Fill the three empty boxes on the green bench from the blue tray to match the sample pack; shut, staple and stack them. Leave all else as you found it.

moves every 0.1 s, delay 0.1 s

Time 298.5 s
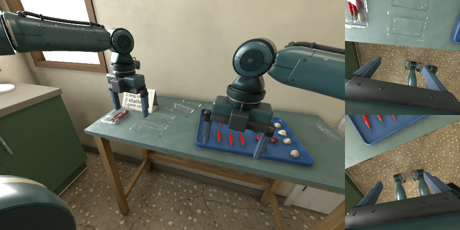C530 R537568319499600501590501457110e595525272 L466563359499600500590500457110e411504308 E525530

hold
R500498500 L500498500
R500494500e500494500 L500494500e500494500
R500488500e500488500 L500488500e500487500
R500482500e500482500 L500482500e500481500
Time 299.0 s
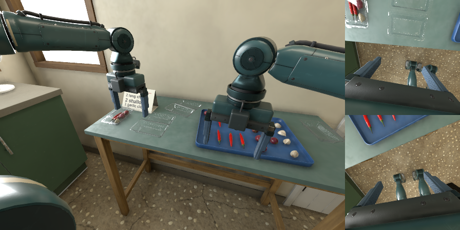C530 R537567319499600501590501457110e595525272 L466562359499600500590500457110e411504308 E525530

R500478500e500479500 L500478500e500479500
R500473500e499476500 L500473500e501477499
R500475500e499477500 L500475500e500478499
R500478500e500478500 L500478500e500479500
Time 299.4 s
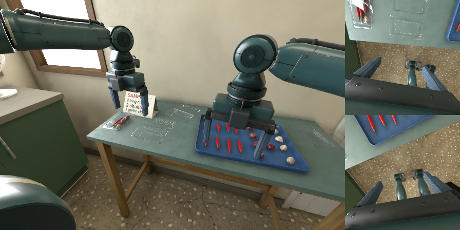C530 R537566319499600500590501457110e594524272 L466561359499600500590500457110e411503308 E525530

R500480500e500479500 L500480500e500479501
R500479500e500478500 L500479500e500478500
R500478500e500478500 L500478500e500478500
R500478500e500478500 L500478500e500478500
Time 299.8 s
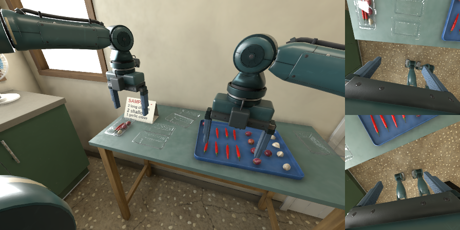C530 R537566319499600500590501457110e594524272 L465561359499600500590500457110e411503308 E525530

R500478500e500478500 L500478500e500478500
R500478500e500478500 L500478500e500478500
R500478500e500478500 L500478500e500478500
R500478500e500478500 L500478500e500478500
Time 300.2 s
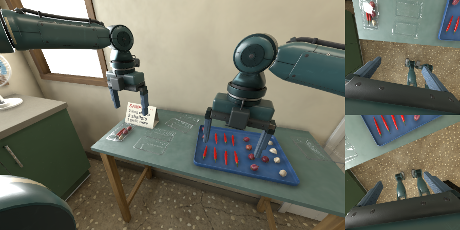C530 R537566319499600500590501457110e594524272 L466561359499600500590500457110e411503308 E525530

R500479500e500479500 L500479500e500479500
R500480500e500480500 L500480500e500479500
R500480500e500480500 L500480500e500479500
R500479500e500479500 L500480500e500479500
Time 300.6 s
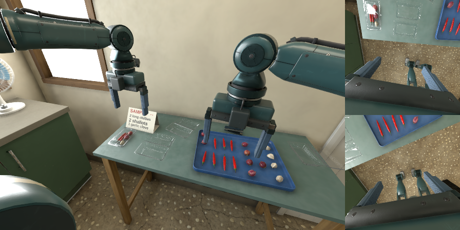C530 R537566319499600500590501457110e594524272 L465561359499600500590500457110e411503308 E525530

R500482500e501480500 L500482500e500480501
R500486500e501482500 L500486500e499482501
R500493500 L500492500e499489501
L500498500
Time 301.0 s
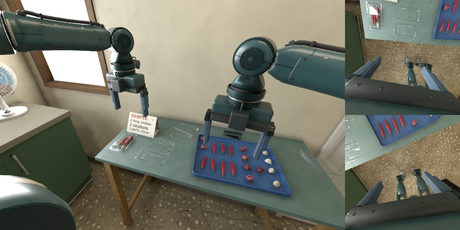C530 R537568319500600501590501457110e595525272 L466563359499600500590500457110e410504308 E525530

R500500500
hold
hold
hold
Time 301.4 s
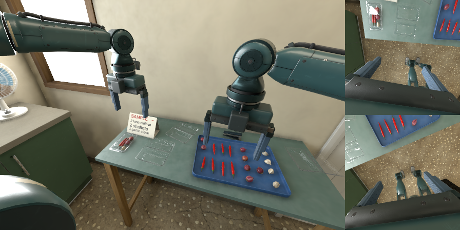C530 R537568319500600500590501457110e595525272 L466563359499600500590500457110e410504308 E525530

B503501502
B510502508
B522505517
B534507526
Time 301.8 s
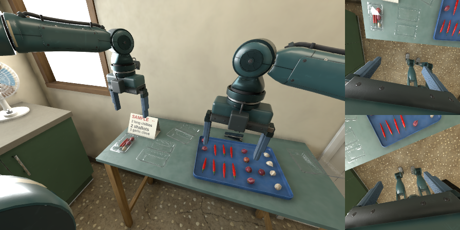C530 R537568319499600501590501457110e595525273 L466563359499600500590501457110e411504309 E525530

B545510534
B552512540
B559515545
B563516549
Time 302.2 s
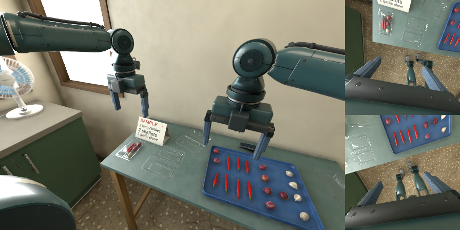C530 R537568319499600501590501457110e595525272 L465563359499600500590501457110e410504309 E525530

B566517551
B566516551
B564516549
B559515546
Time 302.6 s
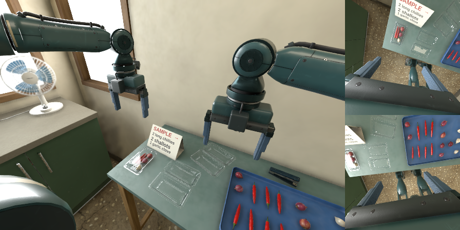C530 R537568319499600500590501457110e595525272 L465563359499600500590500457110e410504308 E525530

B553513541
B545511535
B535508527
B524505519
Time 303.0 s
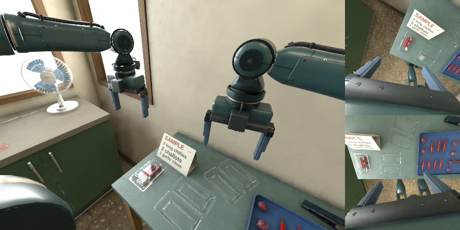C530 R537568319499600500590501457110e595525271 L465563359500600500590500457110e410504308 E525530

B512502510
hold
hold
L500499499
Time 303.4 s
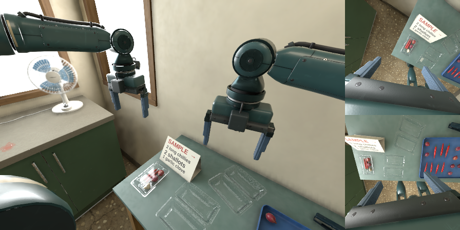C530 R537568319500600500590501457110e595525272 L466563359499600500590500457110e410504308 E525530

hold
hold
hold
hold
E490506
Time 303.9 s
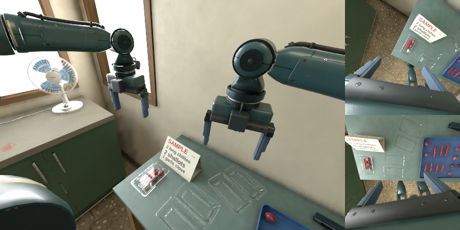C530 R537568319499600501590501457110e595525272 L466563359499600500590500457110e410504308 E525530

E465520
E431539
E399556
E382565
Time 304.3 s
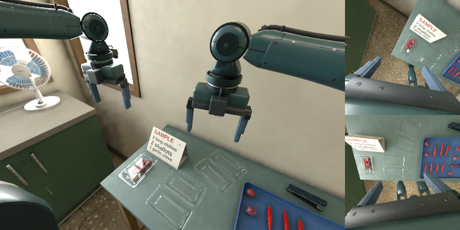C537 R517565326499600500598501478110e583522292 L438560349499600500598500478110e395502287 E513538

E385563
E408551
E443532
hold
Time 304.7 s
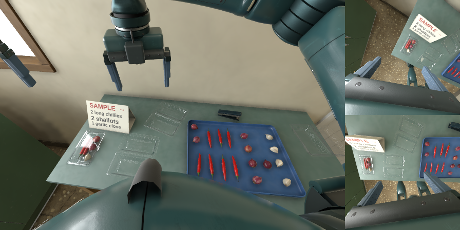C551 R476561325499600500598501520110e550518322 L395556314500600500598500520110e381497240 E489551

hold
hold
hold
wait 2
R511513503500501500460
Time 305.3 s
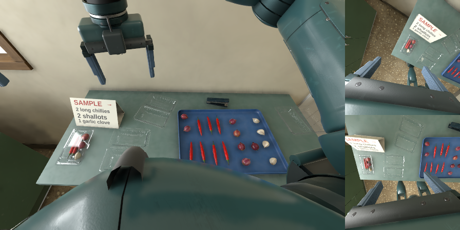C552 R473560325499600500597501524110e547517324 L392555310500600500597500524110e381497236 E487552

R522526506500502500460
R532537508500503500460
R536541509500503500460
R537543510500503500460
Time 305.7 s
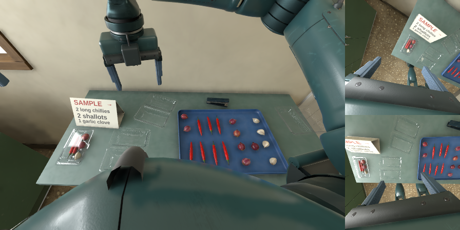C552 R482572327499600500598501521087e559525326 L392555310500600500597500524110e381497236 E487552

R537543510500504500460
R537543510500504500460e536518496
R537543509500503499468
R538543510500503499500
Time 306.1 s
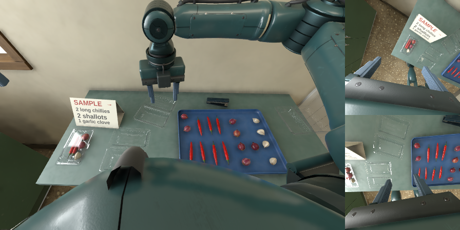C552 R498589331499600501599501516051e574533325 L392555310500600500597500524110e381497236 E487552

R537543510499504500500
R537544510500504500500
R537543509500503500500
R537543509500503500500
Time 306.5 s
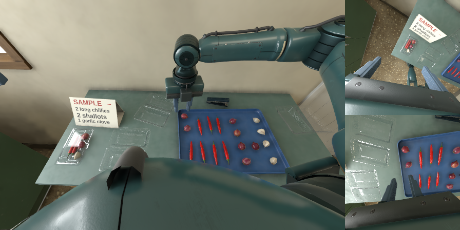C552 R513608336500600500599500510032e588542321 L392554310500600500597500524110e381496236 E487552

R536542509500503500500e523514487
R532537508500503499500
R525529507500503500500
R515517504
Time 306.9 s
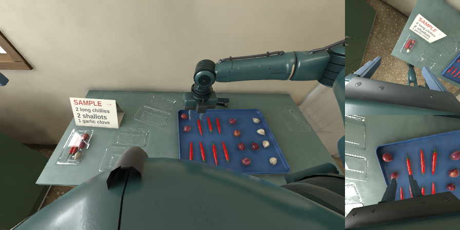C552 R527625339500600500600500506032e596548316 L392555310500600500597500524110e381497236 E487552

hold
hold
hold
hold
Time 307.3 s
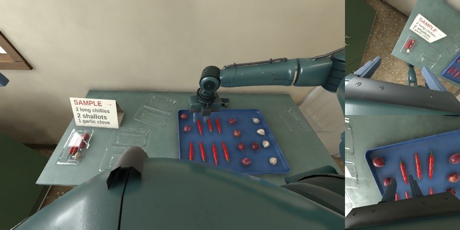C552 R530627340500600500600500505032e597549315 L392555310500600500597500524110e381497236 E487552

R502513502
R504525504500499500500
R504528502
R501522501501500500476
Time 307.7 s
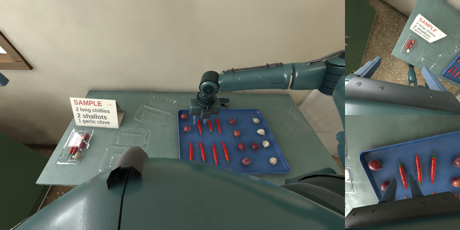C552 R531635341500600499600500506032e596552315 L392555310500600500597500524110e381497236 E487552

R500513500
R500506500500500500500
hold
hold
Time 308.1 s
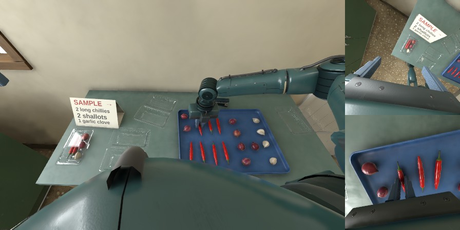C552 R531639341500600500600500506011e595554316 L392555310500600500597500524110e381497236 E487552

R500500500500500500496
R500500500500500500496
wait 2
R498485500
R495471501500499500504e501485502
R488466502500494500500e494484506
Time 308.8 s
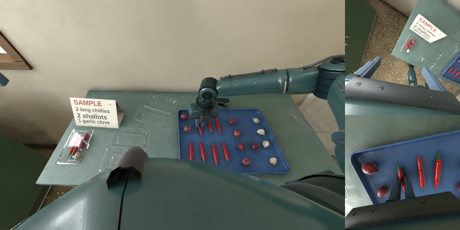C552 R531635341500600500600500506010e596551316 L392555310500600499597500524110e381496236 E487552

R481470502500489499500e488487509
R475474502500485500500e482491511
R474476503500482500500e481490511
R473479504500481500500
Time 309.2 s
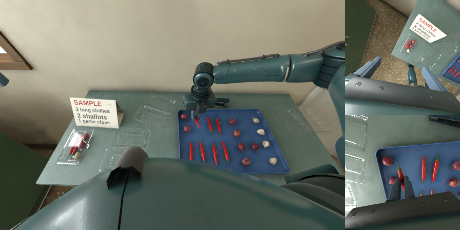C552 R522623342500600500597500523011e590547320 L392555310500600500597500524110e381497236 E487552

R471482504500481500500
R468487503500481500500
R467491504500481500500
R466495504500482500500
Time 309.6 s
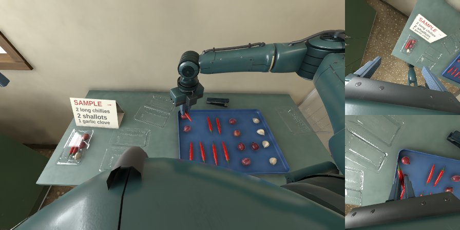C552 R510616343500600500587500549011e579545324 L392555310500600500597500524110e381497236 E487552

R466498504500482500500
R465502503500481500500e467499507
R466505504500481501500
R466508504500481501500
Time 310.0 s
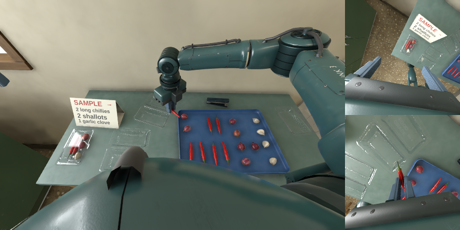C552 R495616345500600500571500571011e565545327 L392555310500600499597501524110e381497236 E487552

R467511504500481500500
R469515503501481500500
R471517503501482501500
R476517503500484501500
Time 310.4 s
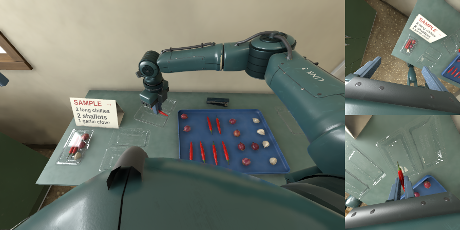C552 R482621346500600500549500587011e551550327 L392555310500600500597501524110e381497236 E487552

R481513503500487500500
R489507501
R496502500501498500500
hold
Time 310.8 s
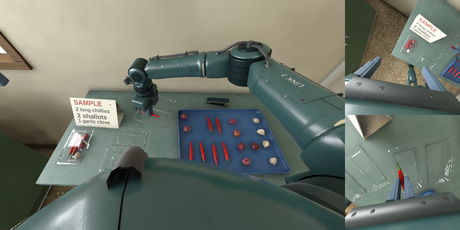C552 R475625347500600500535500594011e545552326 L392555310500600500597500524110e381497236 E487552

R501500500
hold
hold
R502510503
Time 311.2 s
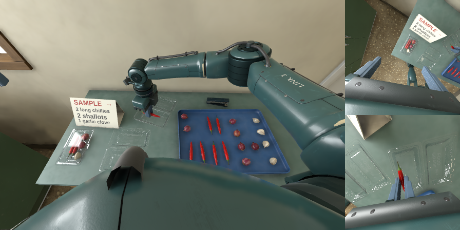C552 R475625347500600500535500594011e545552326 L392555310500600500597500524110e381497236 E487552

R503519506
R502523504
R501519502e496507498
R500517500
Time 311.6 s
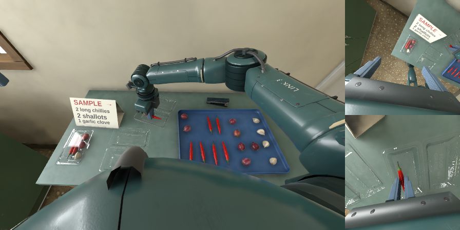C552 R476634348500600500535500594011e544556325 L392555310500600500597500524110e381497236 E487552

R500515500500500500510
R500510500500500500507
R500504500
hold
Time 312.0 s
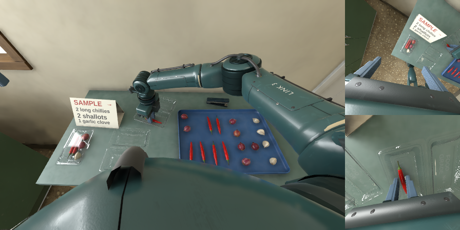C552 R476638348500600500535500594018e543558325 L392555310500600500597500524110e381497236 E487552

hold
R500500500
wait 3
R502486500
R506473499500501500514
R517471498500506500500
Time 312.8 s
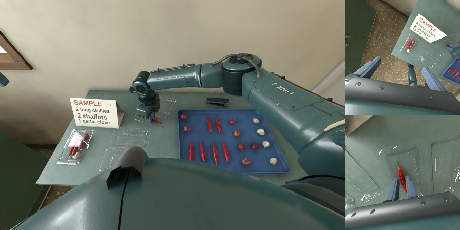C552 R477634348500600500535500594018e546555326 L392555310500600500597500524110e381497236 E487552

R528480496499511500500
R533486496499516500500e536487503
R535490495500518500500
R536492495500519500500
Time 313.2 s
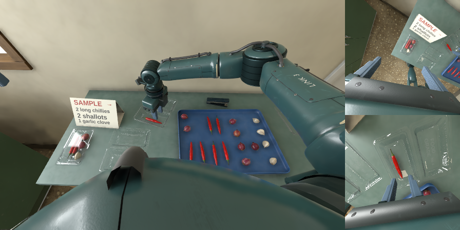C552 R488626347500600500551500586032e560550327 L392555310500600500597500524110e381497236 E487552

R536494495500519500500
R536496496499519500500
R536498495499518500500
R537500495500518499500
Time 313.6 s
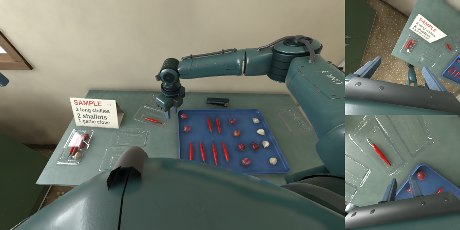C552 R503624345499600500573500569032e575549325 L392555310500600500597500524110e381497236 E487552

R536501495500519499500e532496490
R536502495500519500500e533495488
R536502495500519500500
R536504495499519500500
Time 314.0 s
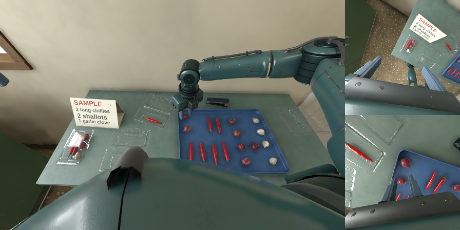C552 R518624343500600501588500547032e589548320 L392555310500600500597500524110e381497236 E487552

R536505495499519500500
R536507496500518500500
R534509496500518499500
R529509496500516500500
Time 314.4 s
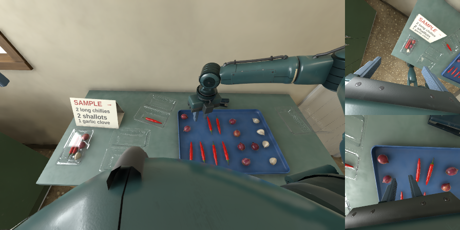C552 R534627341500600500598500521032e601548313 L392555310500600500597500524110e381497236 E487552

R523507497500512500500
R513504498500507500500
R504501499
R500500500
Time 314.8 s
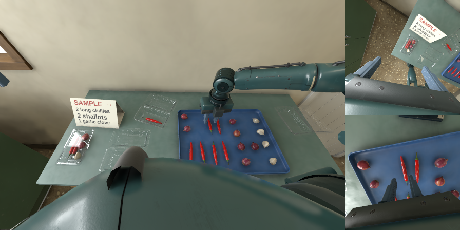C552 R541629340500600500600500506032e605549309 L392555310500600500597500524110e381497236 E487552

hold
R501502501
R503510503
R505519505500501500500e497504502
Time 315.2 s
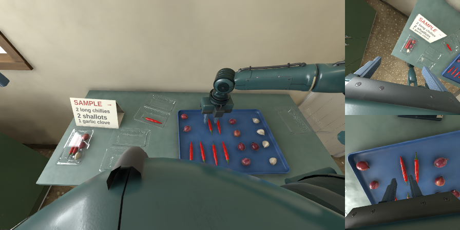C552 R542631341500600500600500506032e605549309 L392555310500600500597500524110e381497236 E487552

R504523503
R502521501500501500476
R501513500
R500505500
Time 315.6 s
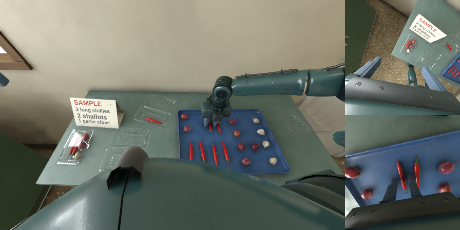C552 R543639342500600500600500505020e604552310 L392555310500600500597500524110e381497236 E487552

R500501500
hold
hold
R500500500500500500496
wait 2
R497486501500500500504
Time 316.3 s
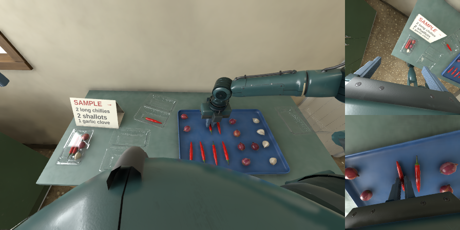C552 R543639342500600500600500505010e604552310 L392555310500600500597500524110e381497236 E487552

R493473502500499500500
R483472503500494500500
R473479505500488500500
R467485507500483499500
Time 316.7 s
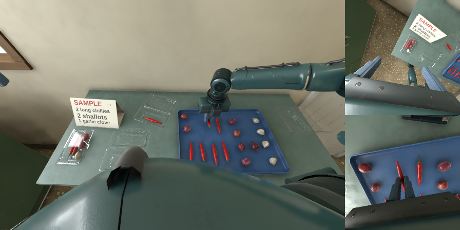C552 R536629343500600500599500513011e601549313 L392555310500600500597500524110e381497236 E487552

R466488508500482500500e472494519
R465490507500481500500
R465492507500481500500
R464495507500481500500
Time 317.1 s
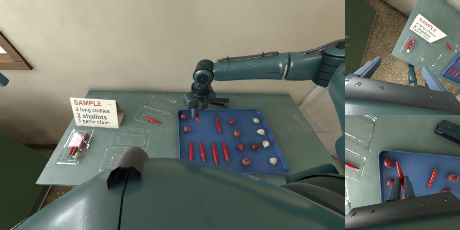C552 R522624346500600500592500540011e589547320 L392555310500600500597501524110e381497236 E487552

R464497508500481500500
R464499507500481501500
R465500507500482501500
R464501508501481500500
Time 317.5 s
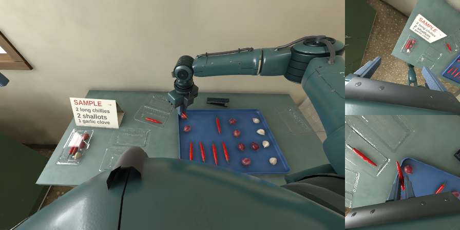C552 R507624349500600500578500563011e575549325 L392555310500600500597501524110e381497236 E487552

R464503508501481500500
R464504507500481500500e464503505
R465506507500481500500e464503503
R465507507500481500500e463505501
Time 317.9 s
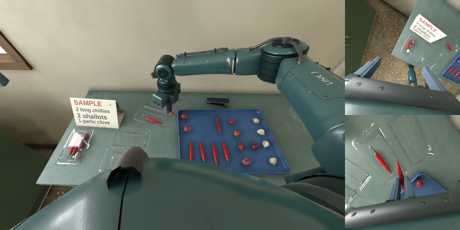C552 R492625352500600500557500582011e560551327 L392555310500600500597501524110e381497236 E487552

R466509507500482500500e462508499
R470507506501485501500e468506498
R477506505501488501500
R488504503501493500500
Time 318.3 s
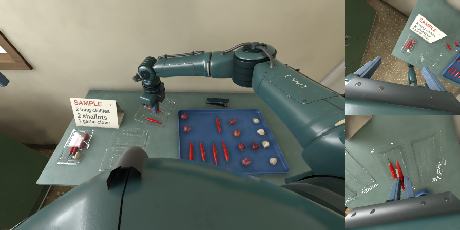C552 R480629354500600500538500593011e546553326 L392555310500600500597500524110e381497236 E487552

R496502501500497500500
R500500500
hold
hold
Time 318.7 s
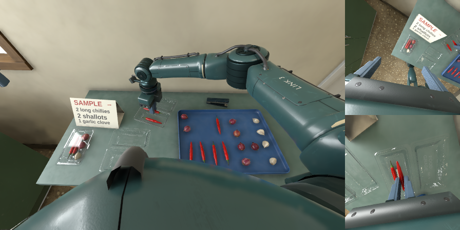C552 R479629354500600500535500594011e545554326 L392555310500600500597500524110e381497236 E487552

hold
R500510500
R500520501
R500523500
R500517500500500500510
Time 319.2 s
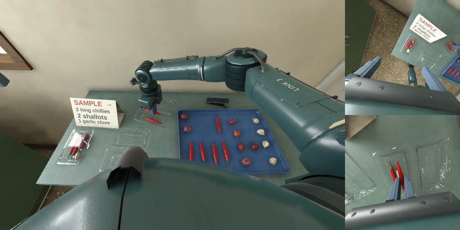C552 R479634354500600500535500594011e544557325 L392555310500600500597500524110e381497236 E487552

R500510500500500500507
R500505500
hold
hold
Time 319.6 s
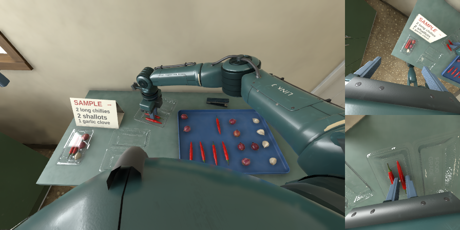C552 R479638354500600500535500594018e543559324 L392555310500600500597500524110e381497236 E487552

hold
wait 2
R502485499
R507471497500499500526
R521468490500494500500e531476508
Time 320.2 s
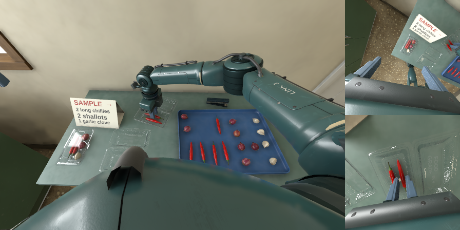C552 R480632354500600500535500594018e546556326 L392556310500600500597500524110e381497236 E487552

R536476482500489500500
R546485477500485500500
R550493474499483500500
R551500473499483500500
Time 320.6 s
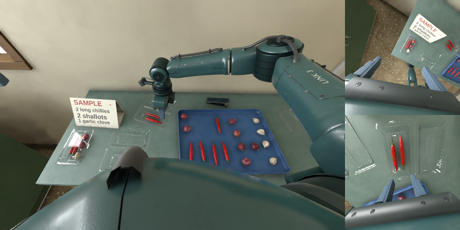C552 R497625345500600501516499599044e567549327 L392555310500600500597500524110e381497236 E487552

R550505474499484500500
R543508478499486499500
R534510483499488499500
R519506490
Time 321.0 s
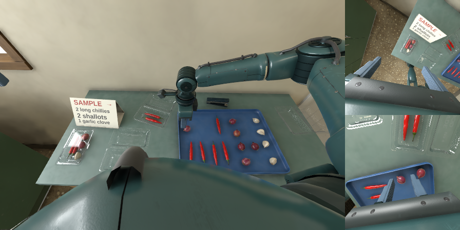C552 R515627336500600500495500600044e584548322 L392555310500600500597500524110e381497236 E487552

R507503496500498500500
hold
hold
R501511501e497502501
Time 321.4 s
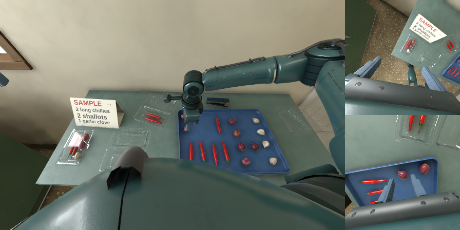C552 R516628335500600500493500600044e586549321 L392555310500600500597500524110e381497236 E487552

R501522501e495507501
R501524501
R500520501500500500474
R500512500
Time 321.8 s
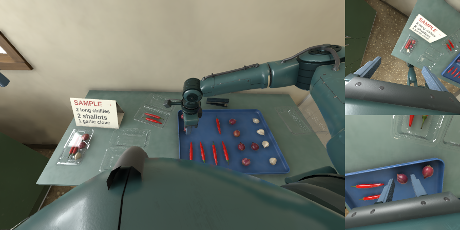C552 R517637336500600500493500600041e584552321 L392556310500600500597500524110e381497236 E487552

R500505500
hold
hold
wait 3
R500487500
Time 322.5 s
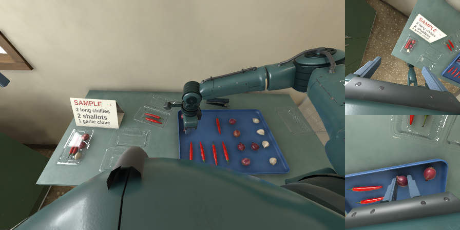C552 R517638336500600500494500600026e584553321 L392556310500600500597500524110e381497236 E487552

R499474501
R491467504500506500500
R481471508499512500500
R467482514500515500500
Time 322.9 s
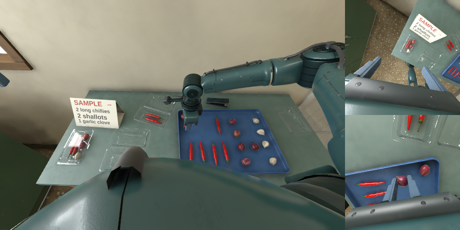C552 R514628337499600500499500600026e583548322 L392555310500600500597500524110e381497236 E487552

R457495518500516499500e458500513
R452504519500517499500e449504512
R453505520501516500500
R460505517501514501500
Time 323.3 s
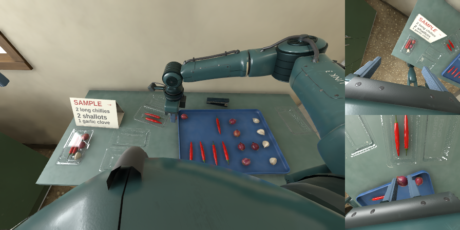C552 R497626344501600499523500597026e564550327 L392555310500600499597501524110e381497236 E487552

R469505513501511501500
R483504507
R494501503500502500500
hold
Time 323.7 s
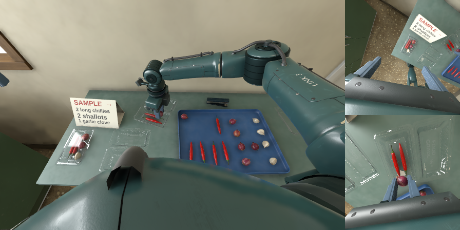C552 R486627348500600500535500594026e555552327 L392555310500600500597500524110e381497236 E487552

hold
hold
hold
R501510500
R501520500500499500500
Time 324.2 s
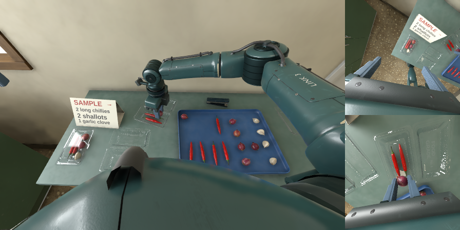C552 R486627348500600500535500594026e555553327 L392555310500600500597500524110e381497236 E487552

R500523500
R500517500501500500510
R500511500501500500507
hold
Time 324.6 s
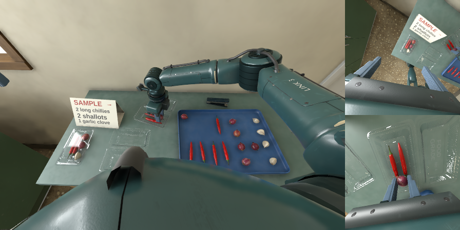C552 R486636348501600500534500594033e554557326 L392555310500600500597500524110e381497236 E487552

R500501500
hold
hold
hold
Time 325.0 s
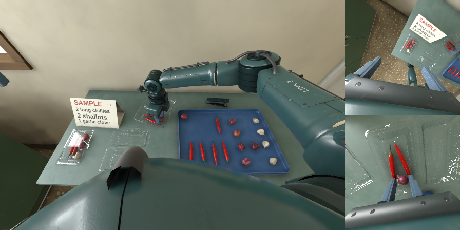C552 R486636348500600500534500594033e554557326 L392555310500600500597500524110e381497236 E487552

hold
R502486500
R507474500500500500511e512484503
R521472500500499501500e525480503
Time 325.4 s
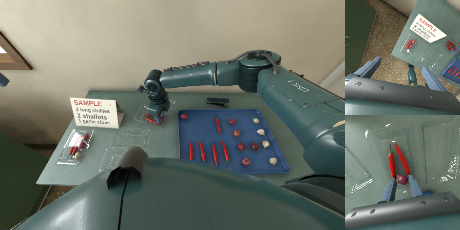C552 R487633348500600500534499594034e556554327 L392555310500600500597500524110e381497236 E487552

R536480498499498500500e537484500
R547485498499496500500e546488496
R551489498500496500500e549490492
R552492498500496500500e549492488
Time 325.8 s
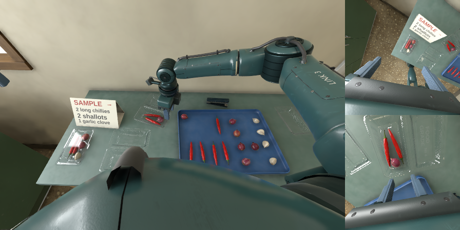C552 R502624348500600500530500595044e574548325 L392555310500600499597500524110e381497236 E487552

R552495498499496500500e547491485
R554497498499495499500
R553499497500495499500
R553500498500496500500
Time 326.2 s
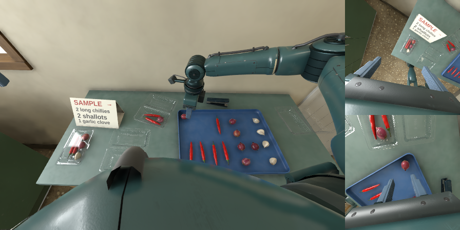C552 R525622347500600500524500597044e593545318 L392555310500600500597500524110e381497236 E487552

R553502498499496500500
R553504498499496500500
R552505498500496500500
R553508498500496500500e529498472
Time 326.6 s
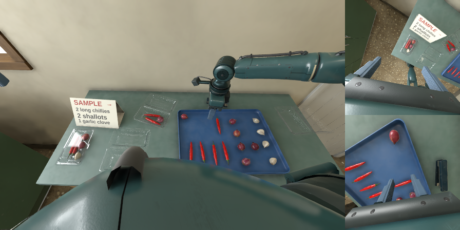C552 R547623346499600500519500598044e609545306 L392555310500600500597500524110e381497236 E487552

R551510498500496499500e525498473
R544510498500496499500e520497477
R534508499500497500500
R519505500
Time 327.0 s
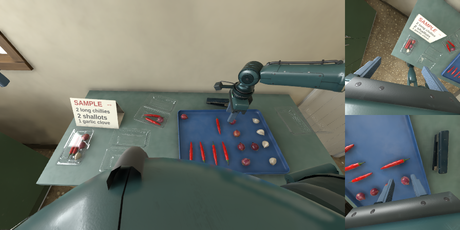C552 R567627345500600500513500599044e617544297 L392555310500600500597500524110e381497236 E487552

hold
hold
hold
R500511500
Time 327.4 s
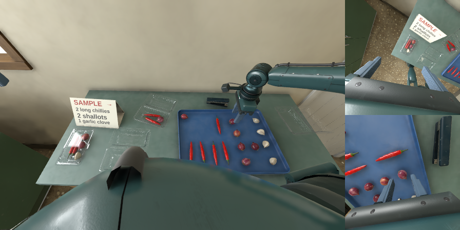C552 R570628345500600500512500599044e618544296 L392555310500600500597500524110e381497236 E487552

R500522500
R500525500
R500520501500500500474
R500512500
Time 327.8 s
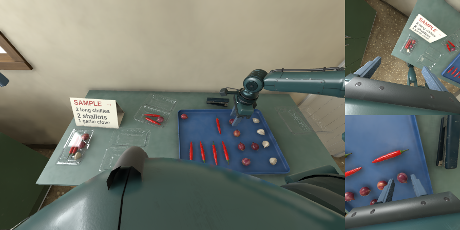C552 R570637346500600500512500599042e616547298 L392555310500600500597500524110e381497236 E487552

hold
hold
hold
hold
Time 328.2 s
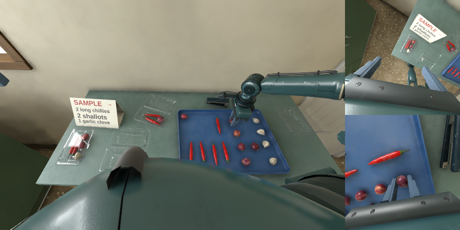C552 R570638346500600500512500599026e616547298 L392555310500600500597500524110e381497236 E487552

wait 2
R497486501
R491473501
R476471502500501500500
R460478504500502500500
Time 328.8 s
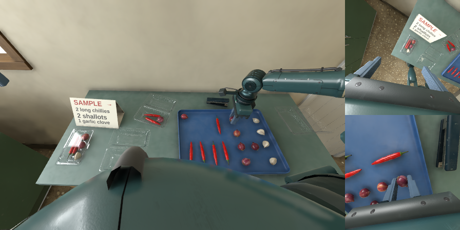C552 R567631346500600500513500599026e616545299 L392555310500600500597500524110e381497236 E487552

R450484505500503499500e475498528
R446486506500503500500e468496532
R445489505500503500500
R444491505500504500500
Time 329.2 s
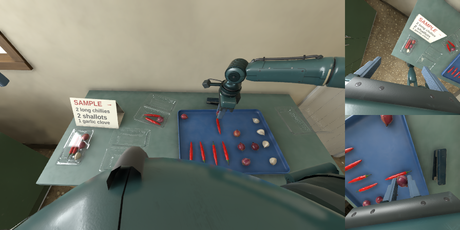C552 R546624348500600500516500599026e604544311 L392555310500600500597501524110e381497236 E487552

R444495505500504500500
R444497505500504501500
R444499505500504501500e455503522
R444499505501504500500e451503520
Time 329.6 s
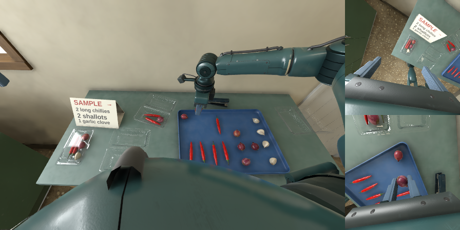C552 R523622350500600500522500597026e586546321 L392555310500600499597501524110e381496236 E487552

R444501506501503500500e451503516
R444502506501503500500e450506512
R444504506500504501500e446508509
R444506505500504501500e445507505
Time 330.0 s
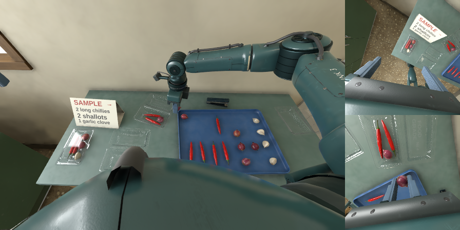C552 R499623352500600500527500596026e564548327 L392555310500600499597501524110e381497236 E487552

R445508505501504500500
R446508505501503500500
R453508504501503501500
R463507503501502501500
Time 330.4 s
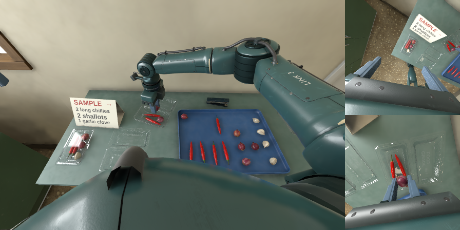C552 R476626354500600500532500595026e541552326 L392555310500600500597501524110e381497236 E487552

R480505503
R493502501
R500500501500501500500
hold
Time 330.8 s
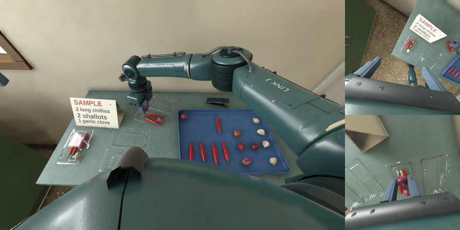C552 R469627355500600500534500594026e535554324 L392555310500600500597501524110e381497236 E487552

hold
R499510500
R499520501
R500522500
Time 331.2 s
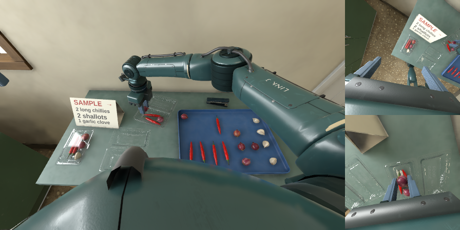C552 R469630355500600500535500594026e534556323 L392555310500600500597500524110e381497236 E487552

R501517500500500500510
R500511500500500500507
hold
hold
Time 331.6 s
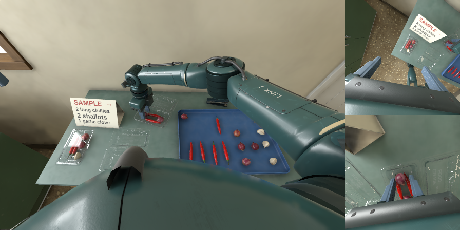C552 R469636355500600500535500594033e532559322 L392555310500600500597500524110e381497236 E487552

hold
hold
hold
R503486500
R509473499500500500507e517481509
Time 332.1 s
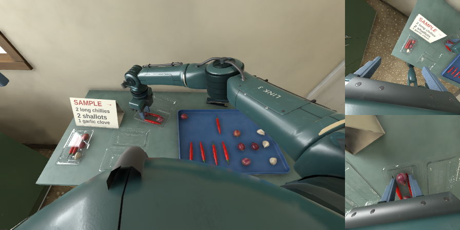C552 R469634355500600500534500594033e534558322 L392555310500600500597500524110e381497236 E487552

R526472499e536478512
R544482498500501500500e549483512
R554489497
R557492496499502500500
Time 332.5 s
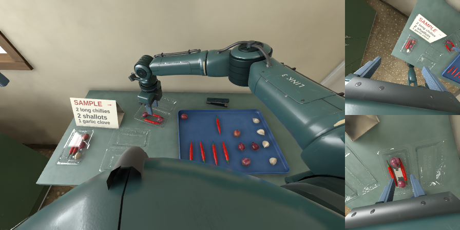C552 R484626354500600501535499594040e552551327 L392555310500600500597500524110e381497236 E487552

R558493496
R559495496499502500500e556490494
R559496497
R559497497500502499500
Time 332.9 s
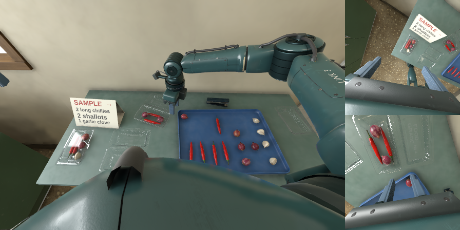C552 R512623352499600500538500593040e576547325 L392555310500600500597500524110e381497236 E487552

R558498496500502499500
R558499496499502500500
R558500497499502500500
R558500497e542493474
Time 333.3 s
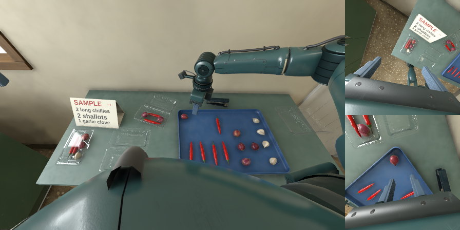C552 R533622351499600500540500592040e596546316 L392555310500600500597500524110e381497236 E487552

R558501496500502499500
R557501496
R557503496499502500500
R558504497
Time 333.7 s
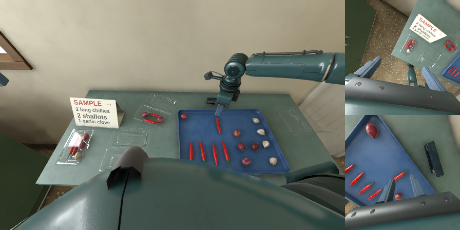C552 R557623350500600500542500591040e612544304 L392555310500600500597500524110e381497236 E487552

R558506497500502500500
R557507497
R557508497500502500500
R556509497
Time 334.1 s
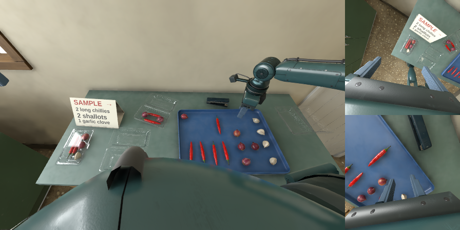C552 R581626348499600500544500590040e622544291 L392555310500600500597500524110e381497236 E487552

R549508497500502499500
R539507498
R521504499
R507502500
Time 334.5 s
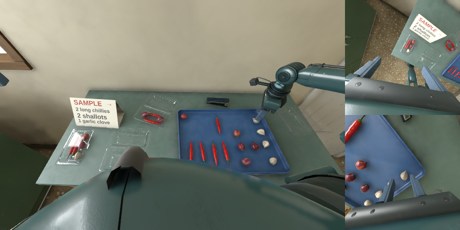C552 R598628348500600500546500589040e625544284 L392555310500600500597500524110e381497236 E487552

hold
R500500500
R500502500
R500511500
R499522500e496500509
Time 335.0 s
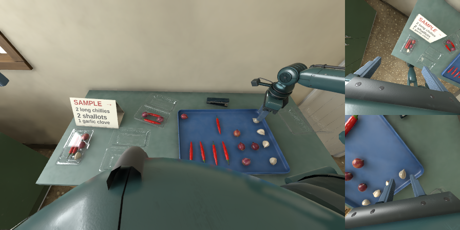C552 R598630348500600500546500589040e625544285 L392555310500600500597500524110e381497236 E487552

R499524500e494502511
R500519501500500500472
R501512500
R501505500
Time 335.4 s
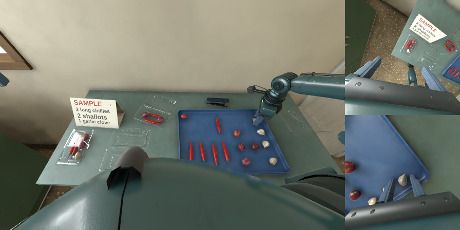C552 R598639348500600500546500589031e623546288 L392555310500600500597500524110e381497236 E487552

hold
hold
hold
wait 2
R497486500500500500490
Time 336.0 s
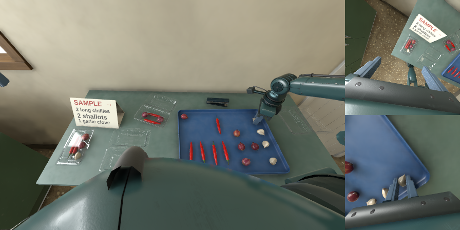C552 R598639348500600500546500589019e623546288 L392555310500600500597500524110e381497236 E487552

R491474501
R477472501
R462480501500499500500
R451485502
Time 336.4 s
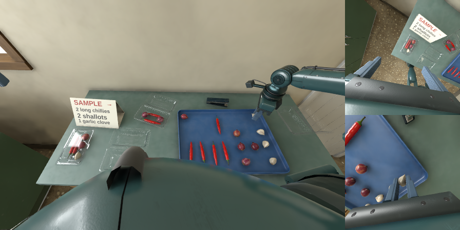C552 R589629348500600500546500589019e623544288 L392555310500600500597500524110e381497236 E487552

R448487502500498500500
R447489502e483498526
R447491502500498500500
R446493502
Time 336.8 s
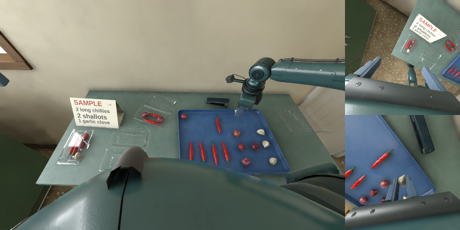C552 R567624349501600501543499590019e616543299 L392555310500600499597501524110e381497236 E487552

R445494501499498501500
R446496501500498501500
R447498502500498500500e467502529
R446499502500498500500e463500529
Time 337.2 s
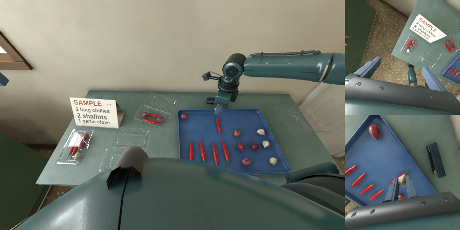C552 R544622349500600500541500591019e604545311 L392555310500600500597501524110e381497236 E487552

R445500502
R446501502500499500500
R446501502500498500500
R445502502
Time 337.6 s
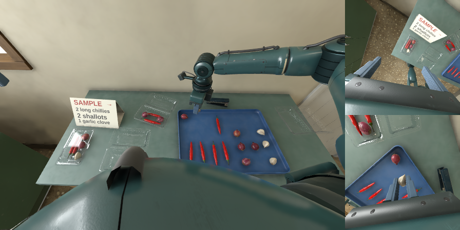C552 R521623350501600500539500592019e587546321 L392555310500600500597501524110e381497236 E487552

R445503502501498501500e453505516
R446505502501498501500e451505513
R447506502501498501500e449505510
R446507502500498500500
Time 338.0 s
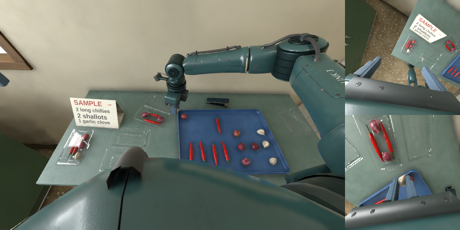C552 R498625351500600500536500593019e566549327 L392555310500600500597501524110e381497236 E487552

R448507503500498500500
R454507502
R465507501501499501500
R480504501
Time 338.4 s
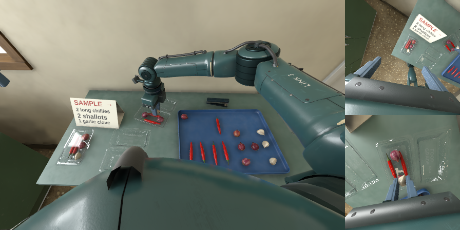C552 R479628352500600500535500594019e547553326 L392556310500600500597500524110e381497236 E487552

hold
hold
hold
hold
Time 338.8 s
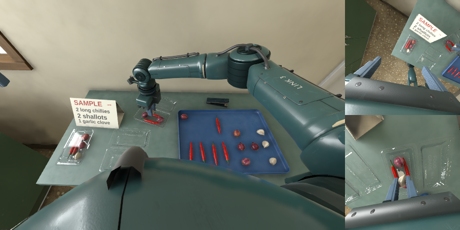C552 R477628352500600500534500594019e545553326 L392556310500600500597500524110e381497236 E487552

hold
R500510501500501500500
R500519502500502500500
R500522502
R500517501500501500510
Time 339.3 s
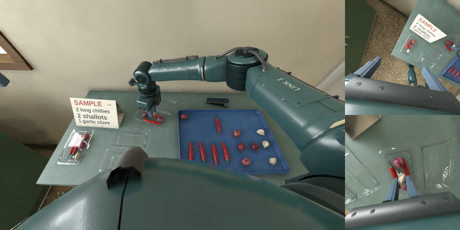C552 R478633352500600500536500593019e544557325 L392556310500600500597500524110e381497236 E487552

R500511500500500500507
hold
hold
hold
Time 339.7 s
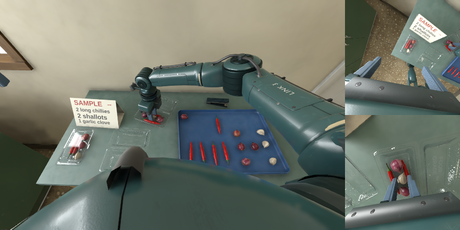C552 R478637352500600500536500593026e543559325 L392555310500600500597500524110e381497236 E487552

hold
hold
R502487500e505489503
R507473498500501500506
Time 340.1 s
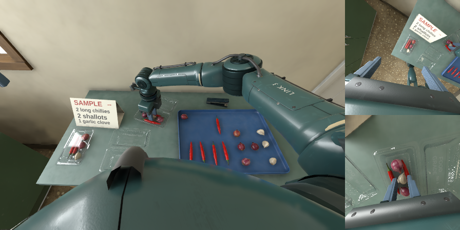C552 R478635352500600500536500593026e544557325 L392556310500600500597500524110e381497236 E487552

R518472497501506502500
R528481493501511503500
R534488493502515504500
R535490493503517505500
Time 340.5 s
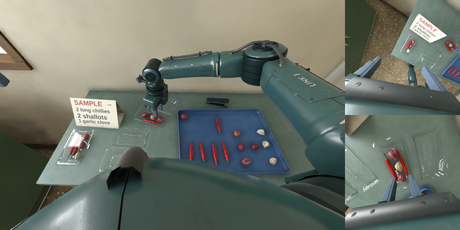C552 R488626350496600503548500587032e559551327 L392556310500600500597500524110e381497236 E487552

R535492493503518506500e548491495
R536494493503519505500
R536496493504518504500
R536497493504518504500
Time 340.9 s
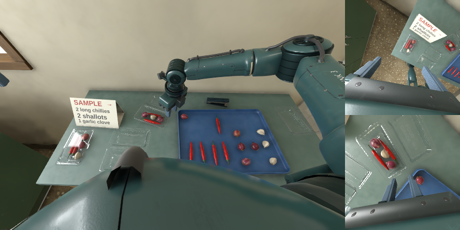C552 R503623347490599510570500572032e578548324 L392555310500600500597500524110e381497236 E487552

R537499493504518504500
R537500493505518504500
R537501493505518503500
R537501493505518503500
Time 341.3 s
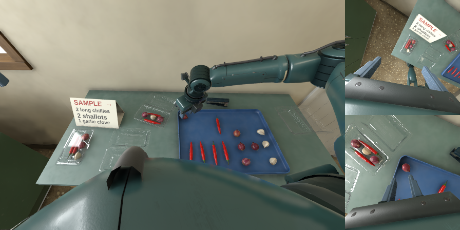C552 R518623344488597520586500551032e595548317 L392555310500600500597500524110e381497236 E487552

R537503494505518503500e533498478
R537504494506518502500
R537505494506518501500
R537507493506518501500
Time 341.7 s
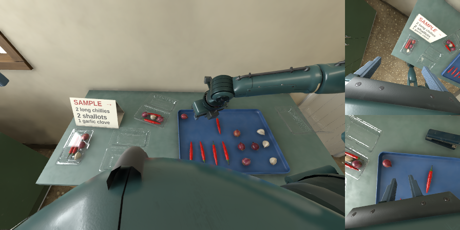C552 R534624342492595531596500527032e608548307 L392555310500600500597500524110e381497236 E487552

R538509494506518501500
R537510494506518501500
R532509494505516500500
R524508495504512500500
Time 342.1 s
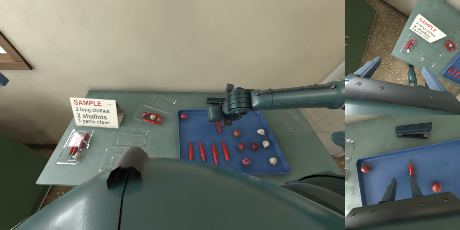C552 R549628339499592540600500502032e616550297 L392555310500600500597500524110e381497236 E487552

R514505498503507500500
hold
hold
hold
R500510505500499500500
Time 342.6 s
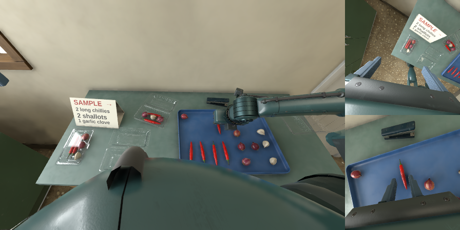C552 R553629339502590543600500495032e618550295 L392555310500600500597500524110e381497236 E487552

R501519511500498500500
R501522512e491504510
R501518510500499500476e493503508
R500510505
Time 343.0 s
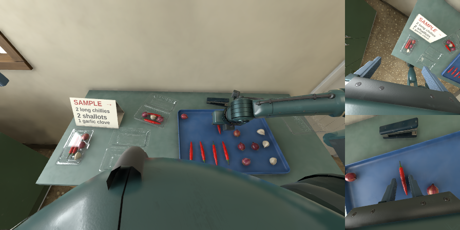C552 R553636343501591542600500497032e615552298 L392555310500600500597500524110e381497236 E487552

R501505501
R500501500
hold
R500500500500500500496
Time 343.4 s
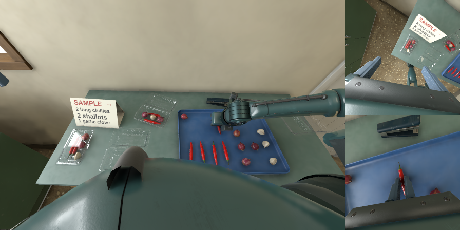C552 R553638343501591542600500498011e615552299 L392555310500600500597500524110e381497236 E487552

hold
R500500500500500500496
hold
R500500500500500500504
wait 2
R498486499
R494473497
R483471492500495500500
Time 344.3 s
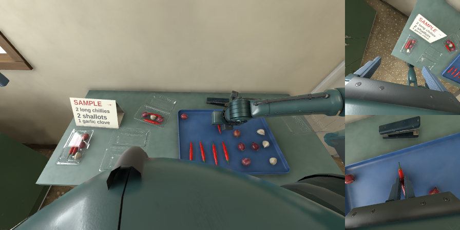C552 R552633343500590543600500498010e616551298 L392555310500600500597500524110e381497236 E487552

R472478487500490499500
R464483483500485499500
R462485482500483500500
R462487481499482501500e486496516
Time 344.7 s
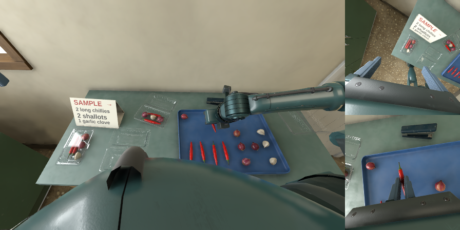C552 R539624336493590542599500517010e612551302 L392555310500600500597500524110e381497236 E487552

R462488481499481500500
R461490481500481500500
R460492480500482500500
R460495480500482501500
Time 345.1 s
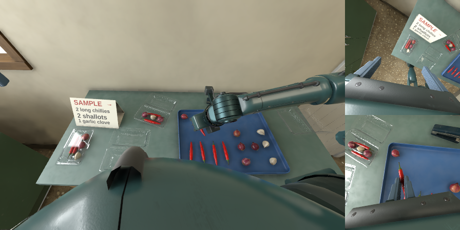C552 R522620328482591538591500542010e604550310 L392555310500600500597501524110e381497236 E487552

R461496480500482500500
R461498480500481500500e470500520
R461499480500481500500
R460500480500482501500
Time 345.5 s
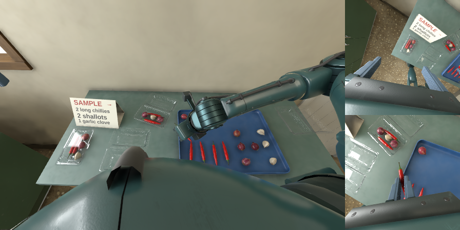C552 R506619320473591532576499565010e592551318 L392555310500600500597501524110e381497236 E487552

R460500479499482501500
R461501479499481500500
R461502480500481500500e462502512
R461503479500482500500e461501511
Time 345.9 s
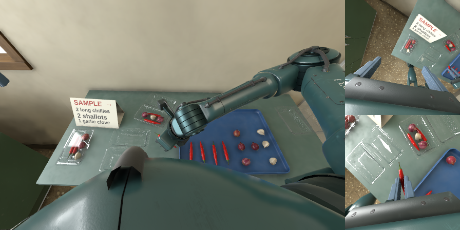C552 R489620311465591523556500583010e577553324 L392555310500600500597501524110e381497236 E487552

R461503479500482501500e461501508
R462504480500482501500
R462506480500481500500
R462507479500481500500
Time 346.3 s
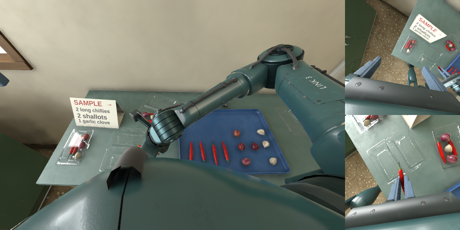C552 R473622302460591513532500595010e560554326 L392555310500600500597501524110e381497236 E487552

R463507480500482500500
R468506482500485501500
R476505486500488501500
R487503492500493500500e485498499
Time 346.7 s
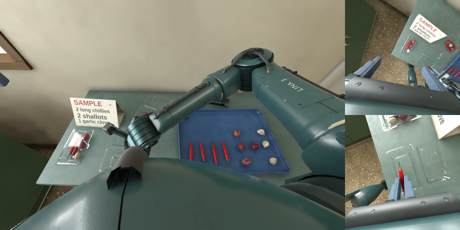C552 R459624295458591504510500600010e547556326 L392555310500600500597501524110e381497236 E487552

hold
hold
R500500500
R499502501
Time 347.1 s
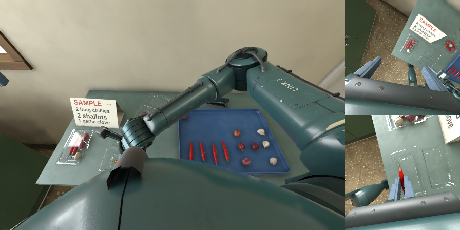C552 R458624294458591503508500600010e545555326 L392555310500600500597500524110e381497236 E487552

R493509504500499500500
R489517507
R490520506500499500500
R495520503
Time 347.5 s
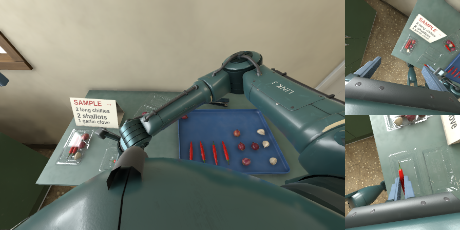C552 R454631296458591503506500600010e543558325 L392555310500600500597500524110e381497236 E487552

R499518500
R501516500500500500510
R500510500500500500507
R500505500
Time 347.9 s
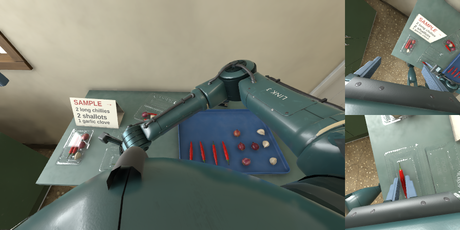C552 R454637296458591503506500600018e542562324 L392555310500600500597500524110e381497236 E487552

R500501500
hold
hold
R500500500
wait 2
R502486500
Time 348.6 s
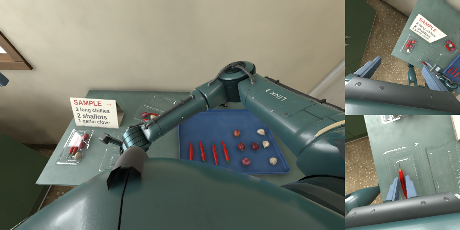C552 R454637296458591503506500600017e542563323 L392555310500600500597500524110e381497236 E487552

R505474501500499500514e506481506
R513473504500494501500e515475508
R521482505500489500500e522479507
R525488506500485500500e527480506
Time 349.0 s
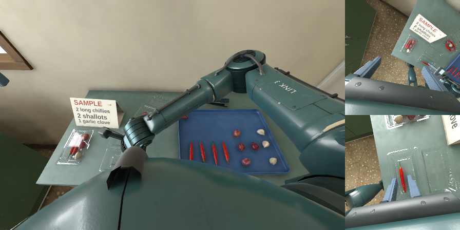C552 R461627298458591499496499600031e548554326 L392555310500600500597500524110e381497236 E487552

R525492506499483500500
R525494506499481500500
R526495506500481499500
R526495506500482500500
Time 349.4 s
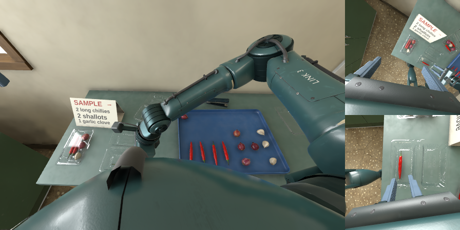C552 R470625300459591489473500596031e559547328 L392555310500600500597500524110e381497236 E487552

R526497506500482500500
R526498506500481500500
R526498506500481500500
R527499506500481500500
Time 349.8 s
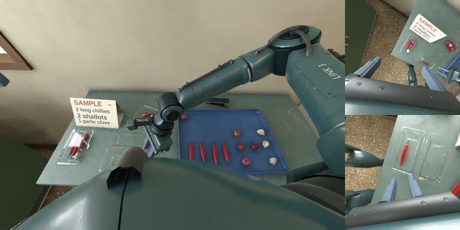C552 R481624303464591478448500586031e569544327 L392555310500600500597500524110e381497236 E487552

R527500506500481500500
R526501506500481500500
R526501506499481500500e515498496
R527501506500481500500e514497496
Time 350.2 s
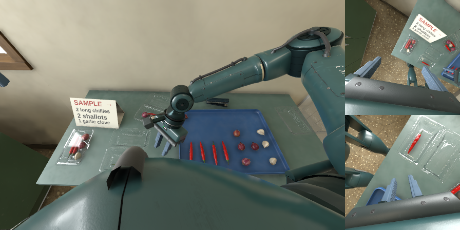C552 R492624305471590469427500568031e577544325 L392555310500600500597500524110e381497236 E487552

R527502507500482500500
R527503507500482499500
R527504507500481500500
R527505507500481500500
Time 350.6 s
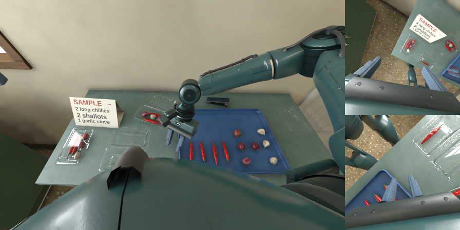C552 R504624308480591463412500547031e583544323 L392554310500600500597500524110e381496236 E487552

R527506507500481500500
R527507507500482500500
R526508507500482500500e504499498
R522507506500484499500e502499499
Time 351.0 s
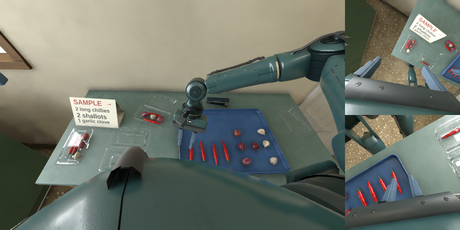C552 R515627311490590458402500522031e587545321 L392555310500600500597500524110e381496236 E487552

R517505505500487499500e503498499
R510504503500493500500
hold
hold
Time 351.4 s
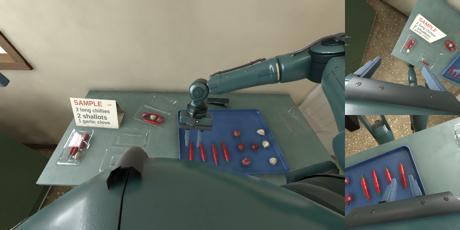C552 R520629312496590458401500510031e587545321 L392555310500600500597500524110e381497236 E487552

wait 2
R498510495
R497519490
R497522488
R499518491501500500476
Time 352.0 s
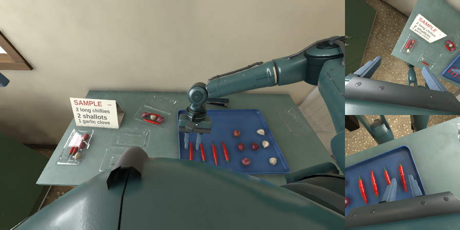C552 R519634310496590458401500510031e586549321 L392555310500600500597500524110e381497236 E487552

R500511495
R500504498500500500500
hold
hold
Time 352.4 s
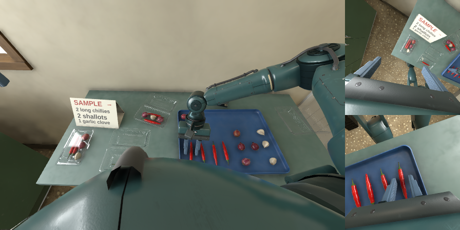C552 R519638308496591458401500510031e585551321 L392555310500600500597500524110e381497236 E487552

hold
hold
hold
hold
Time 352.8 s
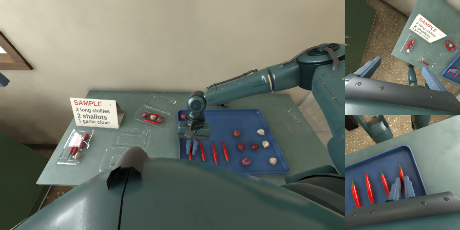C552 R519638308496591458401500510011e585551321 L392555310500600500597500524110e381497236 E487552

R500485500500500500496
R499471500500502500500
R498467500500508500500e511481497
R495472499500515500504e511482496
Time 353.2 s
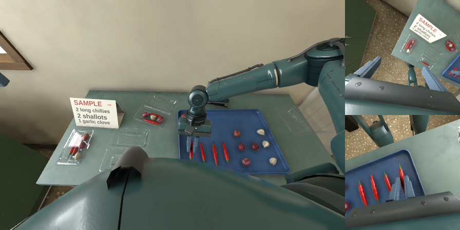C552 R518629308494591459401500515010e588545321 L392555310500600500597500524110e381497236 E487552

R485481498500519500500e505491498
R476491497500520500500e496498502
R471498497499520500500e490501505
R470499497500519500500
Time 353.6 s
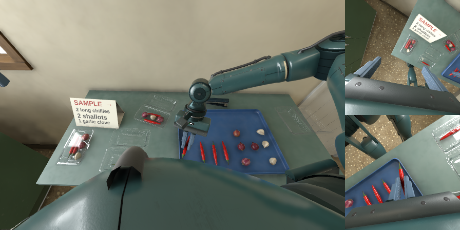C552 R510624307482591462409500542010e588543321 L392555310500600500597500524110e381497236 E487552

R470500497500519500500
R470501496500520500500
R470501497500520500500
R470501497500520500500
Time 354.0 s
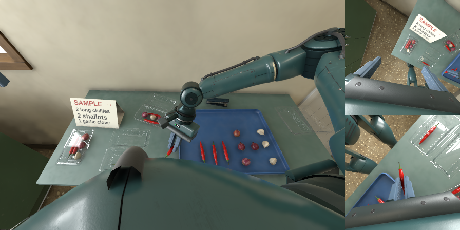C552 R497624306473591468425500566010e581544323 L392555310500600500597500524110e381497236 E487552

R471502498500520500500e481499506
R471502498500520500500e479498506
R471503498501520500500e476499506
R471503497501520500500e475502505
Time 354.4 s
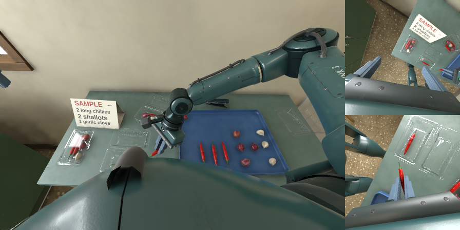C552 R485625305465591477446500584010e572544326 L392556310500600500597500524110e381497236 E487552

R471503498500520501500e475503504
R471503498500520501500
R472505498500520500500
R472503498500520500500
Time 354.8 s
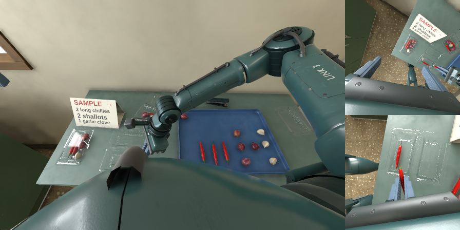C552 R473626303459591488472500596010e561546327 L392555310500600500597501524110e381497236 E487552

R472504498500520500500
R473504498500520500500
R476503498500518500500
R481502499501514500500
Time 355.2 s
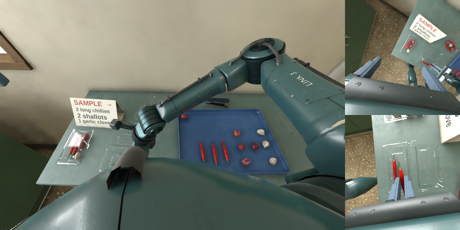C552 R462628303458591499499500600010e551552327 L392555310500600500597500524110e381497236 E487552

R489502499501508500500
R496501500
hold
hold
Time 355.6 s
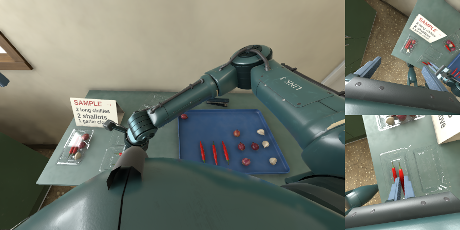C552 R459628303458591503507499600010e548554326 L392555310500600500597500524110e381497236 E487552

hold
R493509501
R487518501
R489522500
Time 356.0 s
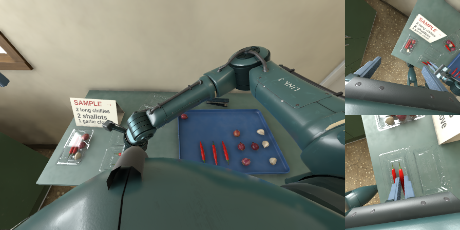C552 R456632303458591503506500600010e545556326 L392555310500600500597500524110e381497236 E487552

R495519500500500500510
R499511500500500500507e497503499
R500505500
hold
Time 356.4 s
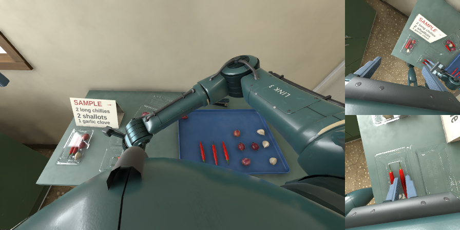C552 R455637303458591503506500600017e543559325 L392555310500600500597500524110e381497236 E487552

hold
hold
hold
hold
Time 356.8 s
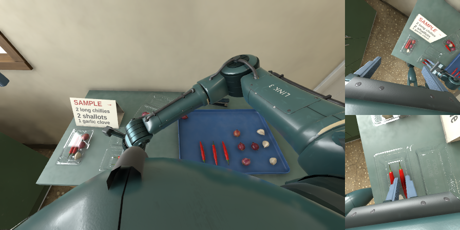C552 R455637303458591503506500600017e543559325 L392555310500600500597500524110e381497236 E487552

hold
R503485501
R509472502500500500526
R524472506500499499500
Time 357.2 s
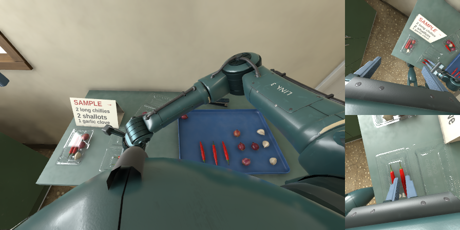C552 R456631303458591503506500600019e546555326 L392555310500600500597500524110e381497236 E487552

R541481509499497496500
R552487512499497494500e543476504
R556489513500496494500e545476500
R557492512500496494500e548476497
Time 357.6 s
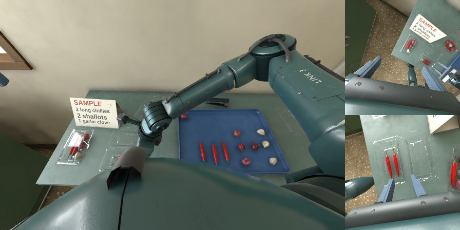C552 R476625308464593501502499600043e563546327 L392555310500600500597500524110e381497236 E487552

R557494512499496493500
R557496513499496493500
R558496514500496493500
R559499513500496493500
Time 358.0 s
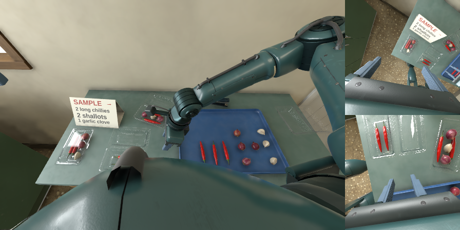C552 R500622313472596499496500600043e583538323 L392555310500600500597500524110e381496236 E487552

R557500513500496493500e541488480
R557501513500496493500
R557501513501496493500e541497473
R557502513501496493500e542505469
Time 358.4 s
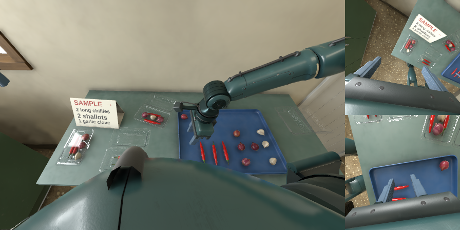C552 R524623319482598498491500600043e601536313 L392556310500600500597500524110e381497236 E487552

R557503514501496493500e537507468
R557505514500496493500e534509467
R557507513500496493500
R557508513501496494500
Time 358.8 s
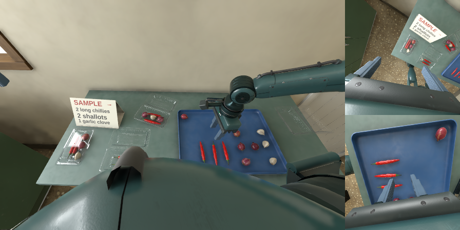C552 R548624324491600498485500599043e616539299 L392555310500600500597500524110e381497236 E487552

R555509514502496494500
R548508512501496494500
R538507509501497495500
R522504505
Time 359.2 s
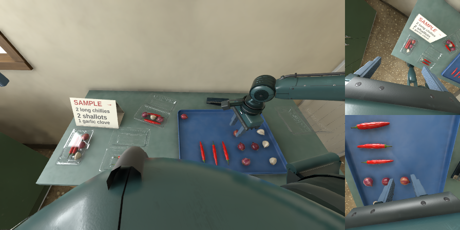C552 R568628329499600500480500598043e623540289 L392555310500600500597500524110e381497236 E487552

R508502502
R501500501500500499500
hold
hold
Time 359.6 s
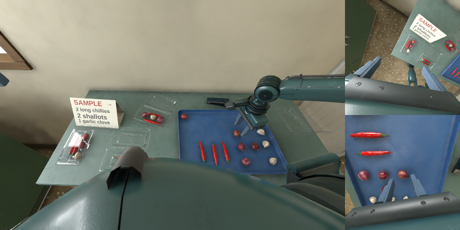C552 R570628330500600500479500598043e623541288 L392555310500600500597500524110e381497236 E487552

R499511501
R499521502
R500524501
R500519500500500500475
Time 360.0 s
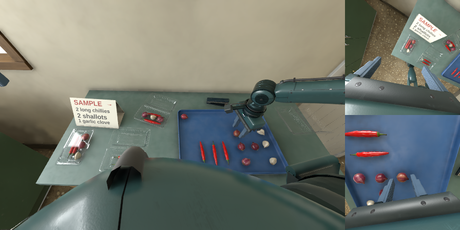C552 R570635330500600500479500598043e622542291 L392555310500600500597500524110e381497236 E487552

R500512500
R500505500
hold
hold
R497488499
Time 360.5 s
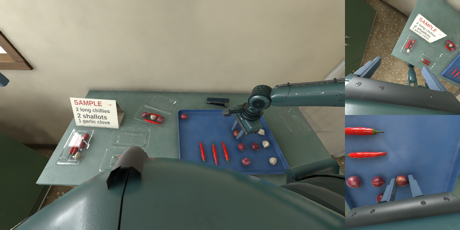C552 R570638330500600500479500598032e621543292 L392555310500600500597500524110e381497236 E487552

R492475498
R477472494500501500500
R463479489500502500500
R453484487500503500500
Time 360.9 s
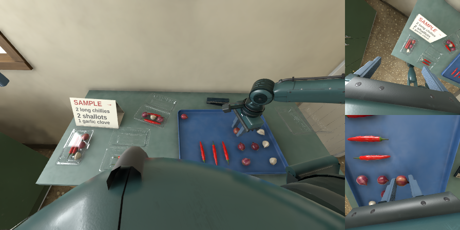C552 R564629328500600500480500598032e620541294 L392555310500600500597500524110e381497236 E487552

R449487486500504500500
R448489484500504500500
R448491484500504500500
R448493485500504500500e460499536
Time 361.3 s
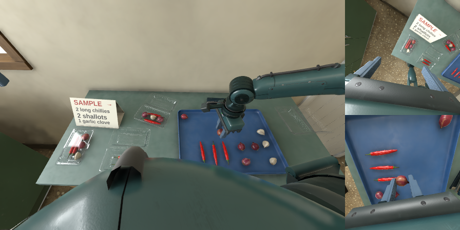C552 R543624322500600501485500599032e608541307 L392555310500600500597501524110e381497236 E487552

R447496485500504500500e455500535
R447497485500504501500e453502531
R447499485499504501500e450505527
R447500485500504500500e447506524
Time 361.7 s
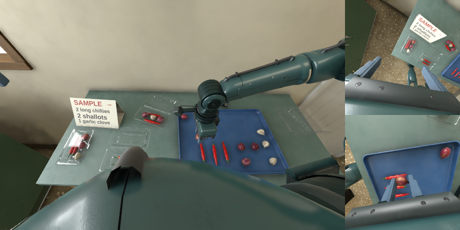C552 R520622316500600500491500600032e588542321 L392555310500600500597501524110e381497236 E487552

R448501485500504500500e445508519
R447502485500504501500e445509514
R447503485500504501500e444511509
R447505485500504500500e444512505
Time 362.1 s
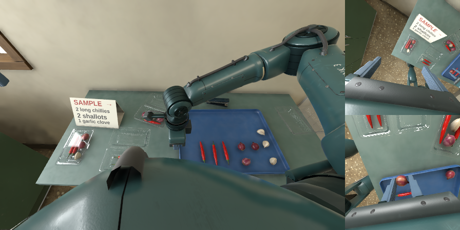C552 R498622309500600500497500600032e564545327 L392555310500600499597501524110e381496236 E487552

R448506485501504500500e446510501
R448507485501504501500e446511496
R449508486500504501500e449512492
R456508488500503501500e458510491
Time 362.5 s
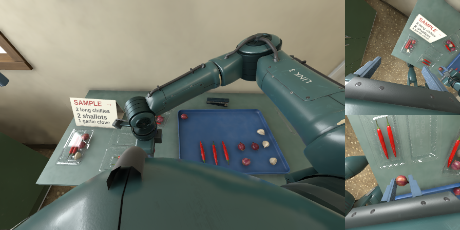C552 R476625303500600500503500600032e541550326 L392555310500600500597501524110e381497236 E487552

R466506490500502501500
R481504495
R493501498
hold
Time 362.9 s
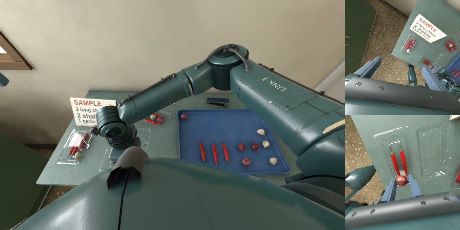C552 R464627299500600500506500600032e532552323 L392555310500600500597500524110e381497236 E487552

hold
R501510500
R501520499500499500500
R501523498
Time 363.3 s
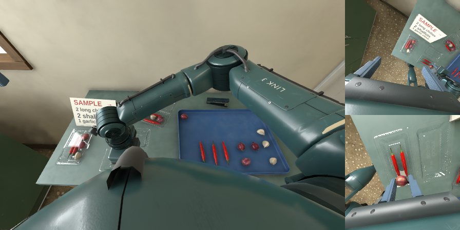C552 R464630299500600500506500600032e532555323 L392555310500600500597500524110e381497236 E487552

R500517499500500500510
R500511500500500500507
hold
R500501500
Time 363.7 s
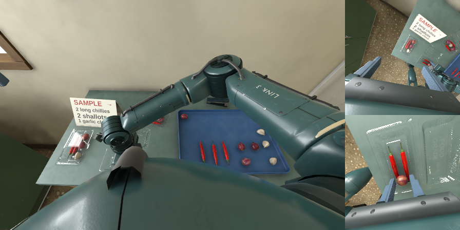C552 R464636299500600500505500600039e532558322 L392555310500600500597500524110e381497236 E487552

hold
hold
hold
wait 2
R503486500
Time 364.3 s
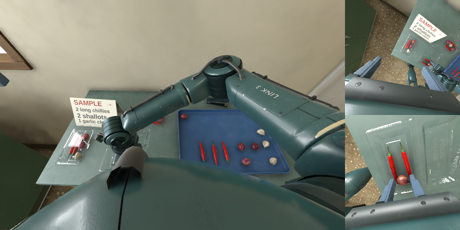C552 R464636299500600500505500600039e532558322 L392555310500600500597500524110e381497236 E487552

R508473501500499500505
R522472502500496501500
R538481502500492503500e541483512
R549488502500489505500e554484511
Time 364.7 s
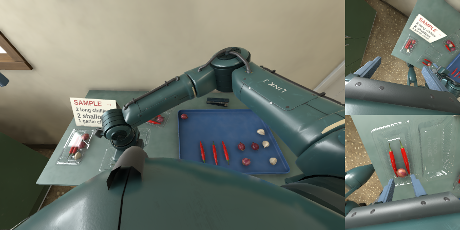C552 R471627299498600500501500600044e542551326 L392555310500600500597500524110e381497236 E487552

R552491502499487506500e562486507
R553493502499486506500
R553494502499486506500
R554495502498486506500
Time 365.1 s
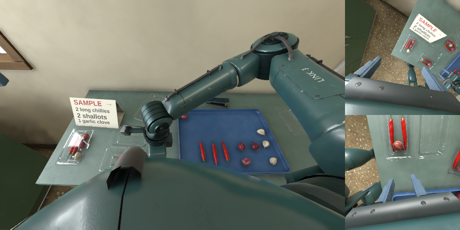C552 R495623300488599498480499598044e569546327 L392555310500600500597500524110e381497236 E487552

R554497502498485506500
R554498501497485505500
R553499501497486505500e567491464
R554500501497486506500e563490456
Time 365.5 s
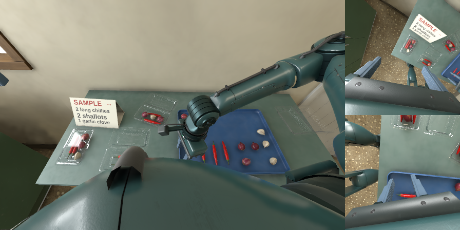C552 R515622301482598493462500592044e598543315 L392555310500600500597500524110e381496236 E487552

R554501501497486506500
R553502501497486505500
R554503501497485505500
R554505501496485505500
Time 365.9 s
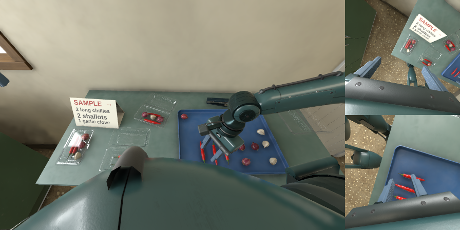C552 R537623302476596484444500583044e621542293 L392555310500600500597500524110e381497236 E487552

R555506501495485505500
R554508501495485504500
R552509501496486504500
R546509501496487503500
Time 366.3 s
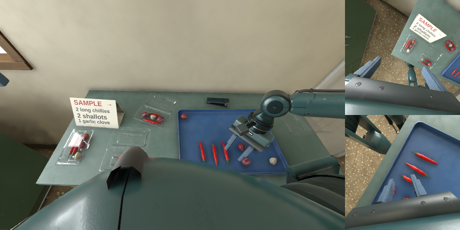C552 R560625302474593473428500570044e629543274 L392555310500600500597500524110e381497236 E487552

R537507501497490503500
R520504501499494501500
R507502500
hold
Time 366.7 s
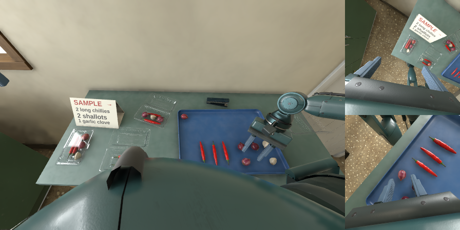C552 R573628302474591467421500561044e630543270 L392555310500600500597500524110e381497236 E487552

hold
R498510497
R496520494
R495522493
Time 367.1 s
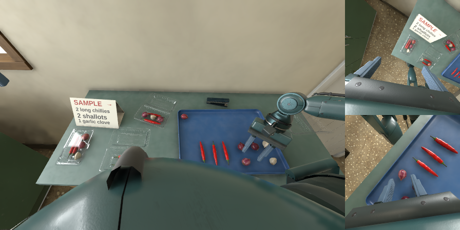C552 R572631301475591467421500561044e630543273 L392555310500600500597500524110e381497236 E487552

R495517494500500500474
R497510497
R499505499
hold
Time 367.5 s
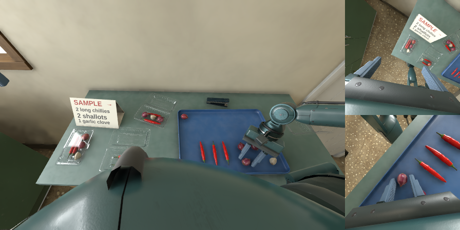C552 R571637299475591467421500561028e629544275 L392555310500600500597500524110e381497236 E487552

hold
hold
hold
R501500500500500500490
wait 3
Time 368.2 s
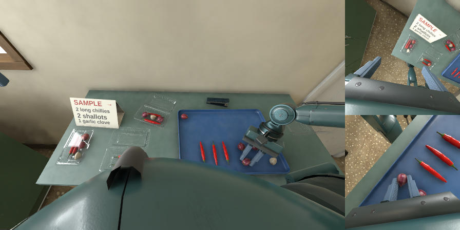C552 R571637299474591467421500561025e629544275 L392555310500600500597500524110e381497236 E487552

R497487500
R491474500
R476473500500503500500
R461480499499507500500
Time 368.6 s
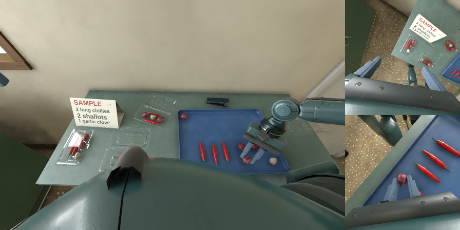C552 R566629300474591468422500562025e629543274 L392555310500600500597500524110e381497236 E487552

R450485500499510500500
R447487500500512500500
R445489500500513501500
R445491500500514501500
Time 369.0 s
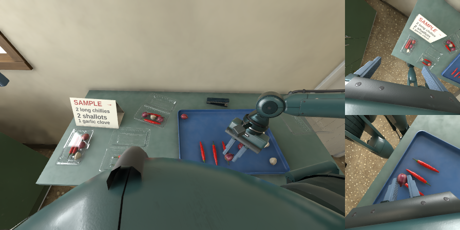C552 R545624299469591472433500574025e624543286 L392555310500600500597501524110e381497236 E487552

R445493500500514500500
R446494500500513500500e469501543
R445496500500513500500e463502544
R445498501500513500500e459504542
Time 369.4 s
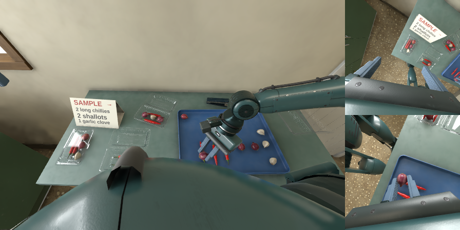C552 R522621299465591478448500585025e611545304 L392555310500600500597501524110e381497236 E487552

R445500500500513501500e455507538
R445500501501514501500e452511533
R446500501501514500500e450512529
R446501501500513500500e448512525
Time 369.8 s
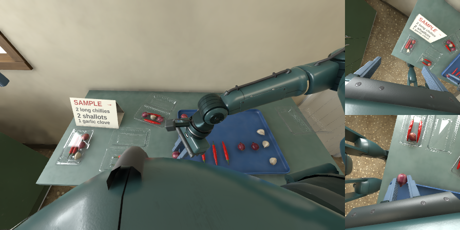C552 R499621299461591485465500594025e591549319 L392555310500600500597501524110e381497236 E487552

R445503501500513500500
R446504501500514500500
R446504501501514500500
R447506501501513500500
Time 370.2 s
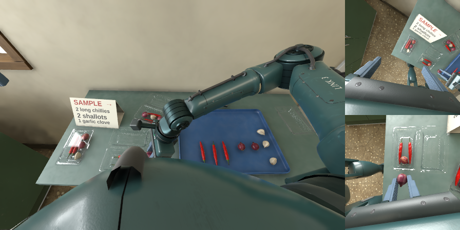C552 R476622299459591493483500599025e568555326 L392555310500600500597501524110e381496236 E487552

R446508501500513501500
R448508502500513501500e450513497
R455507502501511500500
R465506501501509500500
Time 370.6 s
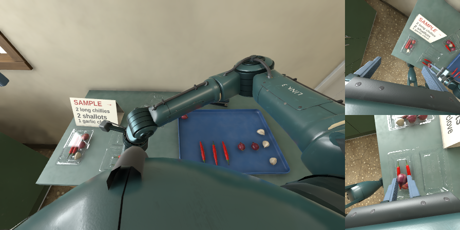C552 R454625299458591500500500600025e546561325 L392555310500600500597501524110e381497236 E487552

R481505501
R494502501500502500500
hold
hold
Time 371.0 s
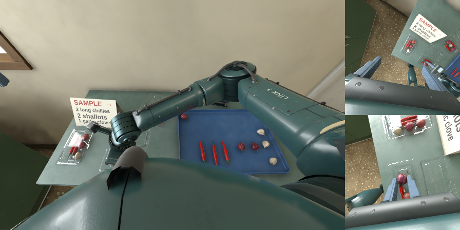C552 R449626299458591502505500600025e542562323 L392555310500600500597500524110e381497236 E487552

hold
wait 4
R494509502
R488518503500499500500
R489522502
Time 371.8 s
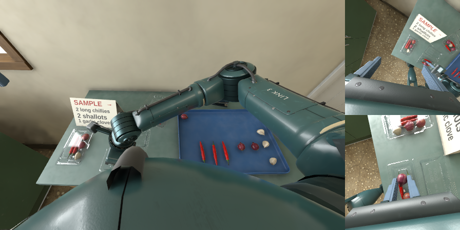C552 R448629300458591502505500600025e539564322 L392555310500600500597500524110e381497236 E487552

R494518501500499501510
R499512500500500501507
hold
hold
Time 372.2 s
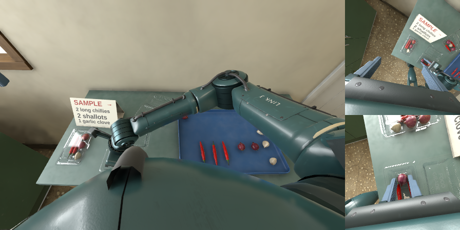C552 R446635300458591501504500600032e538568321 L392555310500600500597500524110e381497236 E487552

R500500500
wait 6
R499500499
hold
hold
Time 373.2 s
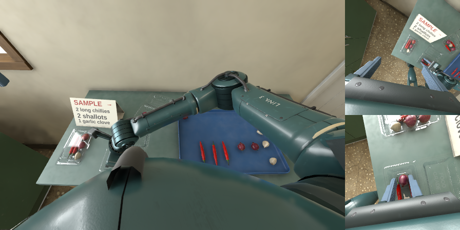C552 R445636300458591502504500600032e538568321 L392555310500600500597500524110e381497236 E487552

hold
hold
R503485501
R509472501500499500508
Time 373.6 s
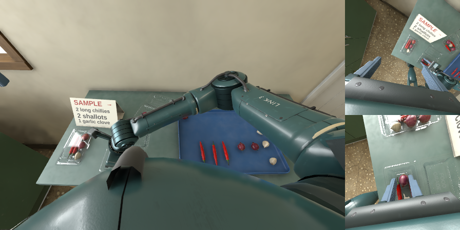C552 R446634300458591501504500600032e539567321 L392555310500600500597500524110e381497236 E487552

R526473504500498500500e525480511
R543483506500496499500e541482511
R554490508500494499500e552485508
R556493507500493500500e556487503
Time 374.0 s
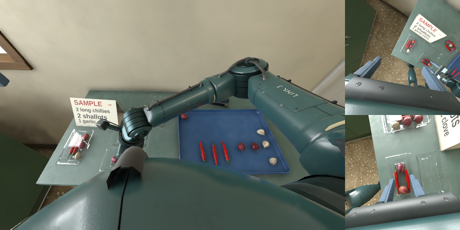C552 R461625302458591500499500600040e554559325 L392555310500600500597500524110e381497236 E487552

R557494507500492500500e560484499
R558495507499492500500
R558496507499492500500
R558496507500492500500
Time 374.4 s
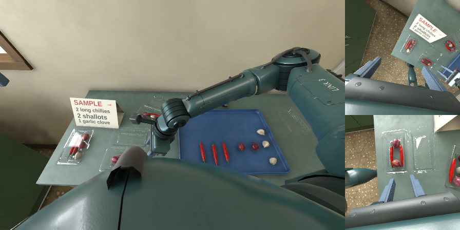C552 R485622306458590495488500599040e579553323 L392555310500600500597500524110e381497236 E487552

R558497506500492499500
R557498507499493499500
R557499507499493500500e552484467
R558500507500492500500
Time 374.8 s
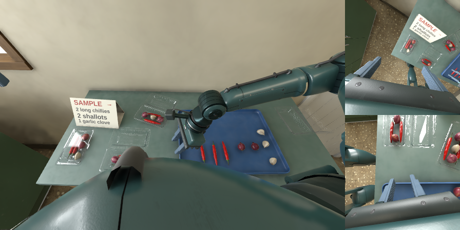C552 R509621308459591490477500597040e603547311 L392555310500600500597500524110e381497236 E487552

R558500508500492500500
R558500507500492500500
R558501508500492500500
R558501508500492499500
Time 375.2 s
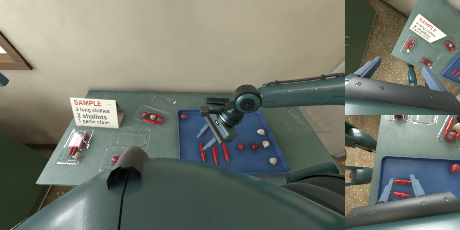C552 R534621312460590486466499594040e620544293 L392555310500600500597500524110e381497236 E487552

R557502508500492499500
R557503507500492500500
R558504507500492500500
R558505508500493500500
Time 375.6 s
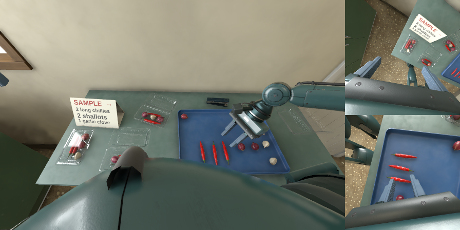C552 R558622315461590482456499590040e628543277 L392555310500600500597500524110e381497236 E487552

R558507508500492499500
R557509508500492499500
R557510508500492500500
R556510507500492500500
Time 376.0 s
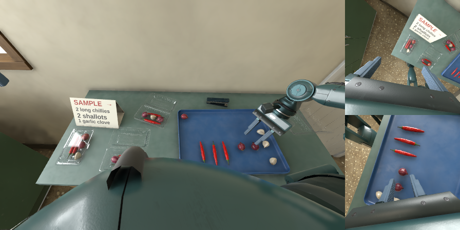C552 R582625318464590478447500585040e631542270 L392555310500600500597500524110e381497236 E487552

R549509506500493499500
R538508505500495499500
R522505503
hold
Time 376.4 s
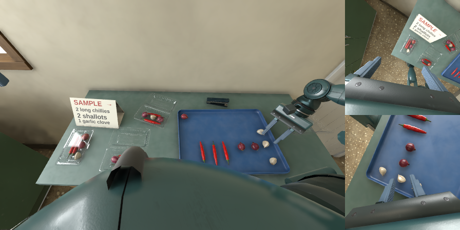C552 R598628320466590475441500581040e631542270 L392555310500600500597500524110e381497236 E487552

hold
hold
hold
R499510498
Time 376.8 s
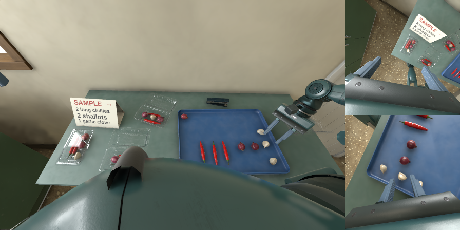C552 R598628320466591475441500581040e631542270 L392555310500600500597500524110e381497236 E487552

R498520495
R496523493
R495518495500499500472
R496510497
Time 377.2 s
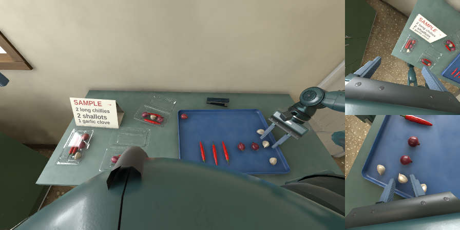C552 R597636318466591475440500580036e630543272 L392555310500600500597500524110e381497236 E487552

R498504499
hold
hold
R500486500
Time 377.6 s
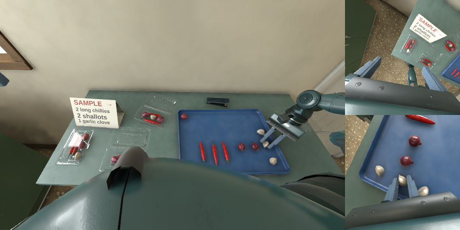C552 R597637318466591474440500580023e630543273 L392555310500600500597500524110e381497236 E487552

R499471500500501500500
R492461499501503500500
R483462498500505500500
R467475496500507500500
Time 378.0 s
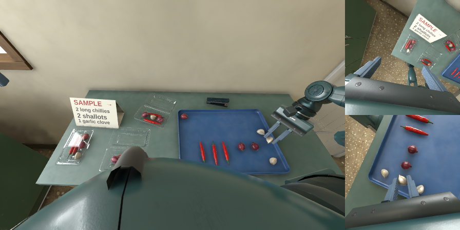C552 R593623317466591477444500583023e632541265 L392555310500600500597500524110e381497236 E487552

R453490494499507500500
R445499492499507501500
R444500493500508501500
R444500493500508501500
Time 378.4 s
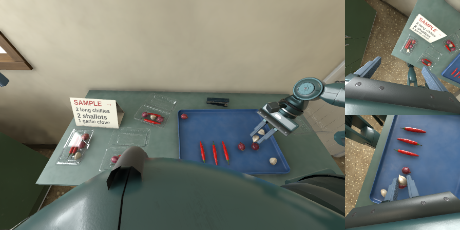C552 R572621314463591480453500588023e631541268 L392555310500600499597500524110e381497236 E487552

R445500493500507500500
R446500493500507500500
R445499493500508500500
R445500493500508500500e485507536
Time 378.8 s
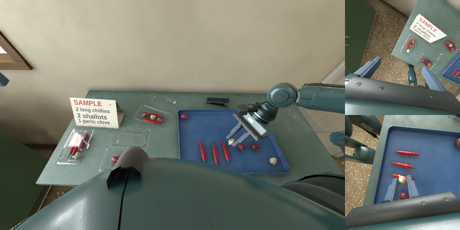C552 R549621311461591484462500593023e627544280 L392555310500600500597501524110e381497236 E487552

R445500493500508500500e480507540
R446499493500508501500e475507541
R445500493500508501500
R445500493500508500500
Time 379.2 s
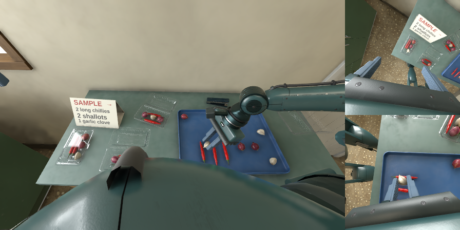C552 R526621308459591488473500596023e617548297 L392555310500600500597501524110e381497236 E487552

R446500493500508500500
R446500493500508500500
R446502493500508500500e451514536
R445503493500507500500e447516532
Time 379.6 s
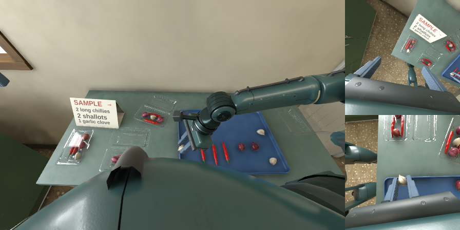C552 R503622305459591493483500599023e598554314 L392555310500600500597501524110e381497236 E487552

R446504494501507500500e445517526
R446505493501508500500e445517521
R446505493500508500500
R446506493500508501500
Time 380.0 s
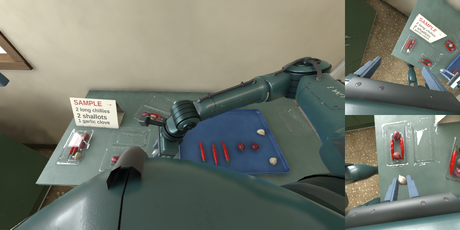C552 R480623302458591497494500600023e574561323 L392555310500600500597501524110e381497236 E487552

R447508494500507501500
R455507495500506500500
R465505496501505500500
R480503497
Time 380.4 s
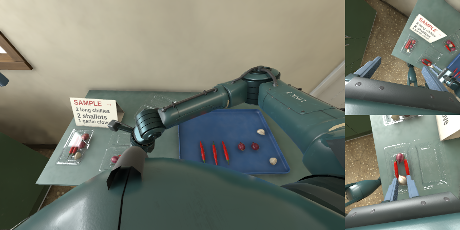C552 R461626300458591501503500600023e554567323 L392555310500600500597501524110e381497236 E487552

hold
R500500501
hold
hold
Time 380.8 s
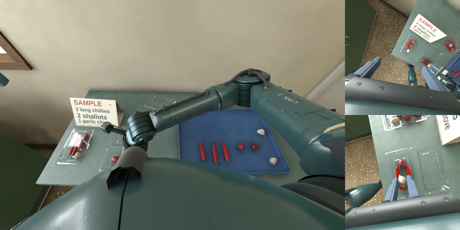C552 R459627300458591502504500600023e552568323 L392555310500600500597500524110e381497236 E487552

hold
R493509500
R487518501e487508496
R489522500e489509496
R495519500500500500510e495508496
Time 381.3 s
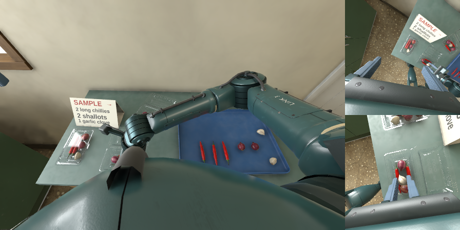C552 R455631300458591502504500600023e549570322 L392555310500600500597500524110e381497236 E487552

R499512500500501500507
hold
R500501500
hold
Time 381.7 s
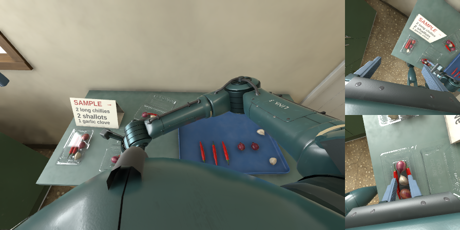C552 R455636300458591502504500600030e548572321 L392555310500600500597500524110e381497236 E487552

hold
hold
hold
R500486500
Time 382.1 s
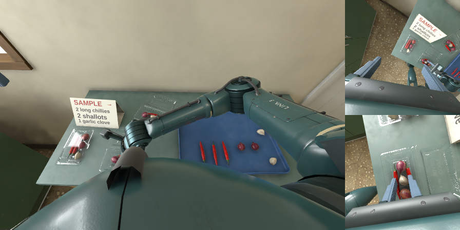C552 R455636300458591502504500600030e548572321 L392555310500600500597500524110e381497236 E487552

R500473500
R500466500
R500470500
R500481500
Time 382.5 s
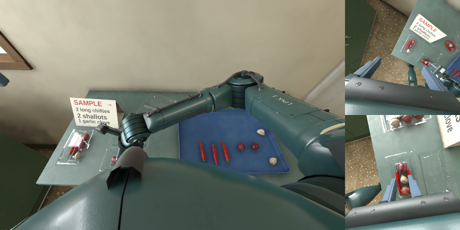C552 R455625300458591502504500600030e549566323 L392555310500600500597500524110e381497236 E487552

hold
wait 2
R500500500
B500500499
B502496490
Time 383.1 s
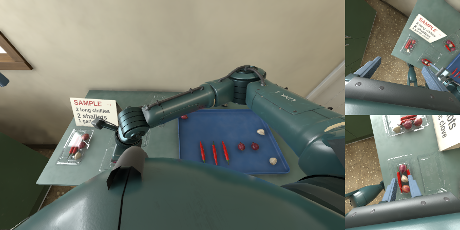C552 R455622300458591502504500600030e549565323 L392555310500600500597500524110e381497236 E487552

B506490473
B510483455
B513478442
B514476437
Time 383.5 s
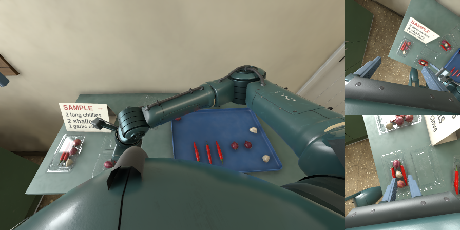C552 R455622300458591502505500600030e552565323 L392555310500600500597500524110e383497240 E487552

B514477439
B512481449
B508487465
B503495484
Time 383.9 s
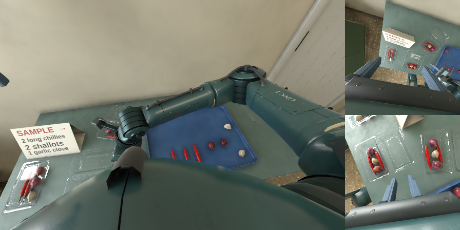C552 R455622300458591502504500600030e550565323 L392555310499600499597501524110e381496237 E487552

hold
hold
hold
hold
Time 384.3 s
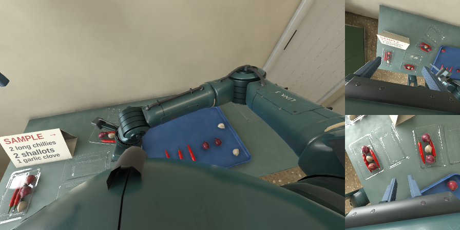C552 R455622300458591502504500600030e549565324 L392555310500600500597500524110e381497236 E487552

hold
hold
R510498501500505498503
R520495503500511496500
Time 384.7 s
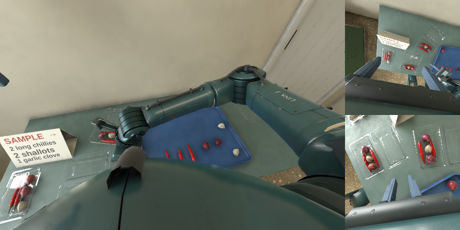C552 R455622300458591502505500600030e549565324 L392555310500600500597500524110e381497236 E487552

R528493504499516495500
R532493504499518494500
R535494504498518494500
R535495504498518494500
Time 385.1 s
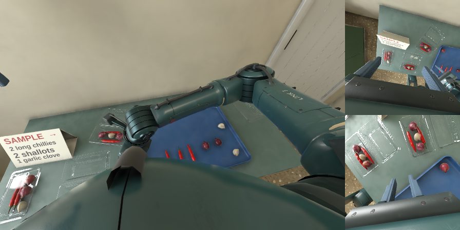C552 R467619301467594510528500596033e556564324 L392555310500600500597500524110e381497236 E487552

R536496504497519494500
R535497504497519494500e519495500
R535498503497518494500
R535499503497518494500
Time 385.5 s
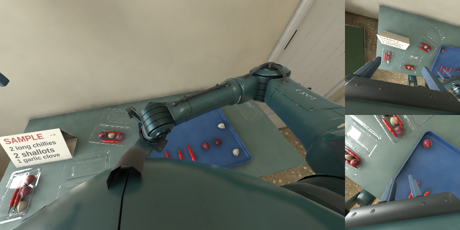C552 R482617303478596514552500585033e565563324 L392555310500600500597500524110e381497236 E487552

R535501502496518494500
R535503503495519495500
R535506502495519495500
R534508502495518495500
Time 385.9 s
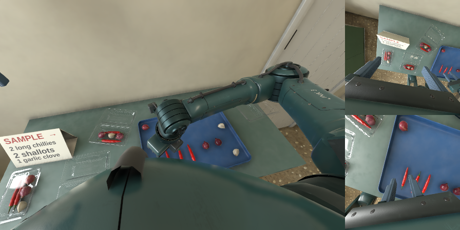C552 R497618304488599512573500568033e576563322 L392555310500600500597500524110e381497236 E487552

R533510502495518496500
R532512502495519497500
R531515501494519497500
R529517501494518497500e525501487
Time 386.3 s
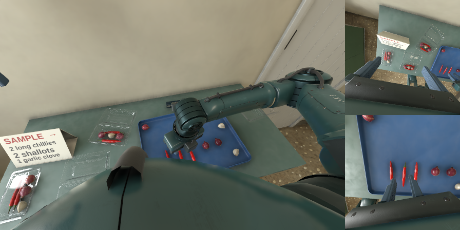C552 R511623305496600507589500546033e588565316 L392555310500600500597500524110e381497236 E487552

R524516501495515497500
R519514501496512498500
R511508500498507499500
hold
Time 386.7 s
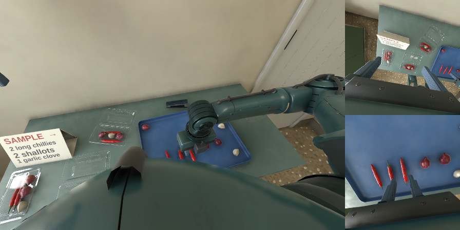C552 R520629305500600500596500527033e595565312 L392555310500600500597500524110e381497236 E487552

hold
R499500500500500500500
hold
hold
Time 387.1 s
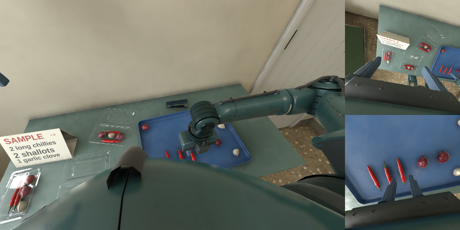C552 R520629305500600500597500526033e595565312 L392555310500600500597500524110e381497236 E487552

hold
R499500501
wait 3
R500511500500499500500
R499522501500497500500
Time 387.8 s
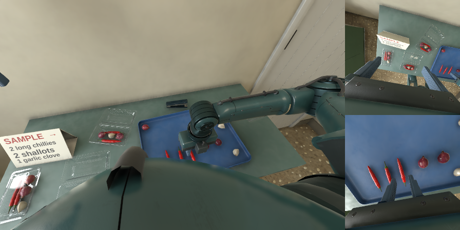C552 R520630306500600500596500527033e594566312 L392555310500600500597500524110e381497236 E487552

R499525500
R500520500500499500475
R500512500
hold
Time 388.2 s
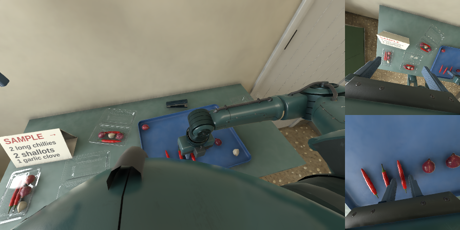C552 R520639306500600500596500529023e593570311 L392555310500600500597500524110e381497236 E487552

hold
hold
R500500500
R500500500500500500496
R500498500
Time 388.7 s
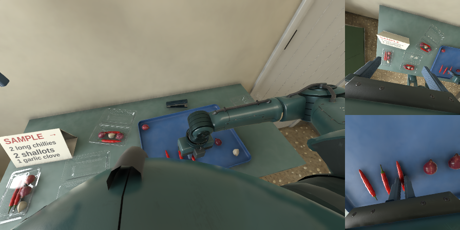C552 R520639306500600500596500529011e593570311 L392555310500600500597500524110e381497236 E487552

R502486502
R506473506
R517470515
R529474524500499500500e529473490
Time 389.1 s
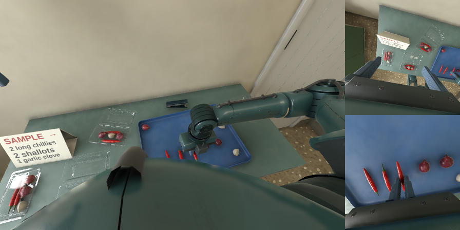C552 R523630309500600500596500529011e597565311 L392555310500600500597500524110e381497236 E487552

R536478531e533470485
R539481534500499500504e531474481
R541485535500499500500
R542489536500498500500
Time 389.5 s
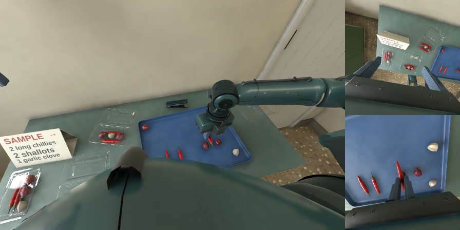C552 R539622322500600500595500531010e611554303 L392555310500600500597500524110e381497236 E487552

R542493537
R542497538500498499500
R542500538
R542501537500499500500
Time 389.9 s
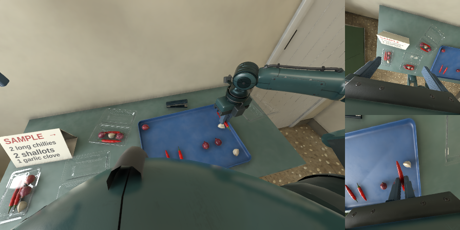C552 R559620340500600500594500533011e617550296 L392555310500600500597500524110e381497236 E487552

R543503537500499500500
R543505536501498500500
R542508536501498499500
R541510536
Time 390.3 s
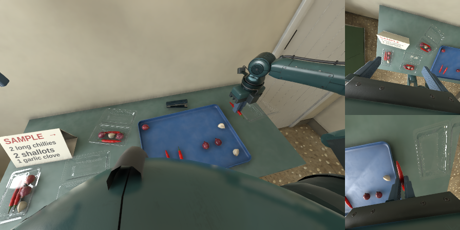C552 R575622353500600500594500535011e618550295 L392555310500600500597500524110e381497236 E487552

R535510531500499500500e494501508
R527509524500498500500
R515505514
R505502505
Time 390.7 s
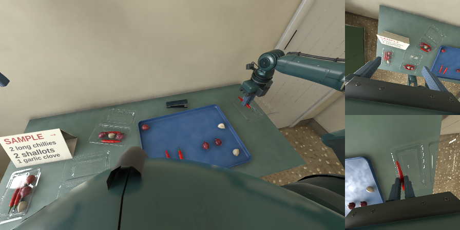C552 R586626363500600499593501537011e616551298 L392555310500600500597500524110e381497236 E487552

hold
hold
R503514500
R505528501
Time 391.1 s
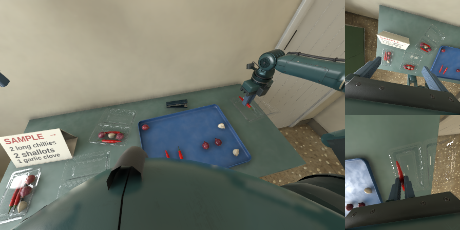C552 R587627364500600500593500537011e616551298 L392555310500600500597500524110e381497236 E487552

R505532500
R502525500501500500510
R500514500501500500507
R500505500
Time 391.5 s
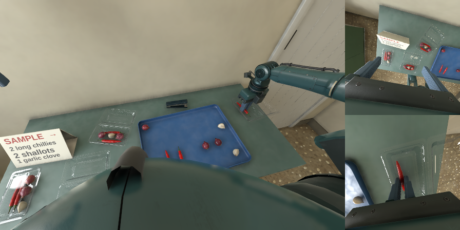C552 R588638364500600500593500537017e614555299 L392555310500600500597500524110e381497236 E487552

hold
hold
hold
hold
R498486499
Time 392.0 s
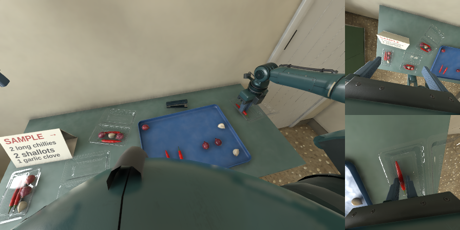C552 R588638364500600500593500537017e614555299 L392555310500600500597500524110e381497236 E487552

R494473495500501500514
R481472486
R469480476
R460486470500501500500
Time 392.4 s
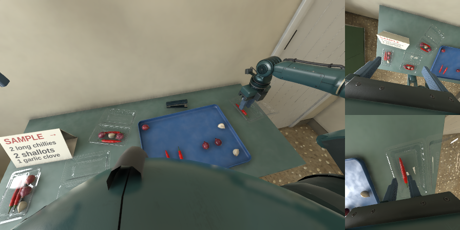C552 R583629360500600500593500536031e617552296 L392555310500600500597500524110e381497236 E487552

R457488468499502500500e502494499
R456491466499502500500
R456493466499502500500
R455497466500502500500
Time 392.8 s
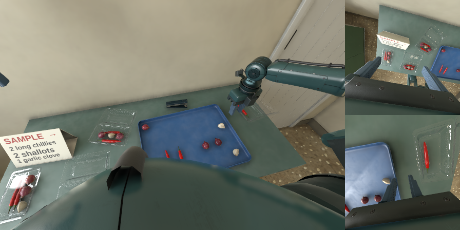C552 R565624346501600500594499534031e617550296 L392555310500600499597500524110e381497236 E487552

R455498467500502500500
R456499466499502500500
R456500466499502501500
R456502466500502501500e480509519
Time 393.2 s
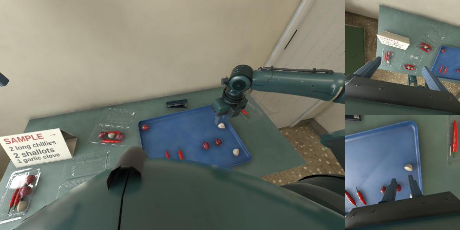C552 R546623332501600500595499531031e612554302 L392555310500600500597500524110e381497236 E487552

R456503466500502500500
R456503467500502500500
R456505467499502500500
R456508467499502500500
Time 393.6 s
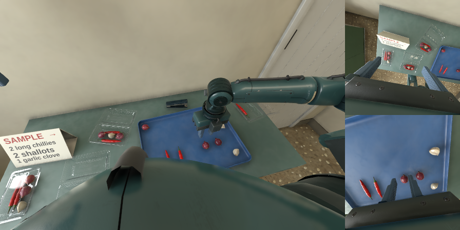C552 R528624318500600500596500528031e600560311 L392555310500600500597501524110e381496236 E487552

R457509467500502500500
R463508472
R471507478500501501500e469513509
R484505488e482505505
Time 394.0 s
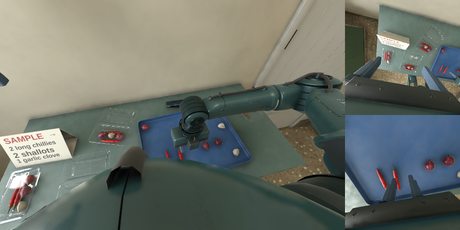C552 R511628305501600500597499526031e584568317 L392555310500600500597501524110e381496236 E487552

Re494502501
R500500500
R500500500500500500500
hold
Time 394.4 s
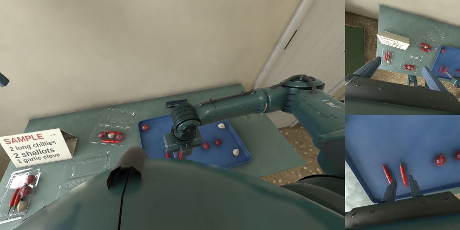C552 R509629303500600500597500525031e582568317 L392555310500600500597500524110e381497236 E487552

R500502500
R502511499500501500500
R502521499
R502523499
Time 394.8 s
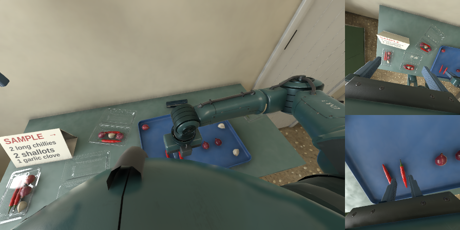C552 R509632303500600500597500524031e582571316 L392555310500600500597500524110e381497236 E487552

R500519500500500500476
R500512500
hold
R500501500
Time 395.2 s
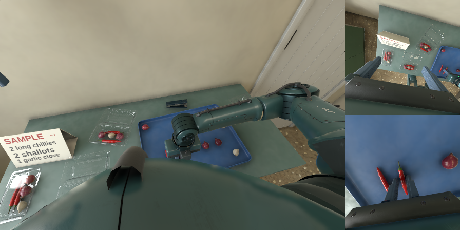C552 R509639303500600500597500524014e582573315 L392555310500600500597500524110e381497236 E487552

hold
hold
R503485502500500500496
R508472506
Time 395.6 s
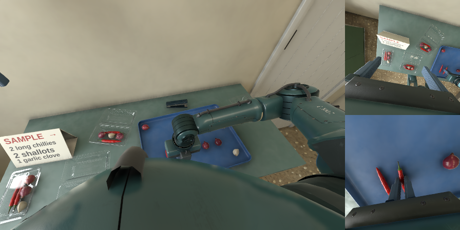C552 R510637303500600500597500524010e583572315 L392555310500600500597500524110e381497236 E487552

R521472516
R535480526500499500504e538474491
R543485532500498500500e544472485
R545487533500498500500e542476480
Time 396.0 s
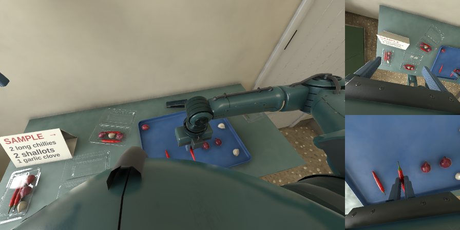C552 R522627313500600500597500526010e596562312 L392555310500600500597500524110e381497236 E487552

R546490534500498500500e538479477
R546493535500498500500e533481477
R547495536500498500500e528484477
R547497535500498499500e523487479
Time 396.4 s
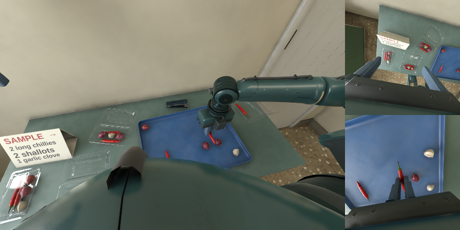C552 R541624327500600500596500529011e611554303 L392555310500600500597500524110e381497236 E487552

R547499534500498499500e518488482
R547501535500498500500
R547502535500498500500
R547503535500498500500
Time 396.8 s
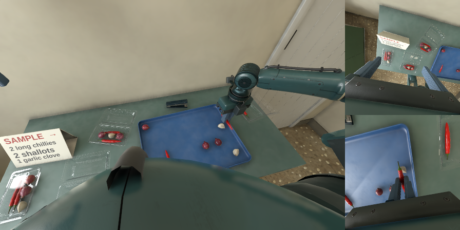C552 R561624342500600500595501531011e617550296 L392555310500600500597500524110e381497236 E487552

R547504534500498500500
R547506534501497500500
R546507535501497499500
R545508534
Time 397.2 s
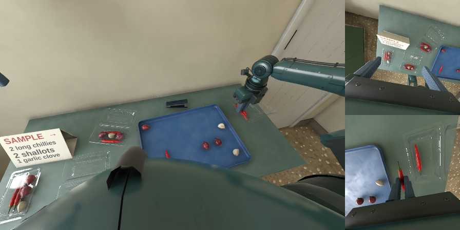C552 R581626356500600500594501535011e618550295 L392555310500600500597500524110e381497236 E487552

R539509530500498499500
R531508523
R517504514
R505501505
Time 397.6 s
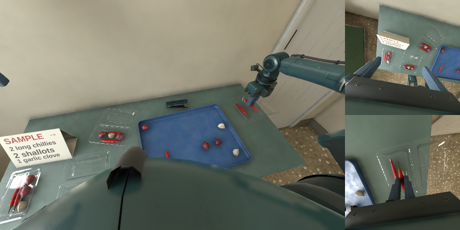C552 R594629366500600499593500536011e616552298 L392555310500600500597500524110e381497236 E487552

hold
hold
R500511499e498500503
R500520499
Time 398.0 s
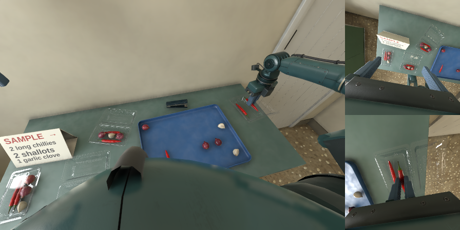C552 R594630366500600500593500536011e615552298 L392555310500600500597500524110e381497236 E487552

R499522499
R499517499500500501510
R500510500500500500507
R500504501501500500500
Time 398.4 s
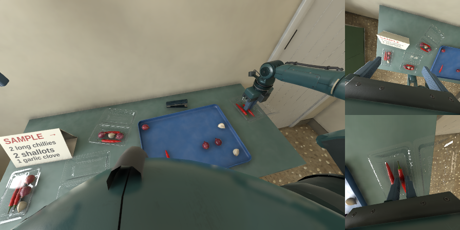C552 R594638366500600499593500536021e614554299 L392555310500600500597500524110e381497236 E487552

hold
hold
hold
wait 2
R498486498
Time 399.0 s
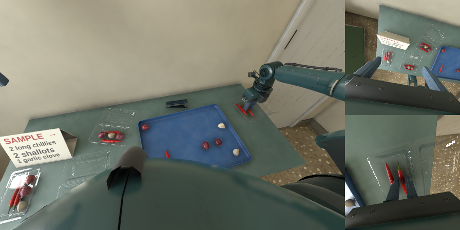C552 R594638366500600500593500536018e614554299 L392555310500600500597500524110e381497236 E487552

R495472494500500500526
R485468484500498500500
R473475473499496500500
R465482465500494500500
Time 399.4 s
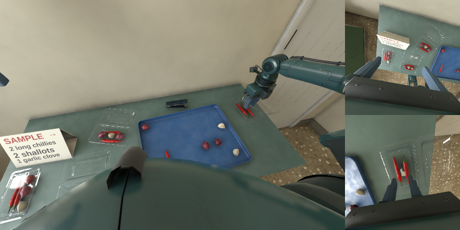C552 R588627360500600500592500539039e618550295 L392555310500600500597500524110e381497236 E487552

R462487462500494500500
R461492460499494500500
R460496460499493500500
R460501460499493501500
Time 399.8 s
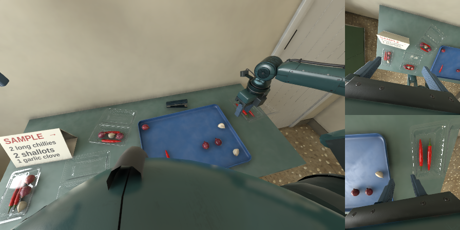C552 R572623343501600500588499548044e621549291 L392555310500600500597500524110e381497236 E487552

R460503460499494501500e498502503
R460507460499494500500e495504508
R462509462500493500500e491506512
R467511466500494500500
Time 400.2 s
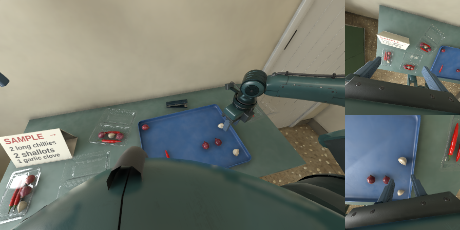C552 R555626327501600500583499556044e619551294 L392555310500600500597500524110e381497236 E487552

R474510474500496501500
R485506485
R495502495
hold
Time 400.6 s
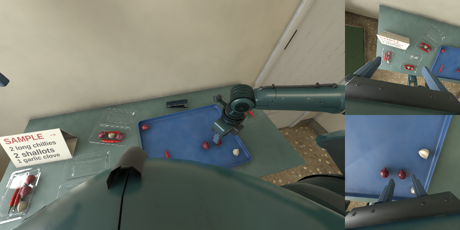C552 R548628320500600500581500558044e617553296 L392555310500600500597500524110e381497236 E487552

R500500500500499500500
R500502500
R500511500
R500521499
R500524499
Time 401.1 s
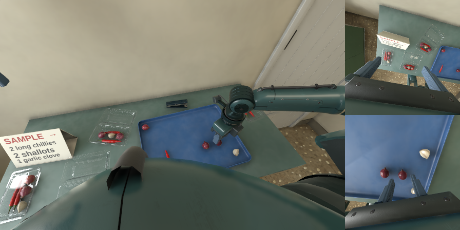C552 R548631320500600500581500559044e616555297 L392555310500600500597500524110e381497236 E487552

R500520499500500500474
R500511500
R500504500
R500501500
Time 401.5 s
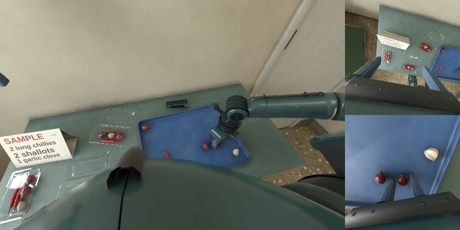C552 R548638319500600500581500559028e615557297 L392555310500600500597500524110e381497236 E487552

hold
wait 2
R500500500499500500490
hold
hold
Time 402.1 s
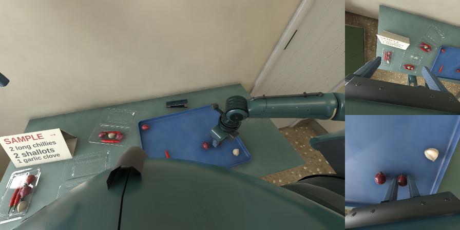C552 R548638319500600500581500559025e615557297 L392555310500600500597500524110e381497236 E487552

R502487502
R505475504
R515470513501502500500
R527475521500504500500
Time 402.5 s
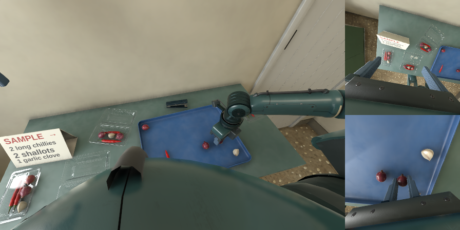C552 R549631320500600500581500559024e618553295 L392555310500600500597500524110e381497236 E487552

R535480528500506500500
R538485530500506500500
R540491532500507500500
R541496533500507500500
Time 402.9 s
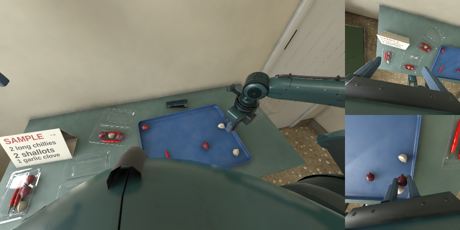C552 R564623332500600500585500552024e623548288 L392555310500600500597500524110e381497236 E487552

R541500533500507499500
R541502532500506499500
R541506532501506499500
R539509531501506500500e497499506
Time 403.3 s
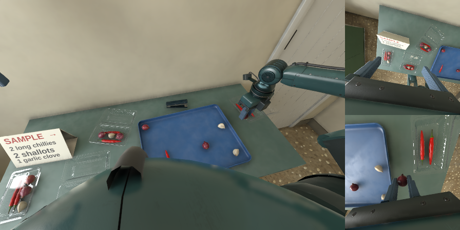C552 R581624346500600499590500544024e623548287 L392555310500600500597500524110e381497236 E487552

R533510527501506500500
R526508521500505500500
R515506511
hold
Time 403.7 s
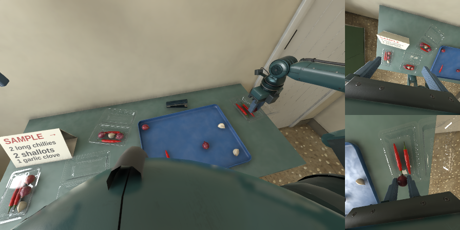C552 R594627356499600499593501537024e621548290 L392555310500600500597500524110e381497236 E487552

R500500500501500499500
hold
R500500500
R500502500
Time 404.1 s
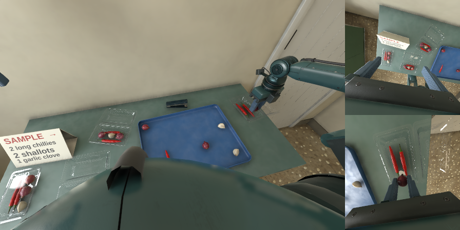C552 R594627356500600500593500537024e621548290 L392555310500600500597500524110e381497236 E487552

R500510500
R500519500
R500521500
R499518500500500500510
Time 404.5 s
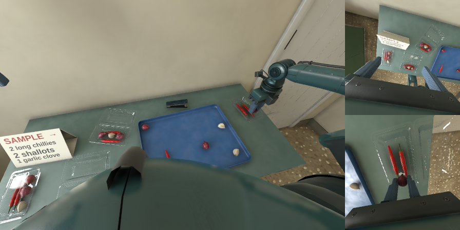C552 R595633356500600500593500537024e620550292 L392555310500600500597500524110e381497236 E487552

R499511500500500500507
hold
hold
hold
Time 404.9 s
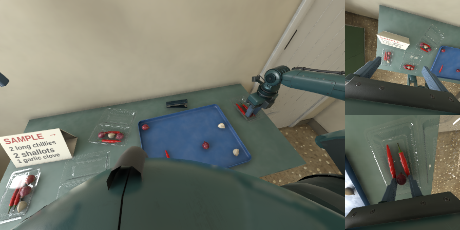C552 R594636356500600500593500537031e620551292 L392555310500600500597500524110e381497236 E487552

hold
R500500500
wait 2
R499487499
R495474496500500500512
R483471489
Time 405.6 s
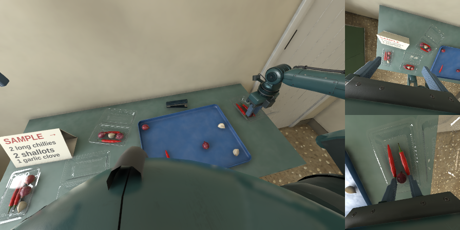C552 R594631355500600500593500536032e621550291 L392555310500600500597500524110e381497236 E487552

R470477480500499500500
R461484474500498500500
R458489472500497500500
R456493471
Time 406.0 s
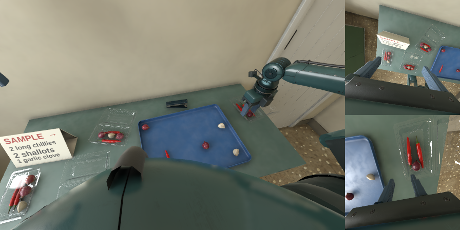C552 R579624346501600501592499539043e623548288 L392555310500600500597500524110e381497236 E487552

R455495471499498501500
R456498471499498501500e493501511
R456500471499498500500
R455502471500498500500
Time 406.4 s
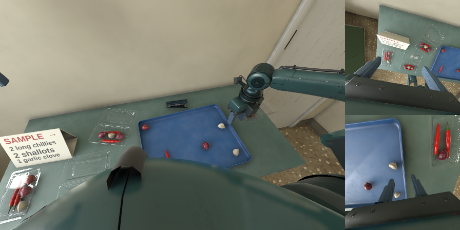C552 R560623334500600500591500541043e620549292 L392555310500600500597501524110e381497236 E487552

R456505470500497500500
R457508470
R458510472499498500500
R464511476500498500500
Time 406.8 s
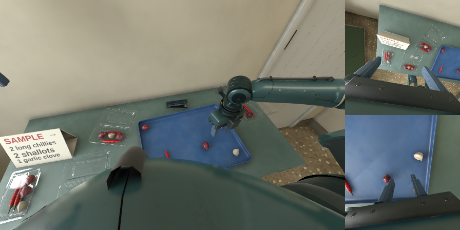C552 R542626321501600500590499544043e612555301 L392555310500600500597501524110e381497236 E487552

R472510481500498501500
R485505489
R495502496
hold
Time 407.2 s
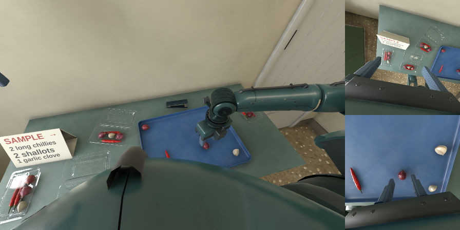C552 R535628316500600500589500545043e607558305 L392555310500600500597500524110e381497236 E487552

hold
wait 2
R500511498
R499521496
R499524497e495507502
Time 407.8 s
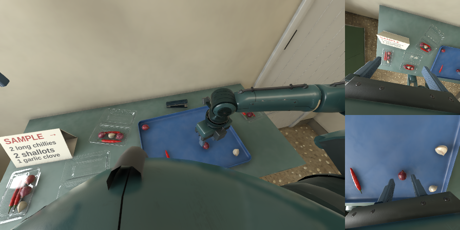C552 R535631316500600500589500545043e607560305 L392555310500600500597500524110e381497236 E487552

R500519499500500500475
R500512500
R500505500
R500501500
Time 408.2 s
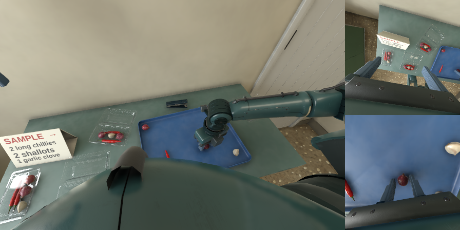C552 R534638315500600500589500545028e606562305 L392555310500600500597500524110e381497236 E487552

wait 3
R500500500500500500490
hold
hold
R502486502
R506472507
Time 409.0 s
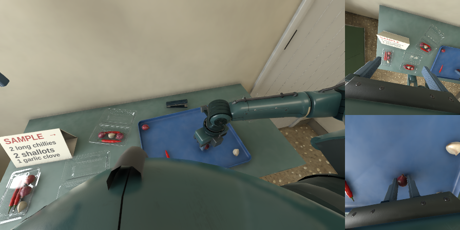C552 R534638315500600500589500545025e606561305 L392555310500600500597500524110e381497236 E487552

R517469519500501500500
R527475530
R534481537500502500500
R537485541500502500500
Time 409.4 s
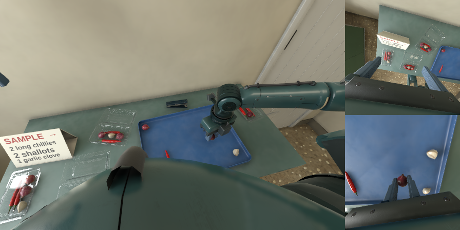C552 R543626324500600500590500545024e613554300 L392555310500600500597500524110e381497236 E487552

R538490542500502500500
R538494542500502499500
R538497542500502499500
R539500542501502500500
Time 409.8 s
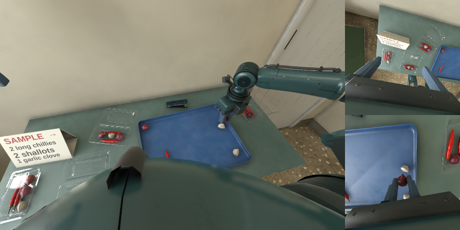C552 R558622342500600499591500542024e616551297 L392555310500600500597500524110e381497236 E487552

R539502543501502500500e498498503
R539505543501502500500e495498507
R538508542500502499500
R537510540500502499500
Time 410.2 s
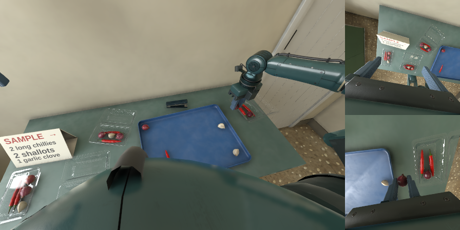C552 R575623359499600500592501539024e614550300 L392555310500600500597500524110e381497236 E487552

R532510535501502499500
R525509528501502500500
R514506516
hold
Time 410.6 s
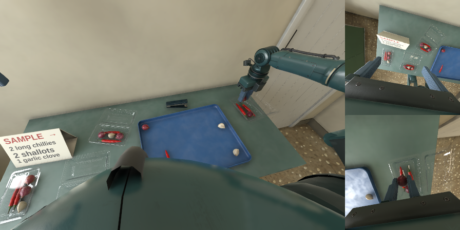C552 R588627373499600499593501536024e610553304 L392555310500600500597500524110e381497236 E487552

hold
hold
R500510501
R500520501500499500500
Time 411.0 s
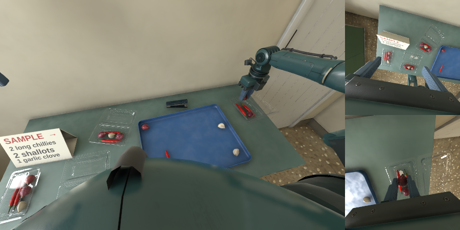C552 R588627373500600500593500536024e609553305 L392555310500600500597500524110e381497236 E487552

R500523501
R500518501500499500510
R499510500500500500507
R500504500
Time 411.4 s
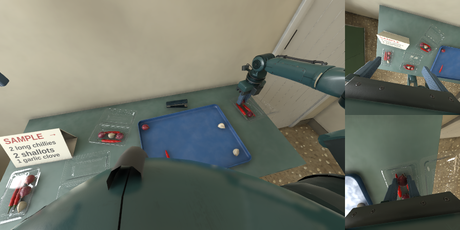C552 R587636374500600500593501538032e607557306 L392555310500600500597500524110e381497236 E487552

R501501500
hold
hold
hold
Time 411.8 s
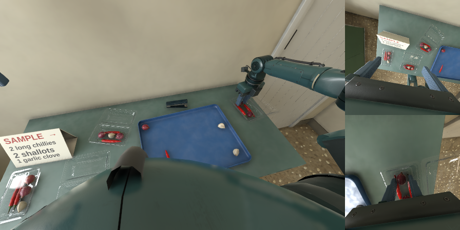C552 R588636374500600500593500537031e607557306 L392555310500600500597500524110e381497236 E487552

hold
hold
R498485498
R495471495500499500508
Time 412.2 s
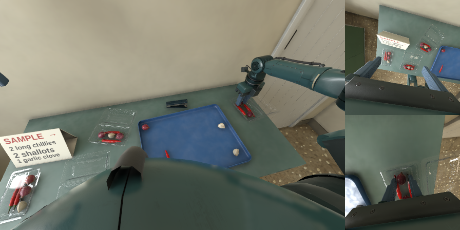C552 R588636374500600499593500537031e608556305 L392555310500600500597500524110e381497236 E487552

R488471488501493500500
R482482481500486500500e511489491
R479490478500481500500e510491491
R477493477499480500500
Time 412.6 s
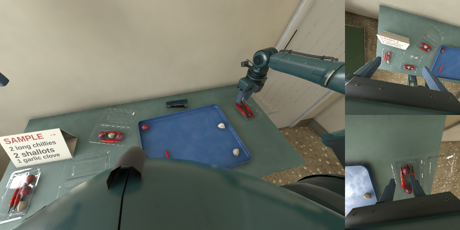C552 R582626368500600500587500549039e613551301 L392555310500600500597500524110e381497236 E487552

R477496476499480500500
R477497476500480500500
R477500476500481500500
R477501476499481501500
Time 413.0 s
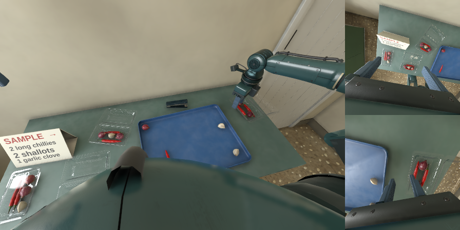C552 R573624358500600501569499572039e615550299 L392555310500600500597500524110e381497236 E487552

R477503477499480500500
R477504477500480500500
R477506476500480500500
R478507477499481501500
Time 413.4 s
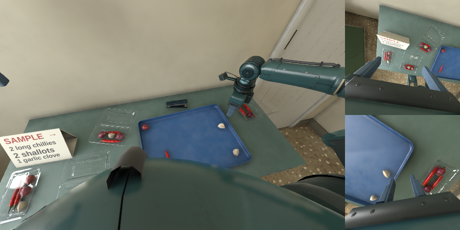C552 R563625348500600501546499589039e615551298 L392555310500600500597500524110e381497236 E487552

R481508481499483501500
R485508485500487500500
R492505491500492500500
hold
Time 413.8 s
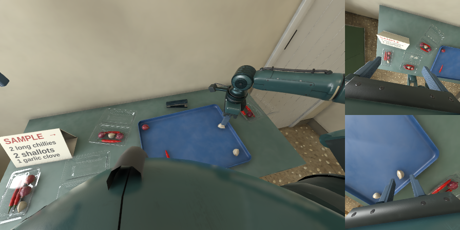C552 R555629341500600500525500597039e614553299 L392555310500600500597500524110e381497236 E487552

R500500500
hold
R500502500
R502511500e499501501
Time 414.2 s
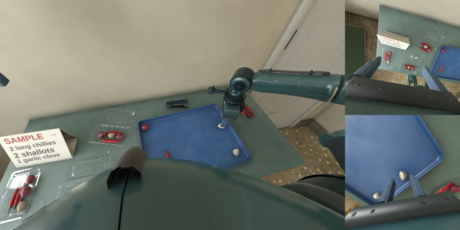C552 R555629340500600500524500597039e614553299 L392555310500600500597500524110e381497236 E487552

R503521500e497502503
R502523500e497506502
R501520500500500500472e497506502
R500512500e498504501
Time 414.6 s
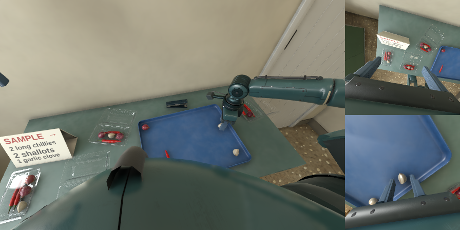C552 R556638340500600500524500597039e613555300 L392555310500600500597500524110e381497236 E487552

R500505500
hold
hold
hold
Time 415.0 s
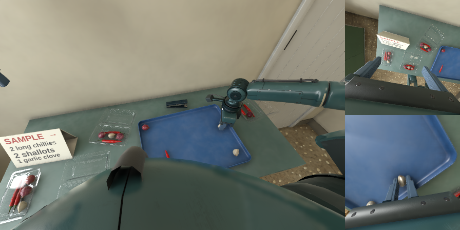C552 R556639340500600500524500597019e613556300 L392556310500600500597500524110e381497236 E487552

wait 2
R502487501500500500490
R505474504500501500500
R514470510500506500500
R523474517500511500500
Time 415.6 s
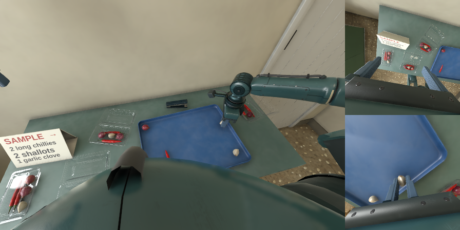C552 R559631342500600500527500596019e615552299 L392556310500600500597500524110e381497236 E487552

R531481523500515500500
R535487525500516500500
R537494526500517500500
R538498527500518499500
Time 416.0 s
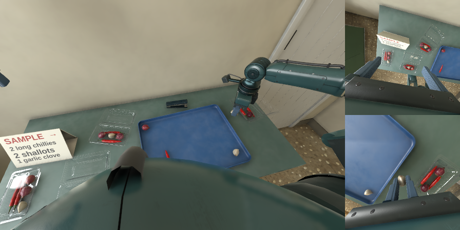C552 R573625352499600500548500588019e618550296 L392555310500600500597500524110e381497236 E487552

R538503527500518499500
R536506526501517499500
R531508522501514500500
R524508516500511500500
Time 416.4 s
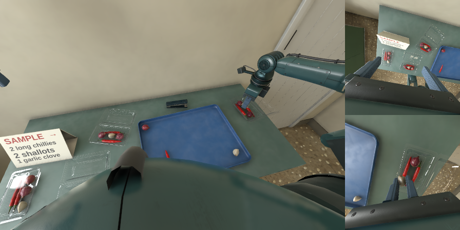C552 R588627363500600500568500574019e617551297 L392555310500600500597500524110e381497236 E487552

R513505509500507500500
R504501504
hold
R500500500
R500502500
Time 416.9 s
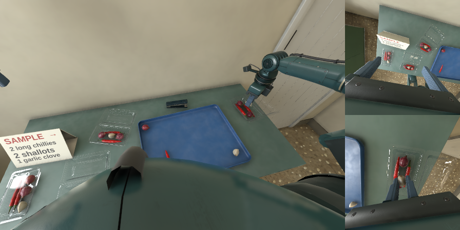C552 R591628365500600500572500569019e616552298 L392555310500600500597500524110e381497236 E487552

R500510500e498500503
R500519501
R500521501
R501518500500500500510
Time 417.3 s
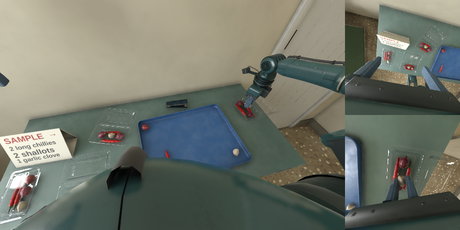C552 R591633366500600500572500569019e614553299 L392555310500600500597500524110e381497236 E487552

R500510500501500500507
R500505500
hold
hold
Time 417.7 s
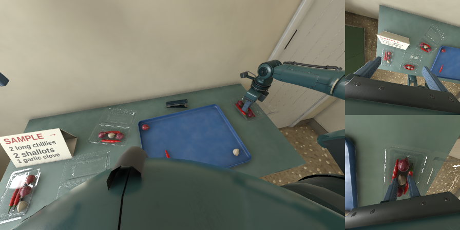C552 R591636366500600500572500569026e614554300 L392555310500600500597500524110e381497236 E487552

hold
hold
hold
R498487500
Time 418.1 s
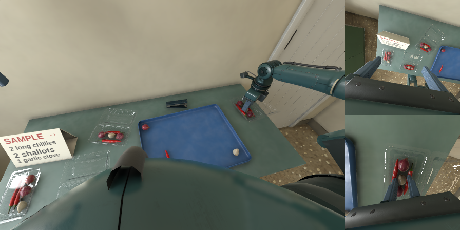C552 R591636366500600500572500569026e614554300 L392555310500600500597500524110e381497236 E487552

R492473499499500500540
R476469498498503501540
R459476497497506503540
R447481496495509506540
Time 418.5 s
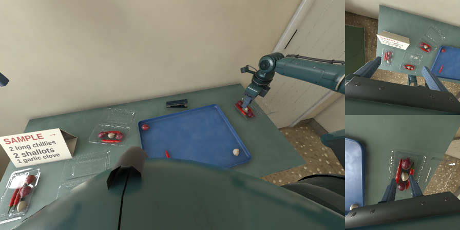C552 R584627365499600499574502567042e614551300 L392555310500600500597500524110e381497236 E487552

R444483496494511507533e486499515
R442484495494511507500e483498518
R442484495495511508500e483500517
R441484495495512508500e483502515
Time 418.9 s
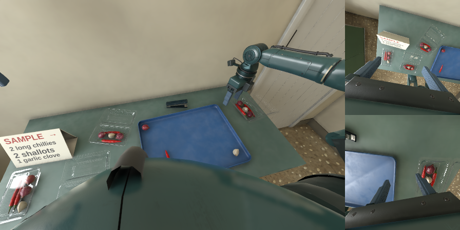C552 R561620363488599492582514555078e607551307 L392555310500600500597501524110e381497236 E487552

R442484496495512508500e482502515
R441486496496511509500e481502515
R441489496496511509500
R440492496496512509500
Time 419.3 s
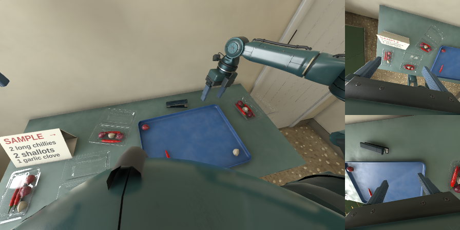C552 R536614361475596489588528539079e599552313 L392555310500600499597500524110e381497236 E487552

R440495496497512509500
R440497497498511509500
R440499497498511509500e475507512
R440502497498512510500e474508511
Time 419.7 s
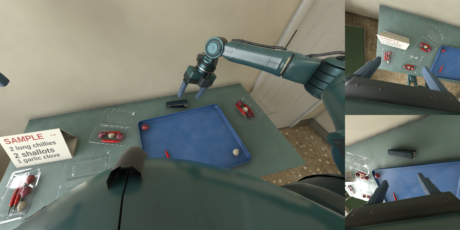C552 R511612360461592490589540523079e589556319 L392555310500600500597501524110e381497236 E487552

R440504497499512510500e474510509
R441506497499512510500e472512508
R441506498500512509500
R441505499500512509500
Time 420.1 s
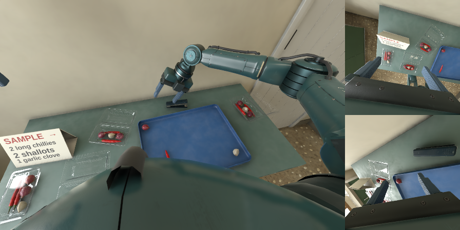C552 R483614358446584497584554504079e577560322 L392555310500600500597501524110e381497236 E487552

R442505498500511509500
R450505499501510509500
R460504499502508507500
R478502500
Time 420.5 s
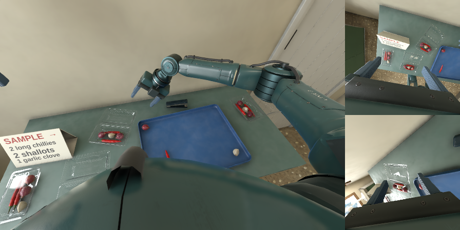C552 R463615358438578504578563494079e564565323 L392555310500600500597500524110e381497236 E487552

R492500500
hold
R500500500500500501500
hold
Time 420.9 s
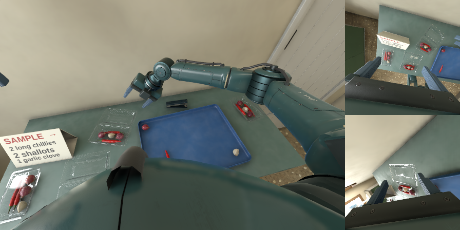C552 R459615357436577506576564493079e563566323 L392555310500600500597501524110e381497236 E487552

hold
R496513501500501500500e494502500
R491525501500502500500
R487529500
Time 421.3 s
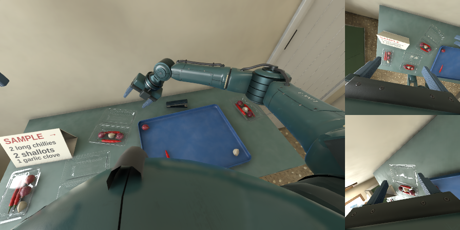C552 R458620358436576507576565491079e560567323 L392555310500600500597500524110e381497236 E487552

R488525500
R488520501
R488516501
R488512501500501500500
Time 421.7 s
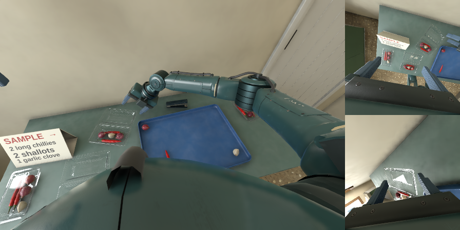C552 R453629358436576507576564491079e553572321 L392555310500600500597500524110e381497236 E487552

R489509501
R492505501
R494500501
R497492502
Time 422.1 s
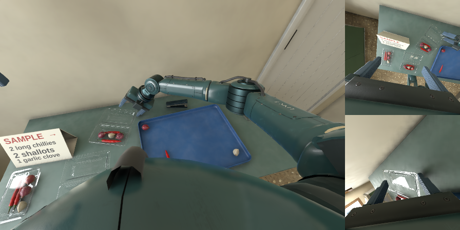C552 R449632358436576508576564490079e549573320 L392555310500600500597500524110e381497236 E487552

R499484501
R500476499
R500472495
R499469490e508482508
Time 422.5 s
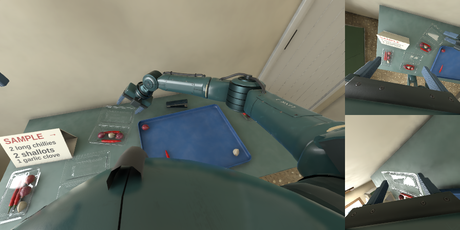C552 R449624358436576508576564490079e551569322 L392555310500600500597500524110e381497236 E487552

R498471484
R497475478
R496482472
R495491468
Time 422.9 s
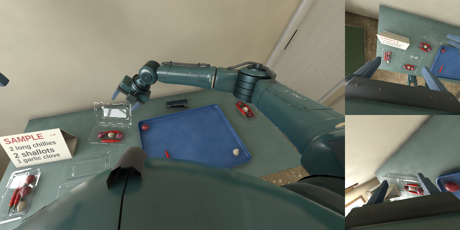C552 R448613351436576508576565490079e554564324 L392555310500600500597500524110e381497236 E487552

R495499466
R495506465
R496510466e499505498
R496514468
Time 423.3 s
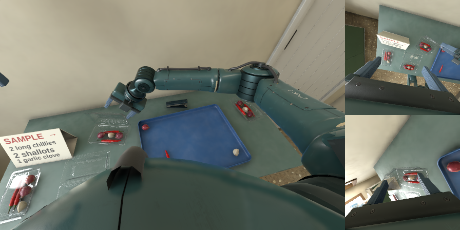C552 R446613337436576508576564490079e555565324 L392555310500600500597500524110e381496236 E487552

R496518471
R497521478
R498521485
R499519491
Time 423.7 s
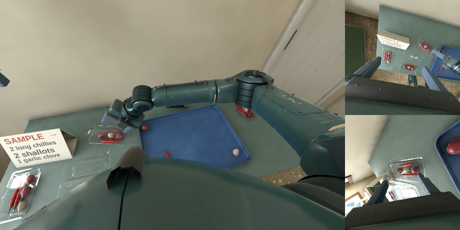C552 R444621326436576508576564490079e554571322 L392556310500600500597500524110e381497236 E487552

R499517493
R500511497
R500504499
hold
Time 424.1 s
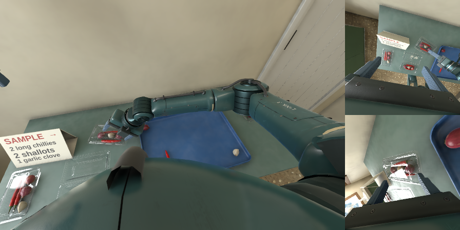C552 R444627324436576508576565490079e553574320 L392555310500600500597500524110e381497236 E487552

hold
hold
R506489501
R515479503e515485507
R531481506500503500500
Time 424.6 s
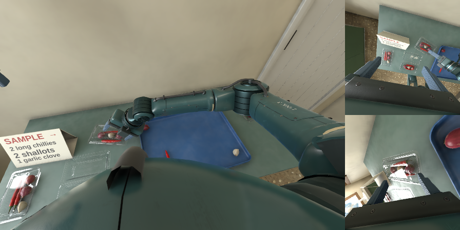C552 R447622324436576508576564490079e556571321 L392556310500600500597500524110e381497236 E487552

R544491508500506500500
R552498509500508500500
R555499510500509500500e551495490
R555499510500509500500e551492487
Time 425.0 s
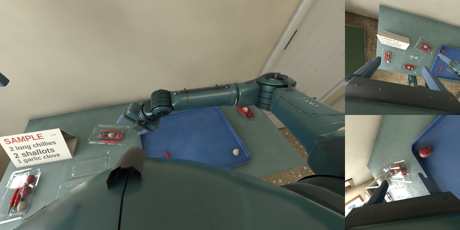C552 R464620327437576514575565484079e576569319 L392555310500600500597500524110e381497236 E487552

R555499511500510500500e550491483
R555499511499510500500
R555499510499509499500
R555499510500509499500
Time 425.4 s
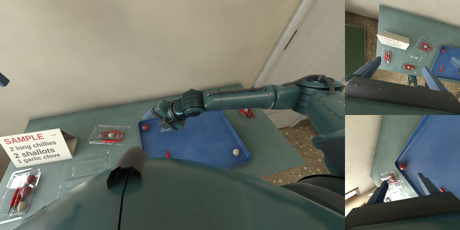C552 R487619332439576522572565473079e597565311 L392555310500600500597500524110e381497236 E487552

R555499510500509500500
R555499511500510500500
R555499511500510500500e536479469
R555499510500509500500e532477468
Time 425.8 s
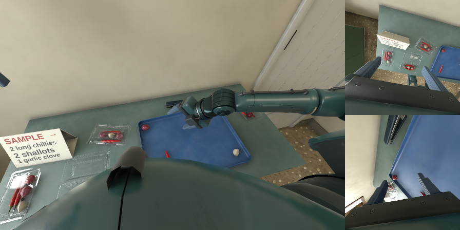C552 R511619336443577530567564464079e614558298 L392555310500600500597500524110e381497236 E487552

R555498511500509500500
R556499510500510500500
R556499510500510500500
R555499510500509500500
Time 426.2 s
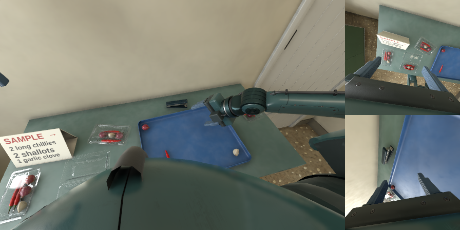C552 R534618340448576538562565455079e625549283 L392555310500600500597500524110e381497236 E487552

R555499511500509500500
R556499511500510500500
R557499511500510500500
R556499510500509499500
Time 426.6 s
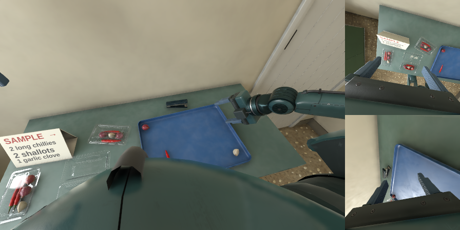C552 R558617345453576545555565447079e630541271 L392555310500600500597500524110e381497236 E487552

R556499510500509499500
R555499510500509500500
R556499510500510500500
R556499510499510500500e503497485
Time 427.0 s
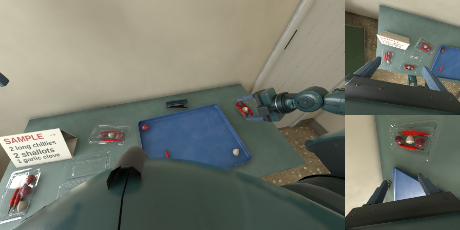C552 R581617349460576551548565440079e632536263 L392555310500600500597500524110e381497236 E487552

R556498510500510500500
R556498511500509500500
R557499510500509500500
R557499510500509500500
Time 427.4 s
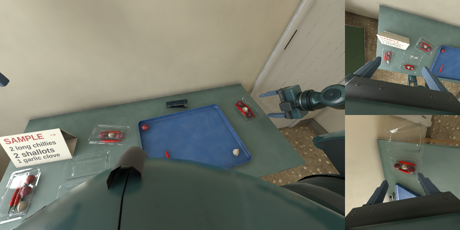C552 R604616353467577555539564434079e633536259 L392555310500600500597500524110e381497236 E487552

R555499509500509499500
R548499508500508499500
R537499506500507500500
R521500504
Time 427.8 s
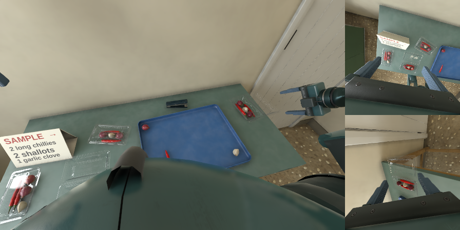C552 R626615357474577559531564430079e632538259 L392555310500600500597500524110e381497236 E487552

R507500502
hold
hold
R498512505
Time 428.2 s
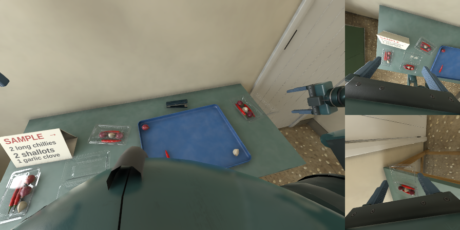C552 R629615358475577559529564429079e632538260 L392555310500600500597500524110e381497236 E487552

R497524510
R495529512
R496526511500501499500
R496521511
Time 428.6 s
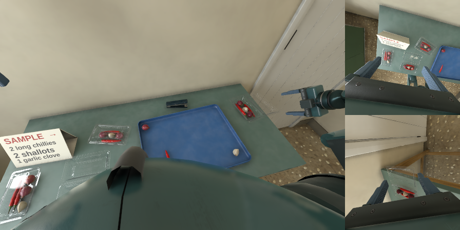C552 R628625361475577559529564429079e631541268 L392555310500600500597500524110e381497236 E487552

R495516511
R495512511
R496509510
R497505508
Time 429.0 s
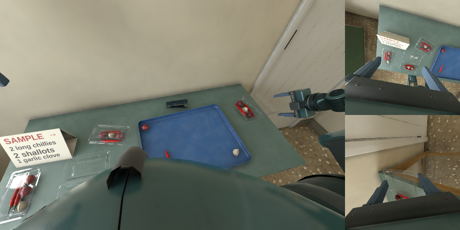C552 R626631366476577560529564429079e629544275 L392555310500600500597500524110e381497236 E487552

R498501505
R500493503
R501484501
R499476500
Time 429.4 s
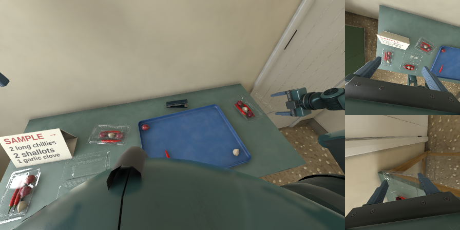C552 R625630368476577560529564429079e629544274 L392555310500600500597500524110e381497236 E487552

R495471499
R490469496
R485470494
R479475492
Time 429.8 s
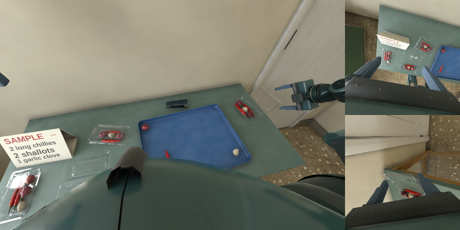C552 R623618367477577560529564429079e631541267 L392555310500600500597500524110e381497236 E487552

R473482490
R469491489
R468498488e502498491
R468505488e502501495
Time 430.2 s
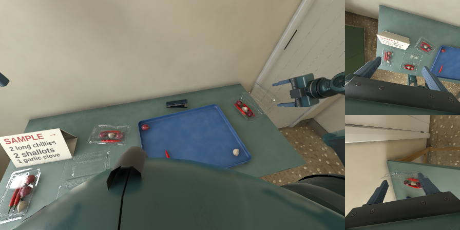C552 R611612363477577560529564429079e632538262 L392555310500600500597500524110e381497236 E487552

R468510488
R470515488
R473519489
R479520492
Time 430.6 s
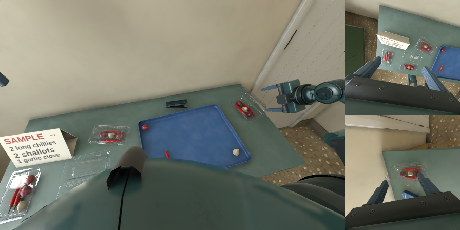C552 R597617357477577560529564429079e632539263 L392555310500600500597500524110e381497236 E487552

R485520494
R491520495
R494518497
R498511499
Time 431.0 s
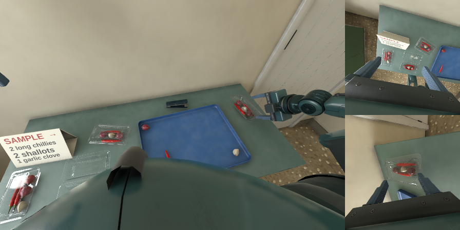C552 R593625355476577560529564429079e631541266 L392555310500600500597500524110e381497236 E487552

hold
hold
hold
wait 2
R501500500
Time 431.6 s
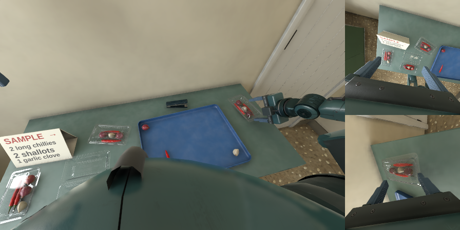C552 R593626355476577560529564429079e631541267 L392555310500600500597500524110e381497236 E487552

hold
hold
hold
R500484500
R500469500
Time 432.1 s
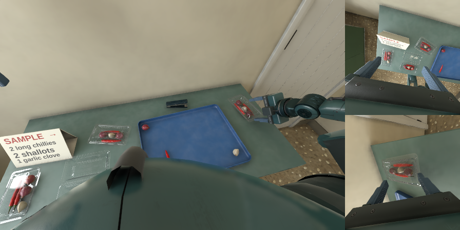C552 R593626355476577560529564429079e631540266 L392555310500600500597500524110e381497236 E487552

R500462500
R499465500
R499478501
hold
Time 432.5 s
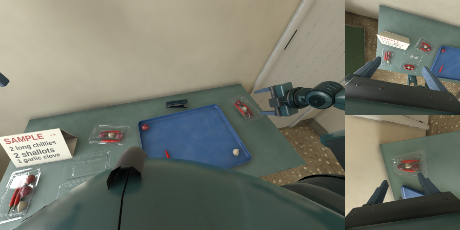C552 R593611355476577560529564429079e632537260 L392555310500600500597500524110e381497236 E487552

hold
R500500500
B500501501
B499504506
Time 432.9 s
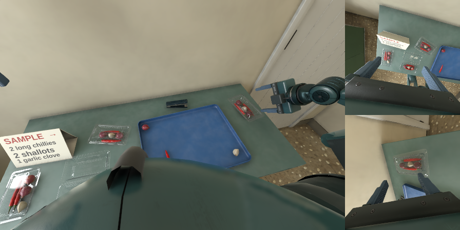C552 R593611355476577560529564429079e632537260 L392555310500600500597500524110e381497236 E487552

B498511514
B497518525
B495525534
B494530541
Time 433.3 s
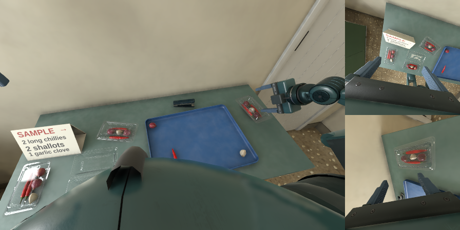C552 R593611355476577560529564429079e632537259 L392555310499600499597501524110e381497236 E487552

B493533545
B493533546
B494532544
B495529539
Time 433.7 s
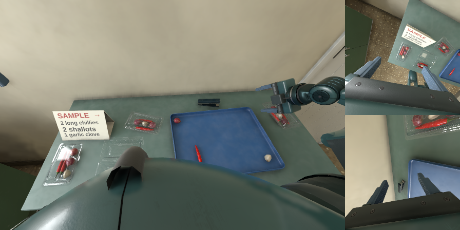C552 R593611355476577560529564429079e633537260 L392555310500600500597500524110e381497236 E487552

B495523532
B496516523
B498509513
hold
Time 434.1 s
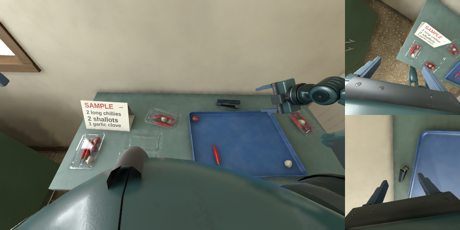C552 R593610355477577560529564429079e633537260 L392555310500600500597500524110e381497236 E487552

R501501501
hold
hold
hold
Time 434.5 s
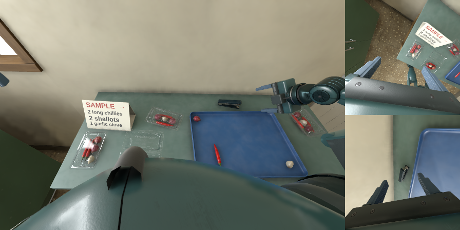C552 R593611355476577560529564429079e632537260 L392555310500600500597500524110e381497236 E487552

hold
hold
R483501496500495500500
R465501491500489500500
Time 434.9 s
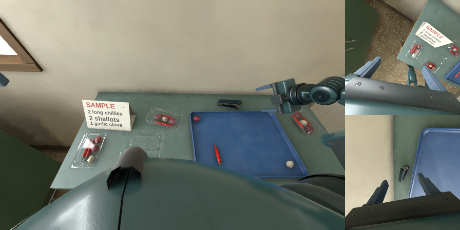C552 R591611355475577559530564430079e632538260 L392555310500600500597500524110e381497236 E487552

R451502488500484500500
R446503486500482500500
R442503485500481500500
R442502485500481500500
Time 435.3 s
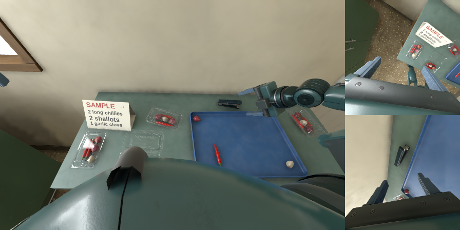C552 R569612349462577551547564439079e631540266 L392555310500600500597500524110e381497236 E487552

R441502485500481501500
R442503485500481501500
R442503484500481500500
R443502484500481500500
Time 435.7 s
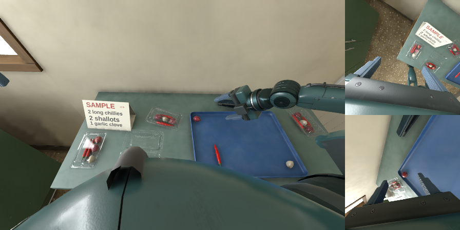C552 R544613343449577539561564454079e628545278 L392555310500600500597501524110e381497236 E487552

R443502484500481500500e482512537
R444503484500481500500
R444503485500481500500
R444503484499481500500
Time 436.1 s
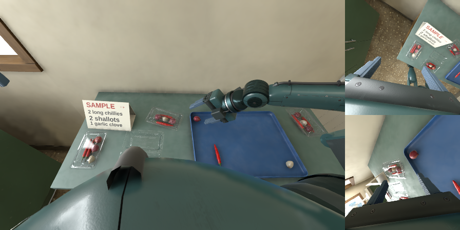C552 R520614336440577523572564473079e619550294 L392555310500600500597501524110e381497236 E487552

R444502484500481501500
R445502484500481501500e463510537
R452502485500484500500
R463501489500487500500
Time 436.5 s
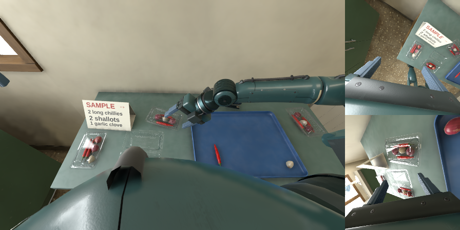C552 R498615330436577507576564492079e604555309 L392555310500600499597501524110e381497236 E487552

R479501494500493500500
hold
hold
hold
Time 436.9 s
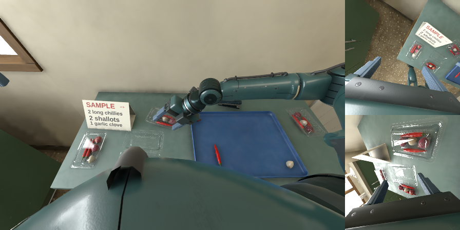C552 R493615328436577503577564497079e599556312 L392555310500600500597501524110e381497236 E487552

R495512499500501500500
R490524499500502500500
R487529499
R488525500500502500500
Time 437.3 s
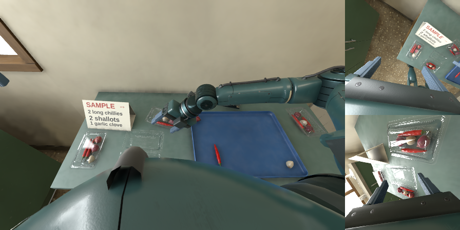C552 R489623328436577504577564496079e596561313 L392555310500600500597500524110e381497236 E487552

R488521500
R488516500e487508505
R488512501
R489508501
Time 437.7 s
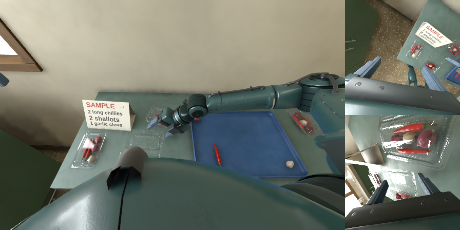C552 R484630328436577504577564495079e590565315 L392555310500600500597500524110e381497236 E487552

R492505500
R495500501
R497493501
R499485501
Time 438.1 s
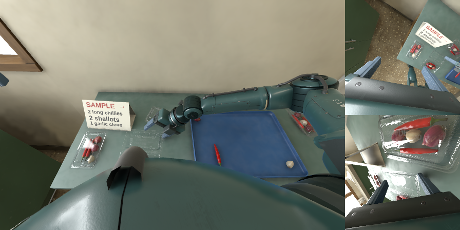C552 R481631328436577504577564495079e588566316 L392555310500600500597500524110e381497236 E487552

R500476499
R500471496
R499469490
R499470484
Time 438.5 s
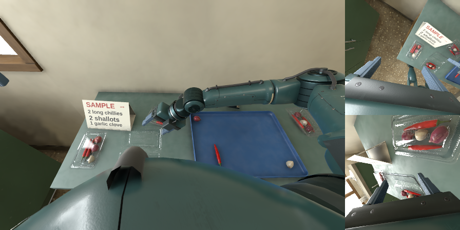C552 R481619326436577505576564495079e590562317 L392555310500600500597500524110e381497236 E487552

R498476477e503492501
R497482472e501496501
R497491467e498503500
R496498466e496508500
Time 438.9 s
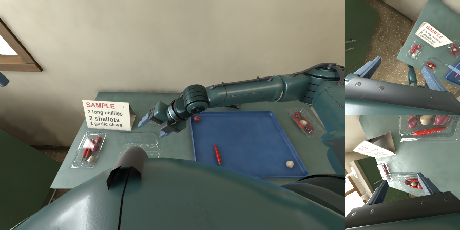C552 R481612315436577505577564495079e590560317 L392555310500600500597500524110e381497236 E487552

R496505465
R497510466
R498515468
R498518471
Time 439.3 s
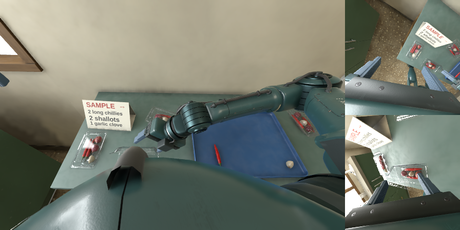C552 R479615301436577505577564495079e587568315 L392555310500600500597500524110e381497236 E487552

R498520478
R499521485
R500520490
R500517494e499509496
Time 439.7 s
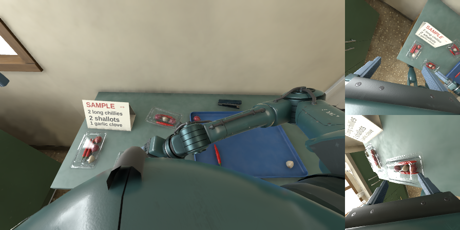C552 R479625294436577505577564495079e586576312 L392555310500600500597500524110e381497236 E487552

R500510497e499504498
R500504499e500501499
hold
hold
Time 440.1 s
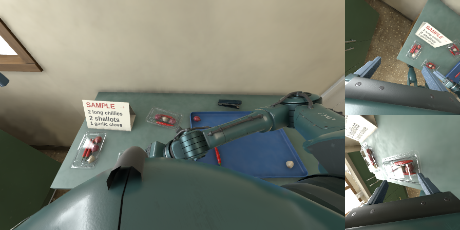C552 R479627293436577505577564495079e586577312 L392555310500600500597500524110e381497236 E487552

R504488504
R509477510500499500469
R520479518499494497500
R529488525499487494500
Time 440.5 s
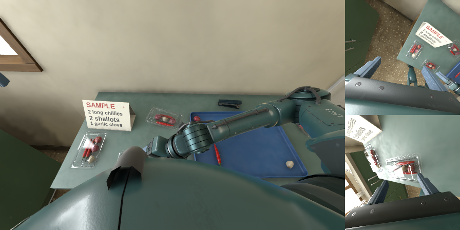C552 R483620297437578502578563497068e590570313 L392555310500600500597500524110e381497236 E487552

R534493530499484492500
R534494531498483492500
R534495531499483491500
R535495531500483491500
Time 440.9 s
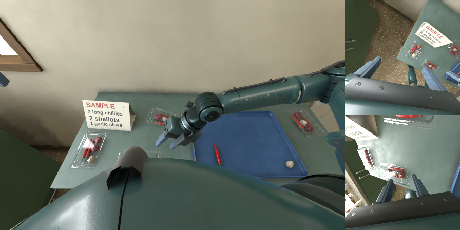C552 R497617310448584488583554515048e599553314 L392555310500600500597500524110e381497236 E487552

R535496531500482492500
R536497532500482492500
R535499531501482491500e501489501
R536500532502483491500e499491502
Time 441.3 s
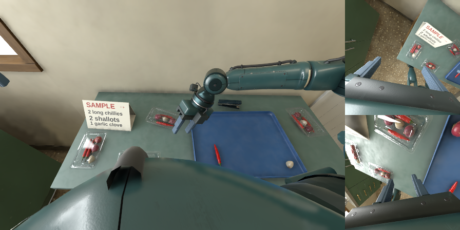C552 R512616323463590477582544537048e601548312 L392555310500600500597500524110e381497236 E487552

R536500532503483492500e497491503
R536501533503482492500e497493503
R536501534504482492500
R535502534504483492500
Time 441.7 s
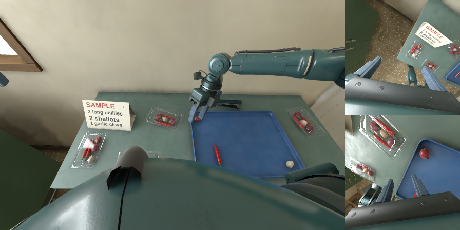C552 R529616338481595474573531560048e600545314 L392555310500600500597500524110e381497236 E487552

R535503534505483492500
R535504534506482493500
R536505535506482493500
R536506535506483493500
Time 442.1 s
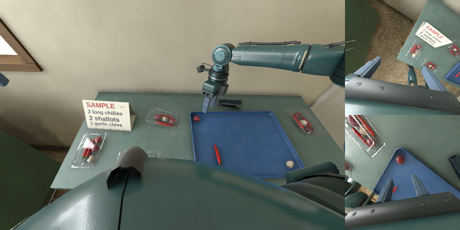C552 R542617351495597477560521577048e598545315 L392555310500600500597500524110e381497236 E487552

R535507535507483494500e496497503
R534509535507483494500e495498503
R534510535507483495500e496499502
R533511534507483495500
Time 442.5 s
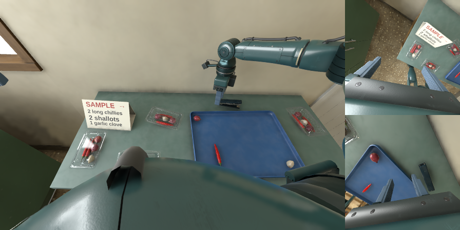C552 R556621366508599487541509591048e596544316 L392555310500600500597500524110e381497236 E487552

R529511530507485496500
R522508523506488497500
R512505513504493498500
hold
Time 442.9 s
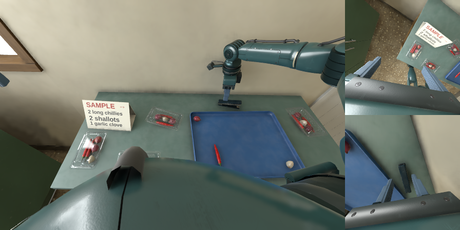C552 R566624375514599496525500597048e595546317 L392555310500600500597500524110e381497236 E487552

hold
R500500500
R501502500
R501512499
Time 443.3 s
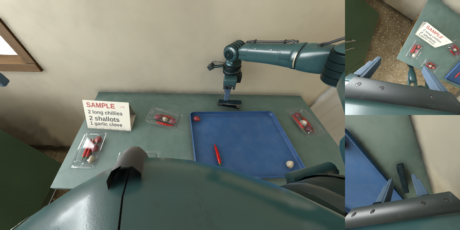C552 R566625376514599497524500597048e595546317 L392555310500600500597500524110e381497236 E487552

R501523497
R501527498500499501500
R501524499
R500520500
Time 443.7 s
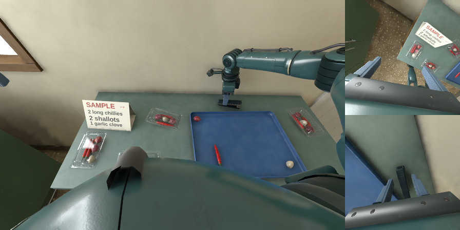C552 R566634375513599497524500597048e594550317 L392555310500600500597500524110e381497236 E487552

R499517500500500500462
R499511500
R500505500
R500501500
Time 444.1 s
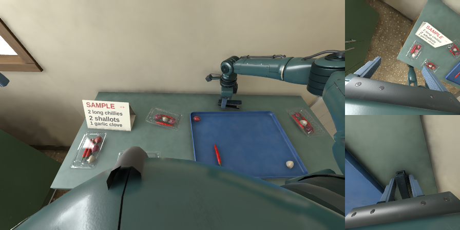C552 R566639375513599497524500597027e592553317 L392555310500600500597500524110e381497236 E487552

hold
hold
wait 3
L498501500
L496502499501501500500
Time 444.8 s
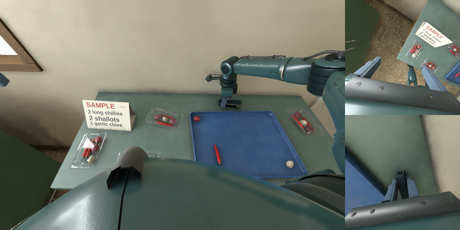C552 R566639375513599497524500597023e592553317 L391555310500600500597500524110e381497236 E487552

L493503499503502499500e498501493
L490505498504504499500e498501489
L487507498505505499500e496503487
L484509497506505499500e495505485
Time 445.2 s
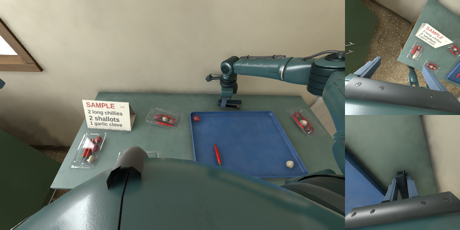C552 R566639375513599497524500597023e592553317 L387557309501600505598498519110e380498232 E487552

L482510497507506499500e494506483
L482513496508507499500e494508481
L482515496509509499500e493509480
L482518495510510500500e493512478
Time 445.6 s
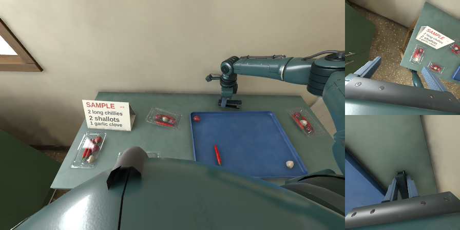C552 R566639375513599497524500597023e592553317 L380563308504599516600495508110e377501224 E487552

L482520495511511500500e493514477
L485523496512512500500e493517477
L488525498513514500500e492519478
L492527499514515501500e492522479
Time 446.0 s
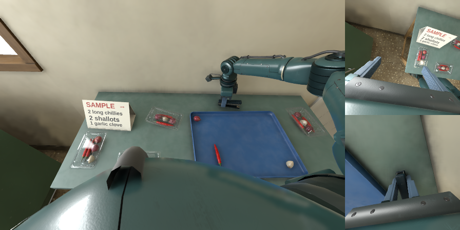C552 R566639375513599497524500597023e592553317 L373572306508594532599495490110e374508215 E487552

L497527501515516502500e493525480
L504528504517517502500e494526482
L510527507518518503500e494528485
L516526510518518504500e494529489
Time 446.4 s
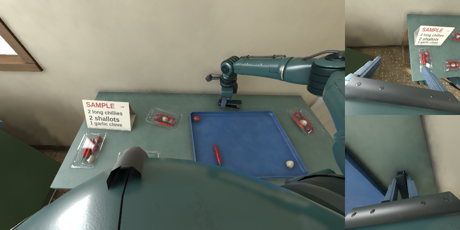C552 R566639375513599497524500597023e592553317 L374583308516585551594503465110e371519208 E487552

L523525513519518505500e494532493
L530523516520519506500e495531497
Re500497500 L536519518521519506500e495532501
L542516519522519507500e495532504
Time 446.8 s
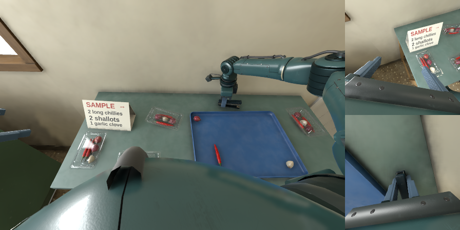C552 R566639375513599497524500597023e592553317 L387594315527567569578526444110e369533206 E487552

L547510520523518508500e496528509
L551508518523518509500
L553503517523517509500e497527515
L555498516523516510500e498524519
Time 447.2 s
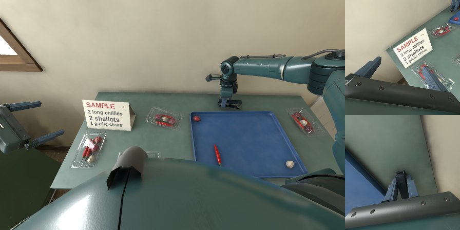C552 R566639375513599497524500597023e592552318 L405597322537549579560552439110e368545211 E487552

L556493514523515510500e499519524
L555490509522515510500e500515525
L553489505522513510500e500512524
L550488502521512510500e501509525
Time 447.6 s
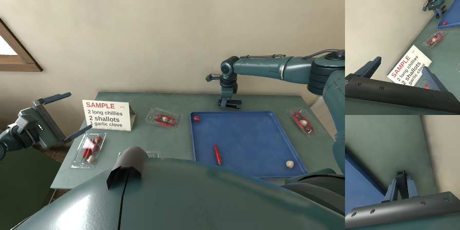C552 R566639375513599497524500597023e592552318 L428594327549529582538578450110e367551221 E487552

L546487500520510510500e502508525
L543487497519509510500e502505524
L539488495518508510500e502502523
L534487494517507509500e502499522
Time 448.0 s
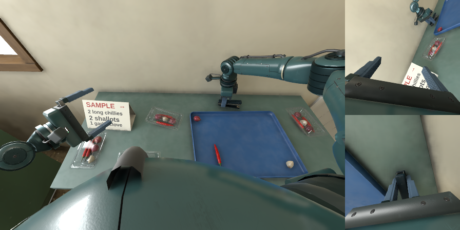C552 R566639375513599497524500597023e592552318 L446589326557514581519593470110e368553231 E487552

L529489493515506508500e503498521
L525490492514506507500e503498518
L521491492512505506500e502496515
L517493493510503506500e502497513
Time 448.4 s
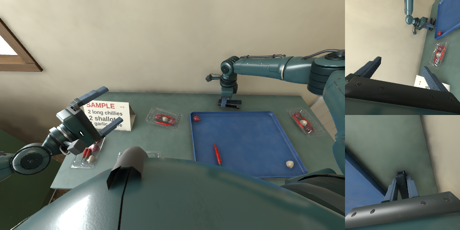C552 R566639375513599497524500597023e592552318 L457584323562504578507599489110e369552238 E487552

L514494494508502505500e502497511
L511495495507502504500e501496509
L507497496505502503500e501497506
L504499498503501501500e501500504
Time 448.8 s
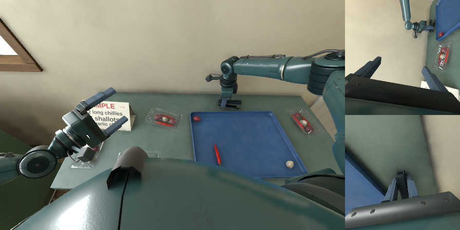C552 R566639375513599497524500597023e592553318 L462582321564501577500600499110e370551242 E487552

L502499499e500499502
Le500499501
hold
hold
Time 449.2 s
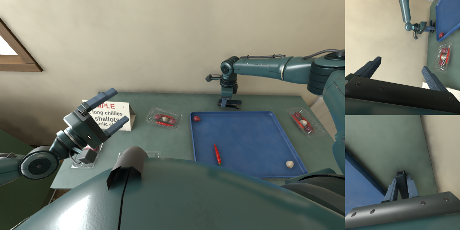C552 R566639375513599497524500597023e592553318 L462582321564500577500600500110e370551243 E487552

R499485500 L500507500500500500460
R497470498 L500513500500500500460
R490464493500496500500 L500515500500500500460
R482470487500492499500 L500513499
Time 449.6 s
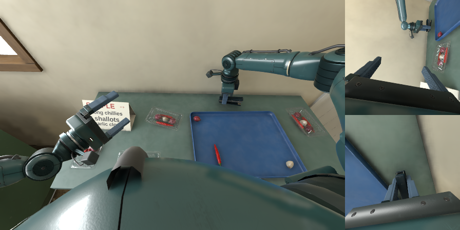C552 R564630373513599497522500598023e595548316 L462586321564500577500600500110e370553244 E487552

R476476485500487499500 L500509500
R474480484499483500500
R475482484499481500500e501488500 L500500500500500500460
R475483484500480500500e501488500 L500500500500500500467
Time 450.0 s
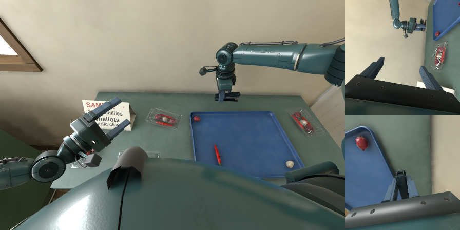C552 R554621367514599500499500600023e597543316 L462588321564500577500600500086e371554245 E487552

R475483484500480500500e499489501
R475482484499480500500
R475482484499481500500
R474483483499481500500 L500500499
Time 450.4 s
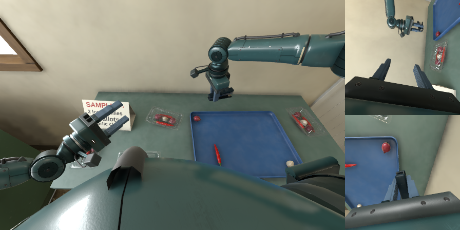C552 R544613360513599504471500596023e596539317 L462588321564500577500600500062e371554245 E487552

R474483483500481500500
R474483484500481500500
R474484484500480500500
R473484483499480500500
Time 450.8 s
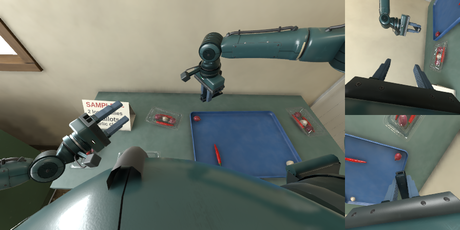C552 R533606353512599508445500584023e593536318 L462588321564500577500600500062e371553244 E487552

R473485483500481500500
R473487482500481500500e487491506
R472489482500480500500e487491506
R472489482499480500500e483493507
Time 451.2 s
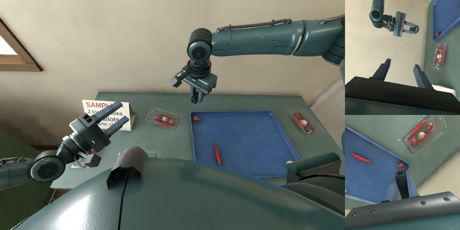C552 R521601346509599511424500565023e587533321 L462588321564500577500600500062e371554244 E487552

R471490482499481500500e482494507
R471491482500481501500
R471493481500480501500
R471494481500480500500
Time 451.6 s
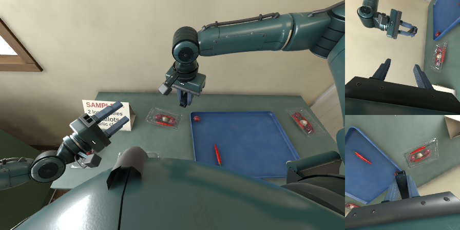C552 R509597338505599513409500541023e580531323 L462588321564500577500600500062e371554244 E487552

R471495482500481500500
R470495481500481500500
R470496480500480500500
R471496481500480500500
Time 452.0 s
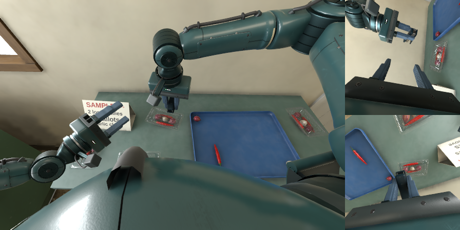C552 R497595330502599514401500513023e570531326 L462588321564500577500600500062e371554244 E487552

R471496481500481501500e475495503
R470496481500481501500
R470496481500481500500
R471496481500481500500
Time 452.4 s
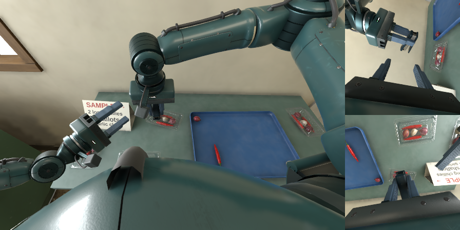C552 R484594322498599514401500485023e559529327 L462588321564500577500600500062e371554245 E487552

R475497484500483500500
R480497487500487500500
R489498492500493500500
R496499497
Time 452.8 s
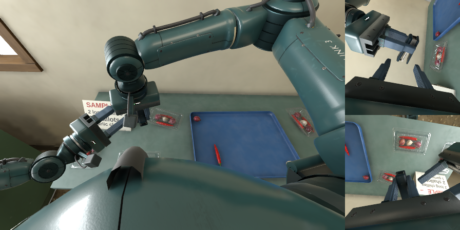C552 R476593316496599513406501466023e551529327 L462589321564500577500600500062e371554245 E487552

hold
hold
L506502510
L512503520
L516502523
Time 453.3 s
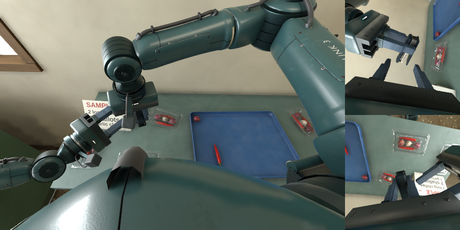C552 R476593316496599514406500466023e551530327 L464589324564500577500600500062e373555249 E487552

L515501521
L515500518
L513500516
L508500510
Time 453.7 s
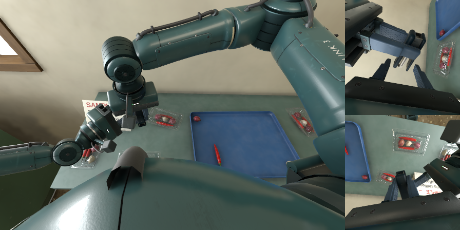C552 R476593316496599513406500466023e551529327 L470589332565500576500600500062e377557258 E487552

hold
L500500500
L500500500500500500475
hold
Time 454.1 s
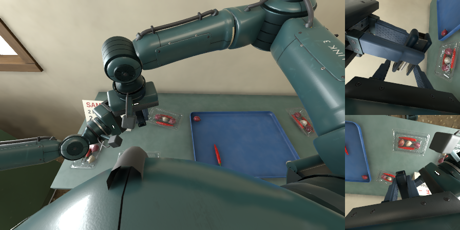C552 R476593316496599513406500466023e551529327 L471589334564500576500600500062e377557259 E487552

hold
hold
hold
hold
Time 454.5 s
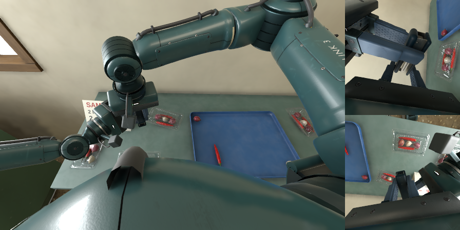C552 R476593316495599514406500466023e550529327 L471589334564500576500600500038e377557259 E487552

hold
hold
R500500501500500500523
hold
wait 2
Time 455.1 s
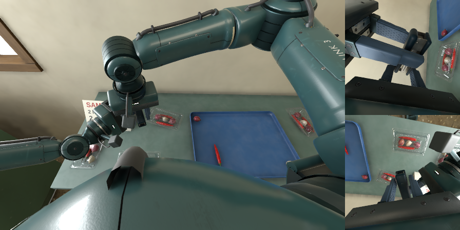C552 R476593316495599514406500466043e551529327 L471589334564500576500600500038e377557259 E487552

hold
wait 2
R500499500
R500492500
R500479500
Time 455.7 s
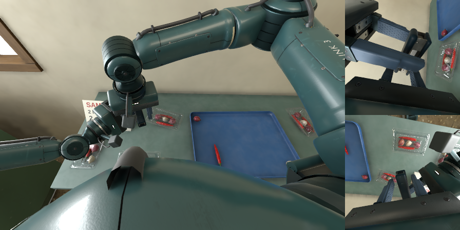C552 R476591316495599514406500466046e551529327 L471589334564500576500600500038e377557259 E487552

R500469500
R500464500e502480496
R500466500e502481496
R500471500e501484496
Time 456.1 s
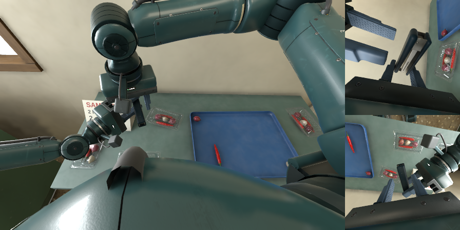C552 R476577316495599514406500466046e552522326 L471589334564500576500600500038e377557259 E487552

R500481500
R500491500
hold
hold
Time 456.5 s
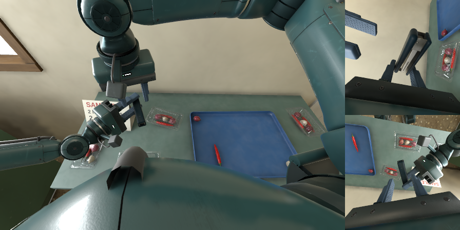C552 R476572316495599513406500466046e552519325 L471589334564500576500600500038e377557259 E487552

R505495500499505500540
R511490499499511500540
R520491498499516500540
R528496498499518500540
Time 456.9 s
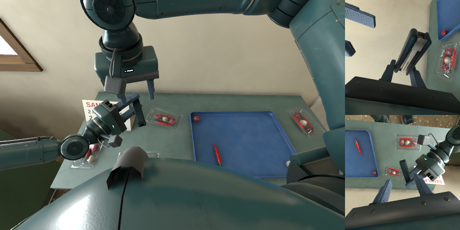C552 R480570316497599513402500479068e555517325 L471589334564500576500600500038e377557259 E487552

R532499498499519500540
R533500498499520499533
R532500498499520499500e528497496
R531500498499519500500e529496494
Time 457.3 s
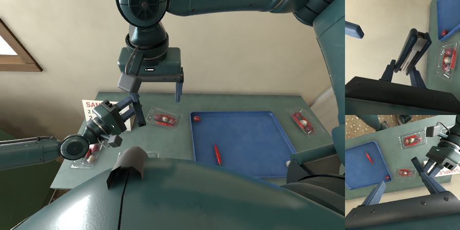C552 R494569315501599512400500508104e567517323 L471589334564500576500600500038e377557259 E487552

R532500497498519500500e530498493
R532501497498519500500e530500492
R532502498499519500500
R531504500499519500500
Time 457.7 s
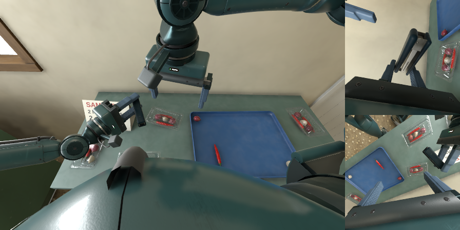C552 R507570314503600509406499535110e580516320 L471589334564500576500600500038e377557259 E487552

R530507503499519500500
R527512505499519500500
R521518508499520500500
R514523511499519500500
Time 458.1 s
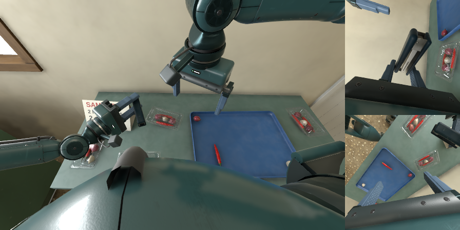C552 R518574316504600507420499560110e591520317 L471589334564500576500600500038e377557259 E487552

R506526514499519500500
R499527515499519501500
R493527515499519501500e493508506
R490526515500519501500
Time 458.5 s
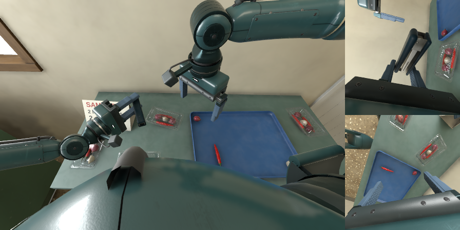C552 R519586322505600503439500580110e591526318 L471589334564500576500600500038e377557259 E487552

R489525515500520501500
R489525514500520501500
R489525515500519501500
R488525515500518501500
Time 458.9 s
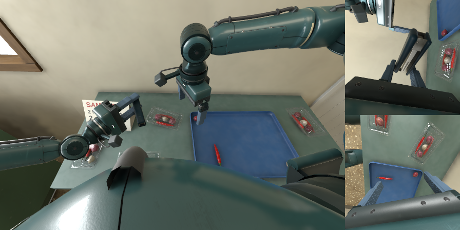C552 R514596329505600502464500593110e585530321 L471589334564500576500600500038e377557259 E487552

R488525515500519501500
R488525515500519502500
R489525514500519502500
R489525515500520501500
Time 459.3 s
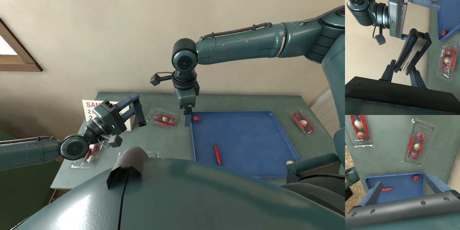C552 R509607335503600500491500600110e580536324 L471589334564500576500600500038e377557259 E487552

R488525515501519501500
R488525515501519501500e487510504
R488525515501519502500
R489524515501519502500
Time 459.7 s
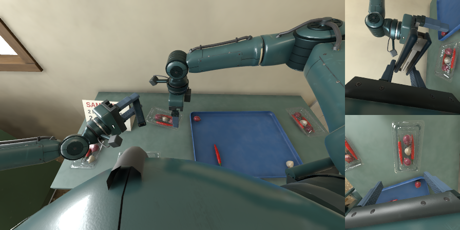C552 R504618341501600500520500598110e574542326 L471589334564500576500600500038e377557259 E487552

R491522512500516501500
R492517510500513501500
R495509506501508501500
hold
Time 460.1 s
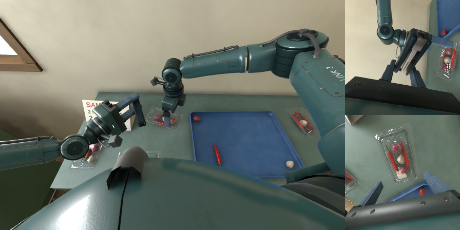C552 R501625345500600500538500592110e570546326 L471589334564500576500600500038e377557259 E487552

hold
hold
R500514502500496500500
R501527504500492500500
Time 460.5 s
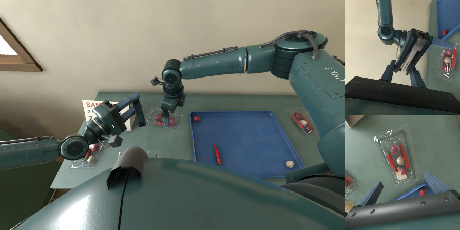C552 R501629346500600500535500594110e570547326 L471589334564500576500600500038e377557259 E487552

R501531503 L500500500
R500524501500498500483
R500514499
R500506500
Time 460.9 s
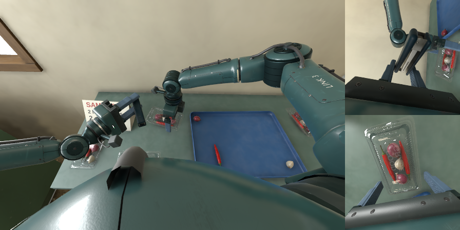C552 R501637346500600500532500595101e567553326 L471589334564500576500600500038e377557259 E487552

hold
R500501500500500500494
hold
hold
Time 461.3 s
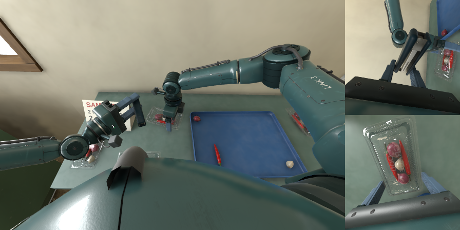C552 R501637346500600500532500595096e567553326 L471589334564500576500600500038e377557259 E487552

hold
hold
R500487501e502491501
R499473503500499500500e503482502
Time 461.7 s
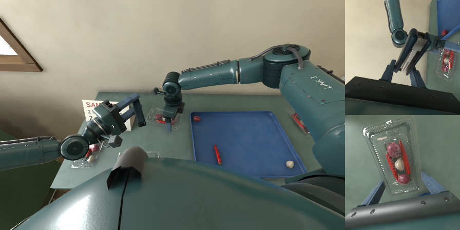C552 R501636346500600500532500595096e568552326 L471589334564500576500600500038e377557259 E487552

R496462511500497500500
R494460518500493500500
R492457526500488500500
R491457529500485500500
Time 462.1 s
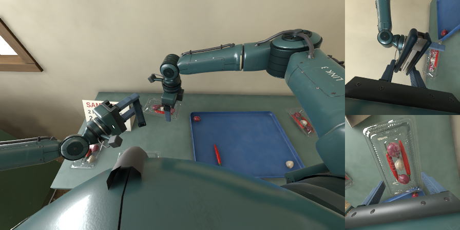C552 R499619353500600500522500598096e567544327 L471589334564500576500600500038e377557259 E487552

R490457531500483500500
R489457530500483500500e480481502 L500500500500500500505
R485457529501483500500e474482502
R478461524501482500500e468483500
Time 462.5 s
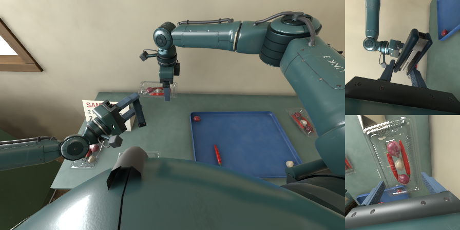C552 R494601366500600500498500600096e558537328 L471590334564500576500600500043e377557259 E487552

R466474509500482500500
R457486494500483500500
R455497484501484500500
R461501480501487500500
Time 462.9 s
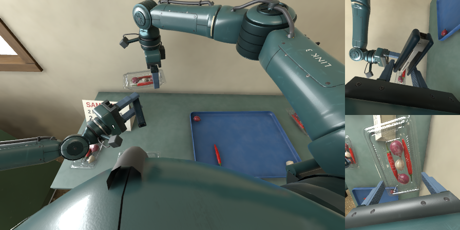C552 R478594365500600500473500596096e543535327 L471589334564500576500600500043e378557259 E487552

R475500477500492500500
R491497477
R499497485
hold
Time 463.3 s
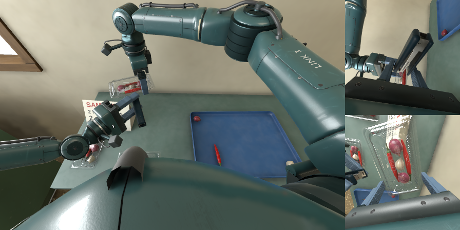C552 R472593357500600500466500594096e540535326 L471589334564500576500600500043e377557259 E487552

hold
hold
R504501491e508495501
R507501482
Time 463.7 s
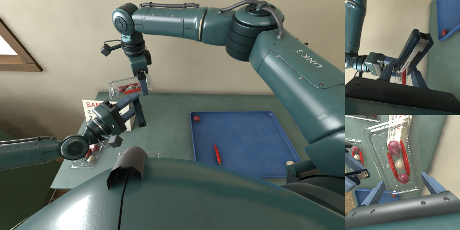C552 R472593355500600500466500594096e541534326 L471589334564500576500600500043e378557259 E487552

R507500481
R505500484
R504500487
R504500489
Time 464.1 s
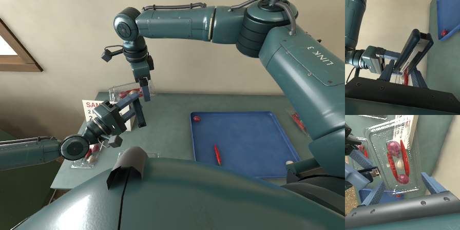C552 R475594349500600500466500594096e546533327 L471589334564500576500600500043e378557259 E487552

R503500493
hold
hold
L499500500500500500490
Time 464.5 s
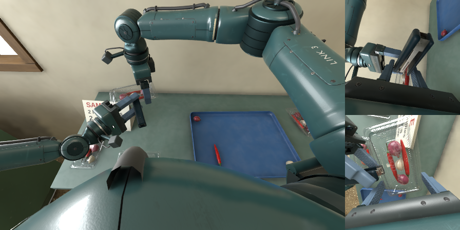C552 R475594347500600500467500594096e547533327 L471589334565500576500600500043e377557259 E487552

L499500500500500500490
L500499500500500500490
R500499499500499500500
L500499501500500500490
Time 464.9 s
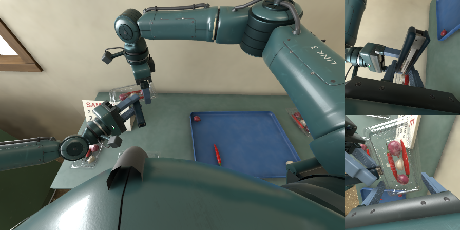C552 R475593347500600500467500594096e547533327 L471590333565500576500600500032e377557259 E487552

L500499501500500500490
L500499501501500500490
R500500500 L500499501501500500490
L500499501500500500490
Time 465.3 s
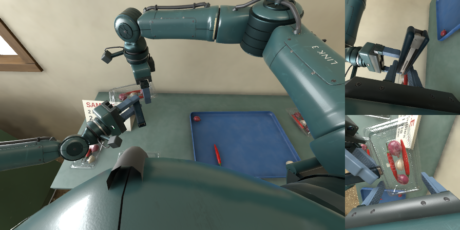C552 R475593347500600500466500594096e547533327 L471590334565500576500600500027e377557259 E487552

L500499501500500500490
L500499501501500500490
R501501499
hold
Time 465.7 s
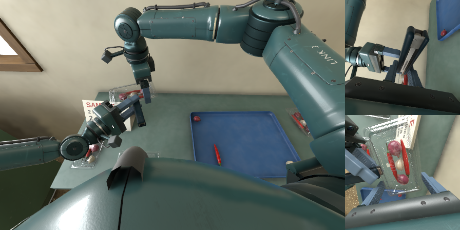C552 R475593347500600500466500594096e548533327 L471590334565500576500600500027e377557259 E487552

hold
L500499501500499500516
hold
R500501499
hold
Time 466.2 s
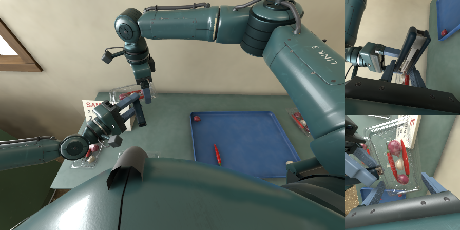C552 R475593347500600500466500594096e548533327 L471589334564500577500600500043e377557259 E487552

L500500499500500500497
R500501500
R498501507
R495500520
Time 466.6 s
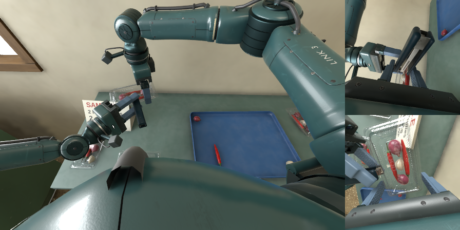C552 R475594347500600500466500594096e547533327 L471589334564500577500600500041e377557259 E487552

R501498530500501500500
R515497535500504500500
R529497534501506501500e516498502 L501500500500501500503
R539500530501508501500e524497503
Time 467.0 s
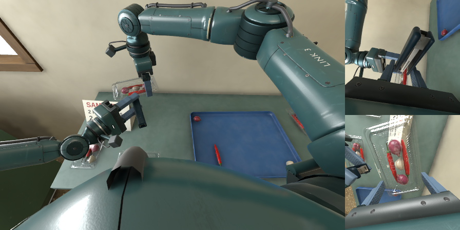C552 R479593359500600499469501595096e547534327 L471589334564500577500600500041e378557259 E487552

R540510519501509500500 L500500500500500500500
R534526502500510500500 L500500500500500500497
R526538487500510500500 Le500498501
R518543478500509500500
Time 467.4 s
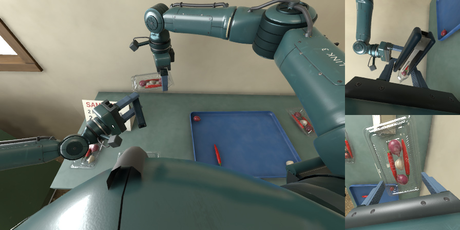C552 R493600365500600500482500598096e560537328 L471589334565500576500600500041e377557259 E487552

R514544474499509500500
R512545473499509500500
R511542474500509500500e512514498
R511539476500508500500e509513498
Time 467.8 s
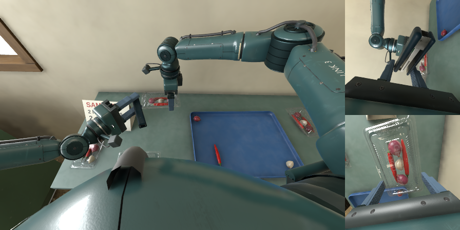C552 R499618354500600500495500600096e567545327 L471589334565500576500600500041e377557259 E487552

R509531481500506500500
R506523487
R503516493500502500500
R502514495
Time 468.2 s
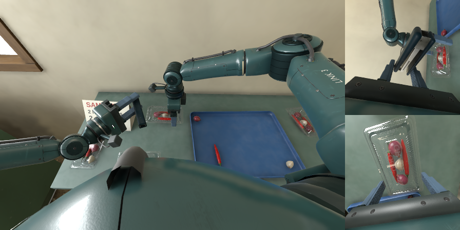C552 R502630347500600500503500600096e569549326 L471589334565500576500600500041e377557259 E487552

R502514497500500500500
R501514498
R500511500500500500513
R500506500
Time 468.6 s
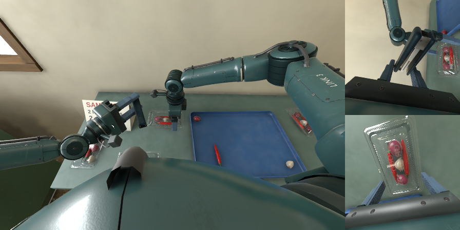C552 R503636346500600500503500600096e569552326 L471589334565500576500600500041e377557259 E487552

hold
hold
hold
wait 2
R501485500
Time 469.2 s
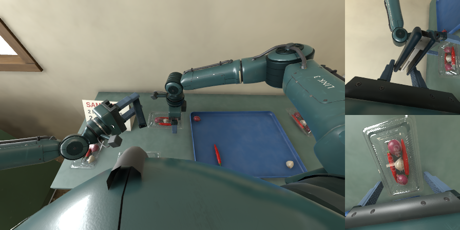C552 R503637346500600500503500600109e569553326 L471589334565500576500600500041e377557259 E487552

R506471499
R522470498500504500500
R539478497500508500500e538484491
R551485497500512500500e547485485
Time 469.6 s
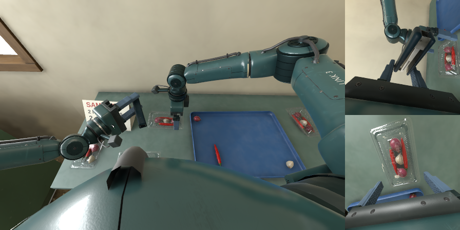C552 R509628346500600500507500600109e579546324 L471589334565500576500600500041e378557259 E487552

R555488495499514500500e549489480
R557490494499516500500e550491475
R557491495500516500500
R557492496500516500500
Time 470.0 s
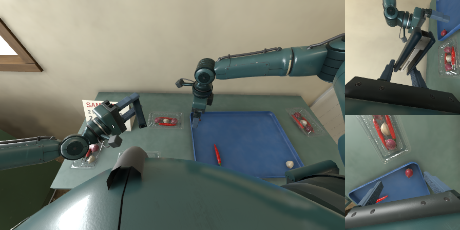C552 R532622344499600500528500596109e600542314 L471589334565500576500600500041e377557259 E487552

R557493496500516499500
R557495495499516499500
R557497495499516500500
R557498495500516500500
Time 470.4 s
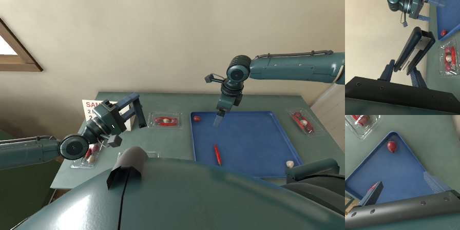C552 R559619342500600500551500586109e616542298 L471589334565500576500600500041e377557259 E487552

R558499495500516500500
R557500496500516499500
R558500496500516499500
R557500496500515500500
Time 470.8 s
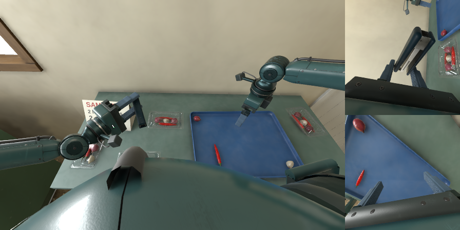C552 R580619340500600500568500573109e626542282 L471589334565500576500600500041e377557259 E487552

R558500495500516500500
R557501495500516500500
R557502496500516499500
R557503496500516499500
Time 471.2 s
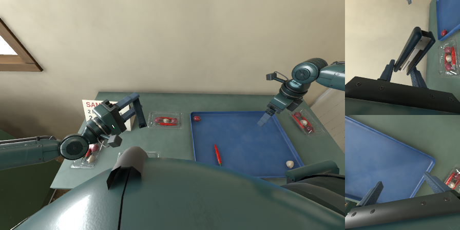C552 R605619338499600500583500556109e630541270 L471589334565500576500600500041e377557259 E487552

R558504496500516500500
R558505495500515500500
R557506496500515500500
R556507496500516499500
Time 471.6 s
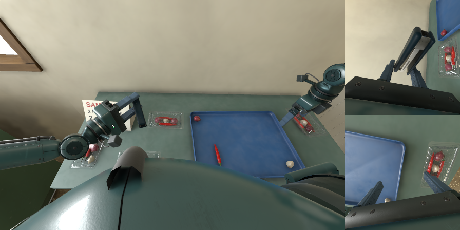C552 R629621336499600500593501536109e632541266 L471589334565500576500600500041e377557259 E487552

R555508496500516499500
R549507496500514499500
R539506497500511499500
R522503499
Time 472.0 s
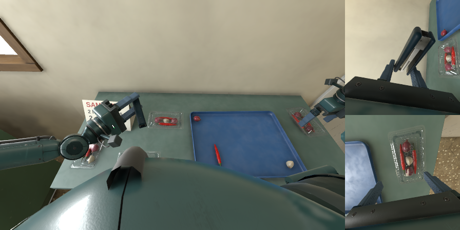C552 R650624335500600500599500515109e631541268 L471589334565500576500600500041e377557259 E487552

R508501500
R501500500500500500500
hold
hold
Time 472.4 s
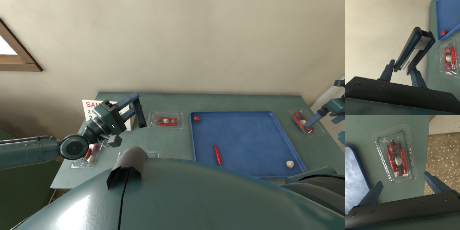C552 R654625334500600500599500512109e631542269 L471589334565500576500600500041e377557259 E487552

R499514502500498500500
R498527503500497500500
R499531502500497500500
R500525501500499500483
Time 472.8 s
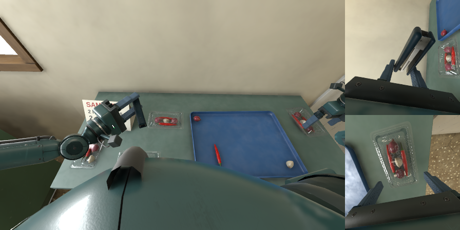C552 R654633335500600500599500515109e629543274 L471589334565500576500600500041e377557259 E487552

R500514500
hold
R500501500
hold
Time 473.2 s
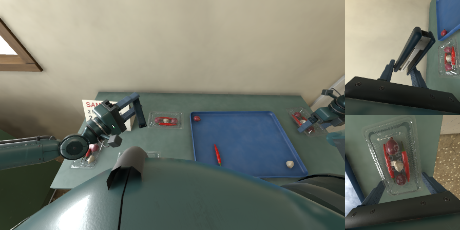C552 R654637335500600500599500515097e629544276 L471589334565500576500600500041e377557259 E487552

R500501500500500500494
hold
hold
hold
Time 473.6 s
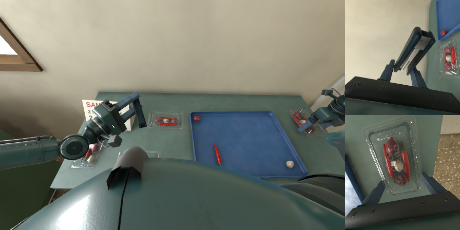C552 R654637335500600500599500515096e629544276 L471589334565500576500600500041e377557259 E487552

R498486501
R494473502500499500500
R481468507500497500500
R467473511500494500500
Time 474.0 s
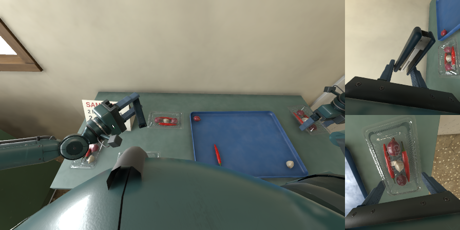C552 R652630336500600500599500516096e630542271 L471589334565500576500600500041e377557259 E487552

R457477515500490500500
R453479517500487500500
R451480517500486500500
R450481517500485501500
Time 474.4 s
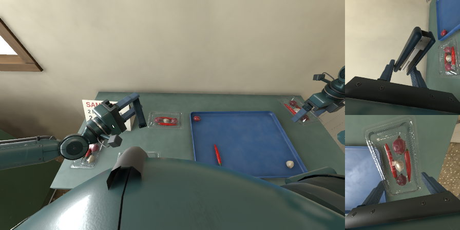C552 R634620342500600500595499531096e630541272 L471589334565500576500600500041e377557259 E487552

R450481517500485501500
R450480517500485500500
R450480517500486500500
R450480517500486500500
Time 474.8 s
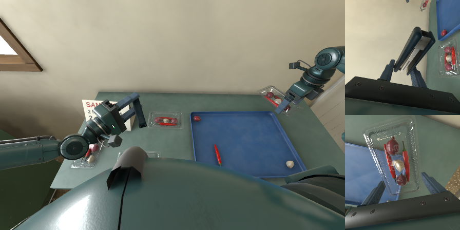C552 R613612349501600500586499550096e628542278 L471589334565500576500600500041e377557259 E487552

R451481518500485500500e489497527
R451481518500485500500e487496529
R451481517500486501500e485496530
R451481516500486501500e482497530
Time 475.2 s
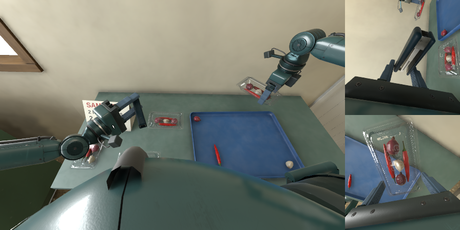C552 R592604357500600500574499567096e622541290 L471590334565500576500600500041e377557259 E487552

R451480517500485500500e479495530
R450481517500485500500e476494532
R449482515500486500500e473493532
R449484513500486500500e473493528
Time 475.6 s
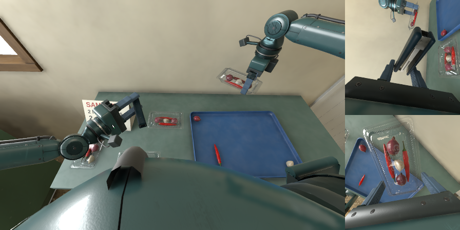C552 R572596363500600500558500581096e612538303 L471589334565500576500600500041e377557259 E487552

R447486510500485501500
R446489507500485501500
R446491504500486500500
R445494501501486500500
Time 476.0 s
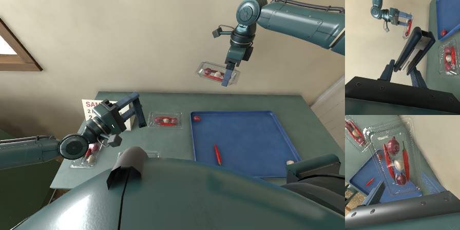C552 R549590367500600500539500592096e599536314 L471589334565500576500600500041e377557259 E487552

R445497498501485500500e465495521
R444499496500485500500
R445499495500486501500
R444500495500486501500
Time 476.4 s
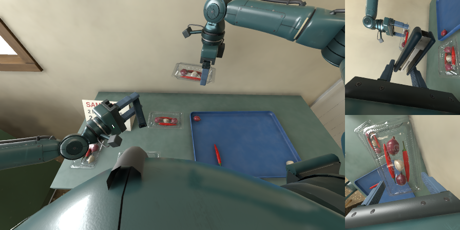C552 R526589366501600500519500598096e584535322 L471589334565500576500600500041e377557259 E487552

R445500495500486501500
R444500494500485500500e455497511
R445500494501485500500
R444499495501485500500
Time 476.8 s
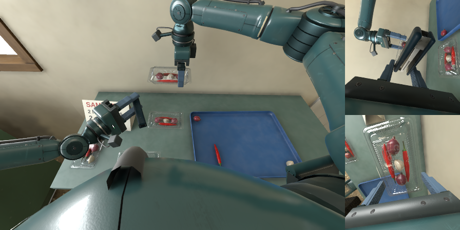C552 R503589364500600500498500600096e565535327 L471589334565500576500600500041e377557259 E487552

R444500495500486501500
R445501495500486501500
R450506495501486500500e451502496
R457510494501486500500e457502494
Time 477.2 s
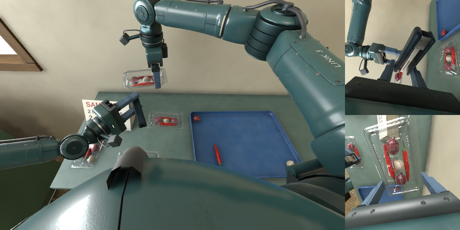C552 R480590362500600500477500597096e544536327 L471589334565500576500600500041e377557259 E487552

R477510489500491501500
R496507484500496501500
R506502488
R503500494
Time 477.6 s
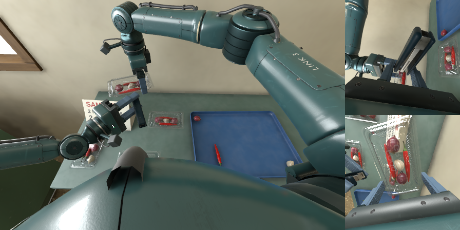C552 R472593356500600501466499594096e541537327 L471589334565500576500600500041e377557259 E487552

hold
L499500500
hold
R501500499
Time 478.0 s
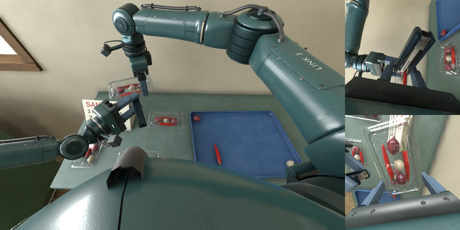C552 R472593356500600500466500594096e541537327 L471589334565500576500600500041e377557259 E487552

R503500492
R506500484
R507499482
R506499485
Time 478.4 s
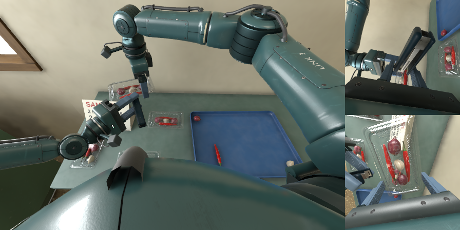C552 R474593351499600501467499594096e545537327 L471589334565500576500600500041e377557259 E487552

R505500488
R504500489
R502500493
hold
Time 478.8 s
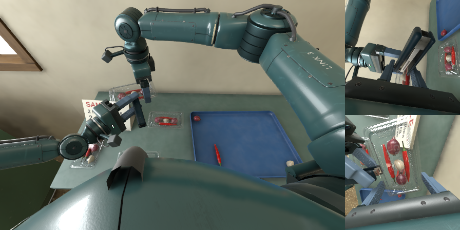C552 R476593347500600500467499594096e548537328 L471589334565500576500600500041e377557259 E487552

hold
L500500500500499500490
hold
R500499500 L500499500500500500500
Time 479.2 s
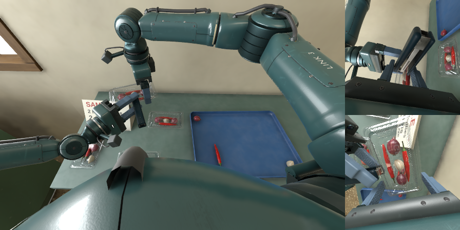C552 R475593347500600500467500594096e548537327 L471589334564500577500600500037e377557259 E487552

R500499499500499500500 L500500501500500500497
L500500501500500500490
R500499499 L500500500500500500490
L500498501500500500490
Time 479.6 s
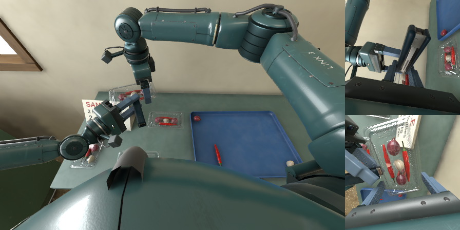C552 R475593347499600500466499594096e548537328 L471589334564500576500600500028e377557259 E487552

L500499501501500500490
L500499501501500500490
L500499500500500500490
L500499500500500500490
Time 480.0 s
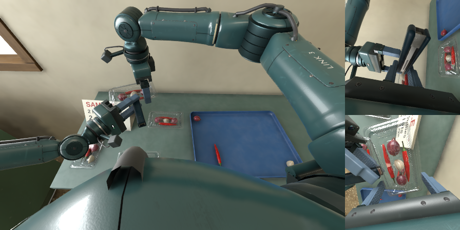C552 R475592347499600500466499594096e548536327 L471589334564500576500600500027e377557259 E487552

hold
hold
L500499501501500500516
R501501500
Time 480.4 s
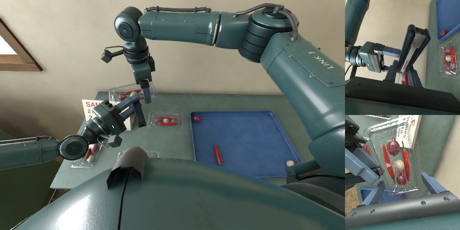C552 R475592347500600500466499594097e548536328 L471589334565500576500600500032e377557259 E487552

R500501499 L500500501500500500500
R499501502
R497500514 L500500499500500500497
R497499527500501500500
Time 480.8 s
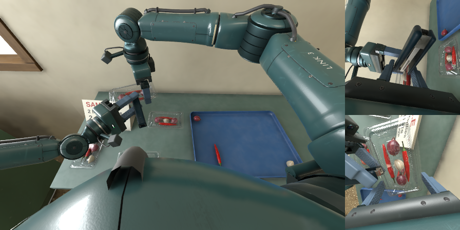C552 R475593349500600500466500594096e547537327 L471589334564500576500600500041e377557259 E487552

R508498535500503500500 L500501500
R523497535500506500500e508496501
R537499532500509500500
R542504525501510500500
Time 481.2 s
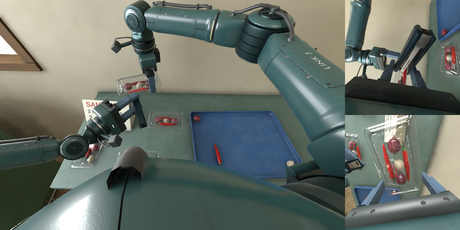C552 R483592362500600500473500596096e549536328 L471589334564500576500600500041e377557259 E487552

R539519506501511500500 L500500500500500500503
R531532487500511500500
R523540474500511500500 L500500500500500500497
R517540470500511500500e525515497
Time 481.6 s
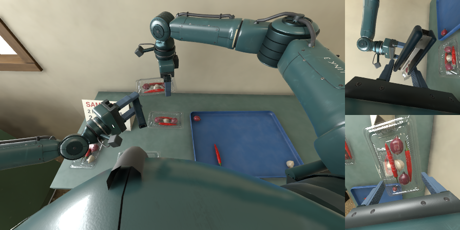C552 R497606358500600501491499600096e564542327 L471589334565500576500600500041e377557259 E487552

R514539469499511500500
R513535471499510500500
R510527478500506500500
R506519487500503500500
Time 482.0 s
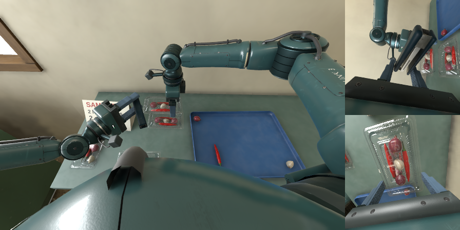C552 R502618349500600501502499600096e572548326 L471589334565500576500600500041e377557259 E487552

R503515492
R503514495
R502514497
R501513499500500500513
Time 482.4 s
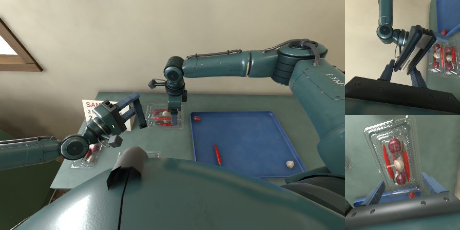C552 R503625346500600500503500600096e573551325 L471589334565500576500600500041e377557259 E487552

R500509500
hold
hold
R500500500
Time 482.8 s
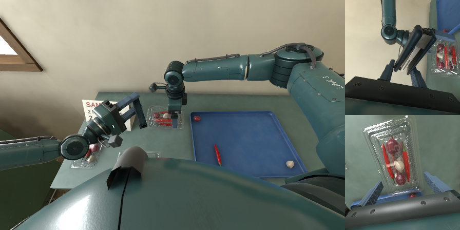C552 R503627346500600500503500600109e572553325 L471589334565500576500600500041e377557259 E487552

hold
hold
hold
hold
R499487499 L500499500499500500490
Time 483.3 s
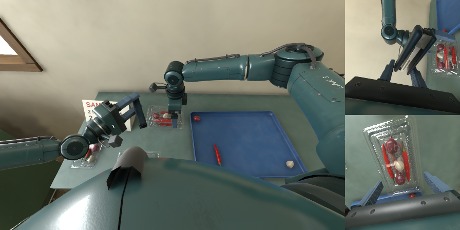C552 R503627346500600500503500600109e572553325 L471589334565500576500600500041e377557259 E487552

R498474496e504485501 L500499500499500500490
R492469485e501483502 L500499499500500500490
R487475471e497488502 L498499499
R481483460500501500500e490493503 L487493497
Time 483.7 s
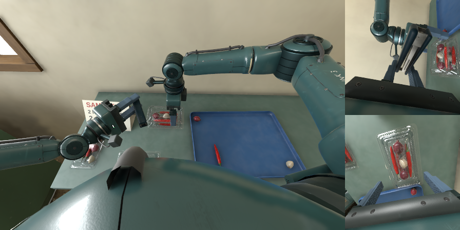C552 R500617340500600500503500600109e572547326 L471589334564500576500600500031e377557259 E487552

R478489456e485496503 L474484495
R478494453e480501503 L463476492
R477497453499501500500e476502503 L458472491500500500496
R478504452e473505503 L461476491500501500508
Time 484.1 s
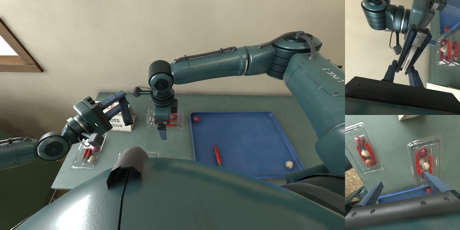C552 R491614321500600500505500600109e565548327 L457581331564500577500600500030e370550245 E487552

R478509454500501500500 L470481494
R479516456500501500500 L483489497
R480521459
R484523467
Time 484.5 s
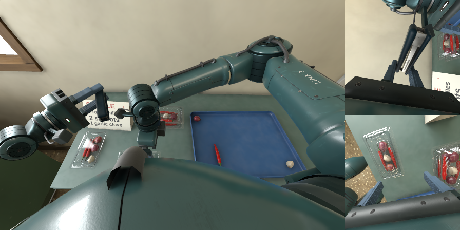C552 R482619303500600500506500600109e552552327 L449575329565500576500600500031e368546236 E487552

R488520475
R494512487500501500500
R498504495 L500500500
hold
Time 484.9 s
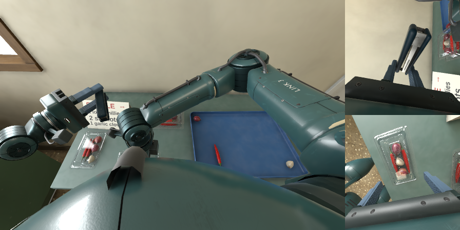C552 R479625296500600501507499600109e546556326 L449575329565500576500600500031e368546236 E487552

hold
R500514502500497500500
R499527503500494500500
R500531502
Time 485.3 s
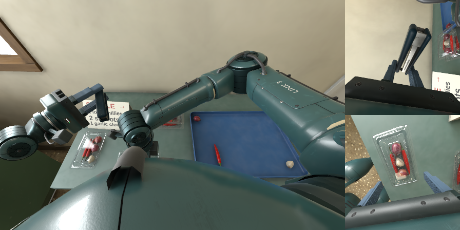C552 R479630296501600500503500600109e546559325 L449575329565500576500600500031e368546236 E487552

R500524501500498501483
R500514500
R500506500500500500500
hold
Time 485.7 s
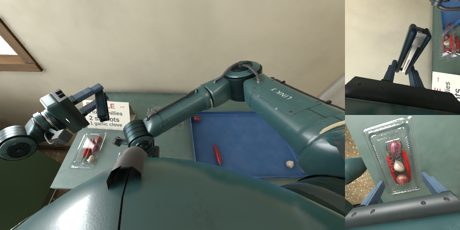C552 R479637297500600500502500600097e546563324 L449575329565500576500600500031e368546236 E487552

R500501500
hold
R500501500500500500494
hold
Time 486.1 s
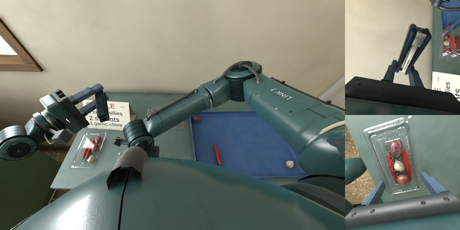C552 R479637297500600500502500600097e546563324 L449575329565500576500600500031e368546236 E487552

hold
R501486501e502488504
R505471503
R514461510500499500500
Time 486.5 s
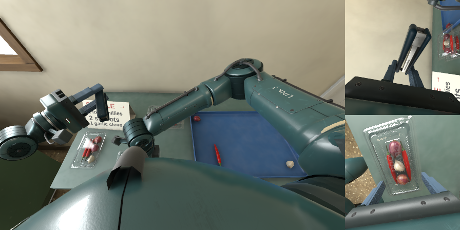C552 R479631297500600501501499600096e547558325 L449575329565500576500600500031e368546236 E487552

R525460515499498500500
R532460520499496500500
R535461522500495500500
R536462523500495499500
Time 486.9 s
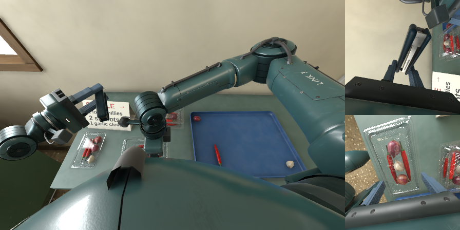C552 R492615305499600500496500600096e563548327 L449575329565500576500600500031e368546236 E487552

R537461523500495499500
R537461523500495499500
R536462525500495500500
R531465531500495500500
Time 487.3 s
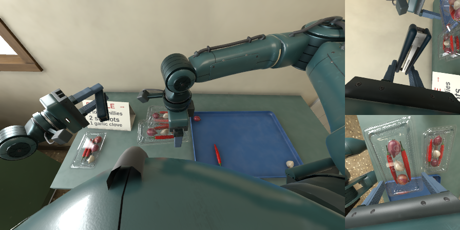C552 R507598315499600500489500599096e582538323 L449575329565500576500600500031e368546236 E487552

R525470539500495499500e528482488
R515479549500495499500
R504489554500495500500
R489497555500495500500
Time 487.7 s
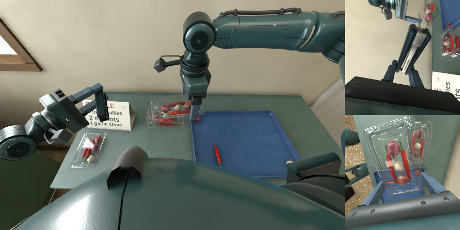C552 R514589334500600499482501598096e588533321 L449575329565500576500600500031e368546236 E487552

R477502551501495500500 L502499500
R462505541501494500500 L512495502
R452506530501494500500e448501514 L525492504
R445507522501495500500e442500511 L534498505
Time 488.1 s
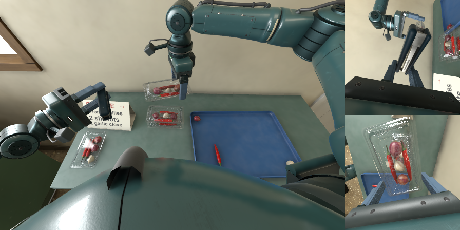C552 R501590351500600499474501596096e571535326 L454573330565500576500600500031e369547240 E487552

R443507517502495500500 L535509505500499500500
R443508514501495500500 L531522504
R447507511501495501500 L525530504
R462503500 L521531503
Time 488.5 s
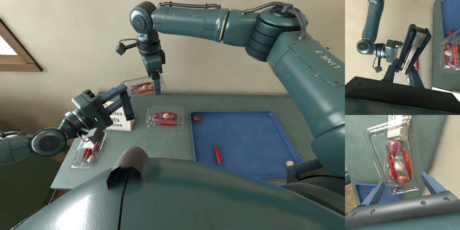C552 R478593357500600499467501594096e547537327 L467581332564500577500600500031e374552253 E487552

R479499490 L517527501500500500511
R492498489 L510516500
hold
R499500499
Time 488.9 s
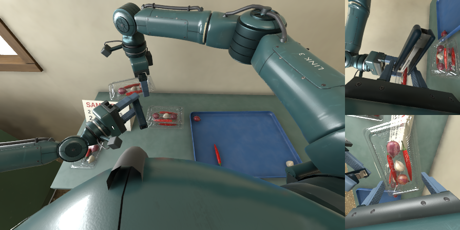C552 R473592354500600500466500594096e543537327 L472588332564500577500600500043e377557258 E487552

L500500500
Le500496503
hold
hold
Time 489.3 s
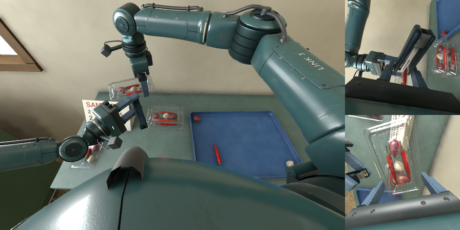C552 R473592354500600500466500594096e543537327 L472588333564500577500600500043e377556259 E487552

hold
R503500491
R506500483e511496502
R507500482e514494501
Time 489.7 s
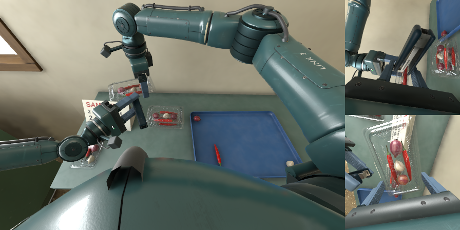C552 R474592351500600500466500594096e545536327 L472588332564500576500600500043e377556259 E487552

R506500485e511498501
R505500487e508500501
R504500489
R502500493
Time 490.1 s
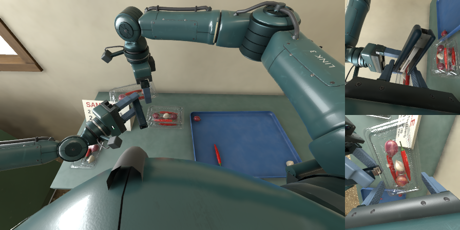C552 R476592345500600500466500594096e549535328 L472588332564500576500600500043e377556259 E487552

R501500497
hold
L500500501500500500490
L500500501500500500490
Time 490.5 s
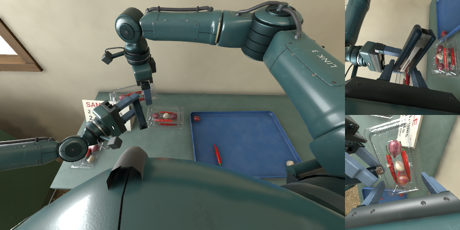C552 R476592345500600500466500594096e550535328 L472589332565500576500600500039e377556259 E487552

R500499500 L500499501500500500490
hold
hold
hold
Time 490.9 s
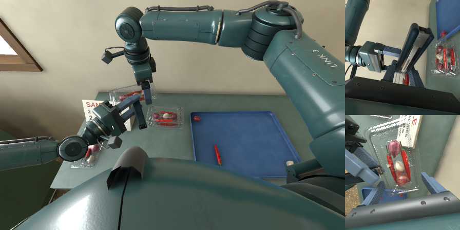C552 R476592345500600501467499594096e550535328 L472588332565501576500600499032e377556259 E487552

L499499500501500500490
L499499500501500500490
R500500499 L500499501501499500490
L500499501501499500490
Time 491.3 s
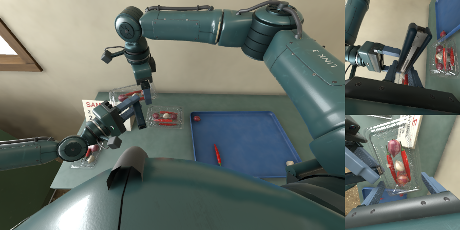C552 R476592345499600501466499594096e550535328 L472589332565501576500600499027e377556259 E487552

L500499501501500500490
hold
hold
hold
R500501499 L500499501501499500516
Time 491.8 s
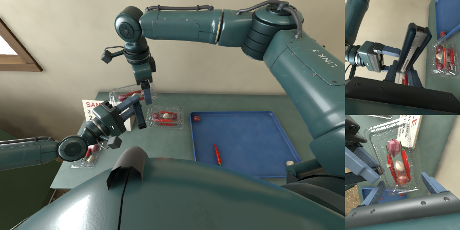C552 R476592345499600501467499594096e550535328 L472589332565501576500600499027e377556259 E487552

R500502499
hold
R499501502 L500500500500500500497
R497500514
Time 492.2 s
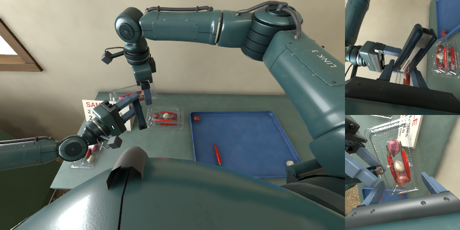C552 R476592345500600500466500594096e549536328 L472588333564500577500600500043e377556259 E487552

R496499528 L500500500500500499490
R507497536500503500500
R523497538501507500500 L500500499500500500509
R538499533501511500500 L501500499
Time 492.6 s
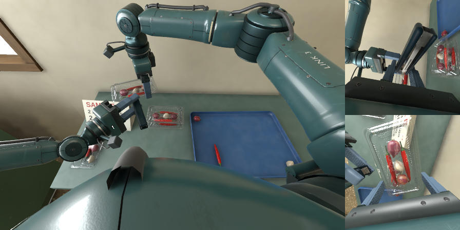C552 R478592356500600499469501595096e548536327 L472588333564500577500600500035e377556259 E487552

R544505523500513500500e533500501
R540518502500513500500
R532529480500513500500
R525535466500513500500
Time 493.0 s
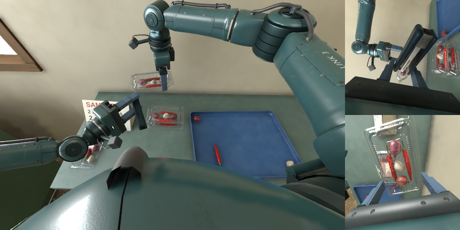C552 R494596362500600500486500599096e563539327 L472588332564500577500600500043e377556259 E487552

R520533465500512500500
R514527471499509500500
R510520480499506500500
R506515488e508503498
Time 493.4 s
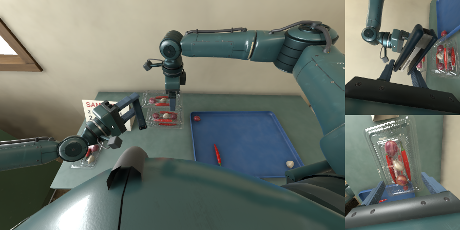C552 R502609349500600500502500600096e573544326 L472588332564500577500600500043e377556259 E487552

R504514492
R502514496
R501514498500500500513
R500509499
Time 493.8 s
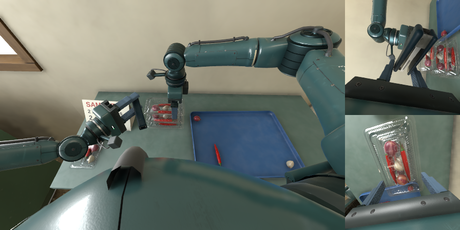C552 R503616346500600500503500600099e574546325 L472588332564500577500600500043e377556259 E487552

R500504500
hold
hold
hold
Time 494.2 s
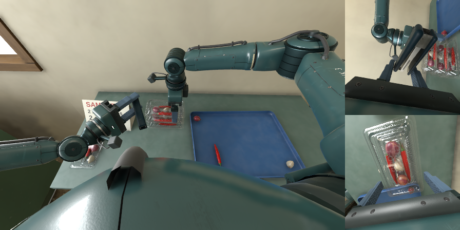C552 R503617346500600500503500600109e574546325 L472588333564500577500600500043e377556259 E487552

hold
hold
R499485499
R498471498500499500460
R496465495500496499460
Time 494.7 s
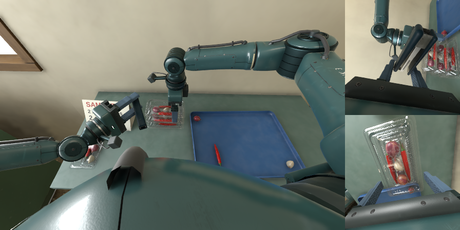C552 R503613346500600500503500600109e574544325 L472588332564500577500600500043e377556259 E487552

R495469492500492499460
R493475490500487499460
R493481491500484499460
R493484491500482498468e494487501
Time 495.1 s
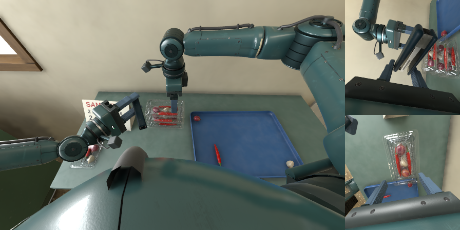C552 R501601343501600500489500599075e573539326 L472588333564500577500600500043e377556259 E487552

R494483491500481498500
R494484491500481499500
R493484491500481499500
R494484491500481499500
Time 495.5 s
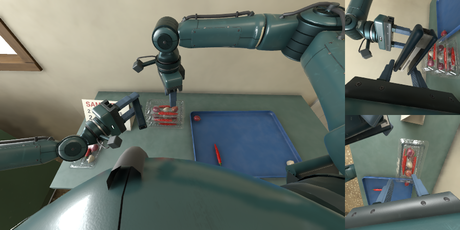C552 R498594339502600501463500593048e570534326 L472588333564500577500600500043e377556259 E487552

R493483491501481499500
R494484492501481499500
R493484492501481499500
R493484492500481499500
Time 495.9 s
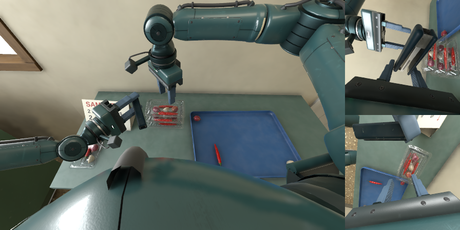C552 R495587335504600503439499579048e568531326 L472588333564500577500600500043e377556259 E487552

R493484491501481499500
R494484491501482499500
R493484491501481499500e493487499
R492485490501481499500e492490500
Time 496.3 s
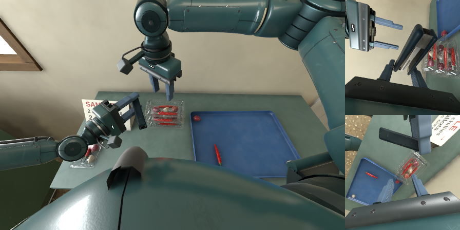C552 R493580332504600506420500560048e565527326 L472588333564500577500600500043e377556259 E487552

R491486489501481499500e492492500
R491489488501482499500e491494500
R490490487501481499500e491495500
R489492486501481500500e491496500
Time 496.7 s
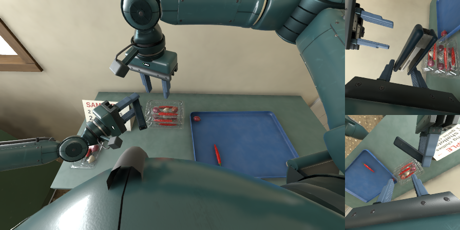C552 R489575327503600509406500535048e561525326 L472589333564500577500600500043e377556259 E487552

R488494485501481500500e491497500
R488497485501482500500e490498500
R488498484501481500500e489499500
R488499485501481500500e489499500
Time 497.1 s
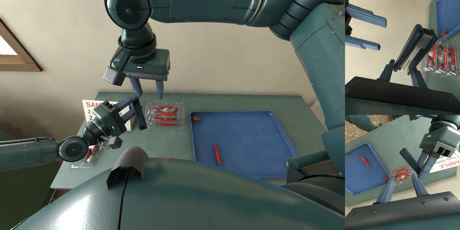C552 R483573320500599511400500505048e557524326 L472588332564500577500600500043e377556259 E487552

R487500485501481500500e488499500
R488502485501482500500
R489505486501482500500
R492508490501484501500
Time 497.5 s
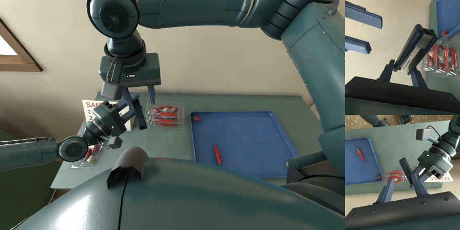C552 R479574314498599512402500481048e552524326 L472588333564500577500600500043e377556259 E487552

R496509495501487501500
R499507499501493500500
R500503500
hold
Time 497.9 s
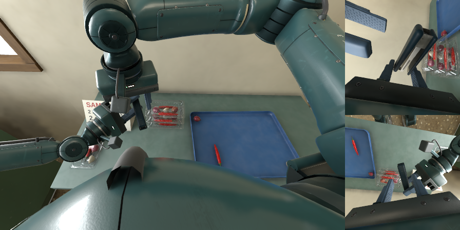C552 R477577312495599514406500466048e551526327 L472589332564500577500600500043e377556259 E487552

hold
R500512500
R500525501
R500529501
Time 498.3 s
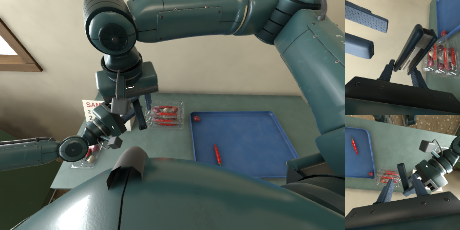C552 R477580312496599514406500466048e551529327 L472588333564500577500600500043e377556259 E487552

R500525501
R500521501
R500518501500499500462
R500511501
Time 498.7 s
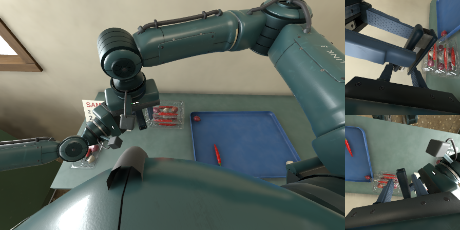C552 R477590313496599514406500466048e551534328 L472588333564500577500600500043e377556259 E487552

R500505500
hold
hold
hold
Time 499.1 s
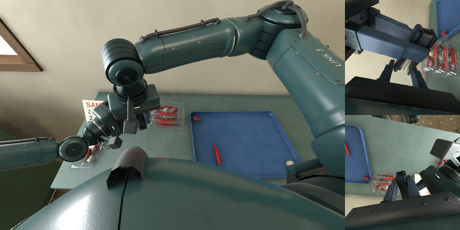C552 R477592313495599513406500466023e551535328 L472588333564500577500600500043e377556259 E487552

hold
hold
hold
L500500500500500500521
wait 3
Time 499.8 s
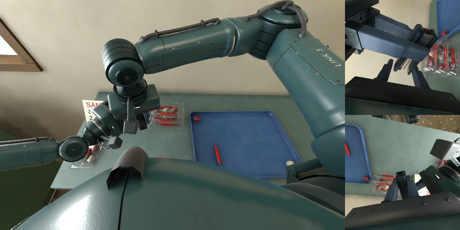C552 R477592313495599513406500466023e551535328 L472588333564500577500600500059e377556259 E487552

hold
hold
L496500495
L489500487
L482500479
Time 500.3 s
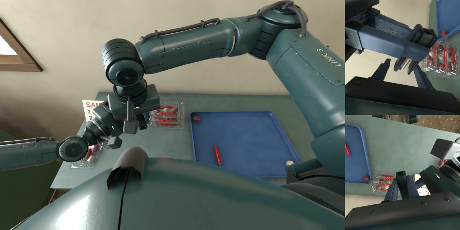C552 R477592313495599513406500466023e551535328 L471588331564500577500600500064e376556256 E487552

L479499476
R504500503500503500500 L480499477
R512502509500509500500 L483500480
R521504515500514500500e520499500 L489500487
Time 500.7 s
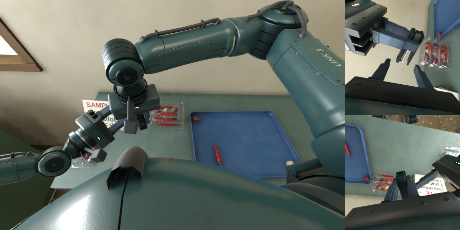C552 R478592314496599513405500469023e553535328 L463588322564500577500600500064e371554244 E487552

R527505519500517500500e526498499 L496500494500501500500
R529504520500519500500
R530505520500520500500
R529505520500520500500
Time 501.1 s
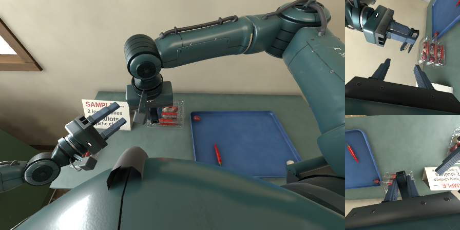C552 R489593321499599514400500494023e565534327 L461588319565500576500600500064e370553241 E487552

R529505521500519500500
R529505521500519500500
R530505520500520500500
R529506520500520499500
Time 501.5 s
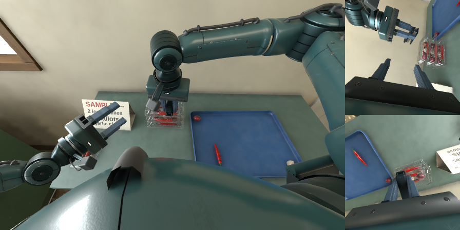C552 R501596330502599513402500522023e576536325 L461588319565500576500600500064e370553241 E487552

R529506520501519499500
R529507520501519500500
R529508520500520500500
R528510519500520500500e517503493
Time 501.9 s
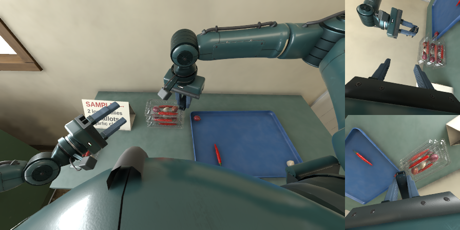C552 R514599339506599512412500548023e585538322 L461588319565500576500600500064e370553241 E487552

R527511519500519500500e515502493
R527512519501519500500e515503493
R528513518500519499500e514505493
R527514518500519500500
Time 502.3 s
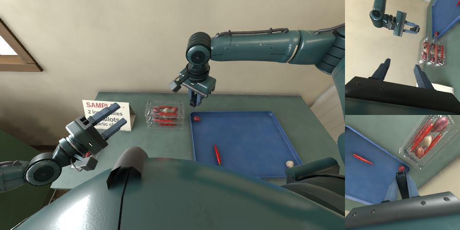C552 R525604347510599510430500571023e592540319 L461588319565500576500600500064e370553242 E487552

R526515518500520500500
R526516518501520500500
R525517517501519499500
R525518517500519500500
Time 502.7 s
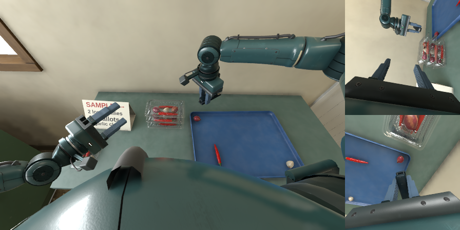C552 R537611354512599507453500588023e596543316 L461588319565500576500600500064e370553242 E487552

R524518517500519500500
R525518517500519500500
R525518517501519499500
R525518517501519500500
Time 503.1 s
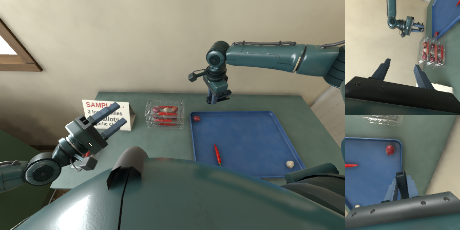C552 R547619361513599503479500598023e597547315 L461588319565500576500600500064e370553242 E487552

R525518517500519500500e499505500
R524518517500520500500
R523518517500520499500
R522517515501517500500
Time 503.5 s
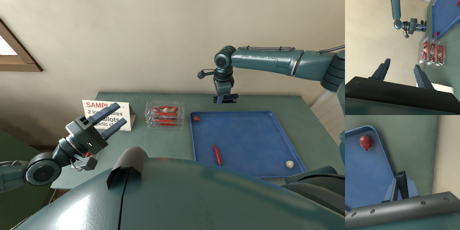C552 R558628369514599498511501599023e596550315 L461589319565500576500600500064e370553242 E487552

R518513512501513500500
R513511509500508500500
R509509507
R507511505
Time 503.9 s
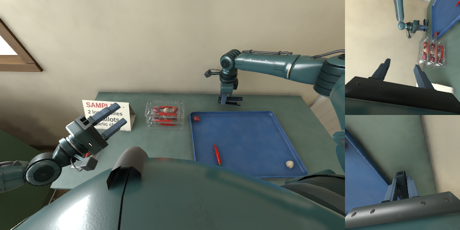C552 R564632373513599496524500597023e595553316 L461589319565500576500600500064e370553242 E487552

R505512504
R503512503
R501512501
R501510500501500499523
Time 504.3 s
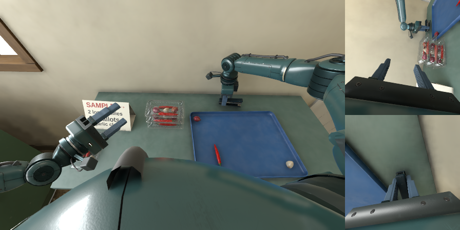C552 R566638375513599496524501597023e593556316 L461589319565500576500600500064e370553242 E487552

R500505500
R500502500500500500500
R500501500
hold
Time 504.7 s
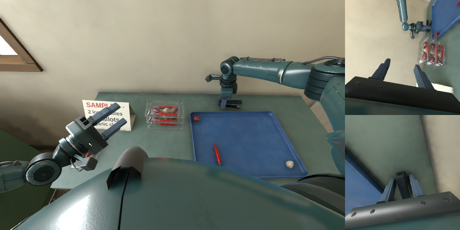C552 R566640375513599497524500597045e593557316 L461589319565500576500600500064e370553242 E487552

hold
hold
hold
R500484500 L500500500500500500516
R500468499500500500534e510482498
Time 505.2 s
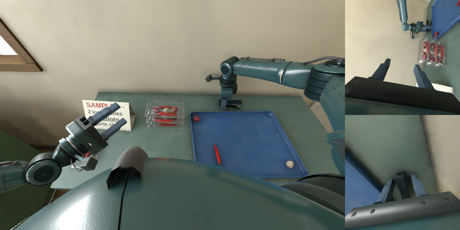C552 R566638375514599497524500597046e594556316 L461589319565500576500600500065e370553242 E487552

R501456497
R502453493
R503449489
R503448486
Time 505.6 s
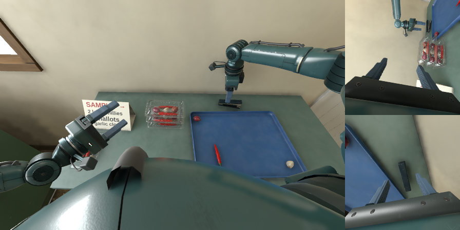C552 R567618372513599497524499597079e601546313 L461588319565500576500600500080e370553242 E487552

R503453486
R503462489
R502478494e506490496
Re501494500
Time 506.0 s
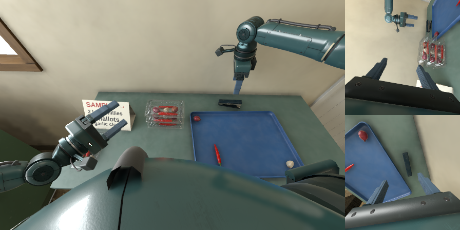C552 R568602368513599497524499597080e606541309 L461588319565500576500600500080e370553242 E487552

hold
hold
hold
hold
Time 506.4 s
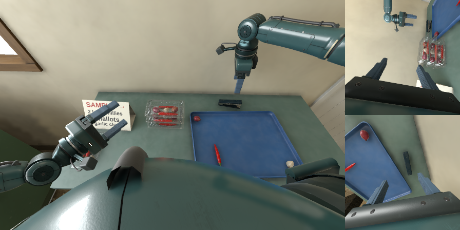C552 R568602368513599497524500597080e606540310 L461588319565500576500600500080e370553242 E487552

hold
hold
hold
hold
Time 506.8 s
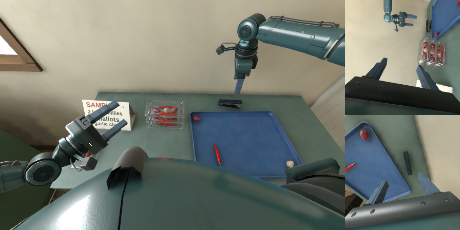C552 R568602368513599497524500597080e606540310 L461588319565500576500600500080e370553242 E487552

hold
hold
hold
hold
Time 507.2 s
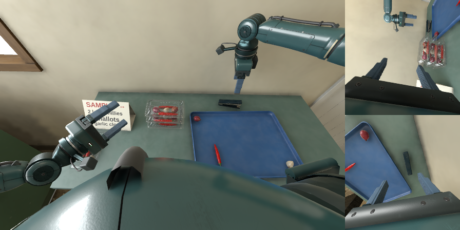C552 R568602368513599497524500597080e606540310 L461588319565500576500600500080e370553242 E487552

done
